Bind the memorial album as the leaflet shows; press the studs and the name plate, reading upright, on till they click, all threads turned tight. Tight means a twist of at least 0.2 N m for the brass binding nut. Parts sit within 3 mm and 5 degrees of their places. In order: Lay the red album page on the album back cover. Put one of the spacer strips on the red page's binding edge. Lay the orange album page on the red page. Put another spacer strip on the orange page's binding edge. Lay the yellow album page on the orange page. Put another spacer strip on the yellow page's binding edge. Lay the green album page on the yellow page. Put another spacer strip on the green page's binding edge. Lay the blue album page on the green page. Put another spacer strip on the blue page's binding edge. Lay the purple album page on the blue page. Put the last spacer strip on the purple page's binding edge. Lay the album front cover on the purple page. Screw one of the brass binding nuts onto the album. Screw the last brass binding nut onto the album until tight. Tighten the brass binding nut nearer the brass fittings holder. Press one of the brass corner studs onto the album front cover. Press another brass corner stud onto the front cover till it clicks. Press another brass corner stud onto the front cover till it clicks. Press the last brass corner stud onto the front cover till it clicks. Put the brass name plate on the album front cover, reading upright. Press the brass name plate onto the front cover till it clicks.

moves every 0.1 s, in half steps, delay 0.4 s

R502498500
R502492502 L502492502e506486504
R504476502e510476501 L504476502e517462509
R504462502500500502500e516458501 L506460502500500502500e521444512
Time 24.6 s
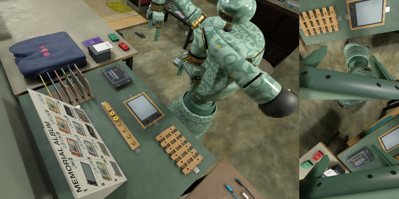C552 R517617454501600500527500404110e532576524 L552621366500600500474500597110e602580317

R504458500e516452499 L504458502e519440513
R502468500500500500500e512462497 L500468500e511450511
R496486498500500498500e506480498 L496486498e507470509
L496498498
R498500500 L498500498
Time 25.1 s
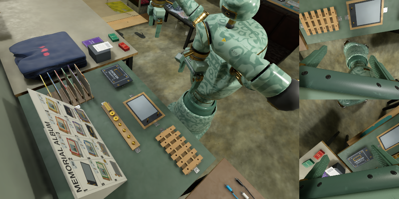C552 R518610455500600500527500404110e535568524 L552614366500600500474500597110e606569319

hold
hold
hold
B501499501
B502497504
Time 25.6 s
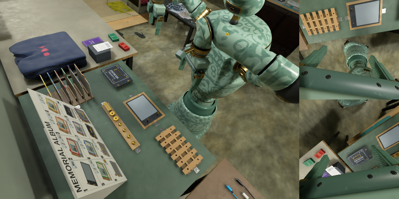C552 R517609454501600500527500404110e536566523 L551612366500600500474500597110e606566320

B505495508
B507492513
B509490516
B512488520
B515485524
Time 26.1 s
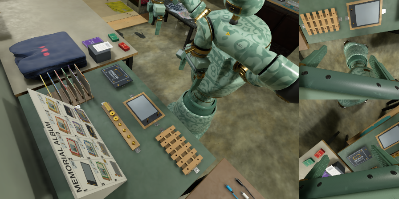C552 R516608454501600500528500404110e533566523 L551612366500600500473500596110e607566321

L500500500500500498500 B516483527
B518482530
B520480533
B522478536
B523476538
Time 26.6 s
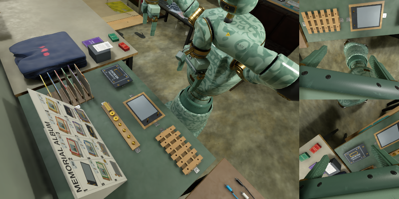C552 R507608449501600500535500406110e519566519 L550612364500600500465500594110e608566324

B524475539
B525474541
B526474542
B527474544
B527473545
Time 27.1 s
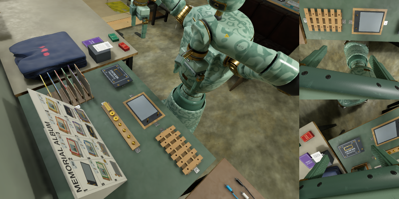C552 R493608439501600500548500412110e496566511 L547612361501600500453500588110e610566329

B527472545
B527473544
B527473543
B526474543
B525475542
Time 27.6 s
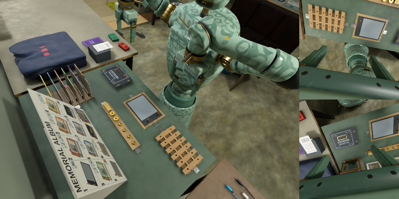C552 R479608425501600501561500421110e470566496 L545612356501600500439500579110e612566335

B524475540
B523476538
B522478536
B520480533
B519481531
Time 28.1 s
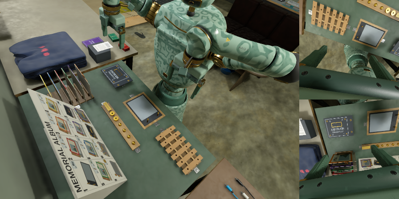C552 R467608409501600501573500432110e447566478 L543612352500600501427500569110e613566342

B516483527
B514485524
B512487520
B510489517
B508492513
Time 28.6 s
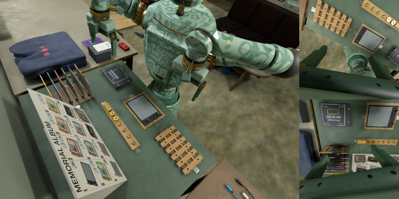C552 R460608396501600501581500441110e431566461 L542612348501600501419500559110e613566347

B506494509
B503497505
hold
hold
hold
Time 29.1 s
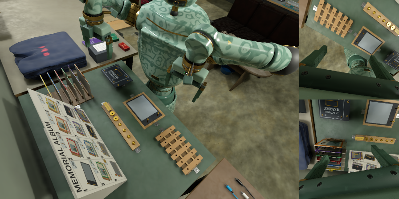C552 R457608389500600501584500446110e425566453 L542612346500600501416500554110e613566349

hold
R485504507499512490460 L498528494500506500460
R469508513501524482460 L495558488500512500460
R459512515502530478460 L491582483500518500460
R461512513502530476460 L490590479498520500460
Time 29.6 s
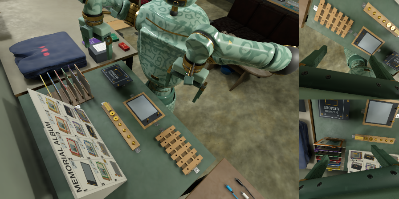C552 R457608389500600501584500446110e424566452 L542612346500600501416500554110e613566349

R463512515500530476460 L492596479498522502460
R463512515500530478481 L490596479500522502500
R461510513500530478500 L490598479500522500500
R461510513500530476500 L490596479498520500500
R461510513500530476500 L492586481498518502500
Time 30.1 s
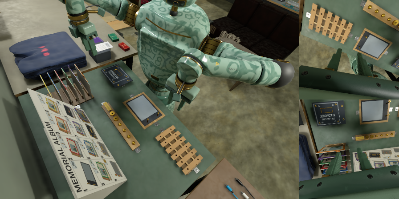C552 R447611392520598499566485427030e417574461 L540633341501600500426500567029e611578342

R461508513500530478500 L495568484498516502500
R461508513500530478500 L497538492
R461510513500528478500 L498512498
R461510513500528476500
R461510511502530476500
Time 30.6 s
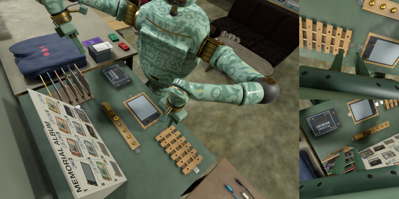C552 R437614396540591490538474411022e412583471 L538657336501600500439500579029e608593338

R459508509502530478500
R459508511500530478500
R459508511500530478500
R459508511500530478500 L500498500500502500500
R459508511500530476500
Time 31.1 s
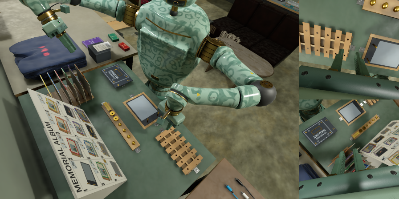C552 R426617398554581478507470405022e410591479 L537659336500600500440500580029e608594338

R457510511500530478500 L502500500500500500500
R457508509500530478500
R457508509500528478500
R457508509500528478500 L500498502
R457508509500530476500
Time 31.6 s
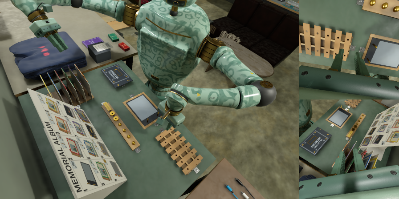C552 R413620402562568460470473408022e410597487 L537659335500600500440500580029e608594338

R457508511500530476500
R457508511500530478500
R455508510500530478500
R455508510500530478500
R453508512500530478500
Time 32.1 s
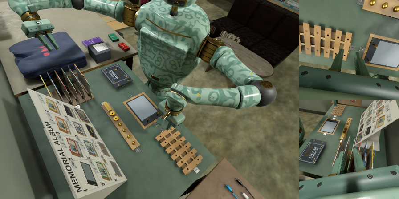C552 R402622404562555445444482419022e410601492 L537659336500600500440500580029e608594338

R457508511500528480500
R474504506501516488500
R490502503500506496500
hold
R502498500
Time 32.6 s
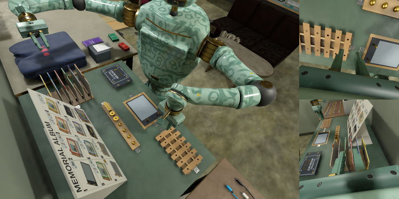C552 R390625407555543429422497438022e411604497 L537659336500600500440500580029e608594338

R502498500500500500500
hold
R504512500 L504510502
R508536499 L510528503
R512560501 L517544507500498500500
R514574501500498500500e498510500 L521552508
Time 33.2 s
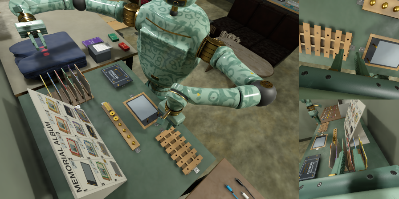C552 R388625407554542427420498440022e411604497 L537659336500600500440500580029e608594338

R514580499 L521552508
R514580499500498500500 L519548507500498500500
R512572501 L513534507
R506556502 L506516504
R502536500
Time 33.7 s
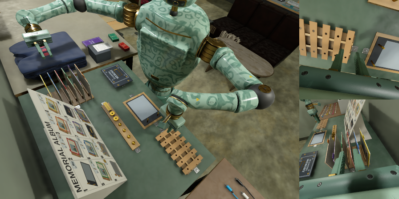C552 R391641406555542428421498439022e412607498 L541670337500600500439500579029e611600338

hold
hold
hold
hold
R507510487 L500514502
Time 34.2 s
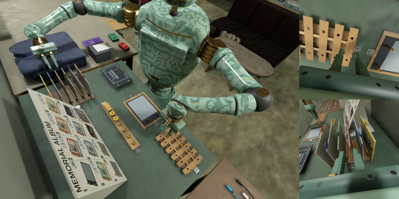C552 R393654406555542428421499439022e411610496 L543675338500600500439500579029e612602338

R512520473 L502526502
R517522467 L502528500
R520516468 L500524502
R518510478 L500516502
R511506489 L500510502
hold
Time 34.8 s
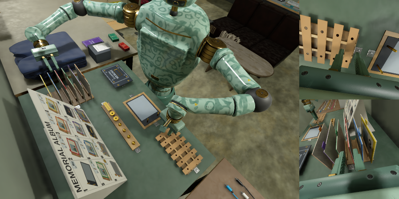C552 R394657403555542428421499439022e411612493 L543678338500600500439500579029e612604338

hold
L500500500
R500498502500500500478 L502500500500500502472
hold
L500498500500500500500
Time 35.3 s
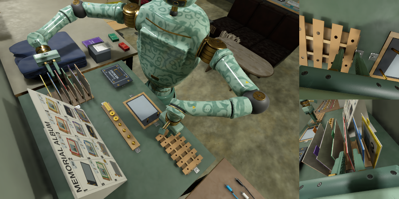C552 R398659398555543428421499439022e411613492 L543682338500600500439500579029e611606338

hold
R500488500 L500488502
R502470500 L502472502
R502452500 L493458513
R500440502 L476456532
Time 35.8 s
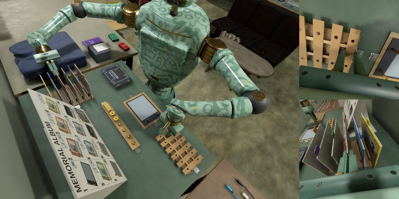C552 R397659398555543428421499439003e411613492 L543682338500600500439500579021e612606338

R500430502 L465466543
R500418502 L467478541
R502408500 L478490530502500500500
R502408500e500472504 L491496513
R502418500
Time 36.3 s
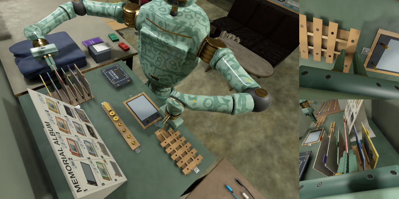C552 R397646398555543428421499439003e411609495 L539673343500600500439500579021e608601337

R502432500
R500454502 L500500502
hold
hold
hold
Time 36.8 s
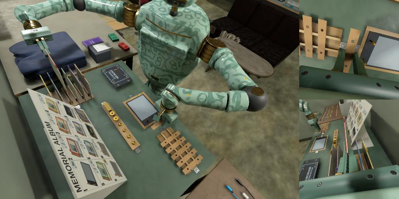C552 R398624398555543428421499439003e411603496 L536671347500600501439500579021e605600336

R524498502507500491500
R547500506515500483500
R561500511518500476500
R569500513520500472500
R573500512522498472500
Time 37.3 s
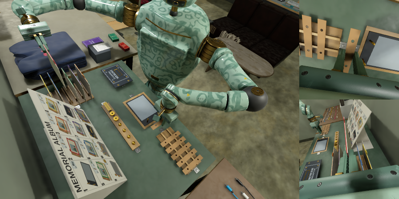C552 R401622398557543430421504439003e411603496 L536672347500600501439500579021e605600336

R575502512522498472500
R573502510522500472500
R573500512524500470500
R573500512522500470500
R575502510522500472500
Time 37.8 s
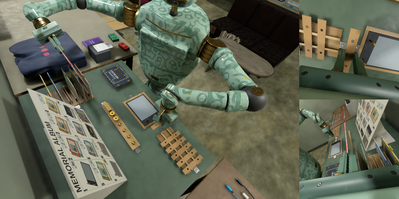C552 R417622401566540437425532442003e412603501 L536672347500600501439500579021e605600336

R575506506522500472500
R575510504524500472500
R576514500524500472500
R576518498524502474500
R578524494524502474500e495500486
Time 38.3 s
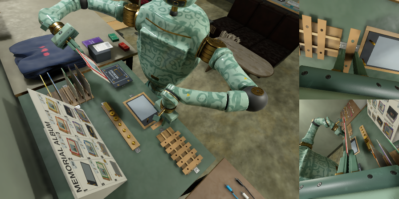C552 R437623403576534444437562453003e414604504 L536672347500600501439500579021e605600336

R577528490524502476500
R579534484526502476500
R579540482526502476500
R581544480526502478500
R580546478526504478500
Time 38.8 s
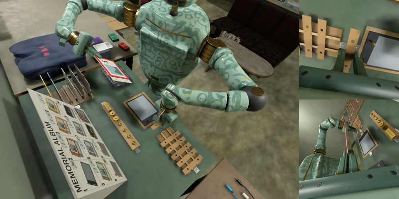C552 R458629401583526450455585471003e412605501 L536672347500600500439500579021e605600336

R582548475528504478500
R580548474528504478500
R576552470524504480500
R568558467523504482500e506542423
R547562460515502489500
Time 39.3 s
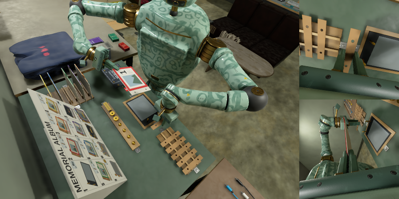C552 R480641396587520454475597495003e410611487 L536672347500600500439500579021e605600336

R525564458507502493500
R509558461
R502550470
R501538482
R500524494
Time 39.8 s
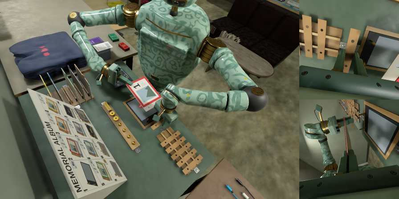C552 R495657386588515456490599513003e411622469 L536672347500600500439500579021e605600336

R500512500
hold
hold
hold
R500504502502500500500
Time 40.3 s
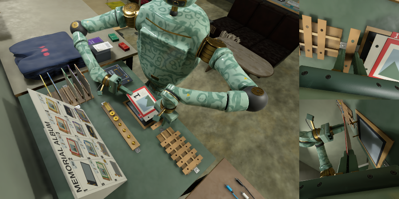C552 R496666382588515455490599513003e414628464 L536672347500600500439500579021e605600336

R500508504504500502500
R500508504
R500506502
R500506502
R500506500
R500506500
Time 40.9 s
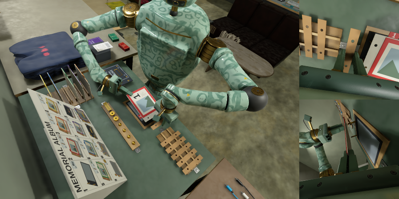C552 R496667382588517456489598515003e414628464 L536672347500600501439500579021e605600336

R500508500
R502510500502500504500
R502510500507500507500
R502508498509500507500
R502510498509500507500
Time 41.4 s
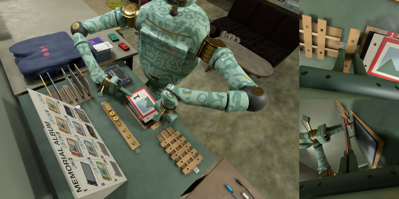C552 R496669382588516456489598515003e414630464 L536672347500600501439500579021e605600336

hold
hold
hold
hold
hold
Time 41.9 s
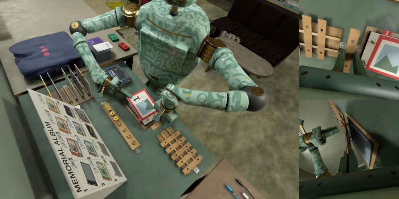C552 R496672382587524457484596521003e414627461 L536672347500600501439500579021e605600336

R502498502
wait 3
R502502500506500504522
R504504498511500507540 L498498504
R506504496513500509540 L485500519502500504500
R506506496513500511532 L473504536506500506500
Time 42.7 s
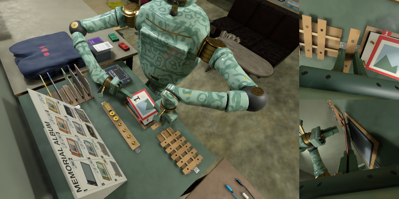C552 R496672382587524457483596521003e414626461 L536672347500600501439500579021e605600336

R506506496513500511500 L464506547509500509500
R504504500513500509500 L460506551511500511500
R497500508 L471510538
R487498517 L486514521504502504500
R484498521 L495510510
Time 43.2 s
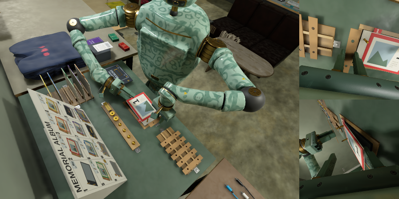C552 R497673381584536460476592531070e414619455 L531672354496600504439494579021e600601335

R486500521 L498504504500500502500
R491500515
hold
hold
hold
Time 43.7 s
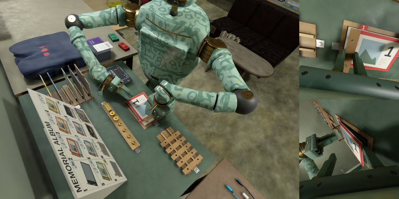C552 R494673385584539461474590534070e412616458 L526675359493599508439489579021e597604335

hold
R495478514494498504500 L502500500
R490454531491496509500 L502500498500498500500
R480434548483496515500 L502502500
R468428555477494518460 L500506500
R450434554476492520460e493438591 L500508500
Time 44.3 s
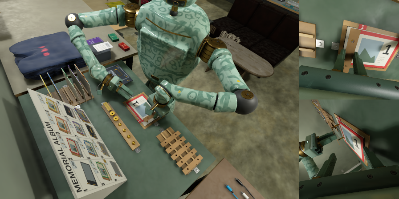C552 R493672386583539461473590533070e412614460 L526675359493599508439489579021e597604335

R436448549474490522469e500460600 L500510498
R427462544472490524500e507496608 L500510498
R423470542472490524500e513520611 L500510498
R417472541472490524500e520526605 L500508500
R417474539472490524500 L502506500
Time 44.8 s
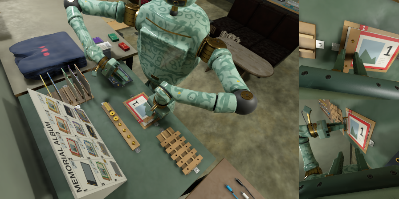C552 R482655399578545457456589513030e409599482 L526677359492599508439489578021e597605335

R419478537472490524500 L502504500
R422480534472492524500 L502504502
R422482532472492524500
R424486530472490524500 L504502504
R428492526472490524500 L502508502
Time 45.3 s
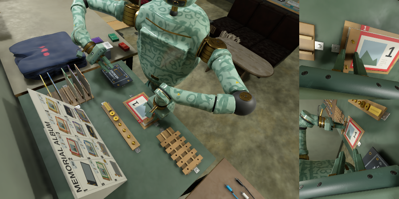C552 R461648410572549450437577486022e415605508 L526679358492599508439489578021e597606335

R428496524472490524500 L500514500
R431500522472492522500 L498516500
R433502519472492522500 L498514500
R435506519472492524500 L498510500
R437508515472492524500 L500502500500500500510
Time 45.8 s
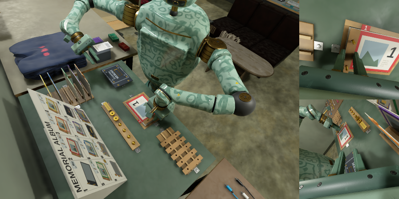C552 R441644417564550442425554462022e421608520 L527681359493599508439489578021e597607335

R437510513472492524500e504510502 L500500500500500500507
R439512513472490524500
R441514513472492524500
R444518508474492522500 L500496502
R465530495481494516500 L502478502
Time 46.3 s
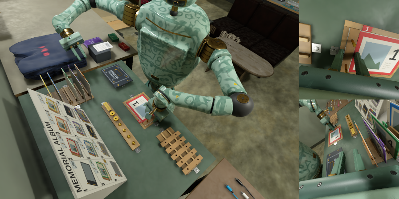C552 R423646422558547434419524446022e423610523 L526683359493599508438489578028e596609335

R487538483491498509500 L504458496
R497526488 L518452476498500498500
R500508496498500500500 L537458457496500496500
R502500500 L551476438496500494500
L558494425494500494500
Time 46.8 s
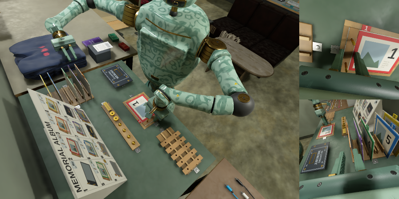C552 R412653422555543429421500439022e421609519 L527679358493599508439489578028e597606335

L562504421494500494500
L562504423493500493500e545496514
L555504433493500493500
R500500502 L542502448494500494500
L526502472
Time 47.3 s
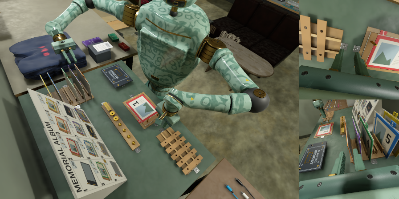C552 R412654422555542428421499439022e420609518 L540673342496600504438495579028e612603338

hold
hold
hold
L500500500
R504500498 L500502500
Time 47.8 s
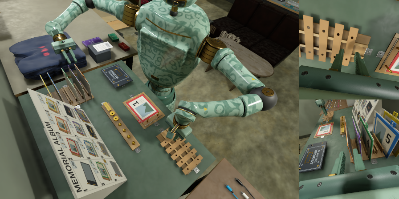C552 R412654422555543428421499439022e420609518 L549674330500600500438500579028e618603340

R511506487 L500514500
R520512474 L500526500
R524516468 L500530500
R524518470 L500526500
R519512480 L500518502
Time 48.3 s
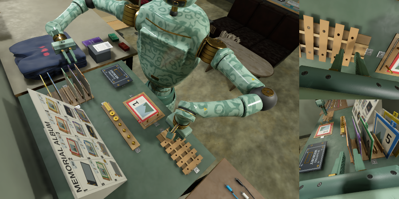C552 R413655421555542428421499439022e420609518 L549675330500600500438500579028e618603340

R509506489 L500512502
R504502496
hold
hold
R500498502500500500478 L502498500500500500472
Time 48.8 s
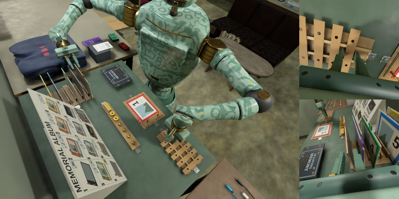C552 R417659414555543428421499439022e418608513 L549682331500600500438500579028e617606339

hold
hold
hold
R502496502 L500496500
R502478502 L500482500
R502456502 L496464504
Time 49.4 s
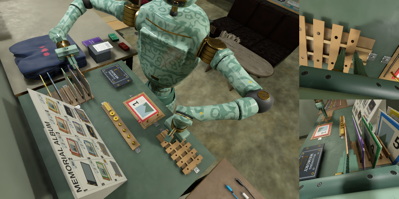C552 R418659414555543428421499439003e418608513 L549682330500600500438500579021e617606339

R502436502 L484458525
R500426500 L467462545
R500432500 L454472558
R500444500500500500500 L451484562
R500466502 L460492553
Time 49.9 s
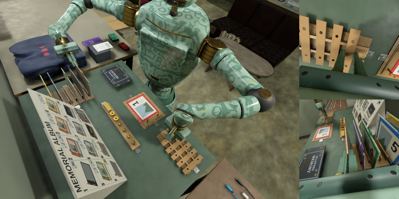C552 R418651414555543428421499439002e419608516 L547676332500600500438500579021e616603339

L469494543
R502498500 L484496523
hold
hold
hold
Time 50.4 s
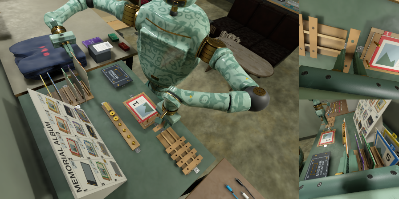C552 R418639414555543428421499439002e420607518 L536671346501600500438501579021e605600336

R514498503507500491500
R530498504513500483500
R541496505518500476500
R546496504520500472500
R548496504522500472500
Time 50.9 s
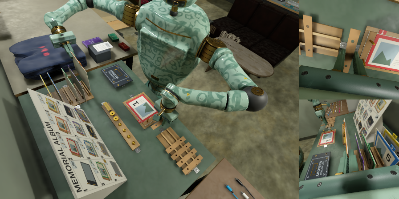C552 R420639414557543430421505439002e420607518 L536671347500600500438500579021e604600336

R549496506522500472500
R547494506522500472500
R548494504522500470500
R548496504522500470500
R548498502522500472500
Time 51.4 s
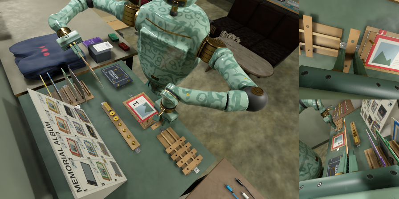C552 R431638415566541437425532442002e420607517 L536671347500600500438500579021e604600336

R552498498522500474500
R556502494522500474500
R561506487524502474500
R563510483524502474500
R566514477526502474500
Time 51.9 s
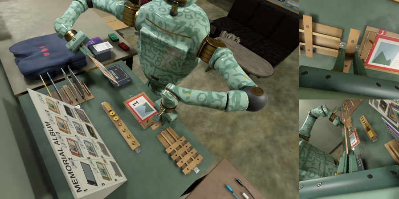C552 R444637415576534444437562453002e419607515 L536671347500600500438500579021e604600336

R568516471526502476500
R572518466526504478500e477488444
R573520464526504478500e479492435
R573522462526504478500e480498427
R575524462526504478500
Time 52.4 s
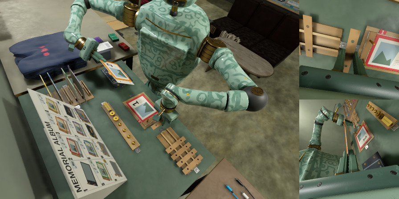C552 R461641409583527451455585471002e414606506 L536671347501600500438500579021e604600336

R573522462526504478500
R573522462528504478500
R569528458526504478500
R562534453522504480500
R546546450517504487500
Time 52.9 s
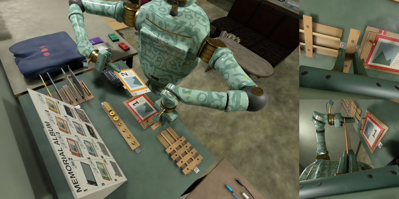C552 R481647399586521454474596496003e409607486 L536671347501600500438500579021e604600336

R524554452509502493500
R509556459
R499550468
R499538482
R500524494
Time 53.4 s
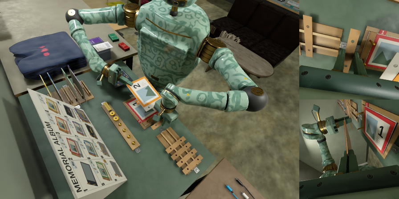C552 R496658387588517456489598515003e411617466 L536671347500600500438500579021e604600336

R500510500
hold
hold
R500500498500502500500
R500500496
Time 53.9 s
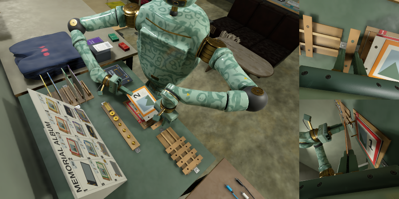C552 R496667382588517456489598515003e413623461 L536671347500600500438500579021e604600336

R500500498500502500500
hold
hold
hold
R502500500
R502504500
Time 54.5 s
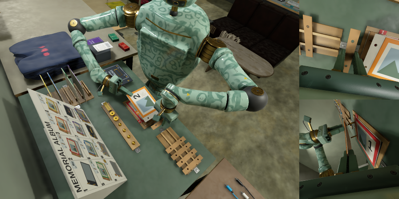C552 R496667382587517455489598515003e413624461 L536671347500600500438500579021e604600336

R502506502
R500506502498500498500
R500506500
R500508500500500500500
R502508500504500504500
R502508500506500506500
R502508498506500506500
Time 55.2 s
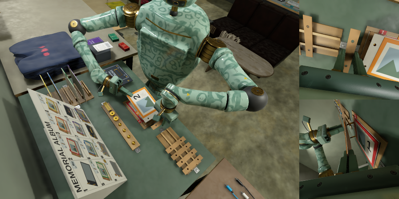C552 R496669382588516455489598514003e414625461 L536671347500600500438500579021e604600336

R502508498506500506500
R502504500504500504500
hold
hold
R500498500
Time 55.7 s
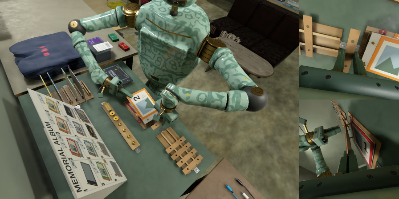C552 R496671381587521456486597519003e414623459 L536671347500600500438500579021e604600336

R500498500500500500522
R502500498504500504500
R504502498509500507527 L498500504
R506502498513500509500 L485502519504500504500
R506502496513500509519 L473504534507500507500
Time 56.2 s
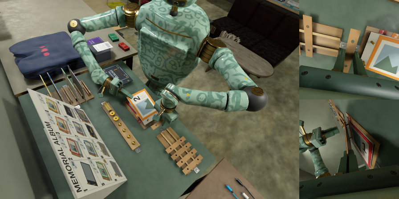C552 R496672381587523456485597520023e414623458 L536671347500600500438500579021e604600336

R506504496513500509500 L463504545509502509500
R504502500511500509500 L462506547511502509500
R497500508 L471512536509500507500
R487500517502500502500 L484516521504500506500
R482500524 L493510511
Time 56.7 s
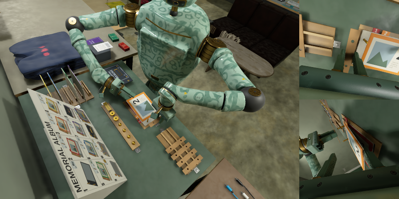C552 R497673380584535459477592531070e414616453 L530672354496600505439493579021e601601335

R486498521e493486517 L498502504
R491498515e497490508
hold
hold
hold
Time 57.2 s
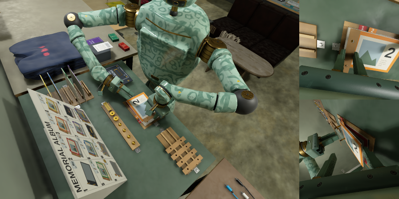C552 R494673384584537460475591533070e413612455 L526675359493599508439489579021e597604335

R495480514494498504500 L502500500502498500500
R488458531491496509500
R478438546485496513500 L502502500
R466428551479494518460 L502504500
R443430545476492520460 L502508500
R424440534476492522467e498464600 L500510498
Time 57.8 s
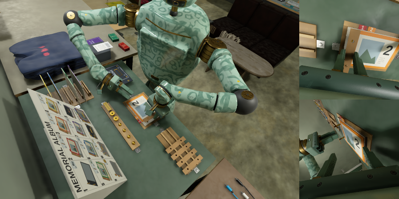C552 R493670387583538459473591530070e411607460 L526675358493599509439488578021e598604335

R410452525474492522500e502494602 L500512498
R403460520474492522500e507516592 L500510496
R399462518476492522500e511530583 L502510498
R397462516476492524500e512524571 L502508498
R397464514474492524500 L504506500
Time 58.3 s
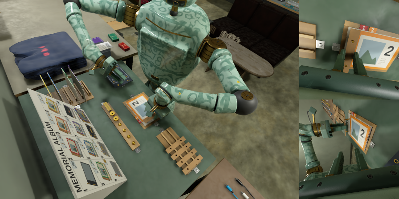C552 R478653398578543455456589510022e410596484 L526677358493599510439488578021e598605335

R397464512474492524500 L504502500
R398470510474492522500 L504502500
R396476508472490522500 L506504502
R398482504472490524500 L504512500
R398488502472492524500 L500522500
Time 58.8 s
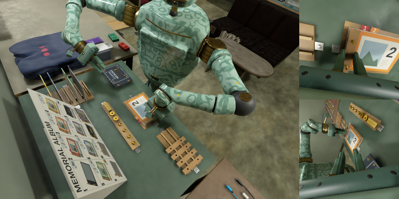C552 R448642402571548449437576483022e413601502 L526679358492599509439488578021e598607335

R402494498472492524500 L500518500
R401500496472492524500 L500506500500500498510
R403506494474492524500e491490469 L502500500500500500507
R405512492472494524500e489492461
R405514488472494524500
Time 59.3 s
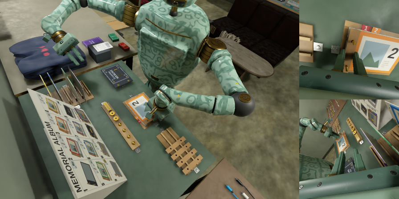C552 R424638404566549442426556462022e413602502 L527682358493599509439488578021e597609335

R405518488472494524500 L500496500
R405518486472492524500 L500478500
R407522485472492524500 L504460496
R422534482476494520500 L518456478498500498500
R442546481481496516500 L535462457496500496500
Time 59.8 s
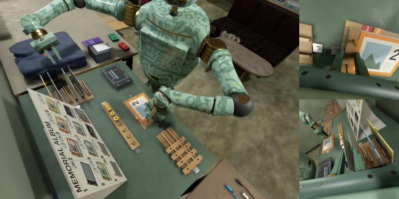C552 R398640402559547435420527446022e410601491 L527682358493599509439488578028e597608335

R472552480489500509500 L549478440496500496500
R495550482 L559494429496500494500
R501532490 L560502427496500494500
L560502425494500494500
L560504425494500494500
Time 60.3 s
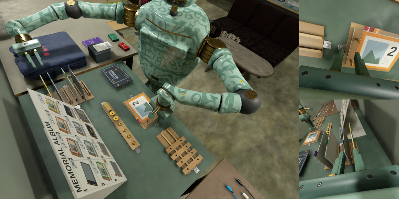C552 R378649398556543429421500438022e409610470 L532673352494600507439491578028e606603336

L561504429494500494500
L553502438494500494500
L542502448e523496510
L524500470
hold
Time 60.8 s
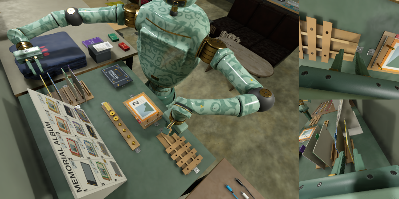C552 R378655396555542428421499439022e410612468 L549674330499600502438497579028e619604340

hold
hold
hold
hold
hold
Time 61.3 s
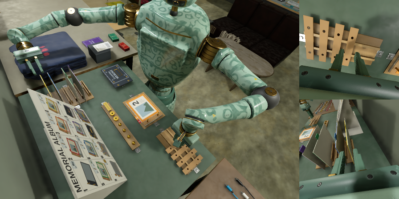C552 R378655396555542428421499439022e410612468 L555674323500600501438499579028e622603342

hold
R511504487500498502500 L500514502
R522512474 L500528502498500498500
R526516468 L502530500
R524516470 L500524500
R518510478 L500518502
R511506489 L500512502
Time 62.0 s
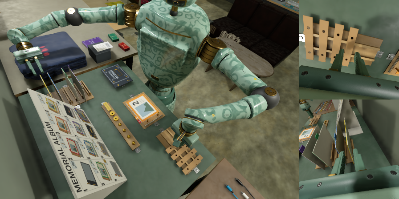C552 R380656394555543429421499438022e410612467 L555676323500600500438500579028e621605341

hold
hold
hold
R500498500500500500478 L500500500500500500472
hold
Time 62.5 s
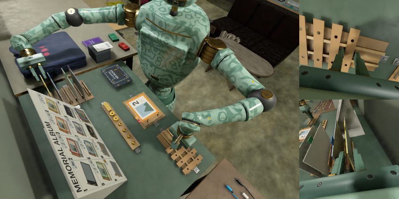C552 R384659388555543429421499438022e410613467 L555682323501600500438501579028e621606341

hold
L502498502
R502490502 L500484502
R502472502 L498460504
R500452502 L484452523
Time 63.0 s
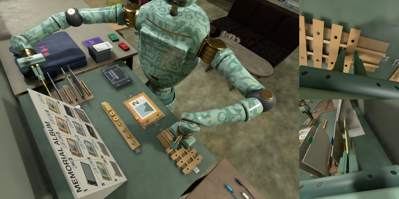C552 R384659388555543429421499438003e410613467 L555682323501600500438501579021e620606341

R500438502 L460464553
R500428500e497460514 L442476575
R500418500 L434486583502500502500
R502408502 L438490579
R502408502 L449492566
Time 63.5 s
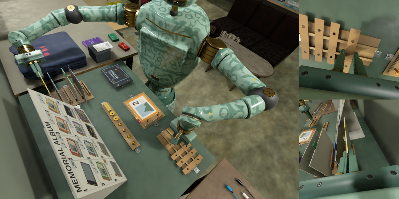C552 R384648388555543429421499438003e409608470 L549673331501600499438501579021e619603340

R502414502 L466494547
R502430500 L486498521
R502454500 L498498504
R502478500
hold
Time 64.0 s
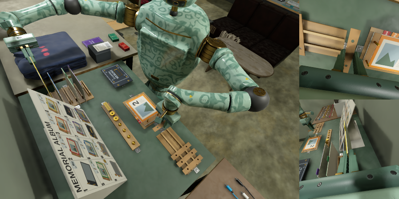C552 R384627388555543429421499439003e409598474 L536671347501600500438501579021e605600336

hold
hold
R529500508505500492500
R560500517513500483500
R580500524518500476500e501490560
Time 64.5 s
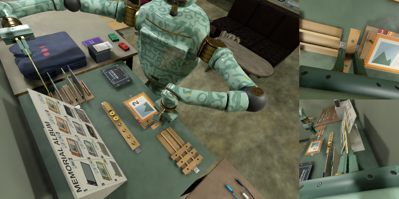C552 R384622388555543429421499438003e410596473 L536671347500600500438500579021e605600336

R588500527522500474500
R592500527522498472500
R595500529522498470500
R595500529524498470500
R595500529524500470500
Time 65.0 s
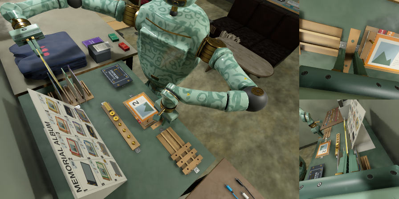C552 R399622392561542433422519440003e410595486 L536671347500600500438500579021e605600336

R594502527524500470500
R594502525524500470500
R594504523524500472500
R592510519524500472500
R591516511524500472500
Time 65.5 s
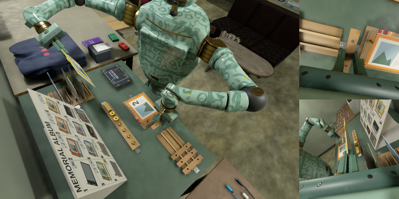C552 R424622398572537441431551448003e412598498 L536671347500600500438500579021e605600336

R591522505524500472500e498500500
R588526501526502474500e497496490
R588530497526502476500
R585538489526502476500
R585542483528504476500
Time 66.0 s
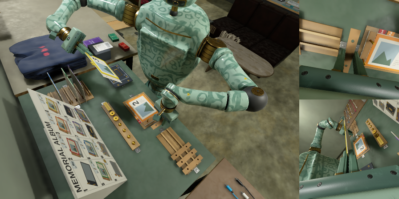C552 R448626402580529448448576462003e413600502 L536671347500600500438500579021e605600336

R587546479530504476500
R584550477528504478500
R582552477528504478500e490514427
R580552476528504478500
R578556470526504478500
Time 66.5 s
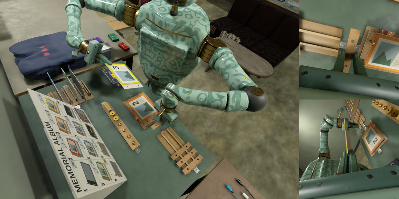C552 R472636398585523453467593485003e410600492 L536671347500600500438500579021e605600336

R570560466524504480500
R549564462517504487500
R525564458509504493500
R511560461
R504552470
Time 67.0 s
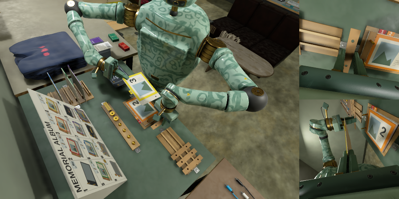C552 R492651390588517455486599510003e409610470 L536671347500600500438500579021e605600336

R501538484
R500524496
R500512500
hold
hold
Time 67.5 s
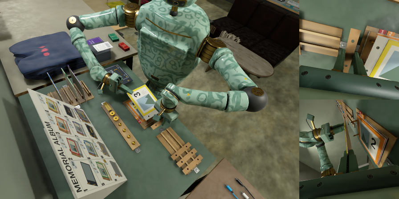C552 R496665382588516455489598514003e413621460 L536671347500600500438500579021e605600336

hold
R498502502500498500500
R498506502
R498506502
R500506502
R500506500
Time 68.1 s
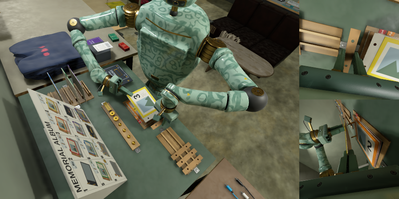C552 R496667382588516455489598514003e413622459 L536671347500600500438500579021e605600336

R502508500
R502508500504500502500
R502508500506500506500
R502506498506500506500
R502506500506500506500
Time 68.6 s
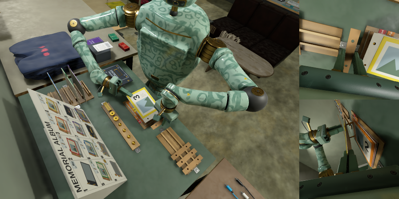C552 R496670382588516455489598514003e413623459 L536671347500600500438500579021e605600336

R500504500
hold
hold
hold
hold
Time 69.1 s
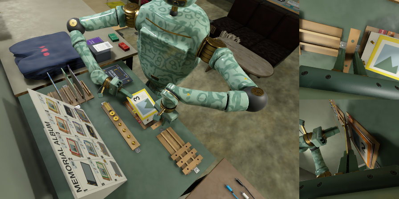C552 R496672382587522456485597520003e413621457 L536671347500600500438500579021e605600336

R502500500504500502522
R504500498508500505540 L498500504
R506500498511500509540 L485502519502500504500
R506500498511500511532 L473506534507500507500
R504500496511500509500 L463508545509500509500
R502500498511500507500 L462508547511500509500
R495498508 L471512536509502507500
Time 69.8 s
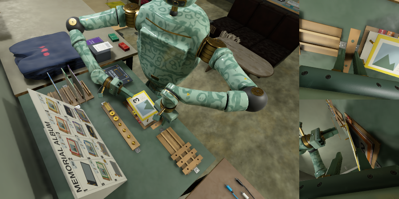C552 R496672381586528458482595525047e414617455 L535671349499600501438499579021e604601336

R487498519e495482510 L484516521
R484500523e493486517 L495510510502500502500
R485498519e493492519
R493498513e495496512
Re498498504 Le500492500
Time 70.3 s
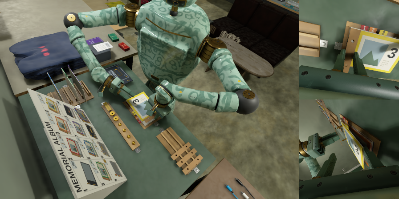C552 R495672383584535460477592531070e413611453 L526675358493599508439490579021e597604335

hold
L500498500
R500498504500498502500
R495482516496498504500 L498500500
R490460529491498509500 L498502500500500502500
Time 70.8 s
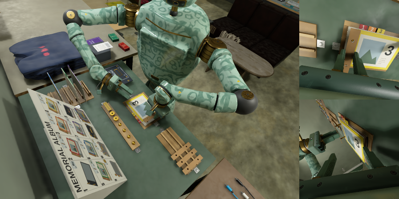C552 R493672385585535460477592531070e412610455 L527675358493599508439489578021e597603335

R479442544483496513500 L500502500
R468430551479494518460 L502504500
R446432546476492522460e492442595 L500510500
R425442536474492522460e496470607 L500514498
R410454525474492522485e502496602 L500514496
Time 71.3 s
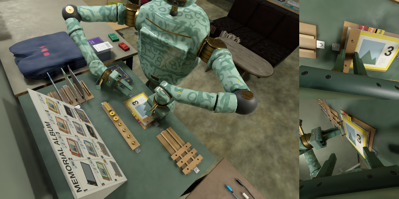C552 R491664391583538459470592524070e411603463 L526675358492599509439488578021e597604335

R405458520474492522500e507512592 L498510496
R403462518476492524500e511526583 L500508496
R399464518476492524500e514532573 L500508498
R399466518474492524500
R403468518474492522500 L502506498
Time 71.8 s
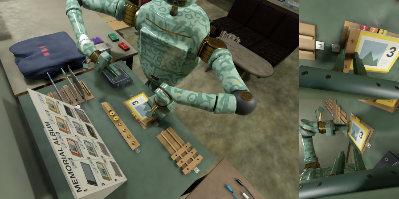C552 R471649400577543454451587500023e410596489 L526678358492599509439488578021e597606335

R407472517474492522500 L502506500
R409476517474492524500 L502506500
R415482517474492524500 L500508500
R419488515474492524500 L500512500
R423494514472494524500 L498510500
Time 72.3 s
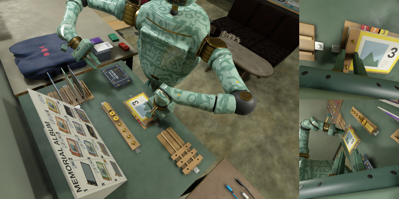C552 R445640405571547448435572476023e414602505 L527679358492599509439488578021e598606335

R427500514472494522500 L498504500498500500510
R429506516474492522500 L500500500498500500507
R433512513474492524500
R439514513472494524500
R441516513472494524500 L500494500
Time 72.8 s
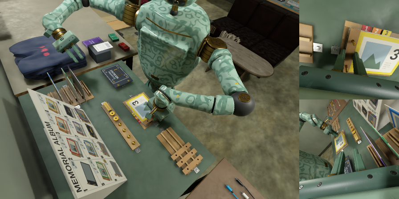C552 R423638409564548440423547456023e415603509 L526681358492599508439489578022e597607335

R441516513474494522500 L500474500
R443520511474492522500 L506454494
R452532506478494520500 L527458466500500498500
R466544499481496518500 L551474438498500496500
R485550489 L564490423496498496500
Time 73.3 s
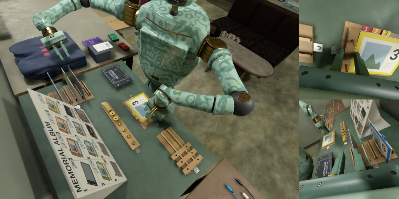C552 R406642413558545432420517443023e415604509 L526679358492599508439489578028e597606335

R497548486496500504500 L570498416496500494500
R501530490 L571502414496500494500
R502510498500500500500 L569502414494500494500
L570502418494500494500
L568504418496500494500
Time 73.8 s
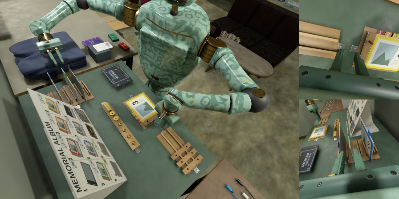C552 R398653412555543428421499439023e413606503 L539673342495600506439492579028e612603338

L560504425496500494500
L551502438496500494500
L531500463496500496500
hold
hold
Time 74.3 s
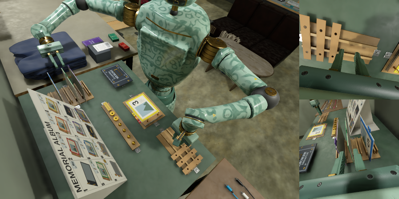C552 R398654411555543428421499439023e413606502 L557674320499600502438498579028e623604342

hold
R509508487 L498514500
R520516472e495498484 L498528500
R525518466e492498479 L500532500
R522514470e495498482 L500526500
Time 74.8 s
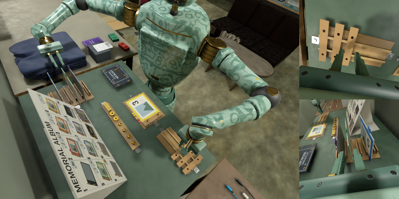C552 R398654411555543428421499439023e413606502 L561674316501600500438500579028e625604343

R517510481 L500518502
R511506489 L502510502
L502504500
hold
hold
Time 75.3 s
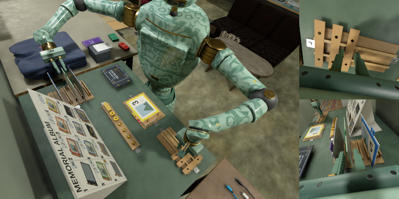C552 R403659404555543428421499438023e412606498 L560681316501600500438500579028e624607342

R500500502500500500478 L500500502500500500472
hold
hold
hold
R500496500 L500496500
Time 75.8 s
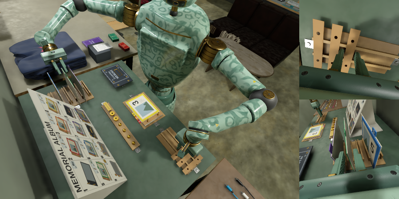C552 R404659403555543428421499439021e411606497 L560682316501600500438500579021e624608342

R500480500 L500476502
R500460500 L495456508
R500444502 L474456532
R500434502 L453468560e479478490
R500422500 L440480577
R502412500 L436488581
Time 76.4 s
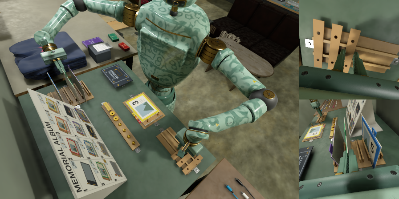C552 R404657403555543429421499439003e412605499 L560679316501600500438500579021e624606343

R502408500 L436492583
R502412500 L440494581
R500426500 L447494570
R500442502 L456496556
R502468502 L474496532500500502500
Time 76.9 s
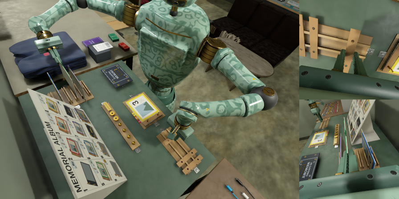C552 R404636403555543428421499439003e413602503 L546672333501600500438501579021e614602338

R502486500500500500500
hold
L502500500
hold
hold
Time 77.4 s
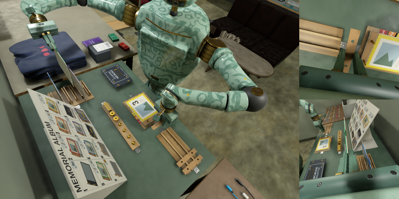C552 R404622403555543428421499439003e413600503 L536671347501600499438501579021e604600336

R520500502505500492500
R540502503513500481500
R554502504518500476500
R561500505522500474500e500496506
R565500505522500472500e500496506
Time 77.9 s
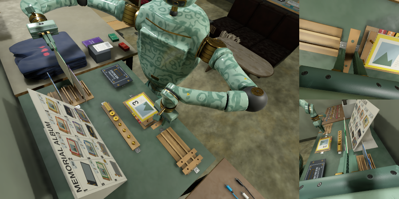C552 R405622403556543429421502439003e414600504 L536671347500600500438501579021e605600336

R565498505522500470500e500500504
R563500505522500470500e500504504
R563500505522500472500e498502502
R565500505522500472500e500500502
R564502503522500472500
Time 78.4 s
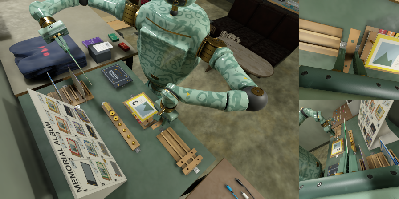C552 R422622404566540437425533443003e414600505 L536671347500600500438501579021e605600336

R566506501522500472500
R568510499522500472500
R570514496524500474500
R572520492524502474500
R573526490524502474500
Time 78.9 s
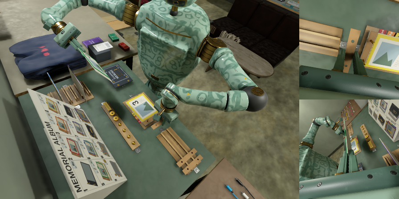C552 R439623404576534444438562453003e414600506 L536671347500600500438501579021e605600336

R575532488526502474500
R575536484526502476500
R579542480526504478500e488494447
R580546478528504478500
R580548476528504478500
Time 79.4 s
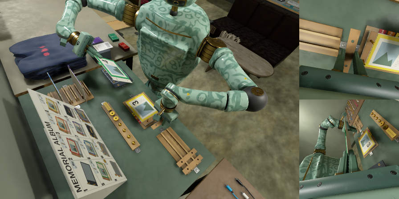C552 R459629402583526450456585471003e412601500 L536671347500600500438501579021e605600336

R580550476528504478500
R580552476526504480500
R574554472524504480500
R566558467523504482500
R547562460517502487500
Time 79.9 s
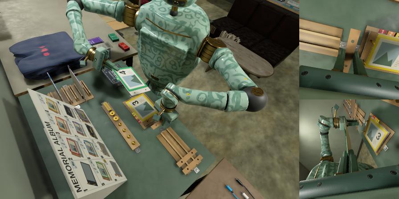C552 R480642395587521454475597497003e409602483 L536671347500600500438501579021e605600336

R525564458507502493500
R509558463
R502550470500502500500e513530463
R499536482e508518477
R500524494
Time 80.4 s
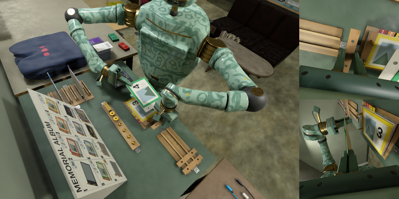C552 R495658386588516456489598514003e411615464 L536671347500600500438501579021e605600336

R500512500
hold
hold
R500502500
R502504500
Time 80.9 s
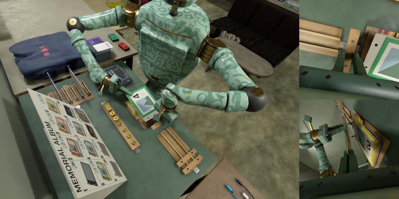C552 R496667382588516455489598515003e413621459 L536671347500600500438501579021e605600336

R502506500
R500506500
R500506502
R502508502500500502500
R502512500504500506500
R502512498509500507500
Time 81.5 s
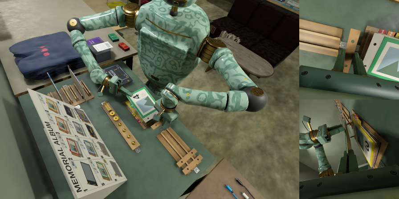C552 R496668382588517455489598515003e413622459 L536671347500600500438501579021e605600336

hold
hold
hold
hold
R502500500504500504520
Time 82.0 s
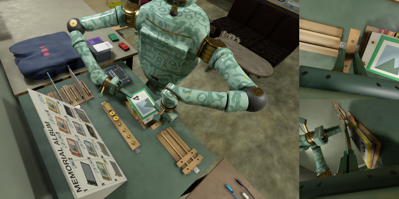C552 R496671382587521456486597518003e413621457 L536671347500600500438501579021e605600336

R504500500508500505540 L498500504
R504500498509500507540 L485502517504500504500
R504500498511500509540 L471504534509500507500
R504502498511500509540 L461506545511500509500
R502500500509500507523 L462508547511500509500
R495498508504500506500 L471512534509500507500
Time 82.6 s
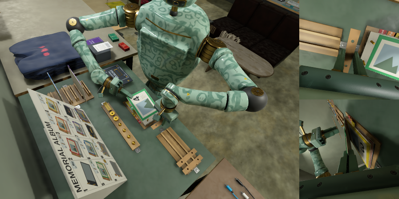C552 R496671381587526457482596523011e413618455 L535671349499600501438499579021e604601336

R487498517 L484514521504500506500
R484498521 L495510508
R486498523
R491498515
hold
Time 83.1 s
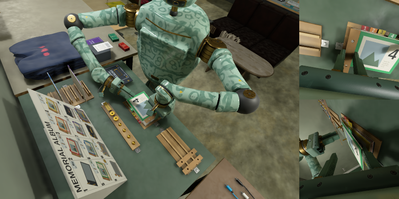C552 R496672382585534459477593529065e413612454 L527674358494599508439490578021e598604335

hold
hold
L500498502
R499490508498500502500
R494472521494498506500 L502500502
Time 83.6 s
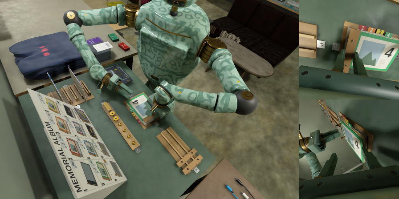C552 R493671385585534459477593529065e412611457 L526675358493599508439489578021e598605335

R485450537487496511500 L502502502500502500500
R472434548481494516500 L502504502
R452430546478494520460 L500506502
R433438537476492522460e497450591 L500510500
R416450529474492522466e502480596 L500512498
R405458522476492522500e505510594 L500510498
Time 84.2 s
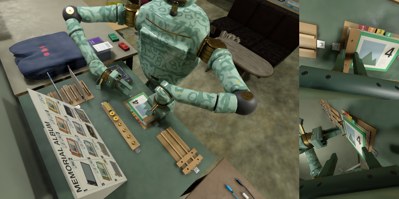C552 R491664391583536458471593522065e410602467 L526675358493599509439489579021e598605335

R401462518476492522500e509526584 L500508498
R399462516476494524500e512526573 L500506500
R399464514476494524500e513520559 L502506500
R401468514476492524500
R399470514474492524500 L504502502
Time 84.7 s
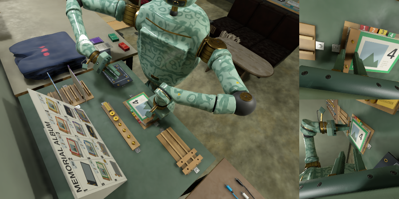C552 R470649399578542454452588499022e411599492 L526678358493599509439489579021e597606335

R401474512474494524500 L504502502
R400480510472494524500 L502504502
R404486508472492524500 L500508500
R406492505474492524500
R410498503474492524500 L500502500
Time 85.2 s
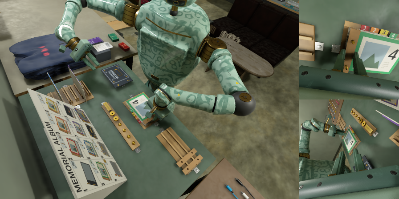C552 R443640403571547448435572476022e413602504 L527679358493599508439489579021e598607335

R412504501472494524500 L500500500500500500510
R416508499474494524500 L500500500500500500507
R418512499474494524500
R418516499472494524500e489496469
R417518497472494524500 L500486502
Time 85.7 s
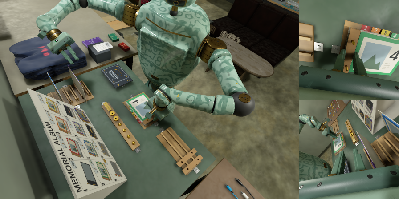C552 R418638405564548440424547455022e413602503 L527680358493599509439489579026e597608335

R419518494474494524500 L502464498
R427526494476494522500 L517456481500500498500
R441540491479496518500 L540470453498500496500
R463550485485498513500 L557486429496500496500
R486554481 L566496419496500496500
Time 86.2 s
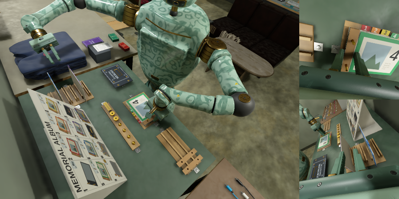C552 R395642404558545432420516443022e411602494 L527678358493599509439489579028e598606335

R501540486 L566500419496500496500
L566502419496500496500
R502504500 L564502421496498496500
L566502421496498496500
L566502421496500494500
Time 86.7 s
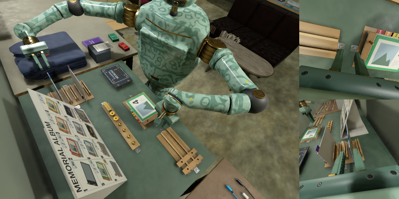C552 R385653401555543428421499439022e409608483 L539673343495600506439492579028e613604338

L564502421494500494500
L560502425e523496512
L555502433496500496500
L540500451496500496500
L518500476
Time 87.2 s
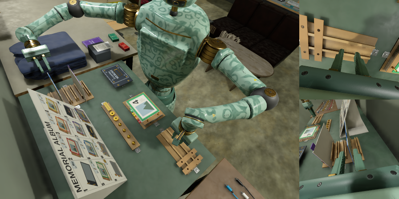C552 R385655401555543428421499439022e409608483 L556674321498600503439497579028e624605343

hold
R500498502
hold
R506502494 L500508502
R515510481500498500500 L500522502
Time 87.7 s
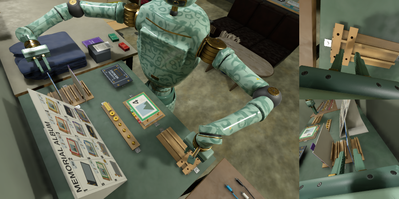C552 R385655401555543428421499439022e409608483 L566674308500600501438500579028e626605344

R522514472 L500530500
R526516470 L502528500
R520514474 L502522502
R513508485 L500514502
R507504493 L500508500
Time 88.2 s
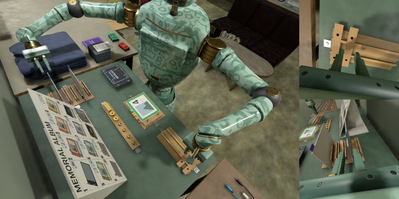C552 R387656398555543428421499438022e409609481 L566677308501600500438500579028e626606343

hold
hold
R500500500500500500478 L500498502500500500472
R500500500
hold
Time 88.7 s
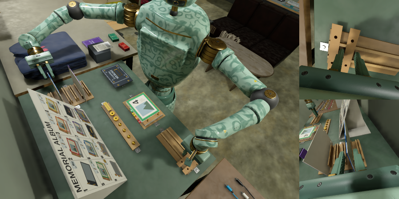C552 R391659393555543429421499438022e409610480 L566682308501600500438500579028e625608343

hold
R500496502 L500496500
R500480502 L500476502
R500460502 L495458508
R502444502 L476458532
R502434500 L456468558500500500500
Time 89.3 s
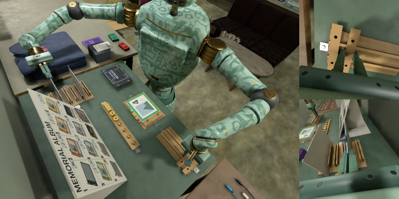C552 R391659393555543429421499438003e409610480 L566682308501600500438500579021e625607343

R500422500e501466514 L444482573
R500410502 L440490577
R502408500 L440494577
R502410500 L438494579e456486481
R500426502 L438494579
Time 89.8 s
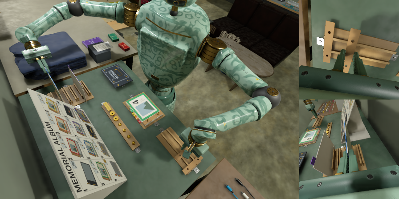C552 R390644393555543428421499439003e409603484 L558673319501600499438501579021e624604343

R500440502 L438494579
R500466500 L447496570
L458496557
L476498532
L491498513
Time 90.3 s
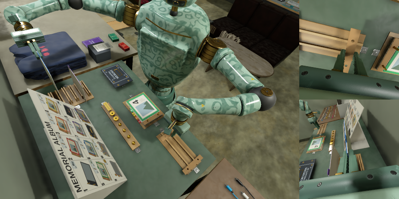C552 R391624393555543429421499438003e410597485 L543672338501600499438501579021e611601338

hold
hold
hold
hold
R527500506507500491500
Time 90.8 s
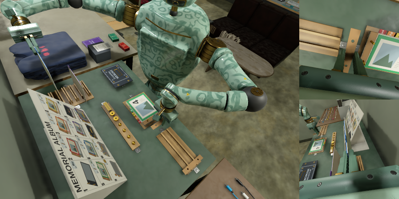C552 R390621393555543428421499438003e410596485 L536671347501600500438501579021e604600336

R553500512513500483500
R572500518518500476500
R580500520520500474500
R582500520522498472500
R584500519522498470500e504500530
R586498519524500470500
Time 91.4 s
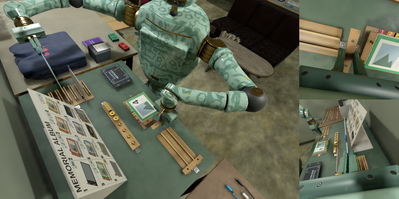C552 R398622394559542431421510439003e410597491 L536671347501600500438500579021e604601336

R584498519524500472500
R584500519522498472500
R584502517522500470500
R583506515524500470500
R583508511524500472500
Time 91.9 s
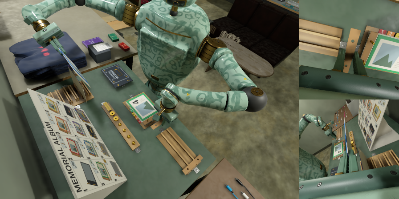C552 R420622399569539439428542445003e412598499 L536671347501600500438500579021e604600336

R583514505524500474500
R582520501524502474500
R584526497526502474500
R584532493526502474500e492496477
R583538487526502476500
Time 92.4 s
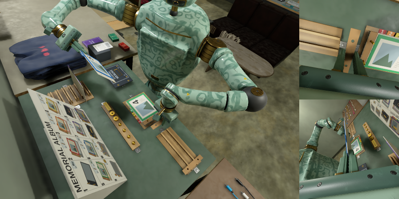C552 R442624402578532447443570457003e413600503 L536671347501600500438501579021e604600336

R583542481526504478500
R585548479528504478500
R582550477528504478500
R582550475528504478500
R580550474528504478500e494524422
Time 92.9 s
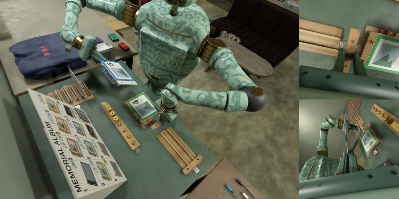C552 R465633400584525452461589478003e411600495 L536671347501600500438501579021e604600336

R576556472526504480500e499536418
R568560467523504482500e506548419
R547564460515504487500e510556429
R527564458509502493500e513554441
R511560461e514546455
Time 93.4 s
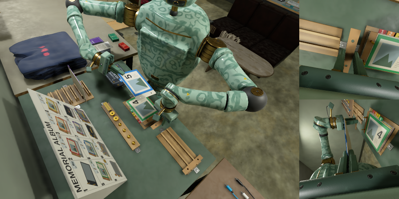C552 R487646393587519455480598504003e409606475 L536671347501600500438501579021e604600336

R502552470e513536467
R499538484
R500524494
R500512500
hold
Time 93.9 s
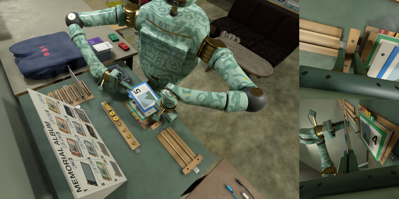C552 R496663383588517456488598514003e412619460 L536671347501600500438501579021e604600336

hold
R500498500
hold
R500500500500500498500
R500504502
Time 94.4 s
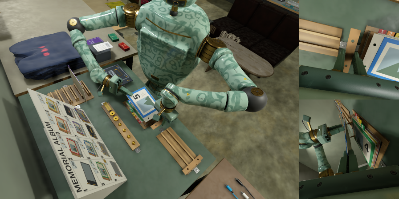C552 R496667382588517455488598514003e413621459 L536671347501600500438501579021e604601336

R500504502
R500504502500502500500
R500506500
R500508500
R502510500504500502500
R502512500506500506500
R502506500504500506500
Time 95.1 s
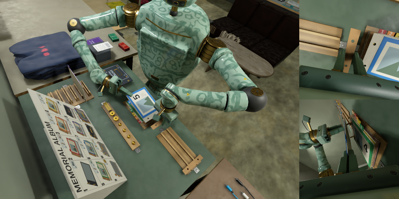C552 R496669382588517455489598515003e413623460 L536671347501600500438500579021e604601336

R500502500
R500500500
hold
hold
hold
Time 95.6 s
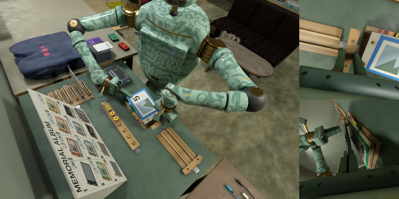C552 R496671382587520456486598517003e413622458 L536671347501600500438501579021e604601336

hold
R500500500504502502518
R502500500506500506540 L498500502500500502500
R504498500509500507500 L487502517504500504500
R504498498511500509516 L475504534507500507500
R502500498511500507500 L464506547509500509500
R502500500508500505500 L462508549511500511500
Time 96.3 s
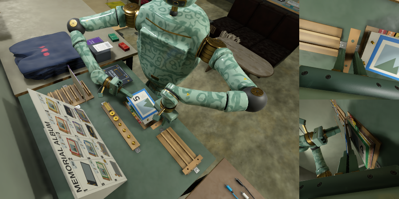C552 R496671382587522456485597520032e413620457 L536671347501600500438500579021e604601336

R495500510504500504500 L471512536509502507500
R487498519 L486516521504500506500
R484498521 L495510508
R486498521
R491500515
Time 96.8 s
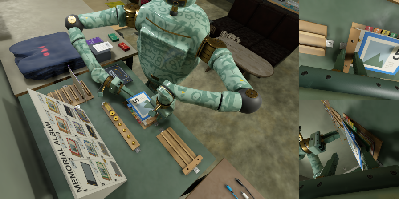C552 R496671381585531458479594527059e413614455 L528673357494600507439491578021e598604335

hold
hold
hold
hold
R497478514494498504500 L498500502500502498500
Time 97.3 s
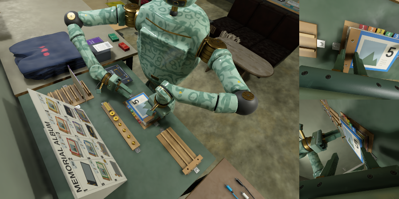C552 R493671386585531458479594527059e412613459 L527675359492599508439489578021e598605335

R492456529489498511463 L498502502
R479440544483496515500 L500502502
R464434553478494520500 L502504502
R444442549476492522500 L500508500
R427454540474492524500e502472596 L500510498
R416466533474492526500e506500602 L500512498
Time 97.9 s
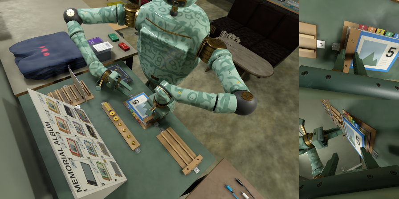C552 R491665390584534457474594522029e410606467 L526675359493599508439489579021e597605335

R410472531474492526500e512520599 L500510498500500500500
R406474530474492524500e517528587 L500508498
R404476528474492526500 L500506498
R410480527474494526500 L502504500
R412480525472492524500 L502504500
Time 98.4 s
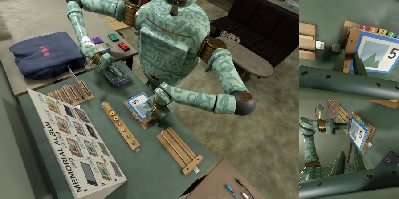C552 R471651402578541453451587495022e411601493 L527678358493599509439489579021e597607335

R416484525474492524500 L502504502
R420488522474492524500
R421490520472492526500
R423496520474494524500 L500500500500500500510
R427500518474494524500 L498500500500500500507
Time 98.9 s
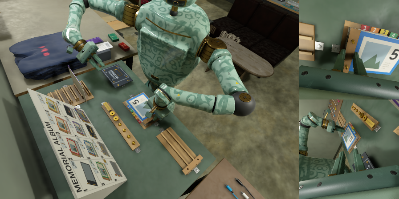C552 R449646409572545447435572474022e416605510 L527679358493599509439489579021e597607335

R431504516474494524500
R435506515472492526500 L500500500
R437510515472492526500 L502496500
R439510515474494524500 L502478498
R441512513474494524500 L507460491
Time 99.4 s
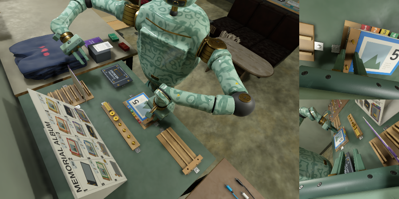C552 R427645414564547439423543453022e418606515 L526679358493599509439489579021e597608335

R441514511474494524500 L527464466498500498500
R444520506474494522500 L549480440
R465530495483496515500 L560494427498500496500
R487538485491498509500 L564500421
R499526488496500504500 L564502421496500496500
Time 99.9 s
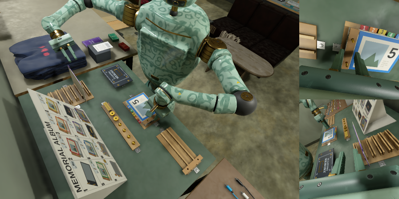C552 R411647418558545432420514441022e418607515 L528674357493599508439489579028e601604335

L564502421496500496500
L564502423496500496500
R500500500 L564502423496498496500
L562502423496498496500
L562502423496500496500
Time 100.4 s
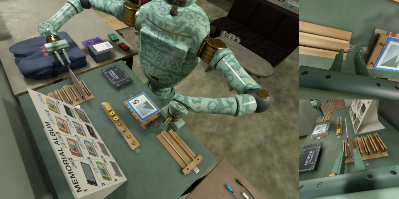C552 R405655416555543428421499438022e416607511 L544673337495600506439493579028e618604340

L564500421496500496500
L562500423496500496500
L557502429496500496500
L548502442496500496500
L527500466
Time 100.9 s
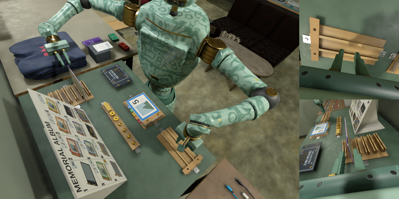C552 R405655416555543428421499439022e416607510 L561674315498600503439496579028e626606344

L509498487
hold
hold
R509504487 L500514502498498500500e498496498
R518510474 L500528500
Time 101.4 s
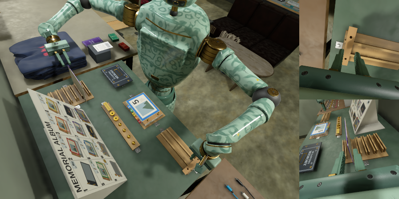C552 R405655416555543428421499439022e416607510 L572674301500600501439499579028e627606344

R524514470 L500530500498500500500
R524514474500500498500 L500526500
R517510483e493496485 L500518500
R509506489e495492490 L500512502
R504502496
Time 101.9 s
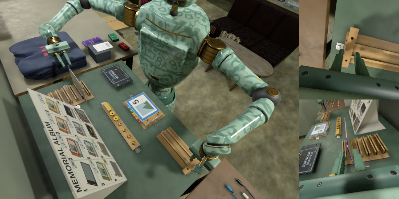C552 R407656413555543428421499439022e415607508 L572678301501600500438500578028e627607344

hold
hold
R500498502500500500478 L500498500500500500472
hold
hold
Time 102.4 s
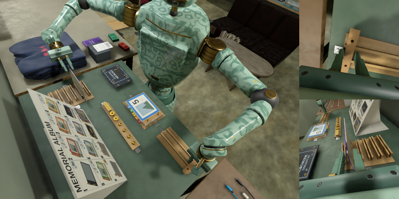C552 R410658409555542428421499439022e414606506 L572682301500600500438500579028e626608344

hold
R502496500 L502496500
R500478500 L500478502
R500456500 L496460506
R500436502 L478458530
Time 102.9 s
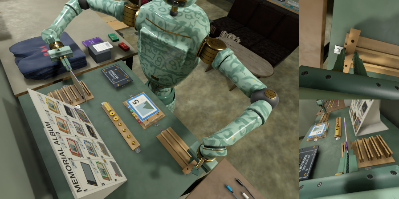C552 R410658409555543428421499439003e414606506 L572682301500600500438501579021e626608344

R500428502 L456470556
R500430502 L444482573
R500442500 L440490577
R502466500500500500500 L440496579
L442496577
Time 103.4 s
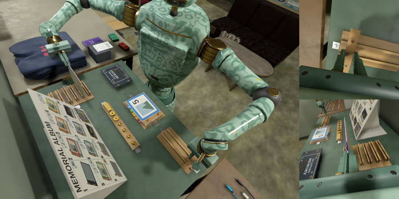C552 R410646409555543428421500439003e416605509 L567674307500600499438501578021e627605344

L438496579
L438494579
L440494577e452486482
L442496575502502502500e444486482
L447496570
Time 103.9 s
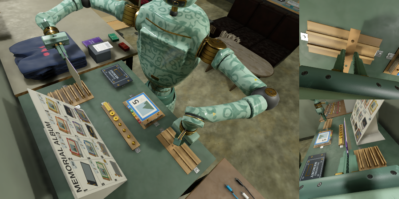C552 R411638409555543428421500439003e416605511 L551672327501600499438501578021e620604341

L456496558
L475498534
hold
hold
hold
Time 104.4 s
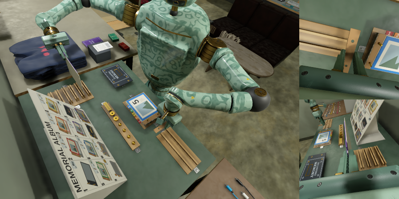C552 R410639409555543428421500439003e416604511 L537671346500600499439501579021e606601336

L500498500
hold
hold
L500498498
hold
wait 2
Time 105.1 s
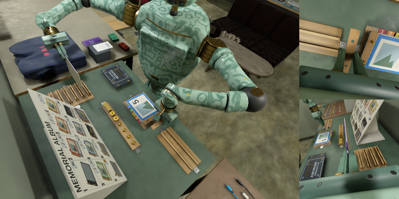C552 R410639409555543428421500439003e416604511 L536671347500600500439500579021e605601336

R518498505505500492500
R537496507513500483500
R549496510518500476500
R555496512520500474500
R559496513522500472500
R559496513522498472500
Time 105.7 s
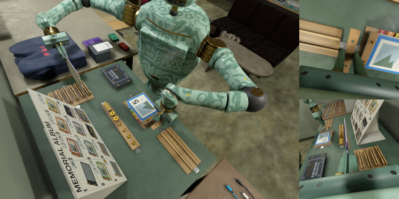C552 R413638409557542430421505439003e417605511 L536671347500600500439500579021e605601336

R559496513522498470500
R559494513522500470500
R559494511522500472500
R561496509522500472500
R560500503522500472500
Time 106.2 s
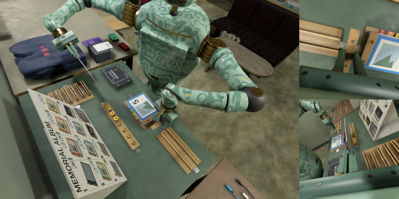C552 R428638412567540438426536443003e418606514 L536671347500600500439500579021e605601336

R562502499522500474500
R566506493524502474500
R567510485526502474500
R569514478526502476500
R572518470526502476500
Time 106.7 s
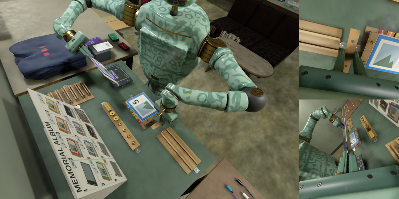C552 R444637414577533445439565454003e418606514 L536671347500600500439500579021e605601336

R574520466526504476500e477488442
R575522464526504478500e478486430
R573522462526504480500
R575524462526504478500
R573524462526504478500
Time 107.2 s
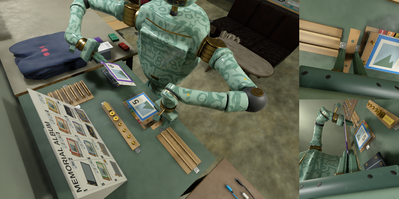C552 R463641408583527451457586474003e413604502 L536671347500600500439500579021e605601336

R571524460526504478500
R571528456526504478500
R564536453522504480500
R546548450517504487500
R524556452509504493500
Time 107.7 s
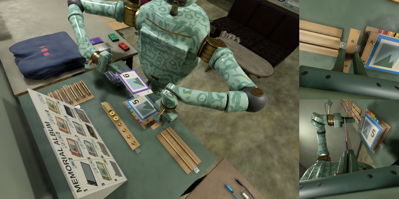C552 R485648396587520455478597501003e409606481 L536671347500600500439500579021e605601336

R509556459e514538453
R502550470e513534465
R499538482e508524479
R498524494
R498510500
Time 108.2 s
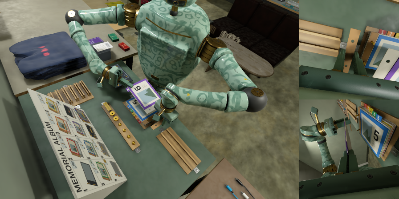C552 R496660385588517456489598515003e412618462 L536671347500600500439500579021e605601336

hold
hold
R498498500
R496498500
R496502500
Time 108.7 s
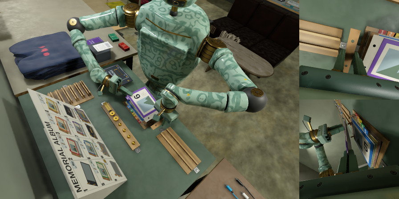C552 R496667382588517455488598515003e413621460 L536671347500600500439500579021e605601336

R498504500
R500506500
R500506500
R500506500
R502508502
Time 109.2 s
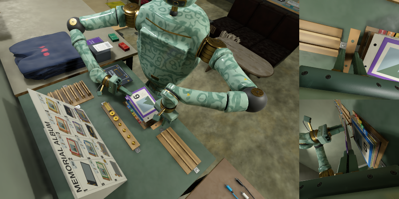C552 R495668382588517455488598515003e413621460 L536671347500600500439500579021e605601336

R502510500502500502500
R502508500504500504500
R502504500504500504500
hold
hold
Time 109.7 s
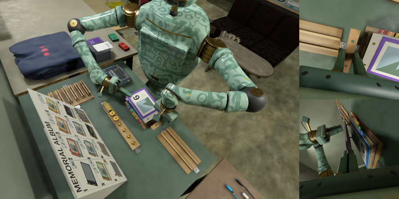C552 R495670382588518455488598515003e413623459 L536671347500600500439500579021e605601336

R500500500502500502516
R502500500506500504536 L498500504
R502498500508500505500 L487502519504500504500
R502498500509500507515 L473504536509500507500
R502500500509500507500 L464506547509500509500
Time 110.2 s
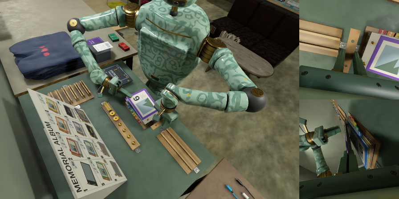C552 R495671382587521456486597518019e413621458 L536671347500600500439500579021e605601336

R500500502508500505500 L462508549509500509500
R495500510504500504500 L471512536509500507500
R489498519 L484514521
R486498523 L495510510502500502500
R484498521
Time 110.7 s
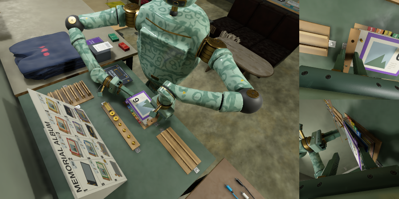C552 R495671382586529457481595525054e413616455 L529673356495600506439492579021e599603335

R491498513
hold
L500500500
hold
hold
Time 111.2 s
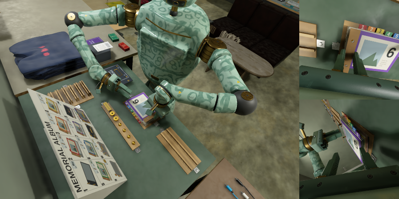C552 R492671386586530457480595526054e411614460 L526675359493599508439489578021e598605335

hold
R493478511 L500500500
R482454522
R470430532500500502500 L502502500
R463416533 L502506500
R448412524500502504500 L502508498
R437418513500502506500e500456570 L500510498
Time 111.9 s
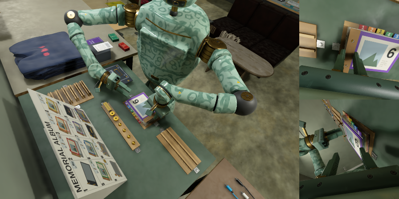C552 R490666388585530457480595526054e410610464 L526675358493599508439489578021e598605335

R428424502499504508500e501478568 L500510498
R419430494499504510500e504486554 L500510498
R417432491501504512500e505484540 L500510498
R415430493501506512500 L500506498
R415432493499506510500 L502506498
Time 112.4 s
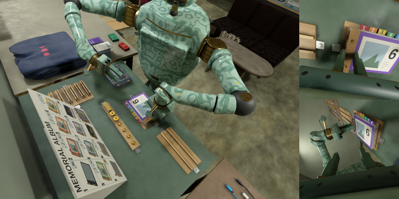C552 R475644393583533455476594526054e409597482 L526677358493599508439489578021e598607335

R415432489499506510500e503488516 L502504500
R417430489499506510500 L504504500
R417430491501506510500 L504502502
R425436492501506510500 L502502502
R439446493499504510500 L500502500500500500510
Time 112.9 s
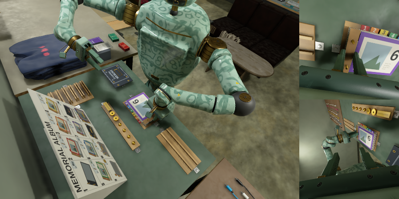C552 R452626391577541451468591527054e411593490 L527679358493599508439489578021e598607335

R464466497498502506500 L500502500500500500507
hold
hold
hold
hold
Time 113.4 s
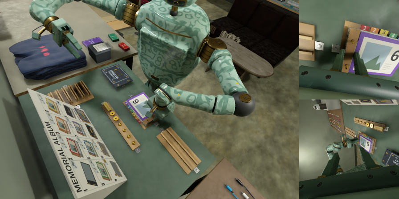C552 R435611389571547447462588528054e412588489 L526679358493599508439489578028e598608335

L502496500
L500476500
L494452502500500500540
L475434514500498500540
L450430528500496498532
L429450540498492496500
L415474547498486496500
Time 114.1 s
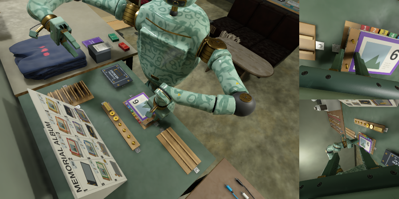C552 R435611389571547447462588528054e412588489 L526676358493599508439489578033e598605335

L409488547496482496500
L409492547496482496500
L409494547498482496500
L408496550498480496500
L408496550496482498500
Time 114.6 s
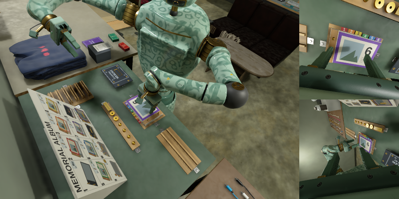C552 R435611389571547447462588528054e412588489 L510663367495600506432492573081e574594337

L409496547496482498500
L421496542496484498500
L435496535498486498500
L463496519498492500500
L488498505
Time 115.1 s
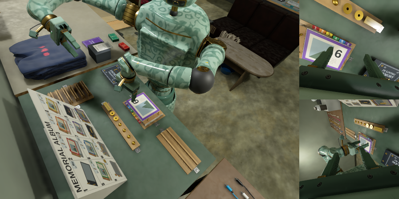C552 R435611389571547447462588528054e412588489 L483662381499600501420499559081e546590349

hold
L500500500
B499500499
B494500491
B485500476
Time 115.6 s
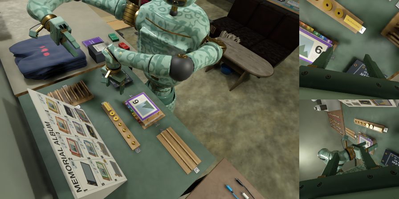C552 R435611389571547447462588528054e412588489 L474661385501600500416501554081e537590356

B475501459
B468502446
B462503437
B460504435
B462503437
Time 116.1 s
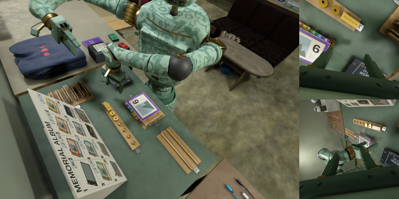C552 R433612398568547444464588530054e417588504 L472662392500600500419500558081e533590362

B467502446
B475501459
B485501475
hold
hold
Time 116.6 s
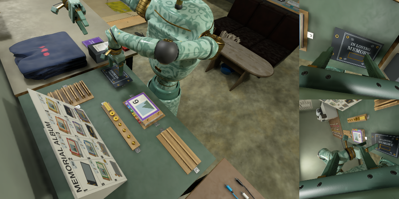C552 R435611443554547430471588537054e442588548 L471661428500600499434500575081e523590384

hold
hold
hold
hold
hold
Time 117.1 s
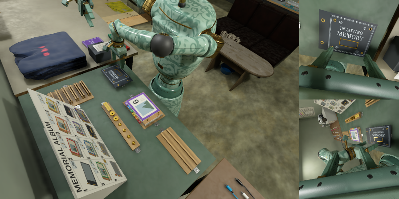C552 R436611453549547427474588539054e448588556 L471661437500600500439500579081e522590389

hold
hold
L502518498500500500496
L500540496
L500554496
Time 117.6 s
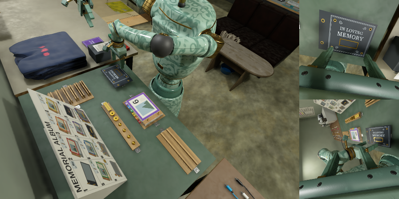C552 R436611453549547427474588539054e448588556 L471661437500600500439500579081e522590389

L500554496
L502548498
L502538498
L500526500
L500516500
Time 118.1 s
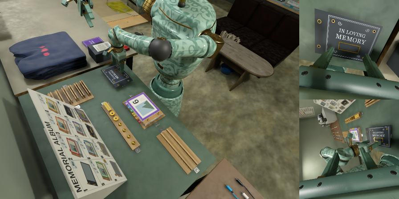C552 R436611453549547427474588539054e448588555 L471672436500600500439501579077e521597388

L500506500
hold
L502500500500500500460
L502500500500500500460
L502500500500500500460
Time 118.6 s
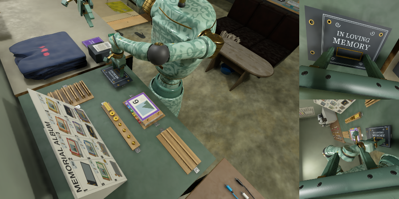C552 R436611453549547427474588539054e448588555 L471678436500600500439501579077e520601389

L502500500500500500490
L502496500500500500490
L502478500500500500490
L504458496
L522456474
L542468448
L555482431
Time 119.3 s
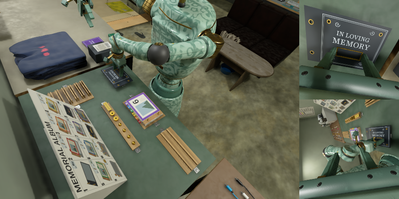C552 R436611453549547427474588539054e448588555 L471678436501600500439501579065e520600388

L560492423
L562498421
L562498421
L564498421
L564498421
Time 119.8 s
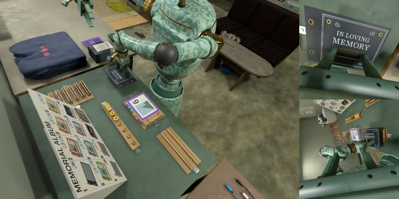C552 R436611453550547427474588539054e448588555 L481670424499600500439500579065e531593374

L564498421
L564498423
L560498425
L551500434
L537506455498498498500
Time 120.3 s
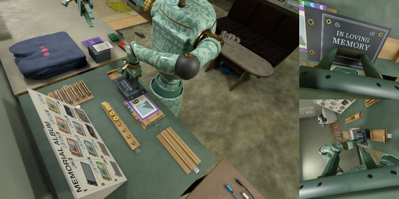C552 R436611453550547427474588539054e448588555 L497669403500600500439500579065e551592357

L520510476
L507506489
hold
hold
hold
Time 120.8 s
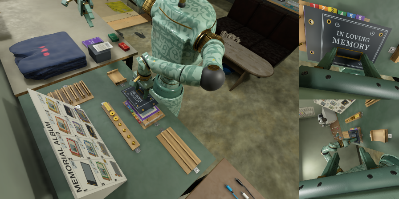C552 R436611453549547427474588539054e448588555 L510670388500600500438500579065e567593350

L515502483
L529504466500502500500
L531506463
L526508470
L515508483
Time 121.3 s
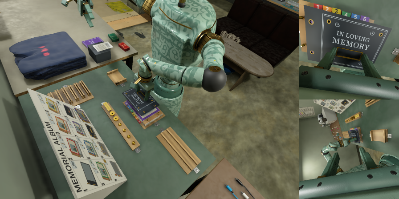C552 R436611454550547427474588539054e448588555 L511671385501600499438501579065e569594350

L506508496
L500506500
L500504500
hold
L500502502
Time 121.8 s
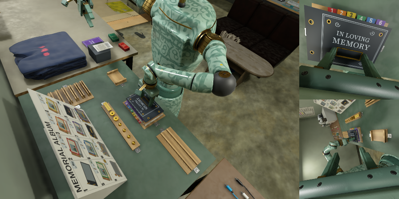C552 R436611453549547427474588539054e448588555 L516673379501600500439501579065e577596348

L500502502
L500504500
L500508500
L502510500
L502510500
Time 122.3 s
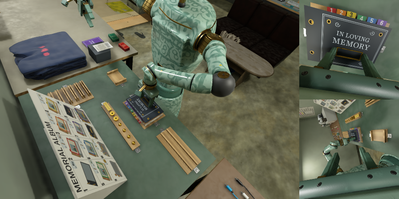C552 R436611453549547427474588539054e448588555 L516674379501600500439501579065e576597348

L502512500
hold
hold
hold
L502502500500500502511
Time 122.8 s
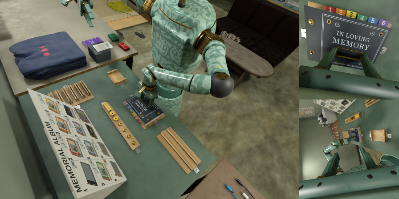C552 R436611453549547427474588539054e448588555 L516677379501600500439501579065e576598348

hold
hold
hold
L500488500500488500500
L500466500500468500500
L485454489500454502460
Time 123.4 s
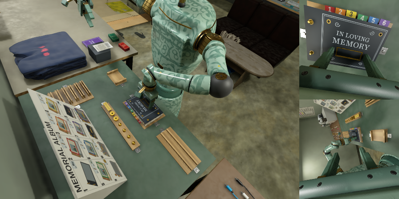C552 R436611454549547427474588539054e448588555 L516677379501600499439501579076e576598348

L460460471500448502460
L436478455502448500479
L421498446500448500500
L415508443500448502500
L415512441500448502500
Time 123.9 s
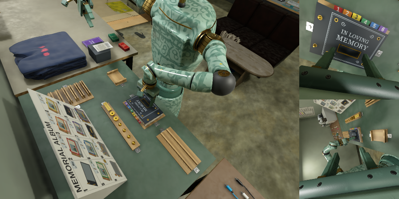C552 R436611453549547427474588539054e448588555 L514670377500600499421501561040e574593349

L417512442498448502500
L417512442498448502500
L430512451498448502500
L451512466498448502500
L474508480498458502500
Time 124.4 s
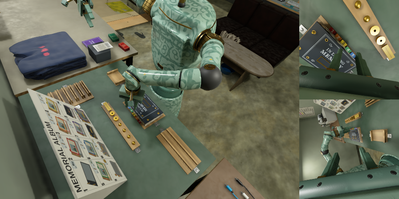C552 R436611453549547427474588539054e448588555 L492671362501600500401501516034e558595354

L491504493
L500502500498496502500
hold
hold
L500514500
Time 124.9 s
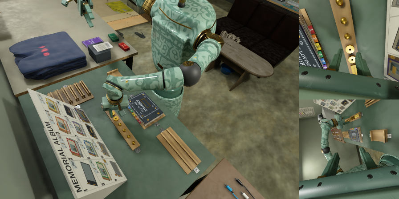C552 R436611453549547427474588539054e448588555 L479674353501600500404501473034e547598359

L500528500
L500532502
L502526502
L502518500
L502510500
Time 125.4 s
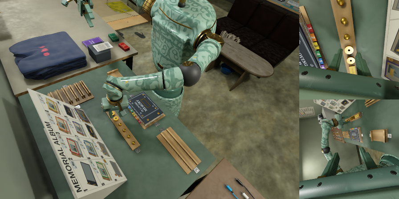C552 R436611453549547427474588539054e448588555 L479676353500600499404500473034e547600359

L500504500
hold
hold
L502500500500500500466
hold
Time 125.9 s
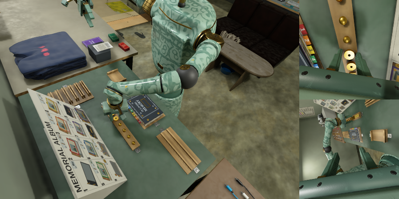C552 R436611453549547427474588539054e448588555 L479682353500600499404500473034e546603359

hold
hold
L502496500
L502476502
L504452502
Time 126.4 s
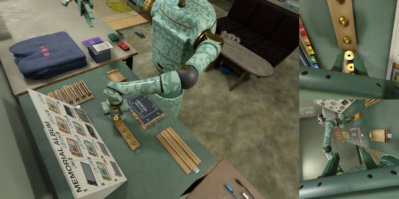C552 R436611453549547427474588539054e448588555 L479682353500600499404500473023e546603359

L526442500
L556448496
L582466491
L600482492
L606492494
L604494494
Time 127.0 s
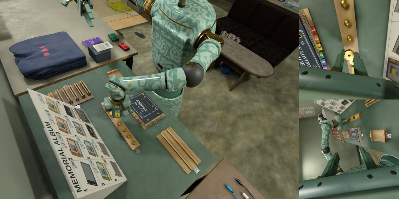C552 R436611454550547427474588539054e448588555 L484671352500600499404500473023e553595356

L600494492
L592496493
L566502495
L536508497500500498500
L514508499
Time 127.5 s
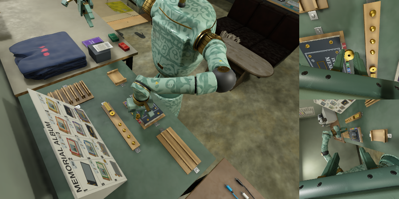C552 R436611453550547427474588539054e448588555 L511668350499600499404499473023e580592348

L504502502
hold
hold
hold
hold
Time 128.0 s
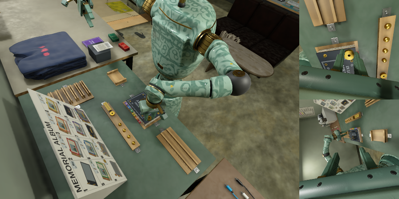C552 R436611453549547427474588539054e448588555 L520669350500600499404500473023e588593347

L502500500
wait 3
L499506512e494496500
L496514524e486496501
L496514520
L499512510
L502510504
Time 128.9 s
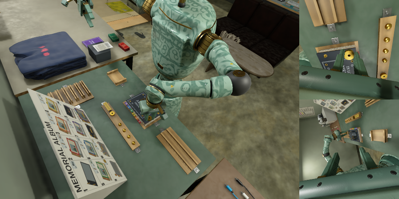C552 R436611453549547427474588539054e448588555 L520669350500600499404500473023e588592347

L500508500
L500506500
L500506500
L502510500
L502510500
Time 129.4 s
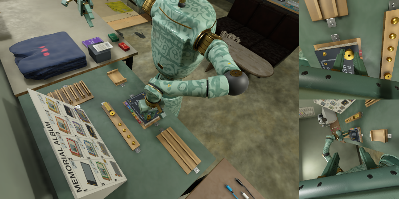C552 R436611453549547427474588539054e448588555 L520673353500600499404500473023e586593347

L502508502
L500502502500508500500
L500498502500544500500
L500498502500582498500
L500498502500600498500
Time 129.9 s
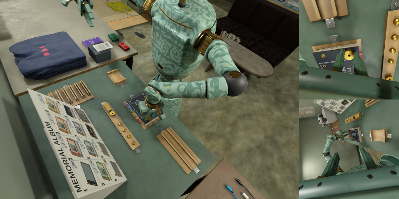C552 R436611453549547427474588539054e448588555 L520676353500600499404500473023e586594347

L500500502500604498500
L502500502500604498500
L502500502500604498500
L502500502500606498500
L500500502498606496500e498506500
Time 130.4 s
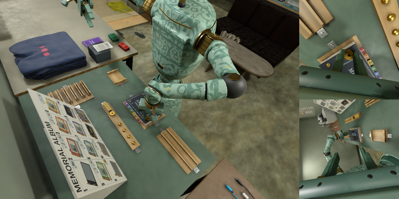C552 R436611453549547427474588539054e448588555 L520676353500600499406500533023e587598346

L500500502498604496500
L500500502498606498500
L502500500500606498500
L502500500498606498500
L500500500498606498500
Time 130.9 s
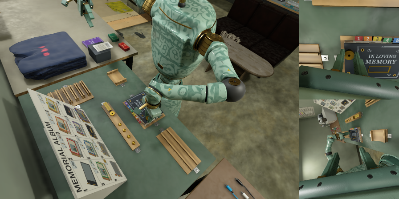C552 R436611453549547427474588539054e448588555 L520676353500600500475500597023e588601346

L500500500500606498500
L500500500500606500500e502506500
L500500502500606500500
L500500502498604498500
L500500502500604498500
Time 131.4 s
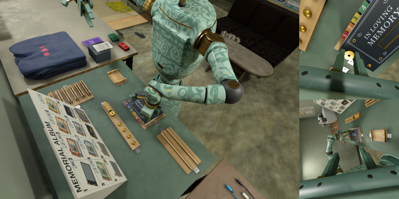C552 R436611453549547427474588539054e448588555 L520676353501600499567500574023e589605346

L502500502500606498500
L502500502500606500500
L502500502500604498500
L500500502500604498500
L500500502500606498500e500508500
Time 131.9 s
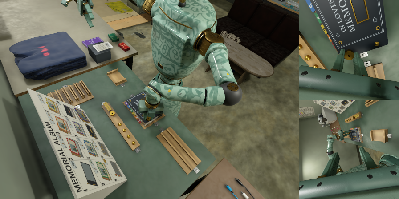C552 R436611453549547427474588539054e448588555 L520676353501600499599499486023e589608346

L500500502500606498500
L500500502500606498500
L500500502500604498500
L500500502500606500500
L500500502500598500500
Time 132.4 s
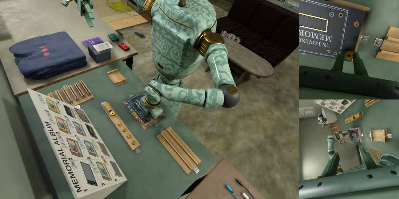C552 R436611453549547427474588539054e448588555 L520676353500600499543499410023e590611346

L500500502500562500500e500502500
hold
hold
hold
L500500502500500500510
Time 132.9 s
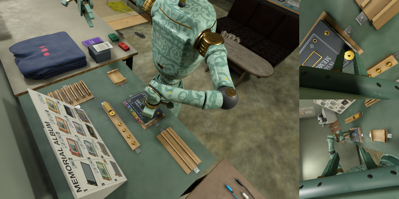C552 R436611453549547427474588539054e448588555 L520676353500600499454499411023e590614347

L500500502500500500509
hold
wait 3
L502500502
hold
L502498500500476500500
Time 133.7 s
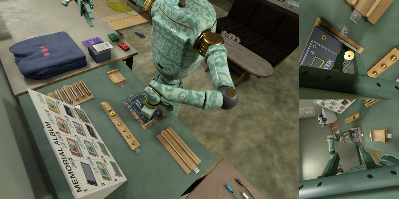C552 R436611453549547427474588539054e448588555 L519676353500600499450500413032e590614347

L500498500500434500500
L500498500500406500500
L500498500500396500500
L500500500500396500500
L500498500498394502500
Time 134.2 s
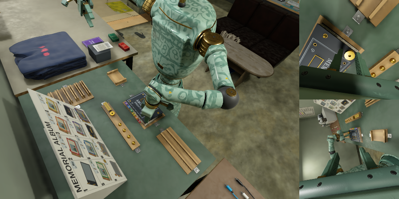C552 R436611453549547427474588539054e448588555 L520676353500600499470500405032e590614347

L502498500498396502500e500482498
L502498500500396500500
L500498500502394500500
L500498500500394502500
L500498500498394502500
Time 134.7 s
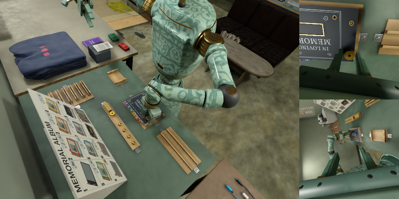C552 R436611453549547427474588539054e448588555 L520676353500600499562499422032e590610346

L502500502500396500500
L500498502500396500500
L500498500500396502500e496482500
L502498500500396502500
L502498500500394502500
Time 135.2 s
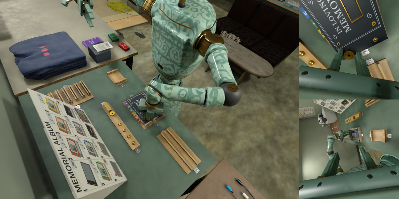C552 R436611453549547427474588539054e448588555 L520676353500600499600500509032e589607346

L500500500500396500500
L500500500500396500500
L500498500500396502500
L502498502500394502500
L502498500500396502500e496482500
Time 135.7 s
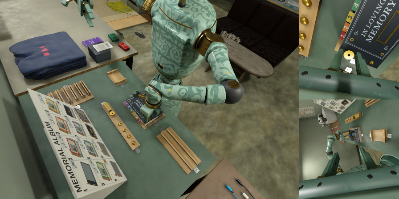C552 R436611453549547427474588539054e448588555 L520676353501600499548501588032e588604346

L500498500500396502500
L500498500500396502500
L500498500500396502500
L502498500502396502500
L502498500502394502500
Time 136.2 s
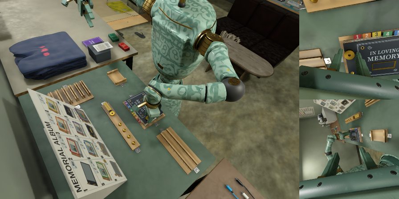C552 R436611453549547427474588539054e448588555 L520676353500600499454501589032e588600346

L500498502500394502500e492480503
L500498502500394500500
L500498500500420500500
L502500500500460500500
hold
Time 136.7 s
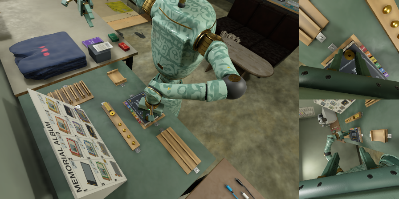C552 R436611453549547427474588539054e448588555 L520676353500600499400500501032e587596347

hold
L500498500
L500498500500502500468
hold
hold
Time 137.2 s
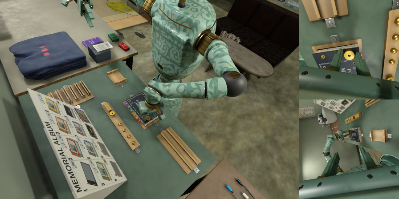C552 R436611453549547427474588539054e448588555 L520676353501600499404501473032e586594347

hold
L500500500500522500500
L500500502500564500500
L500500502500596500500
L502500502500606498500
L502500502500606498500
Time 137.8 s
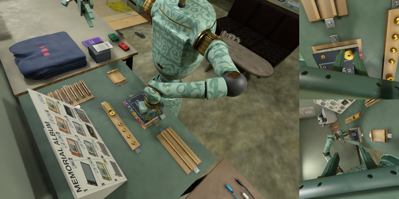C552 R436611453549547427474588539054e448588555 L520676353501600499403501476023e586595347

L502500502500604498500
L502500502500606498500e500506500
L502500502500606498500
L502500502498606498500
L502500500498606498500
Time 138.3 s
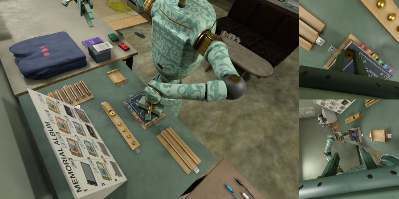C552 R436611453549547427474588539054e448588555 L519676353500600499420500560023e588599346

L500500500498606498500
L500500500498606498500
L502500500498606498500
L502500500498606498500
L500500500498604498500
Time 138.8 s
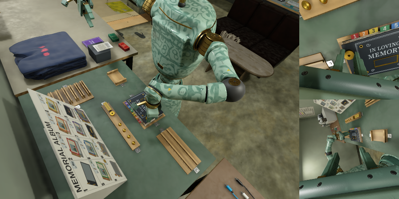C552 R436611453549547427474588539054e448588555 L520676353500600500506500600023e589603346

L500500500498604498500
L500500500500606498500e500506500
L500500500500606498500
L500500500500608498500
L502500500500606500500
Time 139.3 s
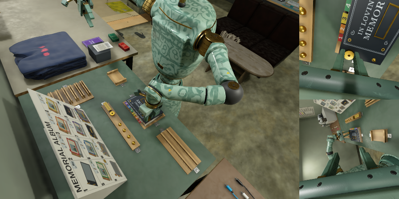C552 R436611453549547427474588539054e448588555 L520676353500600499587500550023e589607346

L502500502500604500500
L500500502500604498500
L500500502500606498500e498508500
L500500502500606498500
L500500502500606500500
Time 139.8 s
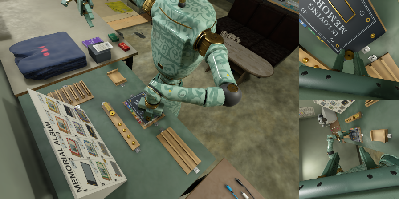C552 R436611453549547427474588539054e448588555 L520676353500600499590500455023e590610346

L500500502500606500500
L500500502500606500500
L500502502500606500500
L500502504500582500500e498504500
L500500504500542500500
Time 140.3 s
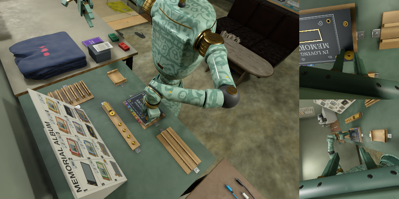C552 R436611453549547427474588539054e448588555 L520676353500600499512499401023e590613346

hold
hold
L500500504500498500510
L500500504500498500509
L500500502
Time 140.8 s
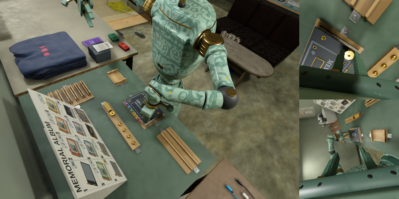C552 R436611453549547427474588539054e448588555 L520676353500600500447500415023e590614347

hold
L500500500498492500500
L500500500498456500500
L500498500500418500500
L502498500500400502500
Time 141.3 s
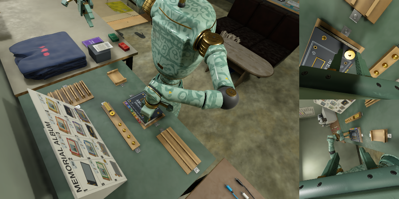C552 R436611453549547427474588539054e448588556 L520676354500600500447500415032e590614347

L502498500500396502500
L502498500500394500500
L500498500500394500500
L500500500500396502500
L500500500500396502500e498480498
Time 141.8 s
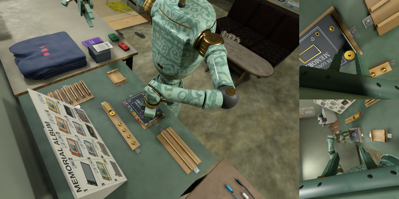C552 R436611453549547427474588539054e448588555 L520676353500600499505499400032e590612346

L502498500500396500500
L500498500500394500500
L500498500500394502500
L502498500500394502500
L502498502500396500500
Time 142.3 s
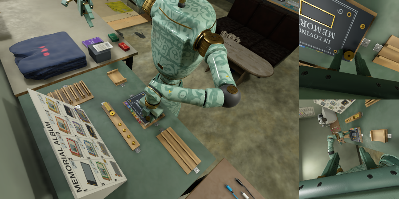C552 R436611453549547427474588539054e448588555 L520676353500600499586499449032e589608346

L500500500500396500500
L500500500500396502500
L502500500500396502500
L502498500500396500500e494482500
L500498500500394500500
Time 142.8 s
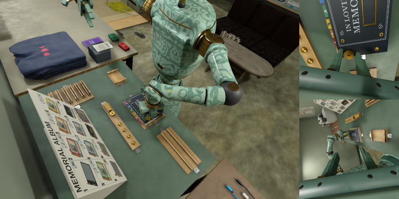C552 R436611453549547427474588539054e448588555 L520676353500600499590500543032e589606346

L498498500500396502500
L500498502500396502500
L502498502500396502500
L502498500500396502500
L500498500500394502500e492480503
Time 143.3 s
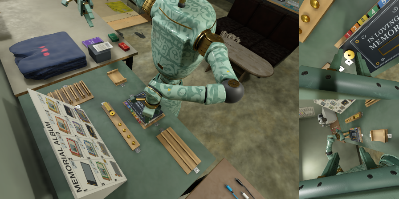C552 R436611453549547427474588539054e448588555 L519676353500600499504501600032e588602346

L500500500500396502500
L502498500500396502500
L502500500502394502500
L500498500502394502500
L500498500500402502500
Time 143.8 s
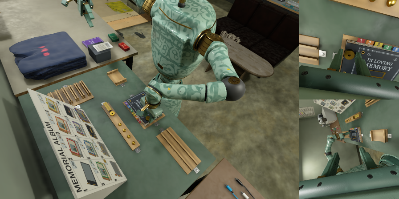C552 R436611453550547427474588539054e448588555 L519676353500600499426501567032e587598346

L500498502500438500500
hold
hold
hold
L502500500498500500468
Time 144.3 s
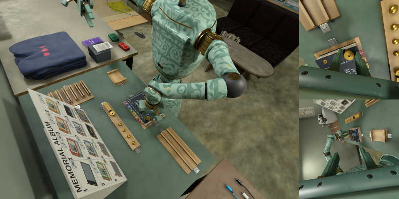C552 R436611453549547427474588539054e448588555 L519676353500600499402500478032e586595347

hold
hold
hold
L502500500500508500500
L502500500500544500500
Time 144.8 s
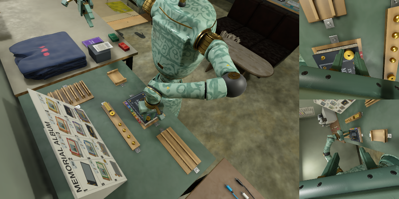C552 R436611453549547427474588539054e448588555 L520676353501600499403500477023e586595347

L502500500500582500500
L500500500500600498500
L500500502500604498500e500508498
L502500502500606498500
L502500502500606498500
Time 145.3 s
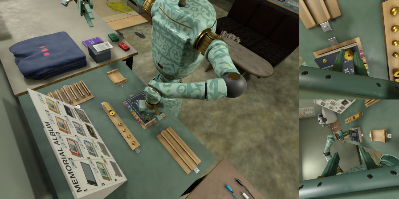C552 R436611453549547427474588539054e448588555 L520676353500600499400500508023e587597347

L502500502500606498500
L502500502500606496500
L500500500498604496500
L500500500498604498500
L500500500498604498500
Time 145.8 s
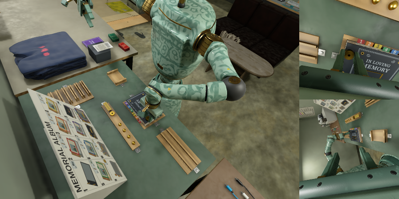C552 R436611453549547427474588539054e448588555 L520676353499600500452500588023e588600346

L500500500498606498500e500506500
L500500500500606500500
L502500500500604500500
L502500500500604498500
L500500500500604498500
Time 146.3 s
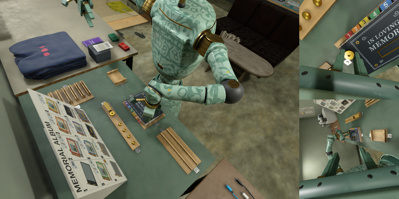C552 R436611453549547427474588539054e448588555 L520676353501600499546500589023e588604346

L500500500500604498500
L500500500500606500500
L502500502500604500500e502508502
L502500502500606498500
L500500502500606498500
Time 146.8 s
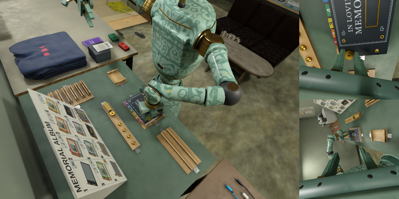C552 R436611453549547427474588539054e448588555 L520676353500600499599500511023e589608346

L500500502500606498500
L500500502500604498500
L500500502500604500500
L500500502500606500500e500506500
L500500502500606500500
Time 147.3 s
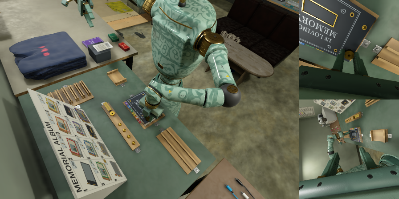C552 R436611453550547427474588539054e448588555 L520676353500600499565499424023e590611346

L500500502500606500500
L500500502500598500500
L500500504498562500500
hold
L500500502500504500500
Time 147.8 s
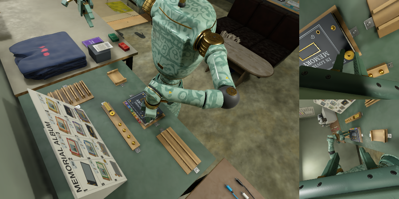C552 R436611453549547427474588539054e448588555 L520676353500600500473500404023e590613347

hold
hold
L500500502500498500510
L500500502500498500509
L500500502
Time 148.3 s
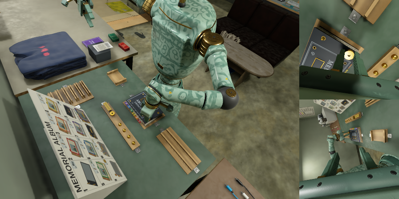C552 R436611453549547427474588539054e448588555 L520676353500600499447499415023e590615347

hold
L500500500500494500500
L500498500500456500500
L502498500500416500500
L502500500500400502500
L500498500500396502500e500484498
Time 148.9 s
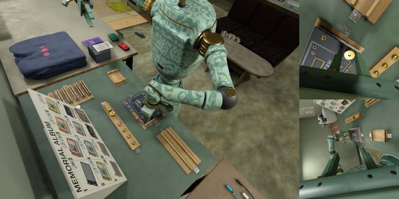C552 R436611453549547427474588539054e448588555 L520676353500600499448499414032e590615347

L500498500500396500500
L500498500500394500500
L502500502500394500500
L502498500500396502500
L500498500500396502500
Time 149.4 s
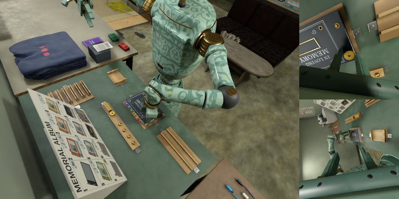C552 R436611453549547427474588539054e448588555 L520676353500600499525499403032e590611346

L500498500500396500500e496482498
L500500502500396500500
L500498500500396500500
L502498500500394500500
L502498500500396500500
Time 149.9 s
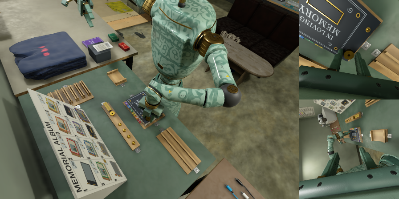C552 R436611453549547427474588539054e448588555 L520676353500600499595500468032e589608346

L500498500500396502500
L500500500500396502500
L500500500500394500500
L502500502500394500500e494480500
L500498502500396502500
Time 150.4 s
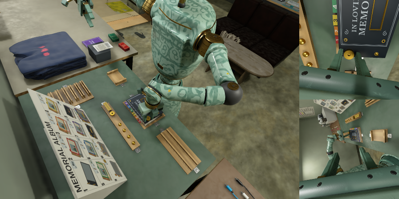C552 R436611453549547427474588539054e448588555 L520676353501600499580500560032e589605346

L500498500500396502500
L502498500500396500500
L502498500500396500500
L502500500500394502500
L500498500500394502500
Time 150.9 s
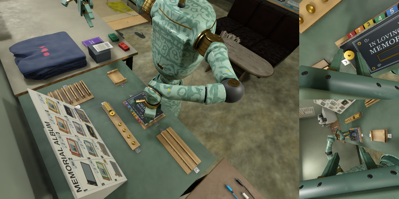C552 R436611453549547427474588539054e448588555 L520676353500600499494501600032e588601346

L500498502500396502500
L500498500500396502500e494480502
L502498500500396502500
L500498500500402502500
L500500502500438500500
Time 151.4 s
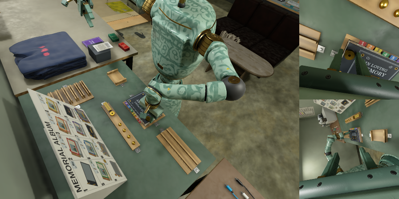C552 R436611453549547427474588539054e448588555 L520676353500600499413501550032e587598346

L500500500500478500500
hold
L502498500
hold
hold
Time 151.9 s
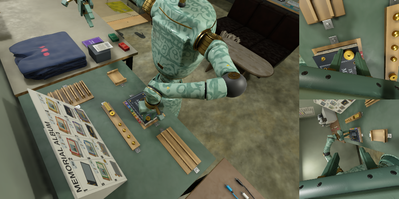C552 R436611453550547427474588539054e448588555 L519676353501600499403500476032e586595347

L500500502500500500468
hold
L500500500
hold
L500500500500524500500
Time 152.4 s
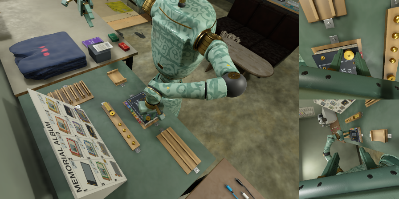C552 R436611453549547427474588539054e448588555 L520676353501600499403500476023e586595347

L500500500500566500500
L500500502500596498500
L502500502500606498500
L502500502500608498500
L502500502500606498500e502508500
L502500502500608498500
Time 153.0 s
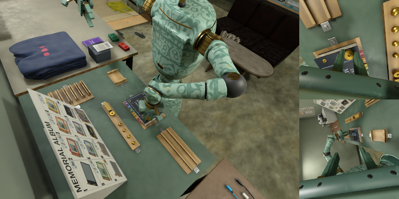C552 R436611453549547427474588539054e448588555 L520676353500600499400500508023e587597347

L502500502500606496500
L502500500498606496500
L502500500498608498500
L502500500498606498500
L502500500498608498500
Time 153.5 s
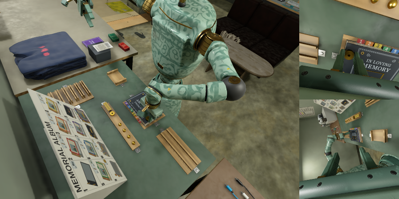C552 R436611453549547427474588539054e448588555 L520676353500600500453500588023e588601346

L502500500498608498500
L502500500498606498500e500508500
L500500500500608498500
L500500500500608498500
L502500500500606500500
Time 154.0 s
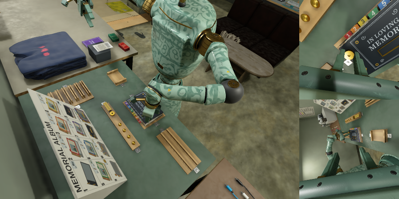C552 R436611453549547427474588539054e448588555 L520676354500600500549500587023e589605346

L502500500500606500500
L500500500500606498500
L500500500500608498500e500508500
L500500500500606500500
L500500502500606500500
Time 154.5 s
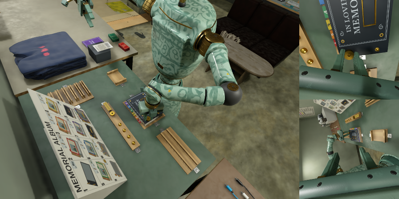C552 R436611453549547427474588539054e448588555 L520676353500600499600500506023e590608346

L500500502500608498500
L500500502500608498500
L500500502498606500500e500508500
L500502502500608500500
L500502502500586500500
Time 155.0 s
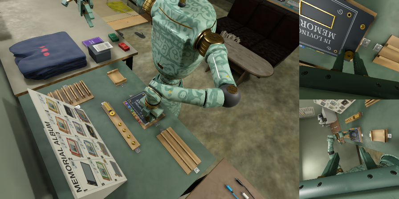C552 R436611453549547427474588539054e448588555 L520676353500600500559499419023e590611346

L500500504500542500500
hold
hold
L500500504500500500510
L500500504500500500509
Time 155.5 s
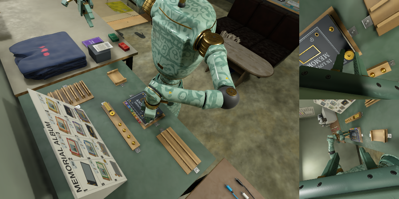C552 R436611453549547427474588539054e448588555 L520676353500600499477499403023e590614346

hold
L500500500
L500498500500492500500
L500488500500456500500
L500476500500416500500
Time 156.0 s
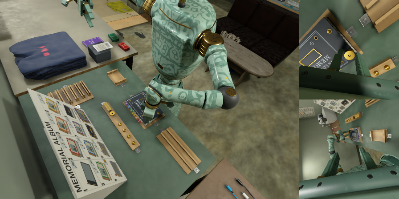C552 R436611453549547427474588539054e448588555 L520676353500600499475500403032e590614347

L502472500500396500500
L498472502500392500503
L486478503500392500500e484472499
L474484504500392502500e472472500
L466488505498392502500
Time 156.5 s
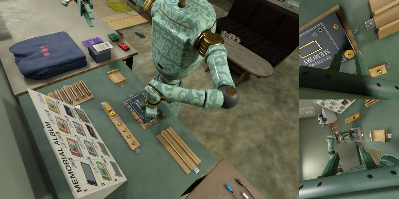C552 R436611453549547427474588539054e448588555 L520672353501600499527499404032e590611346

L462490507500392500500
L458492507500394500500
L456496507500392502500
L454502508500392502500
L452504508500392502500e447478510
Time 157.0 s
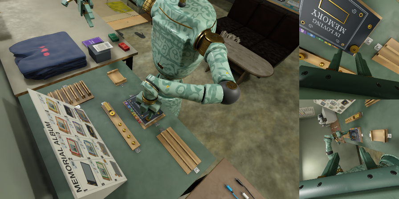C552 R436611453549547427474588539054e448588555 L514669354500600499592499462035e583604346

L452506508500392502500
L452506508500394502500
L454504508500394502500
L454506508500394500500
L452506508500394502500
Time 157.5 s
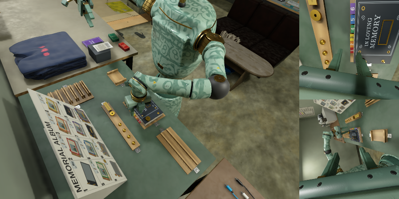C552 R436611453549547427474588539054e448588555 L501669356500600499581500558035e569599349

L452504508498392502500
L454504508498392502500e448482528
L456506507500394502500e450484530
L458504507500394502500e452484532
L460504507500394502500e456494530
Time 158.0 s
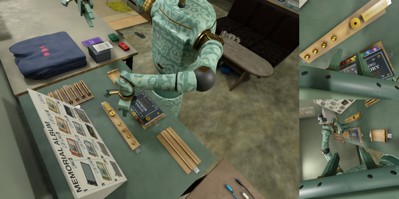C552 R436611453549547427474588539054e448588555 L488671358501600499495501600035e555596355

L470506504500392504500e471504518
L480506504500394504500e485510509
L486506503500394502500e485508509
L486504503500398502500e487512507
L490502503500438502500e494512502
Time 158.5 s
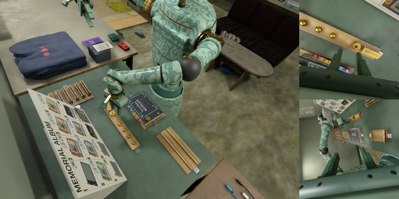C552 R436611453549547427474588539054e448588555 L477673360501600499413501549035e543594362

L498500500500478500500
hold
hold
L500514500500502502500
L500526500
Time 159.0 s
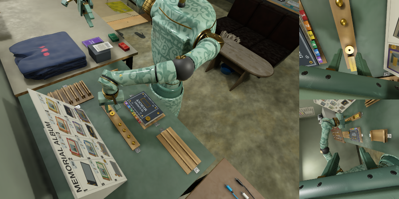C552 R436611453549547427474588539054e448588555 L473674360501600500404500473035e541596364

L502530500500500502500
L500524500
L500516500
L500510500
L502506500
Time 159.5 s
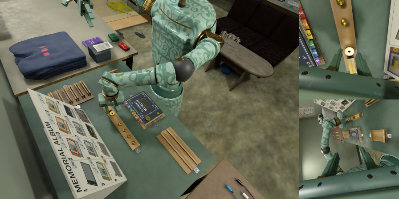C552 R436611453549547427474588539054e448588555 L473678360500600500404500473035e541599364

hold
hold
L500498502498500500465
hold
hold
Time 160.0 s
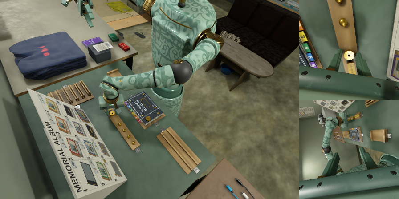C552 R436611453549547427474588539054e448588555 L473682360500600500404500473035e540601364

hold
L502496500
L502476500
L506454500
L526444502
L550446502
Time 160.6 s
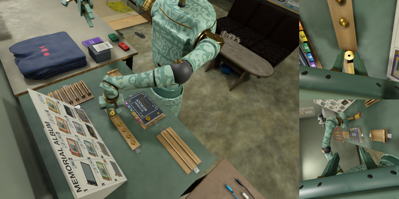C552 R436611453549547427474588539054e448588555 L473682360500600499404499473023e540600364

L576466500
L594486500502500498500
L604496502
L604496502
L604496502
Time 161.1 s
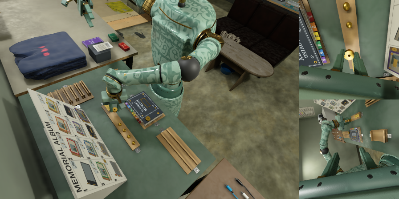C552 R436611453550547427474588539054e448588555 L480670360499600498404498473023e551590358

L604496502
L604496502
L602496502500500496500e595510488
L598496500e598520492
L586498501e588526499
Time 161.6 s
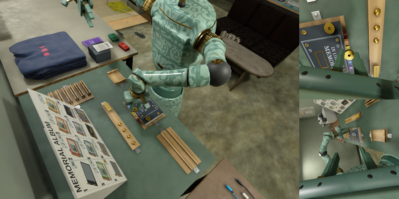C552 R436611453550547427474588539054e448588555 L507669361499600499404499474023e576586350

L562504501e564528501
L534510501e536522499
hold
L504502500
hold
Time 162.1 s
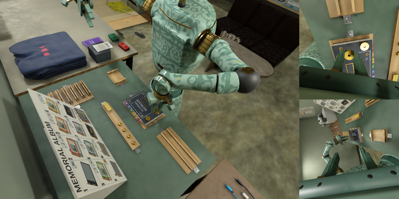C552 R436611453549547427474588539054e448588555 L532668361500600499404499474023e600591348

hold
hold
hold
L495506512
L492512525
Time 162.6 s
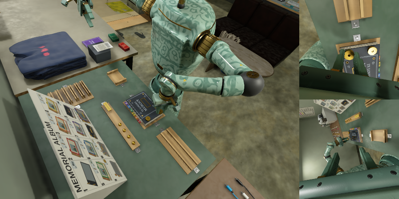C552 R436611453549547427474588539054e448589555 L535669361500600499404500474023e602593348

L492516521
L497514510
L500510504
L500506502
L500506500
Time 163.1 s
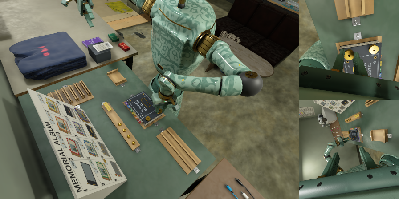C552 R436611453549547427474588539054e447589555 L534671364501600499404500474023e599593347

L500508500
L502510500
L502510500
hold
L500502502502506500500
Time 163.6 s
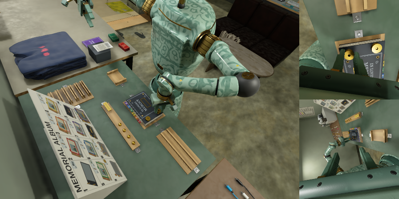C552 R436611453549547427474588539054e447589555 L533674365500600499404500474023e598594347

L500498502502544500500
L498498502500584500500
L498500502500602498500
L498500502500608498500
L500500502500608498500
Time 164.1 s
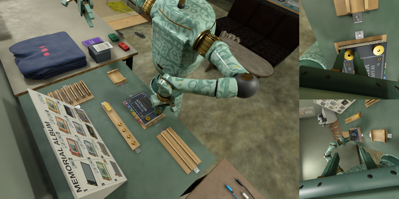C552 R436611453549547427474588539054e447589555 L534676365500600499402500479023e598596347

L500500502500608498500e498504500
L498500502500608498500
L498500502500606498500
L498500502500608498500
L498500502500608498500
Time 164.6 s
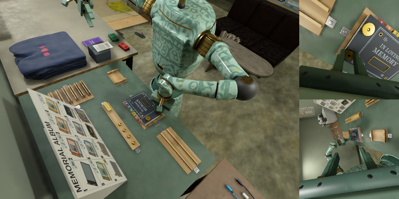C552 R436611453549547427474588539054e448589555 L534676365500600499427500568023e599599347

L498500502498608498500
L498500502498608498500
L498500502500608498500
L498500502500608500500e500504500
L498500502500608500500
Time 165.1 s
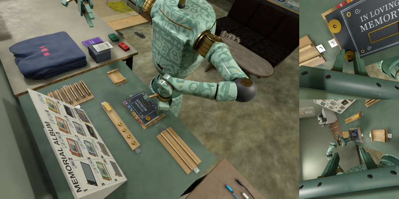C552 R436611453549547427474588539054e447589555 L534676365500600500518500598023e600601347

L498500502500608500500
L498500504500608500500
L498500504500608498500
L498500502500610498500
L498500502500608498500e498506500
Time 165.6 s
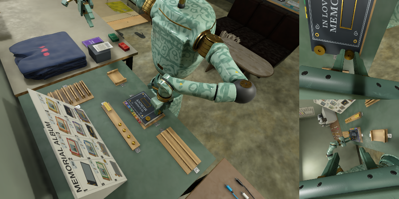C552 R436611453549547427474588539054e447589555 L534676365500600499593500538023e600604347

L498500502500608500500
L498500502500608500500
L498500502500608498500
L498500502500608498500
L498500502500608498500e496500498
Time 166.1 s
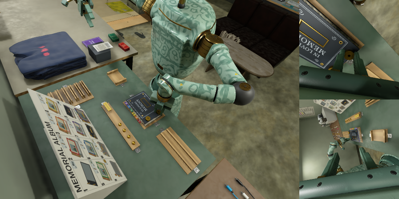C552 R436611453549547427474588539054e448589555 L534676365500600499575499434023e601606347

L498500502500606500500
L498500504500608500500
L498500504500600500500
L498500504500564500500
L498500504500524500500
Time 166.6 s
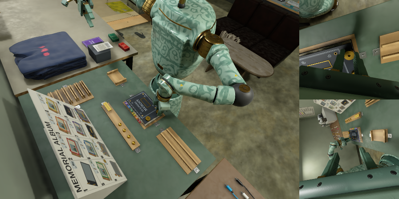C552 R436611453549547427474588539054e447589555 L534676365500600499495499400023e601608347

hold
hold
L498500504500500500510
L498500504500500500509
hold
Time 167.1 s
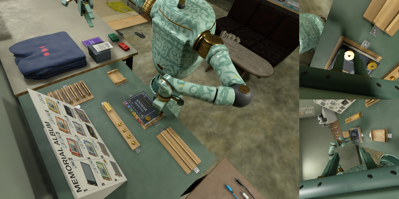C552 R436611453549547427474588539054e447589555 L534676364500600499441499419023e602609347

hold
L502498500500492500500
L500498500500456500500
L500498500500416500500
L500500500500400500500
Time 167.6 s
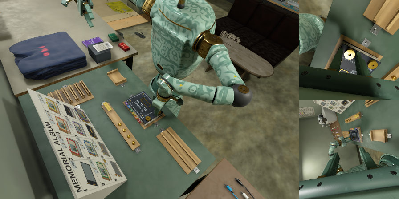C552 R436611454549547427474588539054e447589556 L533676365500600499441500419032e601609347

L502500500500394502500e500486500
L502498500500394502500
L500498500500396500500
L500500500500396500500
L500500500500394500500
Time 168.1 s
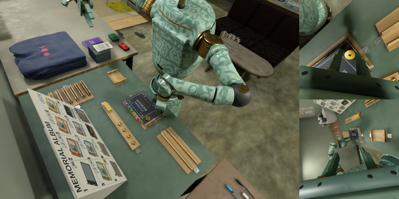C552 R436611453549547427474588539054e447589556 L533676365501600499498499400032e601607347

L502498500500396502500
L502498500500396502500
L500498500500394500500
L500498500500394500500e490486501
L500498502500396500500
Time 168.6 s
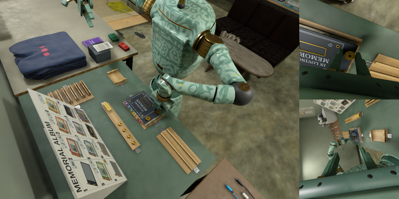C552 R436611453549547427474588539054e447589555 L533676365500600500582499443032e601606347

L502498502500396500500
L502500500500394502500
L500500500500396502500
L500500500500396500500
L500498500500396500500e496484498
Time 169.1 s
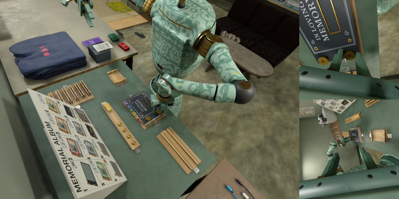C552 R436611453549547427474588539054e448589555 L533676365501600500589500545032e600603347

L500498500500394502500
L500498500500396500500
L502498500500396500500
L502498502500396502500
L502500502500396502500
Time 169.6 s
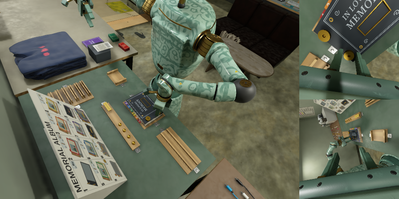C552 R436612453549547427474588539054e447590555 L533676365500600499521501598032e599601347

L500498500500396502500
L500498500500396502500e492484503
L500498500500394500500
L502498500500396502500
L502500500500402502500
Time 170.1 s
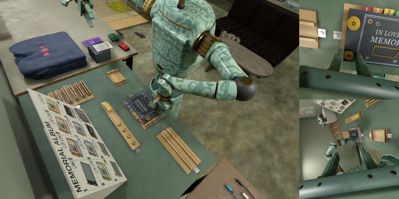C552 R436611453549547427474588539054e447590555 L533676365500600499431501572032e599599347

L500500500500438500500
L500498500500478500500
hold
hold
L500500500500502500468
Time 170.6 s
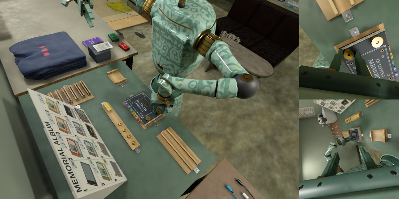C552 R436611453550547427474588539054e448589555 L533676365501600499401501488032e598595347

hold
hold
hold
L500498502500506500500
L500498502500544500500
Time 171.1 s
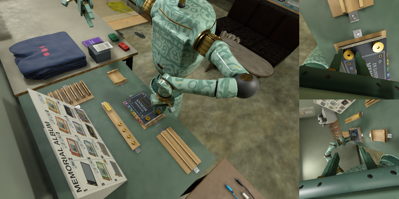C552 R436611453549547427474588539054e448589555 L534676365501600499401501485023e598595347

L498498502500584500500
L498498502500602500500
L498498502500606500500
L500498502500606498500e498504500
L500498502500608498500
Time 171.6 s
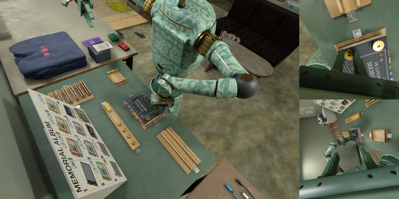C552 R436611453549547427474588539054e448589555 L534676365501600499400501506023e598597347

L498500502500608498500
L498500502500606498500
L498498502500608498500
L498498502500608498500
L498500502500608500500
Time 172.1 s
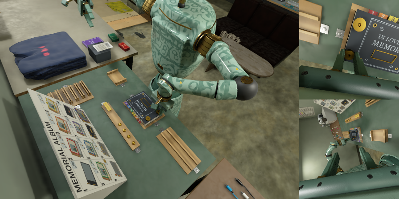C552 R436611453549547427474588539054e448589555 L534676365500600499450501587023e599599347

L498500502500608500500e498506500
L498498502500606500500
L498500502500606500500
L498500502500606500500
L498500502500606498500
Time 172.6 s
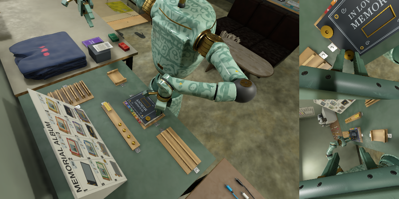C552 R436611453549547427474588539054e448589555 L534676365501600500545500589023e600602347

L498500502500606498500
L498500502500610500500e498506500
L498500502500608500500
L498500502500608500500
L498500504500608500500
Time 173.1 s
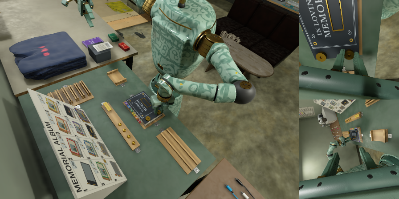C552 R436611453549547427474588539054e448589555 L534676365501600499599499513023e600605347

L498500504500610498500
L498500504500610498500e500504498
L498500504500610500500
L498500504502612500500
L498500504502612500500
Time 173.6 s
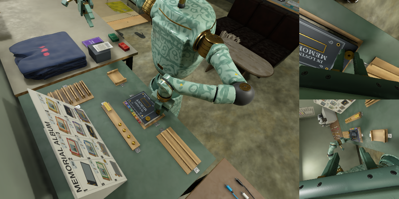C552 R436611453549547427474588539054e448589555 L534676364500600499565499424023e601607347

L500500506500612498500
L502500504500602498500e500502500
L502500502500562500500
L502500502500524500500
hold
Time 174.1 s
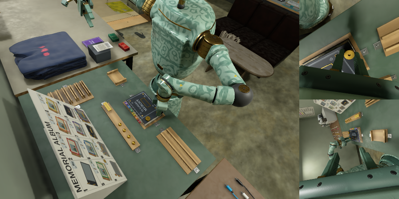C552 R436611453549547427474588539054e447589556 L533676364500600499472499404025e601609347

hold
L500498502502458500500
L500498502502414502500
L502498502500396502500
L502500500498392500500
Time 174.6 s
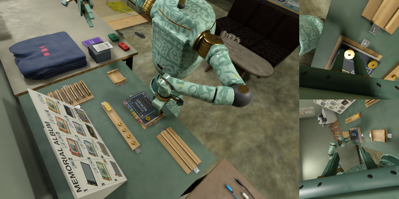C552 R436611453549547427474588539054e447589555 L533676365500600499439499421024e601609347

L502498502500392500500
L502498502500392500500e496488500
L502498504500392500500
L502498504500392502500
L502498506500392502500
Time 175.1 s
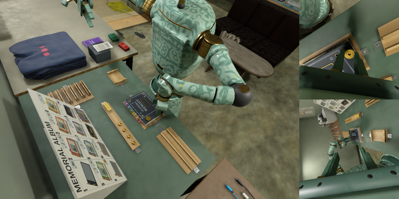C552 R436611453549547427474588539054e447589555 L533676364500600499512499401024e601608347

L500498506502392502500
L501498508502394502500e498484498
L499498508502402502515e498484498
L499498508502438502500
hold
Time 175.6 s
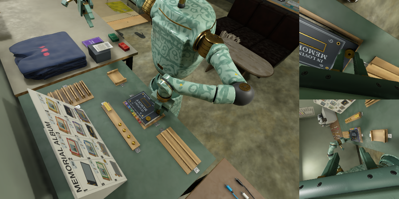C552 R436611453550547427474588539054e447589555 L533676364501600498590499457024e601605347

L500500500500496500500
hold
L502500500
L504498500500496500500
L504498498500462500500
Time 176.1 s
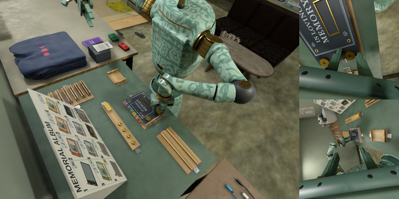C552 R436611454549547427474588539054e447589556 L533676365500600499599500512039e600603347

L502500498500426502500
L500500500500408502500
L500498500500406502500
L502498500500406500500
L502500500500406500500
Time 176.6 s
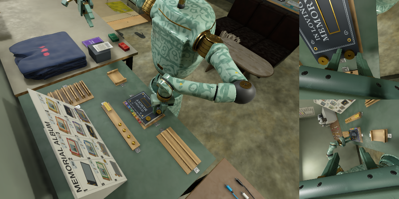C552 R436611453549547427474588539054e447589555 L534676364500600499592500539039e601603347

L500500500500406500500
L500498500500406502500e498488500
L500498500500406502500
L502498500500406502500
L502500502500406500500
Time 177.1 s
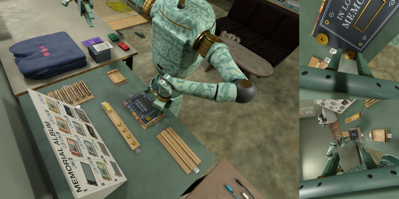C552 R436611453549547427474588539054e447589555 L534676364501600499537501593039e600602347

L500498502500412500500
L500498500500446500500
hold
hold
L500500500500500502500
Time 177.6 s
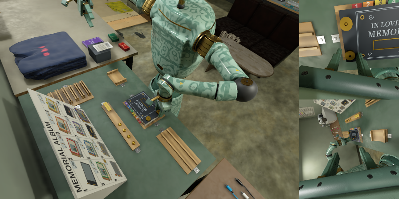C552 R436611453549547427474588539054e447589555 L534676364501600499446501584039e599599347

hold
L502500502500500500500
hold
hold
L502502500
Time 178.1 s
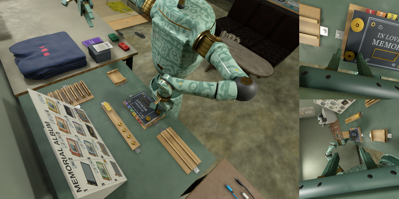C552 R436611453549547427474588539054e447589555 L534676364500600499438501579039e600599347

L502506502
L502506502
hold
L502504502
hold
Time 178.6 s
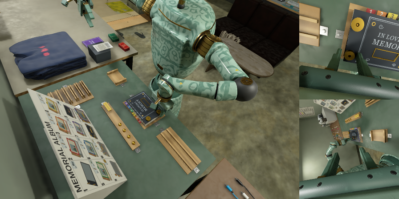C552 R436611453549547427474588539054e447589555 L534677364500600499438501579039e600600347

hold
L500504502
hold
hold
hold
L500502504
L498504504
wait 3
L498502504
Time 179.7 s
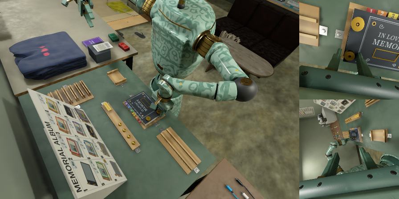C552 R436611453549547427474588539054e447589555 L534677365500600499439501579038e599600347

L498502506
hold
L498502504
L498502504
L496502504
hold
L498502504
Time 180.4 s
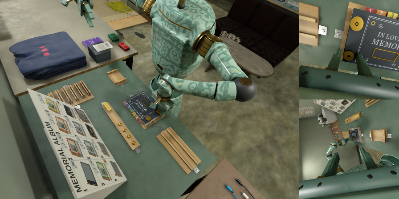C552 R436611453549547427474588539054e447589555 L534677365500600499439501579038e599600347

hold
hold
L504498502
L508494503
L515494507506500506500
L519496511515500513500
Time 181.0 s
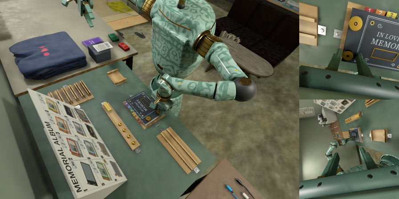C552 R436611453549547427474588539054e447589555 L533677365500600499439501579038e599600347

L519500513519500515500
L515502511517500513500
L505502508511500509500
L498502506
L498502506
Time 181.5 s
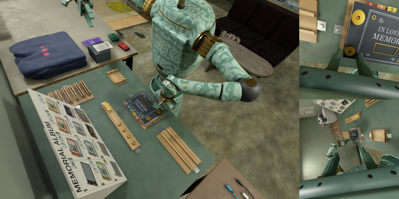C552 R436611453549547427474588539054e447589556 L537676368493599508439489578039e608602348

L498500506
L498500504e492490499
L498500502e494492498
L498500502
hold
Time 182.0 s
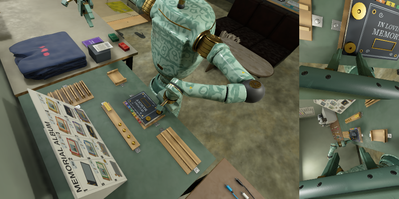C552 R436611453549547427474588539054e447589555 L537677369489599513439483578039e611603349

L500500502
L498502502
L498502502
hold
L500500504
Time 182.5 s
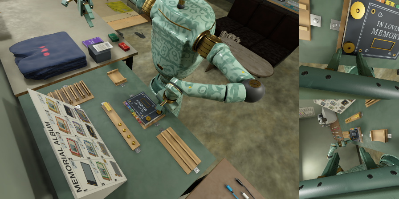C552 R436611453549547427474588539054e447590555 L537677370489599513439483578039e610602349

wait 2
L504494496494500494500
L505490488485500487500
L497492482481500485500
L489496483483500487500
L485498485489500491500
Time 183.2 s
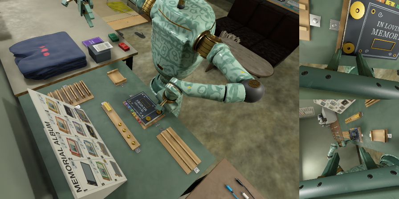C552 R436611453549547427474588539054e447590555 L537677370490599512439484578039e609602348

L485498487496494496497
L491498493500462500500
L498500498500428502500
L500500500500412502500
L500498502500408502500
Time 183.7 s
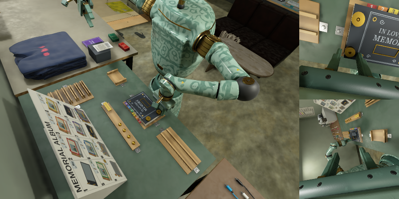C552 R436611453549547427474588539054e447590555 L534676365501600499438501579039e599599347

L502498502500408502500
L502500500500414502500
L500500500500446500500
L500498500500480500500
hold
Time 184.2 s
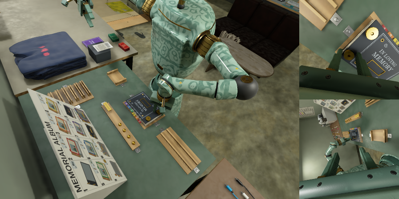C552 R436611453549547427474588539054e447590555 L534676365500600499402501520036e599597347

L502500500500500500465
hold
hold
hold
L500500502500508500500
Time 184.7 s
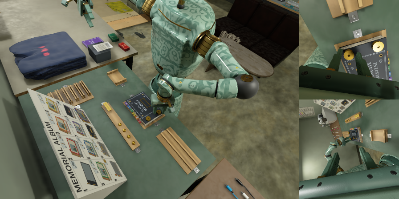C552 R436611453549547427474588539054e447590555 L534676365500600499401500487025e599596347

L500500502500544500500
L500500502500584500500e502504500
L500500502500602498500
L502500502500604498500
L502500502500604498500
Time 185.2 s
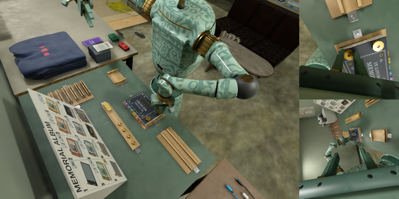C552 R436611453549547427474588539054e447590555 L534676365500600499400500500025e599597347

L502500502500604498500
L502500502500606498500
L502500500500604498500e500502500
L502500500500604498500
L500500500500602498500
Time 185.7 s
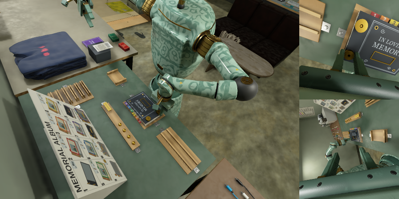C552 R436611453549547427474588539054e447589555 L534676365500600499444501583024e600600347

L500500500500606498500
L500500500498606498500
L500500500498606498500
L500500500500604500500
L500500502500606500500
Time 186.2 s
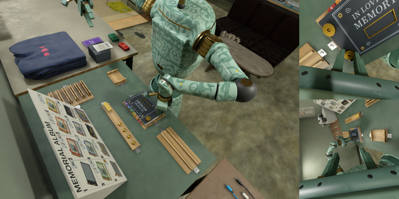C552 R436611453549547427474588539054e447589555 L534676365500600500536500593023e600602347

L500500502500606500500e502500500
L500500502500604498500
L500500502500606498500
L500500502500604498500
L500500502500604500500
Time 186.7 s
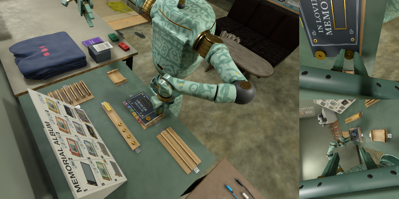C552 R436611453549547427474588539054e447589555 L534676365500600499598500522023e601604347

L500500502500604498500
L500500502500606498500
L500500502500606498500
L500500502500602498500e500502500
L500500502500604498500
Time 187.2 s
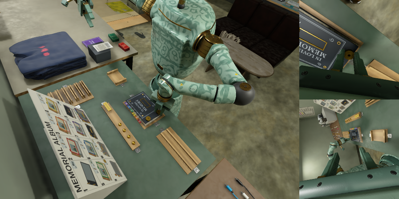C552 R436611453549547427474588539054e447589555 L534676365500600499573499432023e601606347

L500500502500604498500
L500500502500604498500
L500500502500596500500
L500500502500562500500
L500500502500524500500
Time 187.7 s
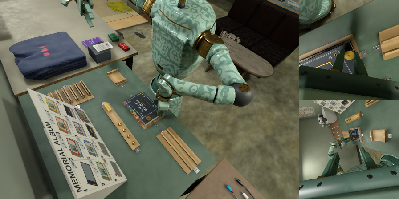C552 R436611453549547427474588539054e447589555 L534676365500600499483499401023e602608347

hold
hold
L500500502500498500510
L500500502500498500509
L500500500500492500500
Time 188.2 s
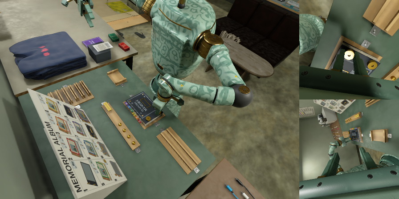C552 R436611453549547427474588539054e447589555 L534676365500600499440499420023e602609347

L500498500500456500500
L502498500500418500500e498486498
L502498500500398502500
L500498500500396502500
L500500500500394500500
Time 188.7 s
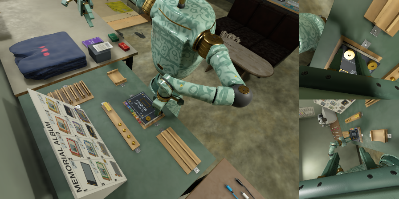C552 R436611453549547427474588539054e447589556 L534676365501600499452500412032e602609347

L500500502500394500500
L500498500500394502500
L502498500500396502500
L502500500500396500500e494488500
L500500500500396500500
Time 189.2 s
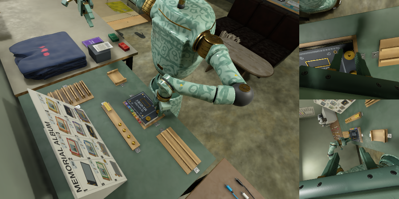C552 R436611453549547427474588539054e447589556 L534676365501600499545499411032e601607347

L500498500500394500500
L502500500500394502500
L502500500498396502500
L500498502500394500500e498486498
L500498502500396500500
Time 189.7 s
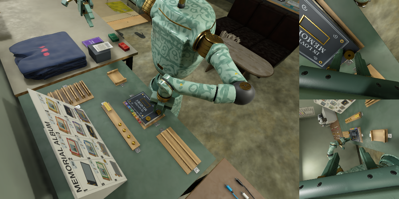C552 R436611453549547427474588539054e447589555 L534676365501600500599499488032e601605347

L500498500500396500500
L500498500500396502500
L502500500500394502500
L502500500500396502500
L500498500500396500500e494486500
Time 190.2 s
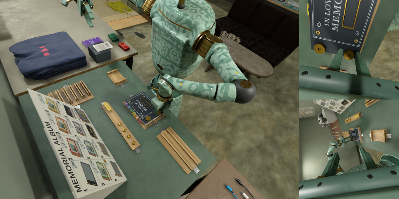C552 R436611453549547427474588539054e447589555 L534676365501600499565500576032e600602347

L500498500500396500500
L500498500500394502500
L502500502500396502500
L500500500500396502500
L500500500500396502500e498486500
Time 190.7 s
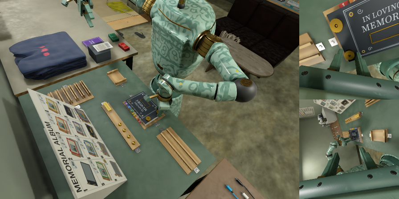C552 R436611453550547427474588539054e448589555 L534676365501600499464501593032e599600347

L500498500500394502500
L502498500500394502500
L502498502500404502500
L502500502500440500500
L500498500500480500500
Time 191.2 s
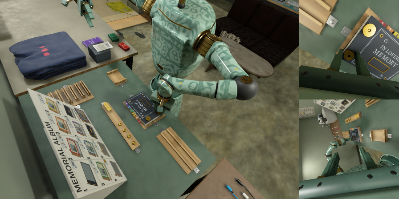C552 R436611453549547427474588539054e447589555 L534676365500600499405501531032e599597347

L500498500500496500500
hold
hold
L500500500500502500468
hold
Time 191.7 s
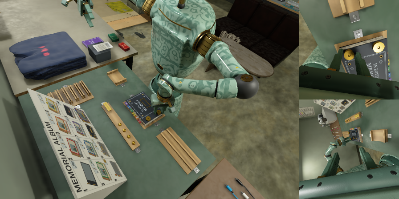C552 R436611453549547427474588539054e447589555 L534676365500600499401500484032e598596347

L500500500500500500500
hold
L500500500500506500500
L500500500500544500500
L500500500500584498500
L500500500500602498500
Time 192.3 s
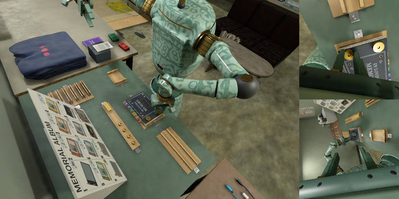C552 R436611453549547427474588539054e447589555 L534676365500600499401500485023e598596347

L500500502500606498500e500506500
L502500502500606498500
L502500502500604498500
L502500500500604496500
L502500500500606496500
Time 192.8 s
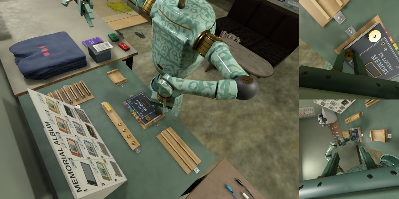C552 R436611453549547427474588539054e448589555 L534676365500600499410500544023e599598347

L502500500498608498500
L502500500498604498500e502502498
L502500500498606498500
L500500500498606498500
L500500500498606498500
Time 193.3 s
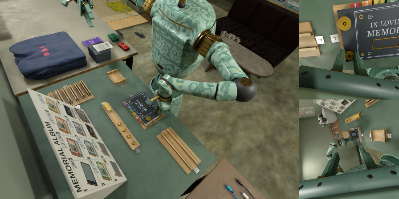C552 R436611453549547427474588539054e448589555 L534676365500600500488500599023e600601347

L502500500500606498500
L502500500500604498500
L500500502500604500500e504502500
L500500502500604500500
L500500502500606498500
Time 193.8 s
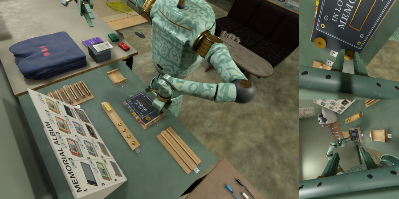C552 R436611453549547427474588539054e447589556 L534676365500600499576500565023e600603347

L500500502500606498500
L500500500500606498500
L500500500500606498500
L500500502500606498500e500504500
L500500502500606500500
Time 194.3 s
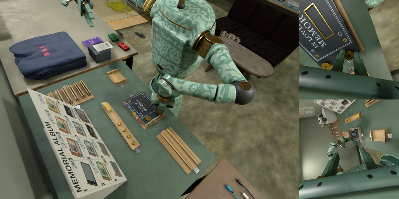C552 R436611453549547427474588539054e447589555 L534676365500600499596499472023e601605347

L500500502500606500500
L500500502500606498500
L500500502500606498500
L500500502500606500500e500500500
L500500502500598500500
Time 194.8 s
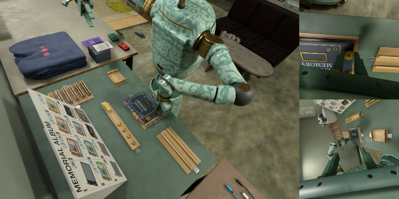C552 R436611453549547427474588539054e447589555 L534676365500600500530499405023e602608347

L500500502500564500500
L500500504500524500500
hold
hold
L500500504500498500510
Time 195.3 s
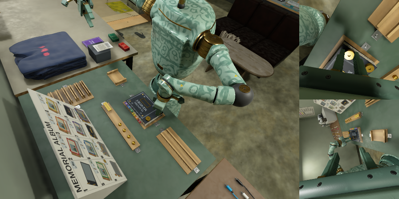C552 R436611453549547427474588539054e447589555 L534676364500600499442500419023e602609347

L500500504500498500509
hold
hold
L500498500500476500500
L500498500500436500500
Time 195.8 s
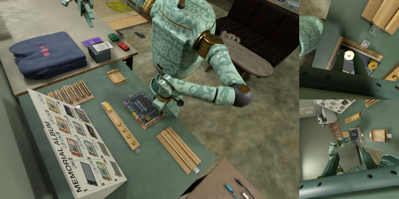C552 R436611453549547427474588539054e447589555 L534676365500600500438500422034e602609347

L500500500500406500500
L502500500500396502500
L502498500498396502500
L502498500500394500500
L500498500500394500500
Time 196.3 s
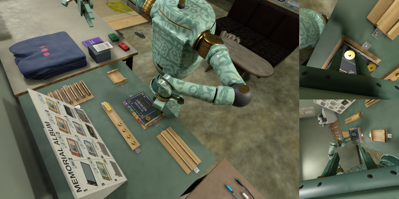C552 R436611453549547427474588539054e447589556 L534676365501600500465500406032e601608347

L500500500500396500500e498486498
L500500500500396502500
L500498500500394502500
L502498500500394500500
L502500500500394500500
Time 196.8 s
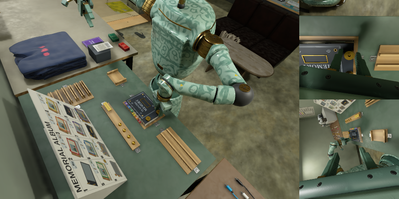C552 R436611453549547427474588539054e447589555 L534676365501600499558499419032e601606347

L500500500500396500500
L500500502500394500500e494490500
L500498500500394502500
L502498500498396502500
L502500500500396500500
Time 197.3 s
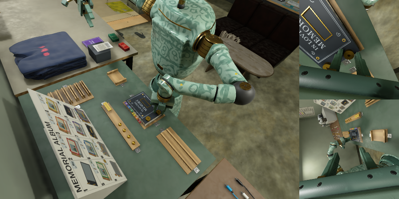C552 R436611453549547427474588539054e447589555 L534676365500600499600500504032e601605347

L500500500500396500500e496486498
L500498500500396502500
L500498502500394502500
L502498502500394500500
L502498500500394500500
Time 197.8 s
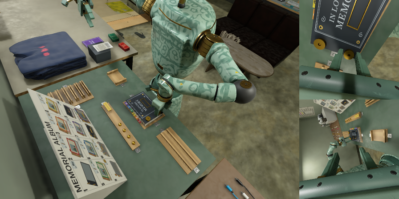C552 R436611453549547427474588539054e447589555 L534676365501600499544500590032e600602347

L500500500500394502500
L500500500500396502500e496486500
L502498500500396502500
L500498500500394502500
L500498500500396502500
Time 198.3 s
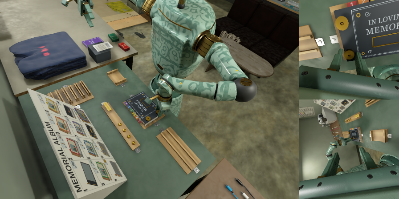C552 R436611453549547427474588539054e447589555 L534676365501600499449501586032e599600347

L500500500500396502500
L502500502500418502500
L502498502500460500500
L500498500
hold
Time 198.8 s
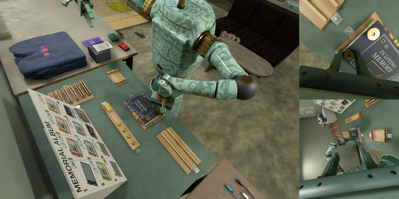C552 R436611453549547427474588539054e447589555 L534676365500600499401500516032e599597347

hold
L502498500500500500468
hold
hold
hold
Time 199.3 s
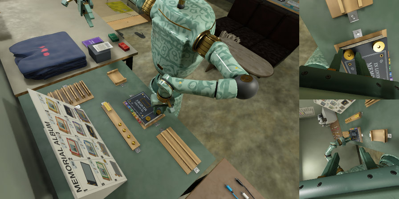C552 R436611453549547427474588539054e447589555 L534676365501600499401500488032e598597347

L500500502500524500500
L500500502500566500500
L500500502500596498500e500504500
L502500502500604498500
L502500502500604498500
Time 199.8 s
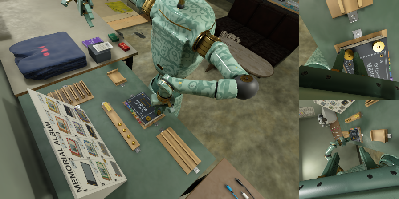C552 R436611453549547427474588539054e447589555 L534676365500600499400500494023e599597347

L502500502500604498500
L502500500500604498500
L502500500500604498500
L502500500498604496500
L502500500498606496500e496502498
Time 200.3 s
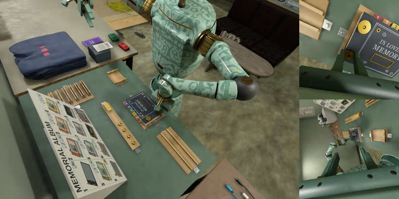C552 R436611453550547427474588539054e448588555 L534676365500600499437500577023e600599347

L502500500498606498500
L502500500498606498500
L502500500498604498500
L502500500500604498500
L500500500500606498500
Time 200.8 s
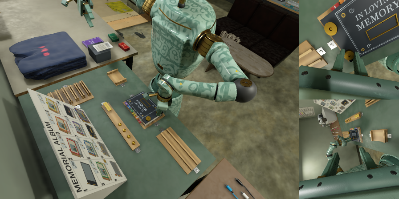C552 R436611453549547427474588539054e447589555 L534676365500600500529500596023e600602347

L500500500498604498500e502502498
L500500500500604498500
L500500500500606498500
L500500500500604500500
L502500502500606500500
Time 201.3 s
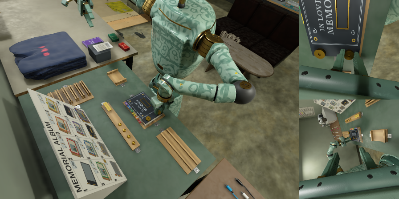C552 R436611453549547427474588539054e447589555 L534676365500600499596500529023e601604347

L500500502500606498500
L500500502500604498500e498502500
L500500502500606498500
L500500502500606498500
L500500502500606498500
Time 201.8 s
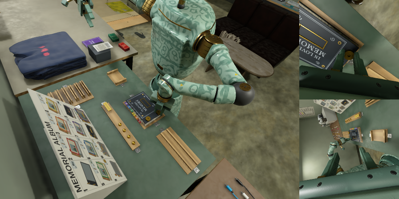C552 R436611453549547427474588539054e447589555 L534676365500600499577499437023e601607347

L500500502500606500500
L500500502500604500500e502504500
L500500502500604500500
L500500504500582500500
L500500504500540500500
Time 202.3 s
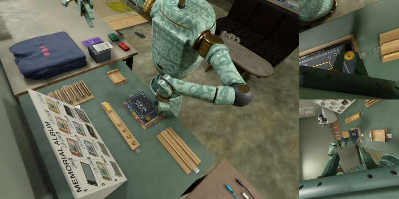C552 R436611453549547427474588539054e447589555 L534676364501600499490499401023e602609347

L500500504500512500500
hold
hold
L500500504500502500510
L500500504500502500509
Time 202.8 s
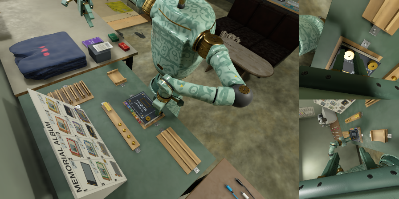C552 R436611453549547427474588539054e447589555 L534676364500600499439499421023e602609347

hold
hold
L502498500500476500500
L502498500500434500500
L500500500500406502500
L500500500500396502500e498488500
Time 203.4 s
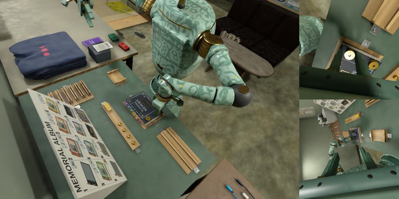C552 R436611453549547427474588539054e447589556 L534676365500600499438499422032e602609347

L500498500500394500500
L500498500500394500500
L500500500500394502500
L502500500500394502500
L502498500500418500500
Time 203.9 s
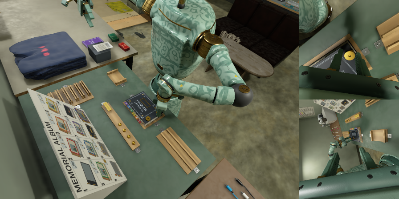C552 R436611453549547427474588539054e448589555 L534677365500600499503499400032e601607347

L500498500500462500500
hold
hold
hold
L502498502500500500468
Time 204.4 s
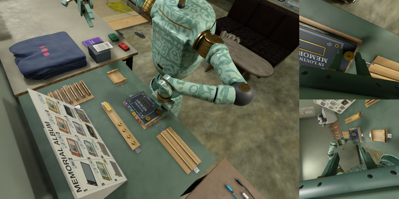C552 R436611453549547427474588539054e448589555 L534676365500600500578499437032e601606347

hold
hold
hold
L500500500500522500500
L500500500500562500500
L500500502500590498500e498498498
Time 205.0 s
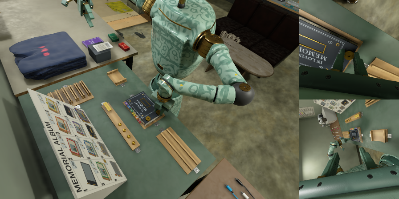C552 R436611453549547427474588539054e448589555 L534676365500600500579499438023e601606347

L500500502498600498500
L500500502500580500500
L500500502500542500500
hold
hold
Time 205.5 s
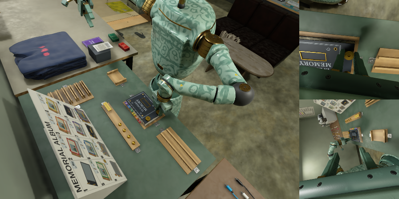C552 R436611453549547427474588539054e447589555 L534676365501600499534499406024e601607347

L500500502500504500510
L500500502500502500509
L500498502500494500500
L500488500500458500500
L500480500500418502500
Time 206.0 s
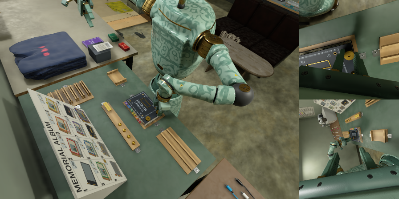C552 R436611453549547427474588539054e447589555 L534677365501600499517499401034e601607347

L500476500500398502500
L500478500500396500500
L496486496500396500500
L491494493500396500500e490482499
L487498491500396500500
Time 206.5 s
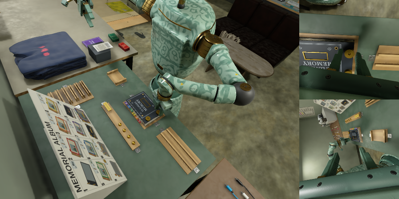C552 R436611453549547427474588539054e447589555 L534673365500600499563500422033e602605347

L483498487500394502500
L481498485500396502500
L478498482500394500500
L476498482500396500500
L476498480498394502500e476482500
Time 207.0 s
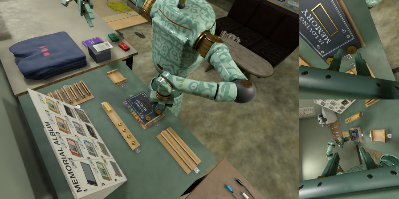C552 R436611453549547427474588539054e447589555 L531671363500600500600500508033e599602346

L478498482498396502500e478482500
L476498482500396502500e476484500
L479498484500394502500e474482502
L481498485500394502500
L487498489500396502500
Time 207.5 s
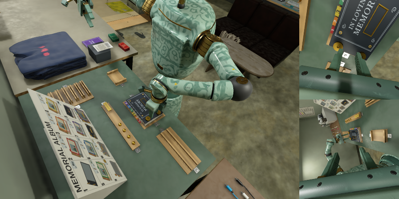C552 R436611453549547427474588539054e447589555 L524671357500600499540501592033e593598346

L491502491500396502500
L494508494500396502500
L498516498500396502500
L500520500500396502500e490502501
L502520500500402502500e496508498
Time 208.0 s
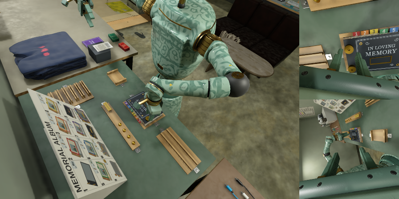C552 R436611453549547427474588539054e448589555 L520672354500600499454501589033e588594347

L502512500500438500500
hold
hold
hold
L500500502
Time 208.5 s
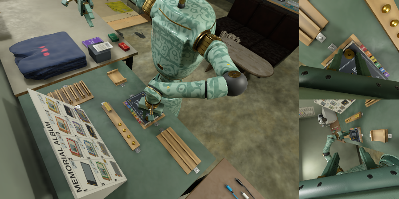C552 R436612453549547427474588539054e447590555 L520676353501600499403501522033e585594347

hold
L500500500500500500467
hold
hold
hold
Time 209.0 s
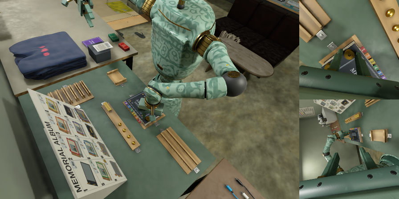C552 R436611453549547427474588539054e447590555 L520676354501600499403501523033e585594347

L502498502500522500500
L502500502500562500500
L500500502500592500500
L500500502500600498500
L500500502500602498500
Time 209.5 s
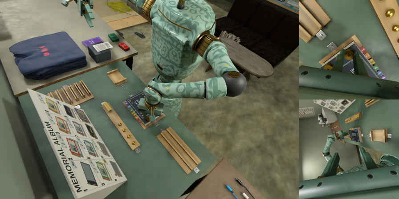C552 R436611453549547427474588539054e447590555 L520676353501600499404501528023e585594347

L502500502500602498500
L502500502500602498500e502508500
L502500502500602498500
L502500502498602498500
L502500500498600498500
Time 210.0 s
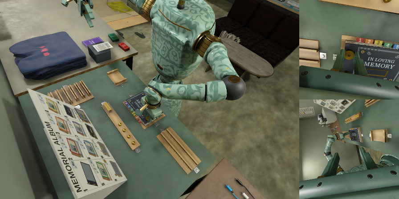C552 R436611453549547427474588539054e447590555 L520676353500600500463500593023e587599346

L500500500498600498500
L500500500500602498500
L500500500500586498500
L500500500500558500500
L502500500500538500500
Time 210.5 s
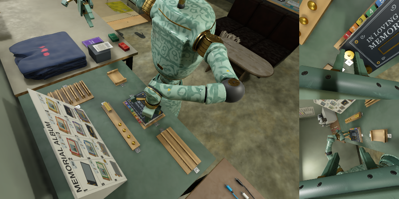C552 R436611453549547427474588539054e447589555 L520676354500600499554500584023e588603346

L502500500500532500500
L500500500500532500500e498496500
L500500500500532500500
L500500500500532500500
L502500500500532500500
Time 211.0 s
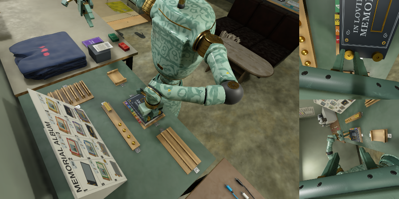C552 R436611453549547427474588539054e447589556 L520676353500600499590500544023e589605346

L502500502500532498500
L502500502498532498500
L500500502500534500500
L500500502500534500500
L502500500500534500500
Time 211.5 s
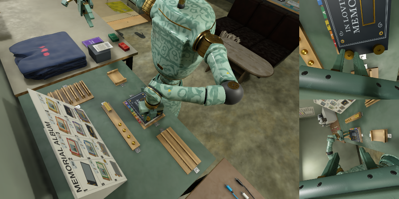C552 R436611453549547427474588539054e447589555 L520676353500600500599500516023e589605346

L502500500500534500500
L502500500500534500500
L500500502500534500500
L500500502500534498500
L500500502500534498500
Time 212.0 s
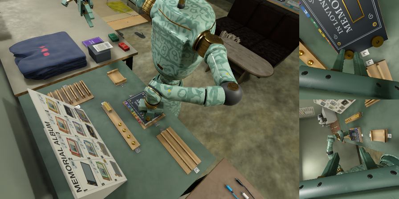C552 R436611453549547427474588539054e447589555 L520676353500600499599500486023e589607346

L500500500500536500500
L500500500500536500500
L500500502500536500500
L500500502500534500500
L502500502500536500500
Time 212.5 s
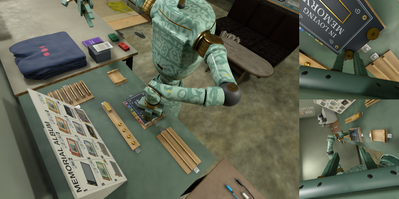C552 R436611453549547427474588539054e447589555 L520676353500600499589499455023e589608346

L502500502500536500500
L500500500500528500500
L500500500500516500500
hold
hold
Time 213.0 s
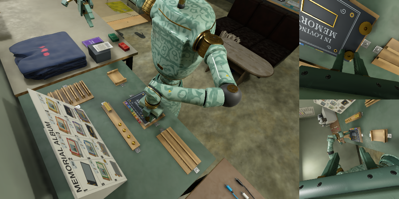C552 R436611453549547427474588539054e447589555 L520676354500600499574499433025e590609346

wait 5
L500500500500502500510
L500500500500502500508
hold
hold
L500494502500498500500
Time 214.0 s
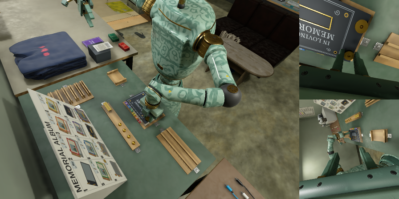C552 R436611453549547427474588539054e447589555 L520676353500600499570499428027e590609346

L500486502500496500500
L502478502500494500500e500482500
L504476502500494500500
L509480507500494500500
L522490518500494500500
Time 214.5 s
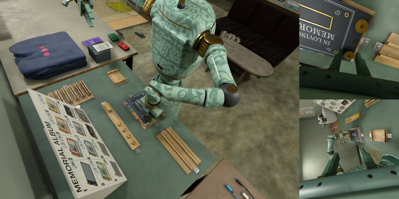C552 R436611453549547427474588539054e447589555 L520675354500600499570499429033e590609346

L534496527500492500500
L547498534500492500500
L549500536500494500500
L543500533500494500500
L532504528502492498500
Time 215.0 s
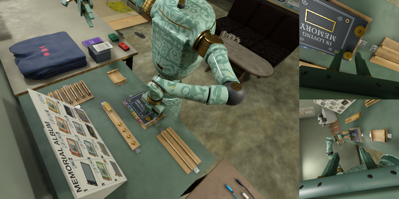C552 R436611453550547427474588539054e447589555 L524671357500600499575499434033e594606346

L519512517502492498500
L508520505500494500500
L502524502500494500500
L502520502500494500500
hold
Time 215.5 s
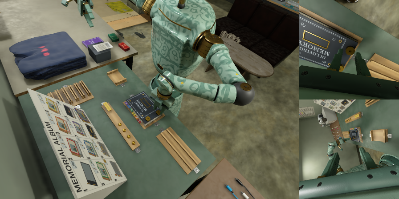C552 R436611453549547427474588539054e447589555 L533673365500600499579499439033e602606347

hold
hold
L500500500500500500467
hold
hold
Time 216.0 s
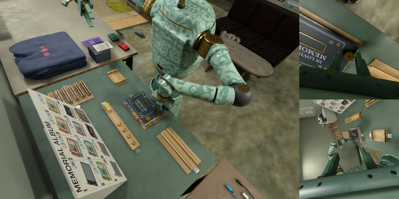C552 R436611453549547427474588539054e447589555 L534676365500600499581499442033e602608347

hold
L500498500500508500500
L500498500500530500500
L498498500500550500500
L500500502500558500500
L500500502500550500500
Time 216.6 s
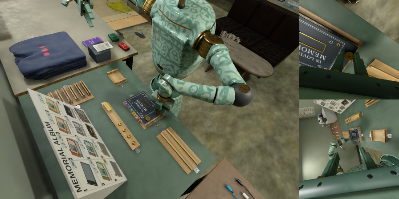C552 R436611453549547427474588539054e447589555 L534677365501600499580499441024e602608347

L498500502500528500500
hold
hold
L498500504500502500510
L498500504500502500508
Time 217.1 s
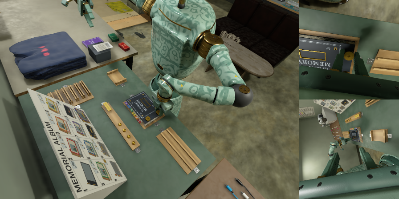C552 R436611453549547427474588539054e447589555 L534676364500600499552499414025e602609347

L500498502500498500500
L502482500500478500500
L500460498500452500494
L479454492500438502500e484470497
L451462484500436502500
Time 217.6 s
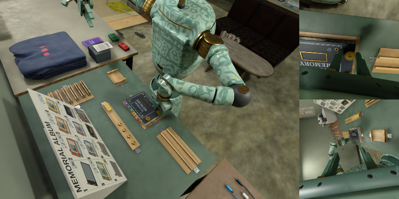C552 R436611454549547427474588539054e447589556 L534676365500600499551499414033e601609347

L428480472500434500500
L415498467500434500500
L411508465500436500500
L409510465500436502500
L409510465500436502500
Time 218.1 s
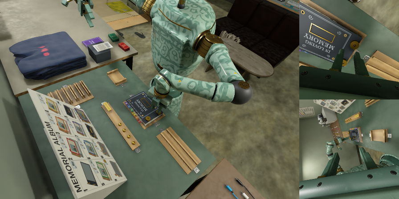C552 R436611453549547427474588539054e447589556 L524668361500600499588499452027e593603346

L411510465498436502500
L411510465498436502500
L415510467498436502500
L434510473498434502500e432498528
L459512483498438502500e456494522
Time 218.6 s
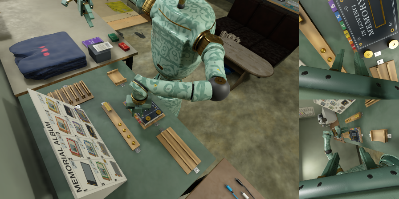C552 R436611453549547427474588539054e447589555 L498671350501600500599499517027e570603348

L481506491498458502500e479498510
L496504496498482502500
hold
hold
L500516502
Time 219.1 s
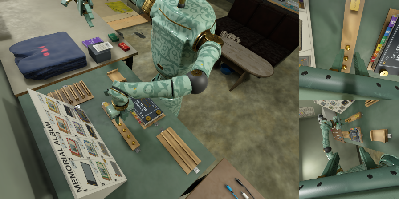C552 R436611453549547427474588539054e447589555 L485673346501600500580499560027e554603354

L498532502500502502500
L498534500
L500528500
L502520502
L502512502
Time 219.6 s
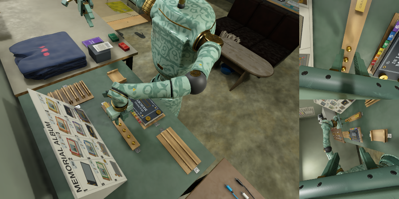C552 R436611453549547427474588539054e447589556 L485677345500600499579500562027e554605354

hold
L500502500
L500500500500500500474
hold
hold
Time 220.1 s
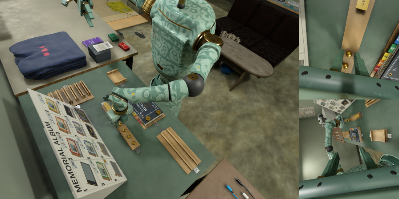C552 R436611453549547427474588539054e447589555 L485682345500600499579501561027e554608354

hold
L500494500
L502476500
L502454504
L506446524
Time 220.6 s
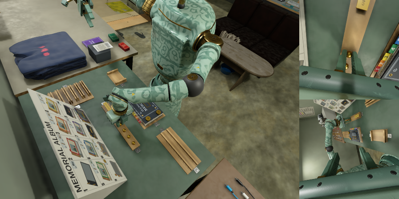C552 R436611453549547427474588539054e447589555 L485682345500600499579501561014e554608354

L510446547
L518470573
L521492591502500498500e508474499
L522502601
L522502601
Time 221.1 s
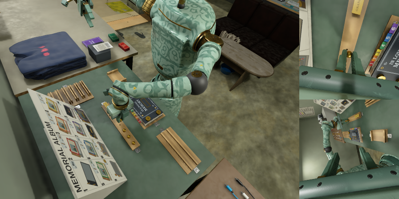C552 R436611453550547427474588539054e447589555 L486671350499600499579501561014e556602353

L522504595
L518504581
L515510557
L509512531
L503508514
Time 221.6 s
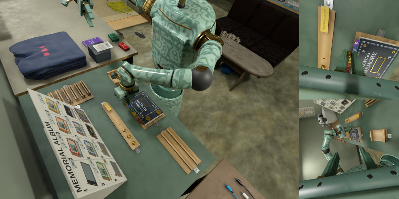C552 R436611453550547427474588539054e447589555 L491671375500600499579501561014e557597354

hold
hold
hold
L506504494
L509508487
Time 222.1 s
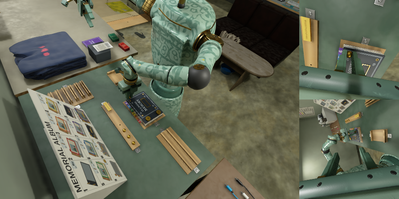C552 R436611453549547427474588539054e447589555 L493673383500600499579500561014e555597354

L509510489
L506508496
L502508500
L500508500
L500510500
L502512500
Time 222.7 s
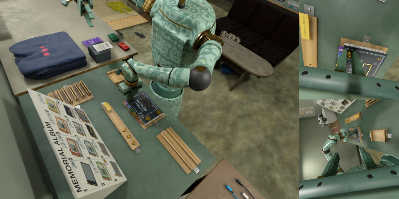C552 R436611453549547427474588539054e448589555 L494675381500600500579500561014e557598353

L500514502
L500522502
hold
L500520502
hold
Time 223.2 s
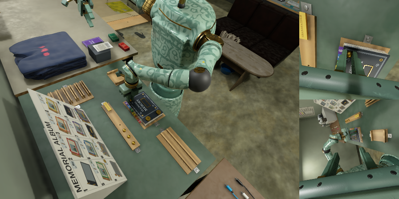C552 R436611454549547427474588539054e448589555 L495676381500600499579501561014e556599353

hold
L500506500
L500496502
L500496502
hold
L500496502
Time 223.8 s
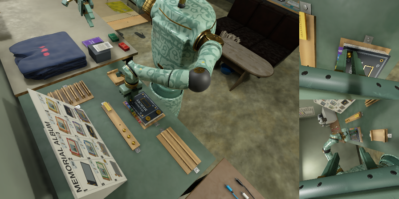C552 R436611454549547427474588539054e447589555 L495677381500600499579500561014e556600353

hold
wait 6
L500496502500500500512
L500498502
L500496500
L502480500
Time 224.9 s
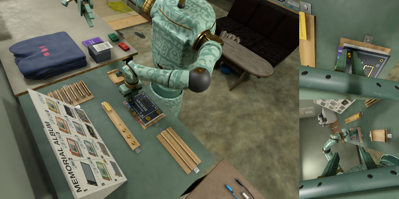C552 R436611453549547427474588539054e448589555 L495677381500600499579500561014e556600353

L502458494
L499456468
L495466440
L493488416
L492502402
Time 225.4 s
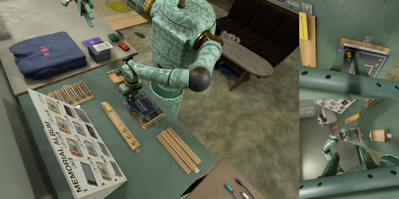C552 R436611453549547427474588539054e447589555 L494674381500600499579500561026e557597353

L494510400
L494512398e502514498
L492514400e496516500
L493514410
L496514430
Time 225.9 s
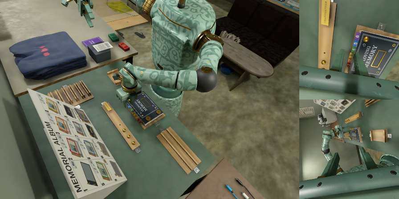C552 R436611453549547427474588539054e448589555 L493669359500600500579500561026e562599351

L498512456
L499506482
hold
L500500500
hold
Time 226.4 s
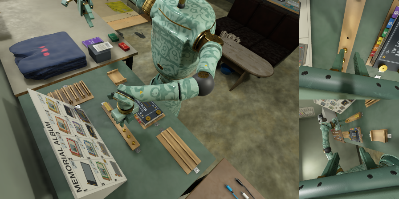C552 R436611453549547427474588539054e448589555 L491673339501600500579499561026e560603352

L502502500
L500516500498498500500
L500530500
L500534500
L500530500
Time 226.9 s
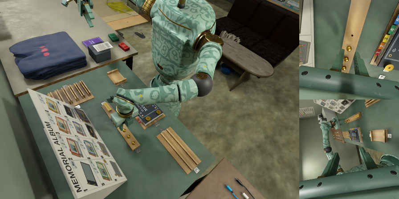C552 R436611453549547427474588539054e447589555 L491673338500600500579500561026e560604352

L500520500
L502512502
hold
hold
L500498500
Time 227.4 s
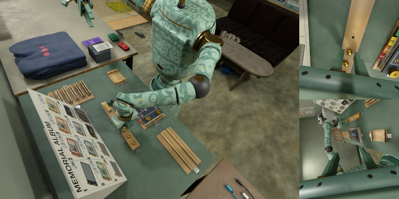C552 R436611453549547427474588539054e448589555 L491681337500600499578500562026e559608352

L500498500500500500474
hold
hold
hold
L500486500
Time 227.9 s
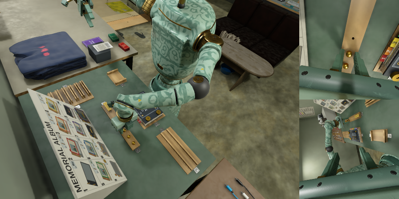C552 R436611453549547427474588539054e447589555 L491682337500600499578500562018e559608352

L500464500
L505448514
L513444537
L523458560e527460492
L531480584
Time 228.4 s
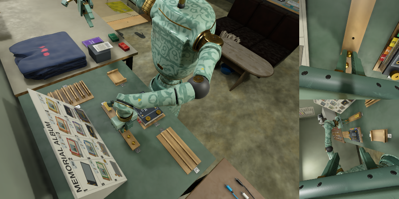C552 R436611453549547427474588539054e447589555 L491678337500600499579501562014e559607352

L534496598
L534502600
L534502598
L536504599
L536502601
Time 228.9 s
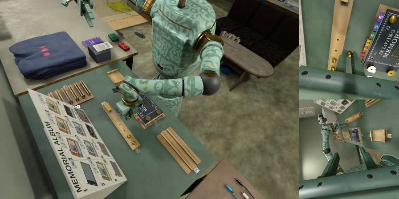C552 R436611453550547427474588539054e448589555 L497670357500600498578501562014e566598350

L534502602
L532504598
L531504592502502498500
L526504574
L516508547
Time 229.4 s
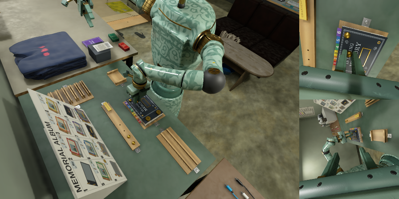C552 R436611453550547427474588539054e447589555 L506671384500600498578501562014e566595350

L508510523502500500500
L505506508
hold
hold
hold
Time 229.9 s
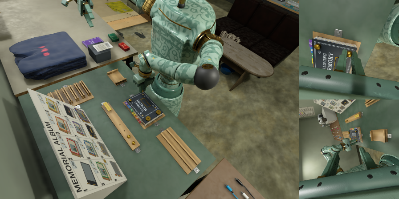C552 R436611453549547427474588539054e447589555 L511672397501600499579500561014e561594352

L504504494
L509510487
L507512489
L504510496
L502508500
L502508502
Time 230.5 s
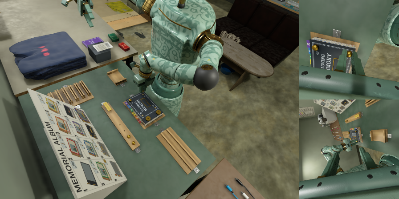C552 R436611453549547427474588539054e448589555 L511673396500600499579500562014e562595351

L502510500
L500512500
L500516500
L500522500
L500522500
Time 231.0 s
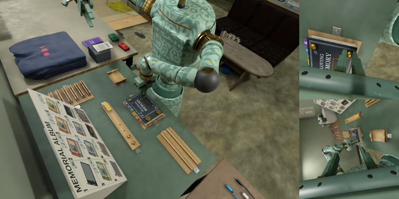C552 R436611453549547427474588539054e448589555 L512676395501600499579500561014e563597351

hold
hold
hold
L500506500
L500498500
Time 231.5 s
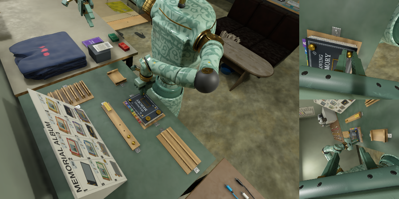C552 R437611454549547427474588539054e447589555 L512677395500600499579501561014e562598351

L500496500
hold
hold
hold
L500498500500500500512
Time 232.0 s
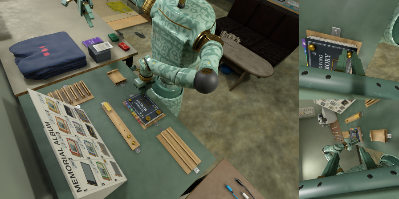C552 R436611453549547427474588539054e447589555 L512677395501600499579500561014e562598351

L500494500
L502476502
L502458496
L496454470
L487462439
L481482417
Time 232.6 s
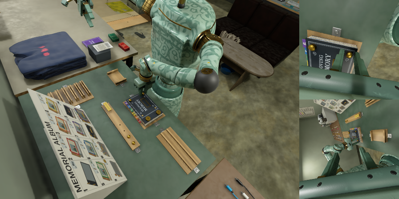C552 R436611453549547427474588539054e448589555 L512676395501600499579500561026e563596351

L478500403
L478508399e521512492
L478508399
L478508399
L478508401
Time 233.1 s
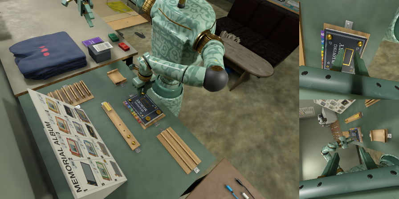C552 R436611453549547427474588539054e448589555 L509668381501600500579500561026e571594349

L476508400
L476508400
L478508401
L479508407
L484510429
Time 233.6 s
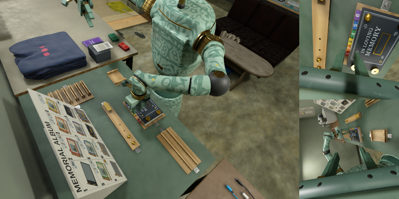C552 R436611453549547427474588539054e447589556 L503670354501600500579499561026e571599348

L491510457
L494506480
hold
hold
hold
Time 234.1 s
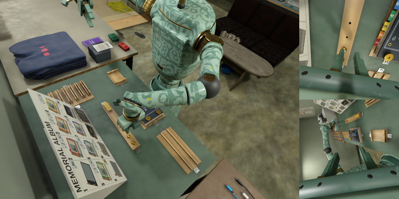C552 R436611453549547427474588539054e447589555 L498672331501600500579499561026e565604350

L500516500498500502500
L500532500
L500534500
L500528500
L500520502
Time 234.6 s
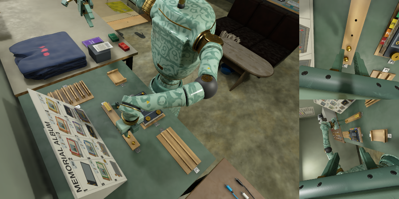C552 R436611453549547427474588539054e447589555 L497673330500600499579500561026e564605350

L500514502
Le500496502
hold
hold
L502500500500500500474
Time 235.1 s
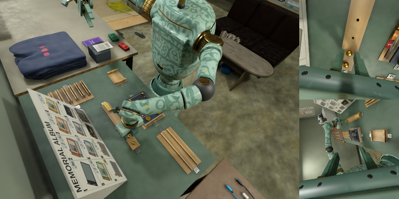C552 R436611453549547427474588539054e447589555 L497681330500600499579501562026e564609350

hold
hold
hold
L500494502
L500478502
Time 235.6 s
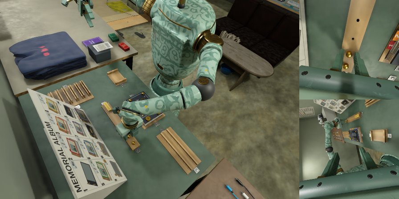C552 R436611453549547427474588539054e447589555 L497682330500600499579501561015e563608350

L502460504
L509448515
L517444533
L527464556
L536490575
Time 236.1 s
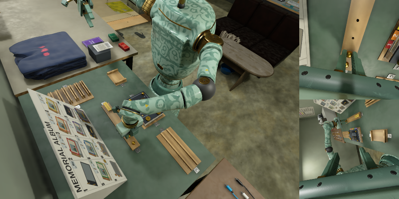C552 R436611453549547427474588539054e447589555 L497678330500600499579501561014e564606350

L541502585502500498500e538482493
L541504585
L538504577
L533504566
L522508546
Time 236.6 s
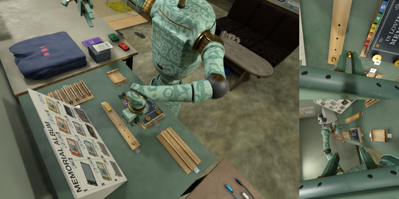C552 R436611453550547427474588539054e447589555 L504670346499600498579502561014e574599348

L512512525
L505508510
hold
hold
L506506496
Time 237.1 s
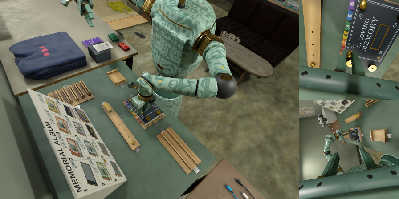C552 R436611453550547427474588539054e447589555 L511672360500600499579501561014e579598347

L509514491
L507514491
L504512496
L502508500
L500508502
L500510500
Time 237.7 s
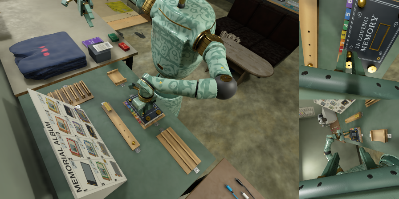C552 R436611453549547427474588539054e447589555 L512674359500600499579500561014e580600347

L502512500
L502516500
L502522500
L502522500
hold
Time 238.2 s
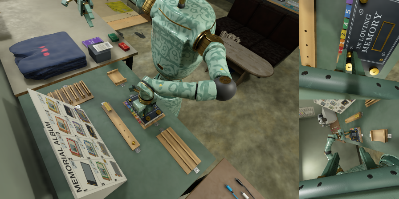C552 R436611453549547427474588539054e448589555 L512677359500600499579501561014e580601347

L502520500
hold
L502518500
L502508500
L502498500
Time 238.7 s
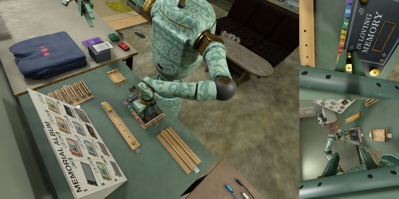C552 R436611454549547427474588539054e447589555 L512677359500600499579501561014e580602347

L502496500
hold
hold
L500496502
hold
hold
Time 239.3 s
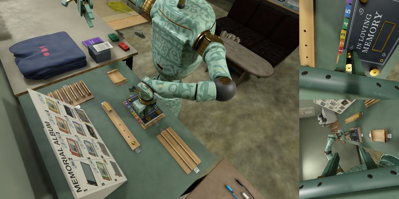C552 R436611453549547427474588539054e447589556 L513677359500600499579501561014e580602346

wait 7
L500498500500500500512
L500496500
L502480500
L502462498
L496454478
L488460455
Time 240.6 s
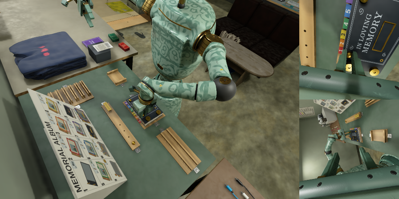C552 R436611453549547427474588539054e448589555 L512677359500600499579501561026e580601347

L483482433
L479502417
L479512409
L479512409e464512503
L479512415
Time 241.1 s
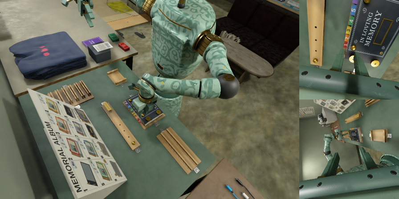C552 R436611453549547427474588539054e447589555 L511668352500600499579501561026e580598347

L482512421498500500500
L487512443
L493512466
L497506484
hold
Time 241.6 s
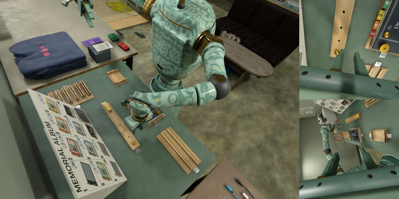C552 R436611453549547427474588539054e447589556 L505671329500600500579500561026e571602348

L500500500
hold
L500502500
L500516500
L500530500
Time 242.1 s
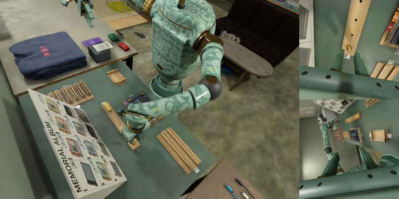C552 R436611453549547427474588539054e447589555 L503673322500600499579500561026e568604349

L500534500
L500530500500498502500
L500520500
L502512500500500500500
L500506502
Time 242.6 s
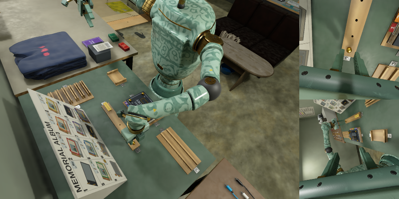C552 R436611453549547427474588539054e447589555 L503678322501600499579500561026e568607349

hold
hold
L502498500500500500474
hold
hold
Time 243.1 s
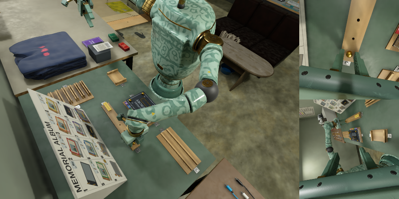C552 R436611453549547427474588539054e447589555 L503682322500600499579500562026e567609349

hold
L500494500
L502476500
L502456504
L510446521
L519448541e536460493
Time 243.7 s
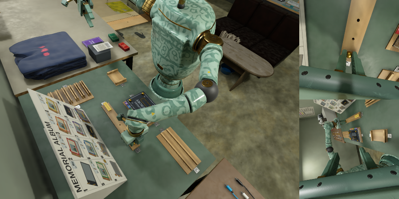C552 R436611453549547427474588539054e447589555 L503682322500600499579500562014e567609349

L533466562
L540488579
L545502589
L545504591
L545502591
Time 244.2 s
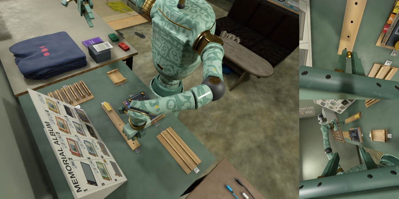C552 R436611453550547427474588539054e447589555 L506670328500600499579501562014e575601347

L545502591
L545504589
L545504591
L541504583e514490501
L536504573
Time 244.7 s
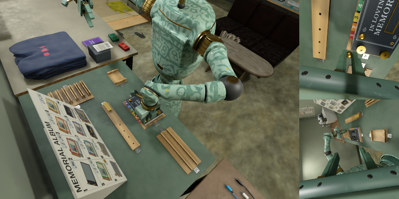C552 R436611453550547427474588539054e447589555 L517670351500600498579501562014e588599346

L526506552
L514510529
L507508513
hold
hold
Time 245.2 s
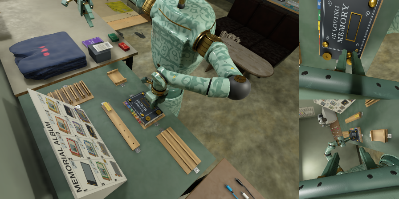C552 R436611453550547427474588539054e447589555 L528671372500600499579501562014e592598346

L506506494
L509512489
L509512491
L506508496
L502506500
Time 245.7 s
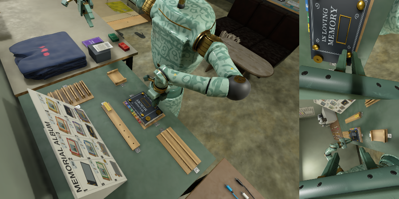C552 R436611453549547427474588539054e447589555 L529673374500600499579500562014e592599346

L500508500
L500510500
L500512502
L500516502
L502518500
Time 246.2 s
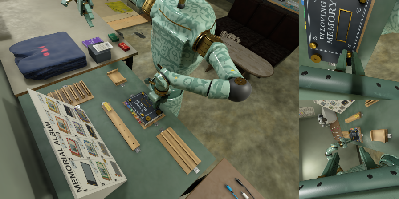C552 R436611453549547427474588539054e447589556 L530676373500600499579500562014e593600346

L502518500
hold
L502516500
hold
L502514500
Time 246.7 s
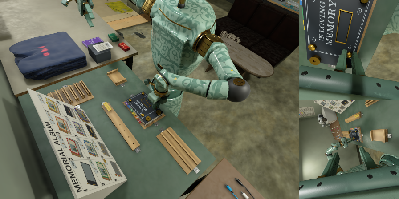C552 R436611454549547427474588539054e447589555 L530677373500600499579501562015e593601346

L502506500
L502498500
L502496500
hold
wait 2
L502498502500500500512
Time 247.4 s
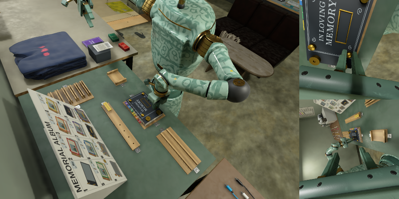C552 R436611453549547427474588539054e447589555 L530677373500600499579500562014e593601346

L502496502
L500478500
L494458500500500500504
L472454500
L442462501
L418482499
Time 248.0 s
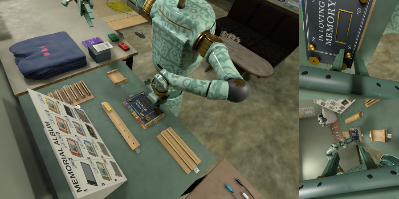C552 R436611453549547427474588539054e447589555 L530676373500600499579501562026e593600346

L404498498
L402506498
L402508498
L400508498
L400508498
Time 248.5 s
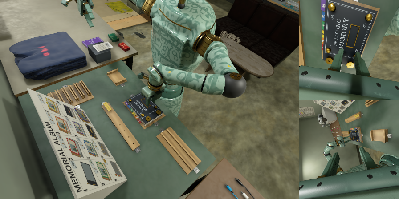C552 R436611453549547427474588539054e447589555 L514668372501600499579500562030e578596347

L400508498
L400508498
L402508498e416516551
L407508497
L432510497
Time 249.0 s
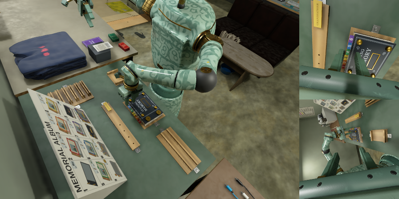C552 R436611453549547427474588539054e447589555 L489670372501600500579499562030e554599355

L458512497
L482508497
hold
hold
L500500500
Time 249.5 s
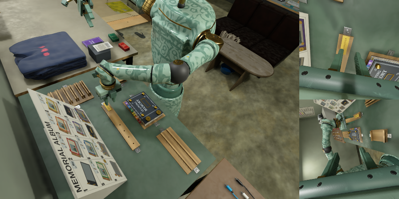C552 R436611453549547427474588539054e448589555 L467672371501600500579499562030e536604367

hold
L500506498
L500516496
L500524496502502500500
L500524498
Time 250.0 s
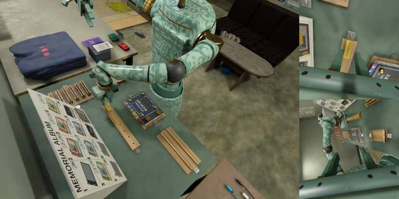C552 R436611453549547427474588539054e448589555 L465673371500600499579500562030e535604368

L500518498
L500512500
L500506500
hold
hold
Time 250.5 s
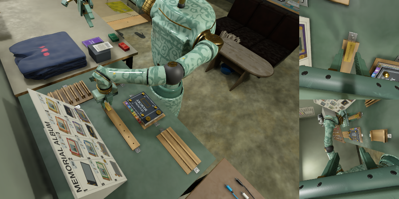C552 R436611453549547427474588539054e448589555 L465679370501600500579500561030e535608368

L502500502500500502470
hold
L502498500500500500500
L500498500
L500494500
L502476502
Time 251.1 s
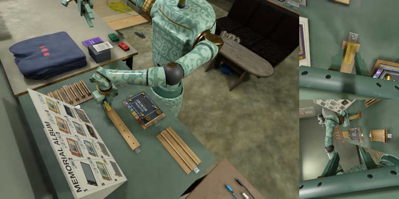C552 R436611453549547427474588539054e448589555 L465680370500600500579500561019e535608368

L506456502
L529448506
L555454512
L580474518e564462453
L596494520502500498500e569472454
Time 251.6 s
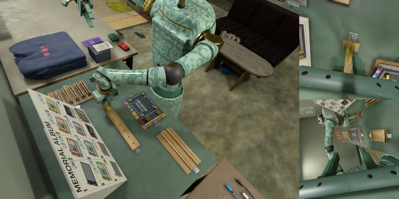C552 R436611453549547427474588539054e448589555 L465676370500600500579500561019e536606367

L602504522504500496500e575482458
L604506522
L602506522
L602506524
L596506522502500498500
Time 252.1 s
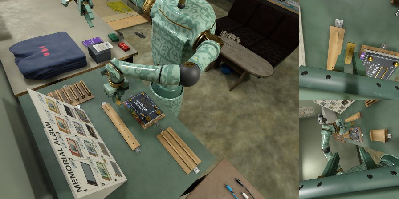C552 R436611453550547427474588539054e447589555 L483669374499600500579501561019e553597355

L588506519
L559508513
L533512507502500498500
L514510503
hold
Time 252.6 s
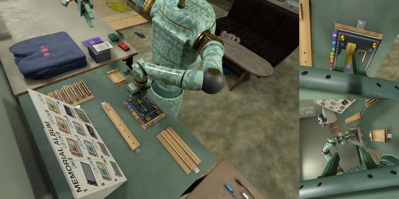C552 R436611453550547427474588539054e447589555 L509671380500600501579500561019e573596348

hold
hold
L504504496500498500500
L505508492
L505510492
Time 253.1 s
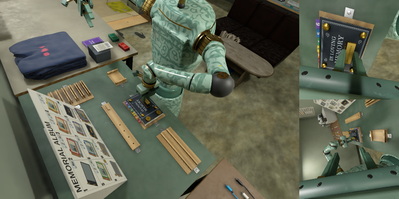C552 R436611453549547427474588539054e447589555 L516672381501600502579498561019e576597347

L502508496
L500506500
L500506500
L502506500
L502504500
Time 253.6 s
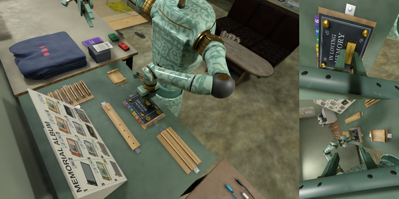C552 R436611453549547427474588539054e448589555 L516675380501600502579498562019e577599347

L500504502
hold
hold
L502500500
hold
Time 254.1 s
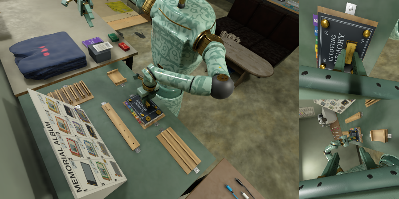C552 R436611453549547427474588539054e447589555 L516676380501600502579498562019e577600347

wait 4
L500500500500500500510
L500500502
L500498502
L500488502
L500480500
L502486500
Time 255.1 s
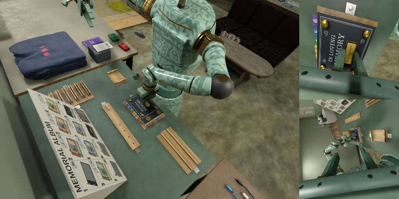C552 R436611453549547427474588539054e448589555 L516676380501600502579498562029e577600347

hold
hold
L500498500500500500471
hold
hold
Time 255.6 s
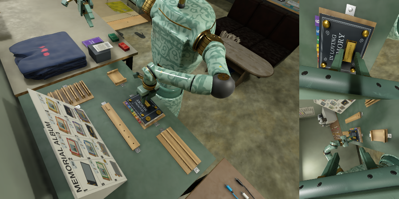C552 R436611453549547427474588539054e447589555 L516674380501600502579498562029e577598347

hold
hold
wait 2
L500504502
L500510502
L502512500
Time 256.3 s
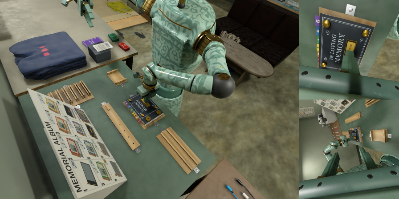C552 R436611453549547427474588539054e447589555 L516674380501600502579498562000e577598347

L502512500
L502512500
L500514500
L500518500
L502520500
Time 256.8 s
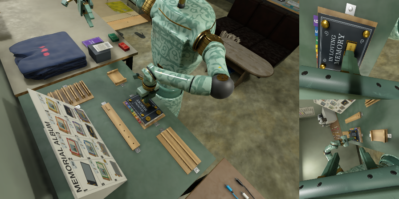C552 R436611453549547427474588539054e448589555 L516676380500600502579499562000e577599347

L502520500
hold
hold
L502500500
L504478502502500498540
L510450503500498500540
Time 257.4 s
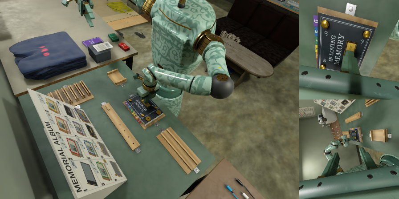C552 R437611454549547427474588539054e447589555 L516676380500600501579499562000e577600347

L519430507500500500540
L529420510500500500540
L535416511
Re500502500 L537410513e541446509
L537414513e539446513
L533426511e535460511
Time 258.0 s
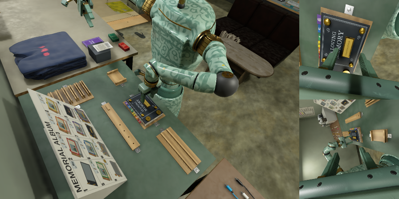C552 R436611454549547427474588539054e448589556 L519665381500600502579499562070e582592347

L527442508
L514466505
hold
hold
L502500500
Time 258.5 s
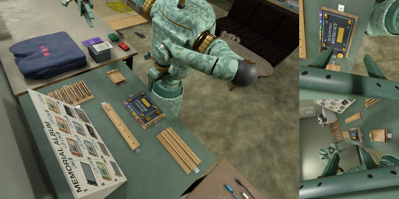C552 R436611453549547427474588539054e447589555 L528644384500600501578499562081e592581350

hold
hold
hold
hold
hold
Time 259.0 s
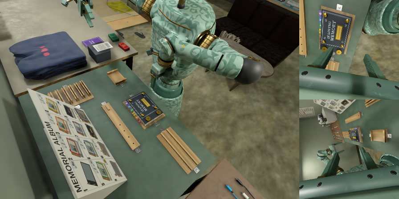C552 R436611453549547427474588539054e447589555 L529641384501600502578498562081e592580350

hold
hold
hold
hold
hold
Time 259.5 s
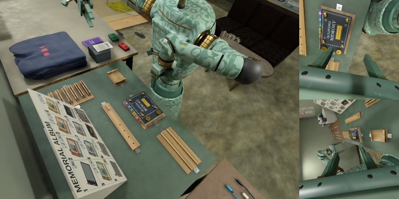C552 R436611453549547427474588539054e447589556 L529641384501600502578498562081e592580350

hold
hold
hold
hold
hold
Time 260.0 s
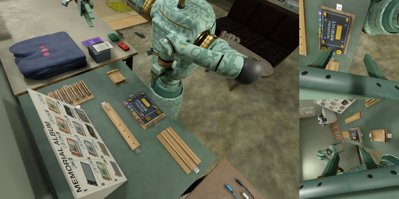C552 R436611453549547427474588539054e447589556 L529641384501600502578498562081e592580350

done
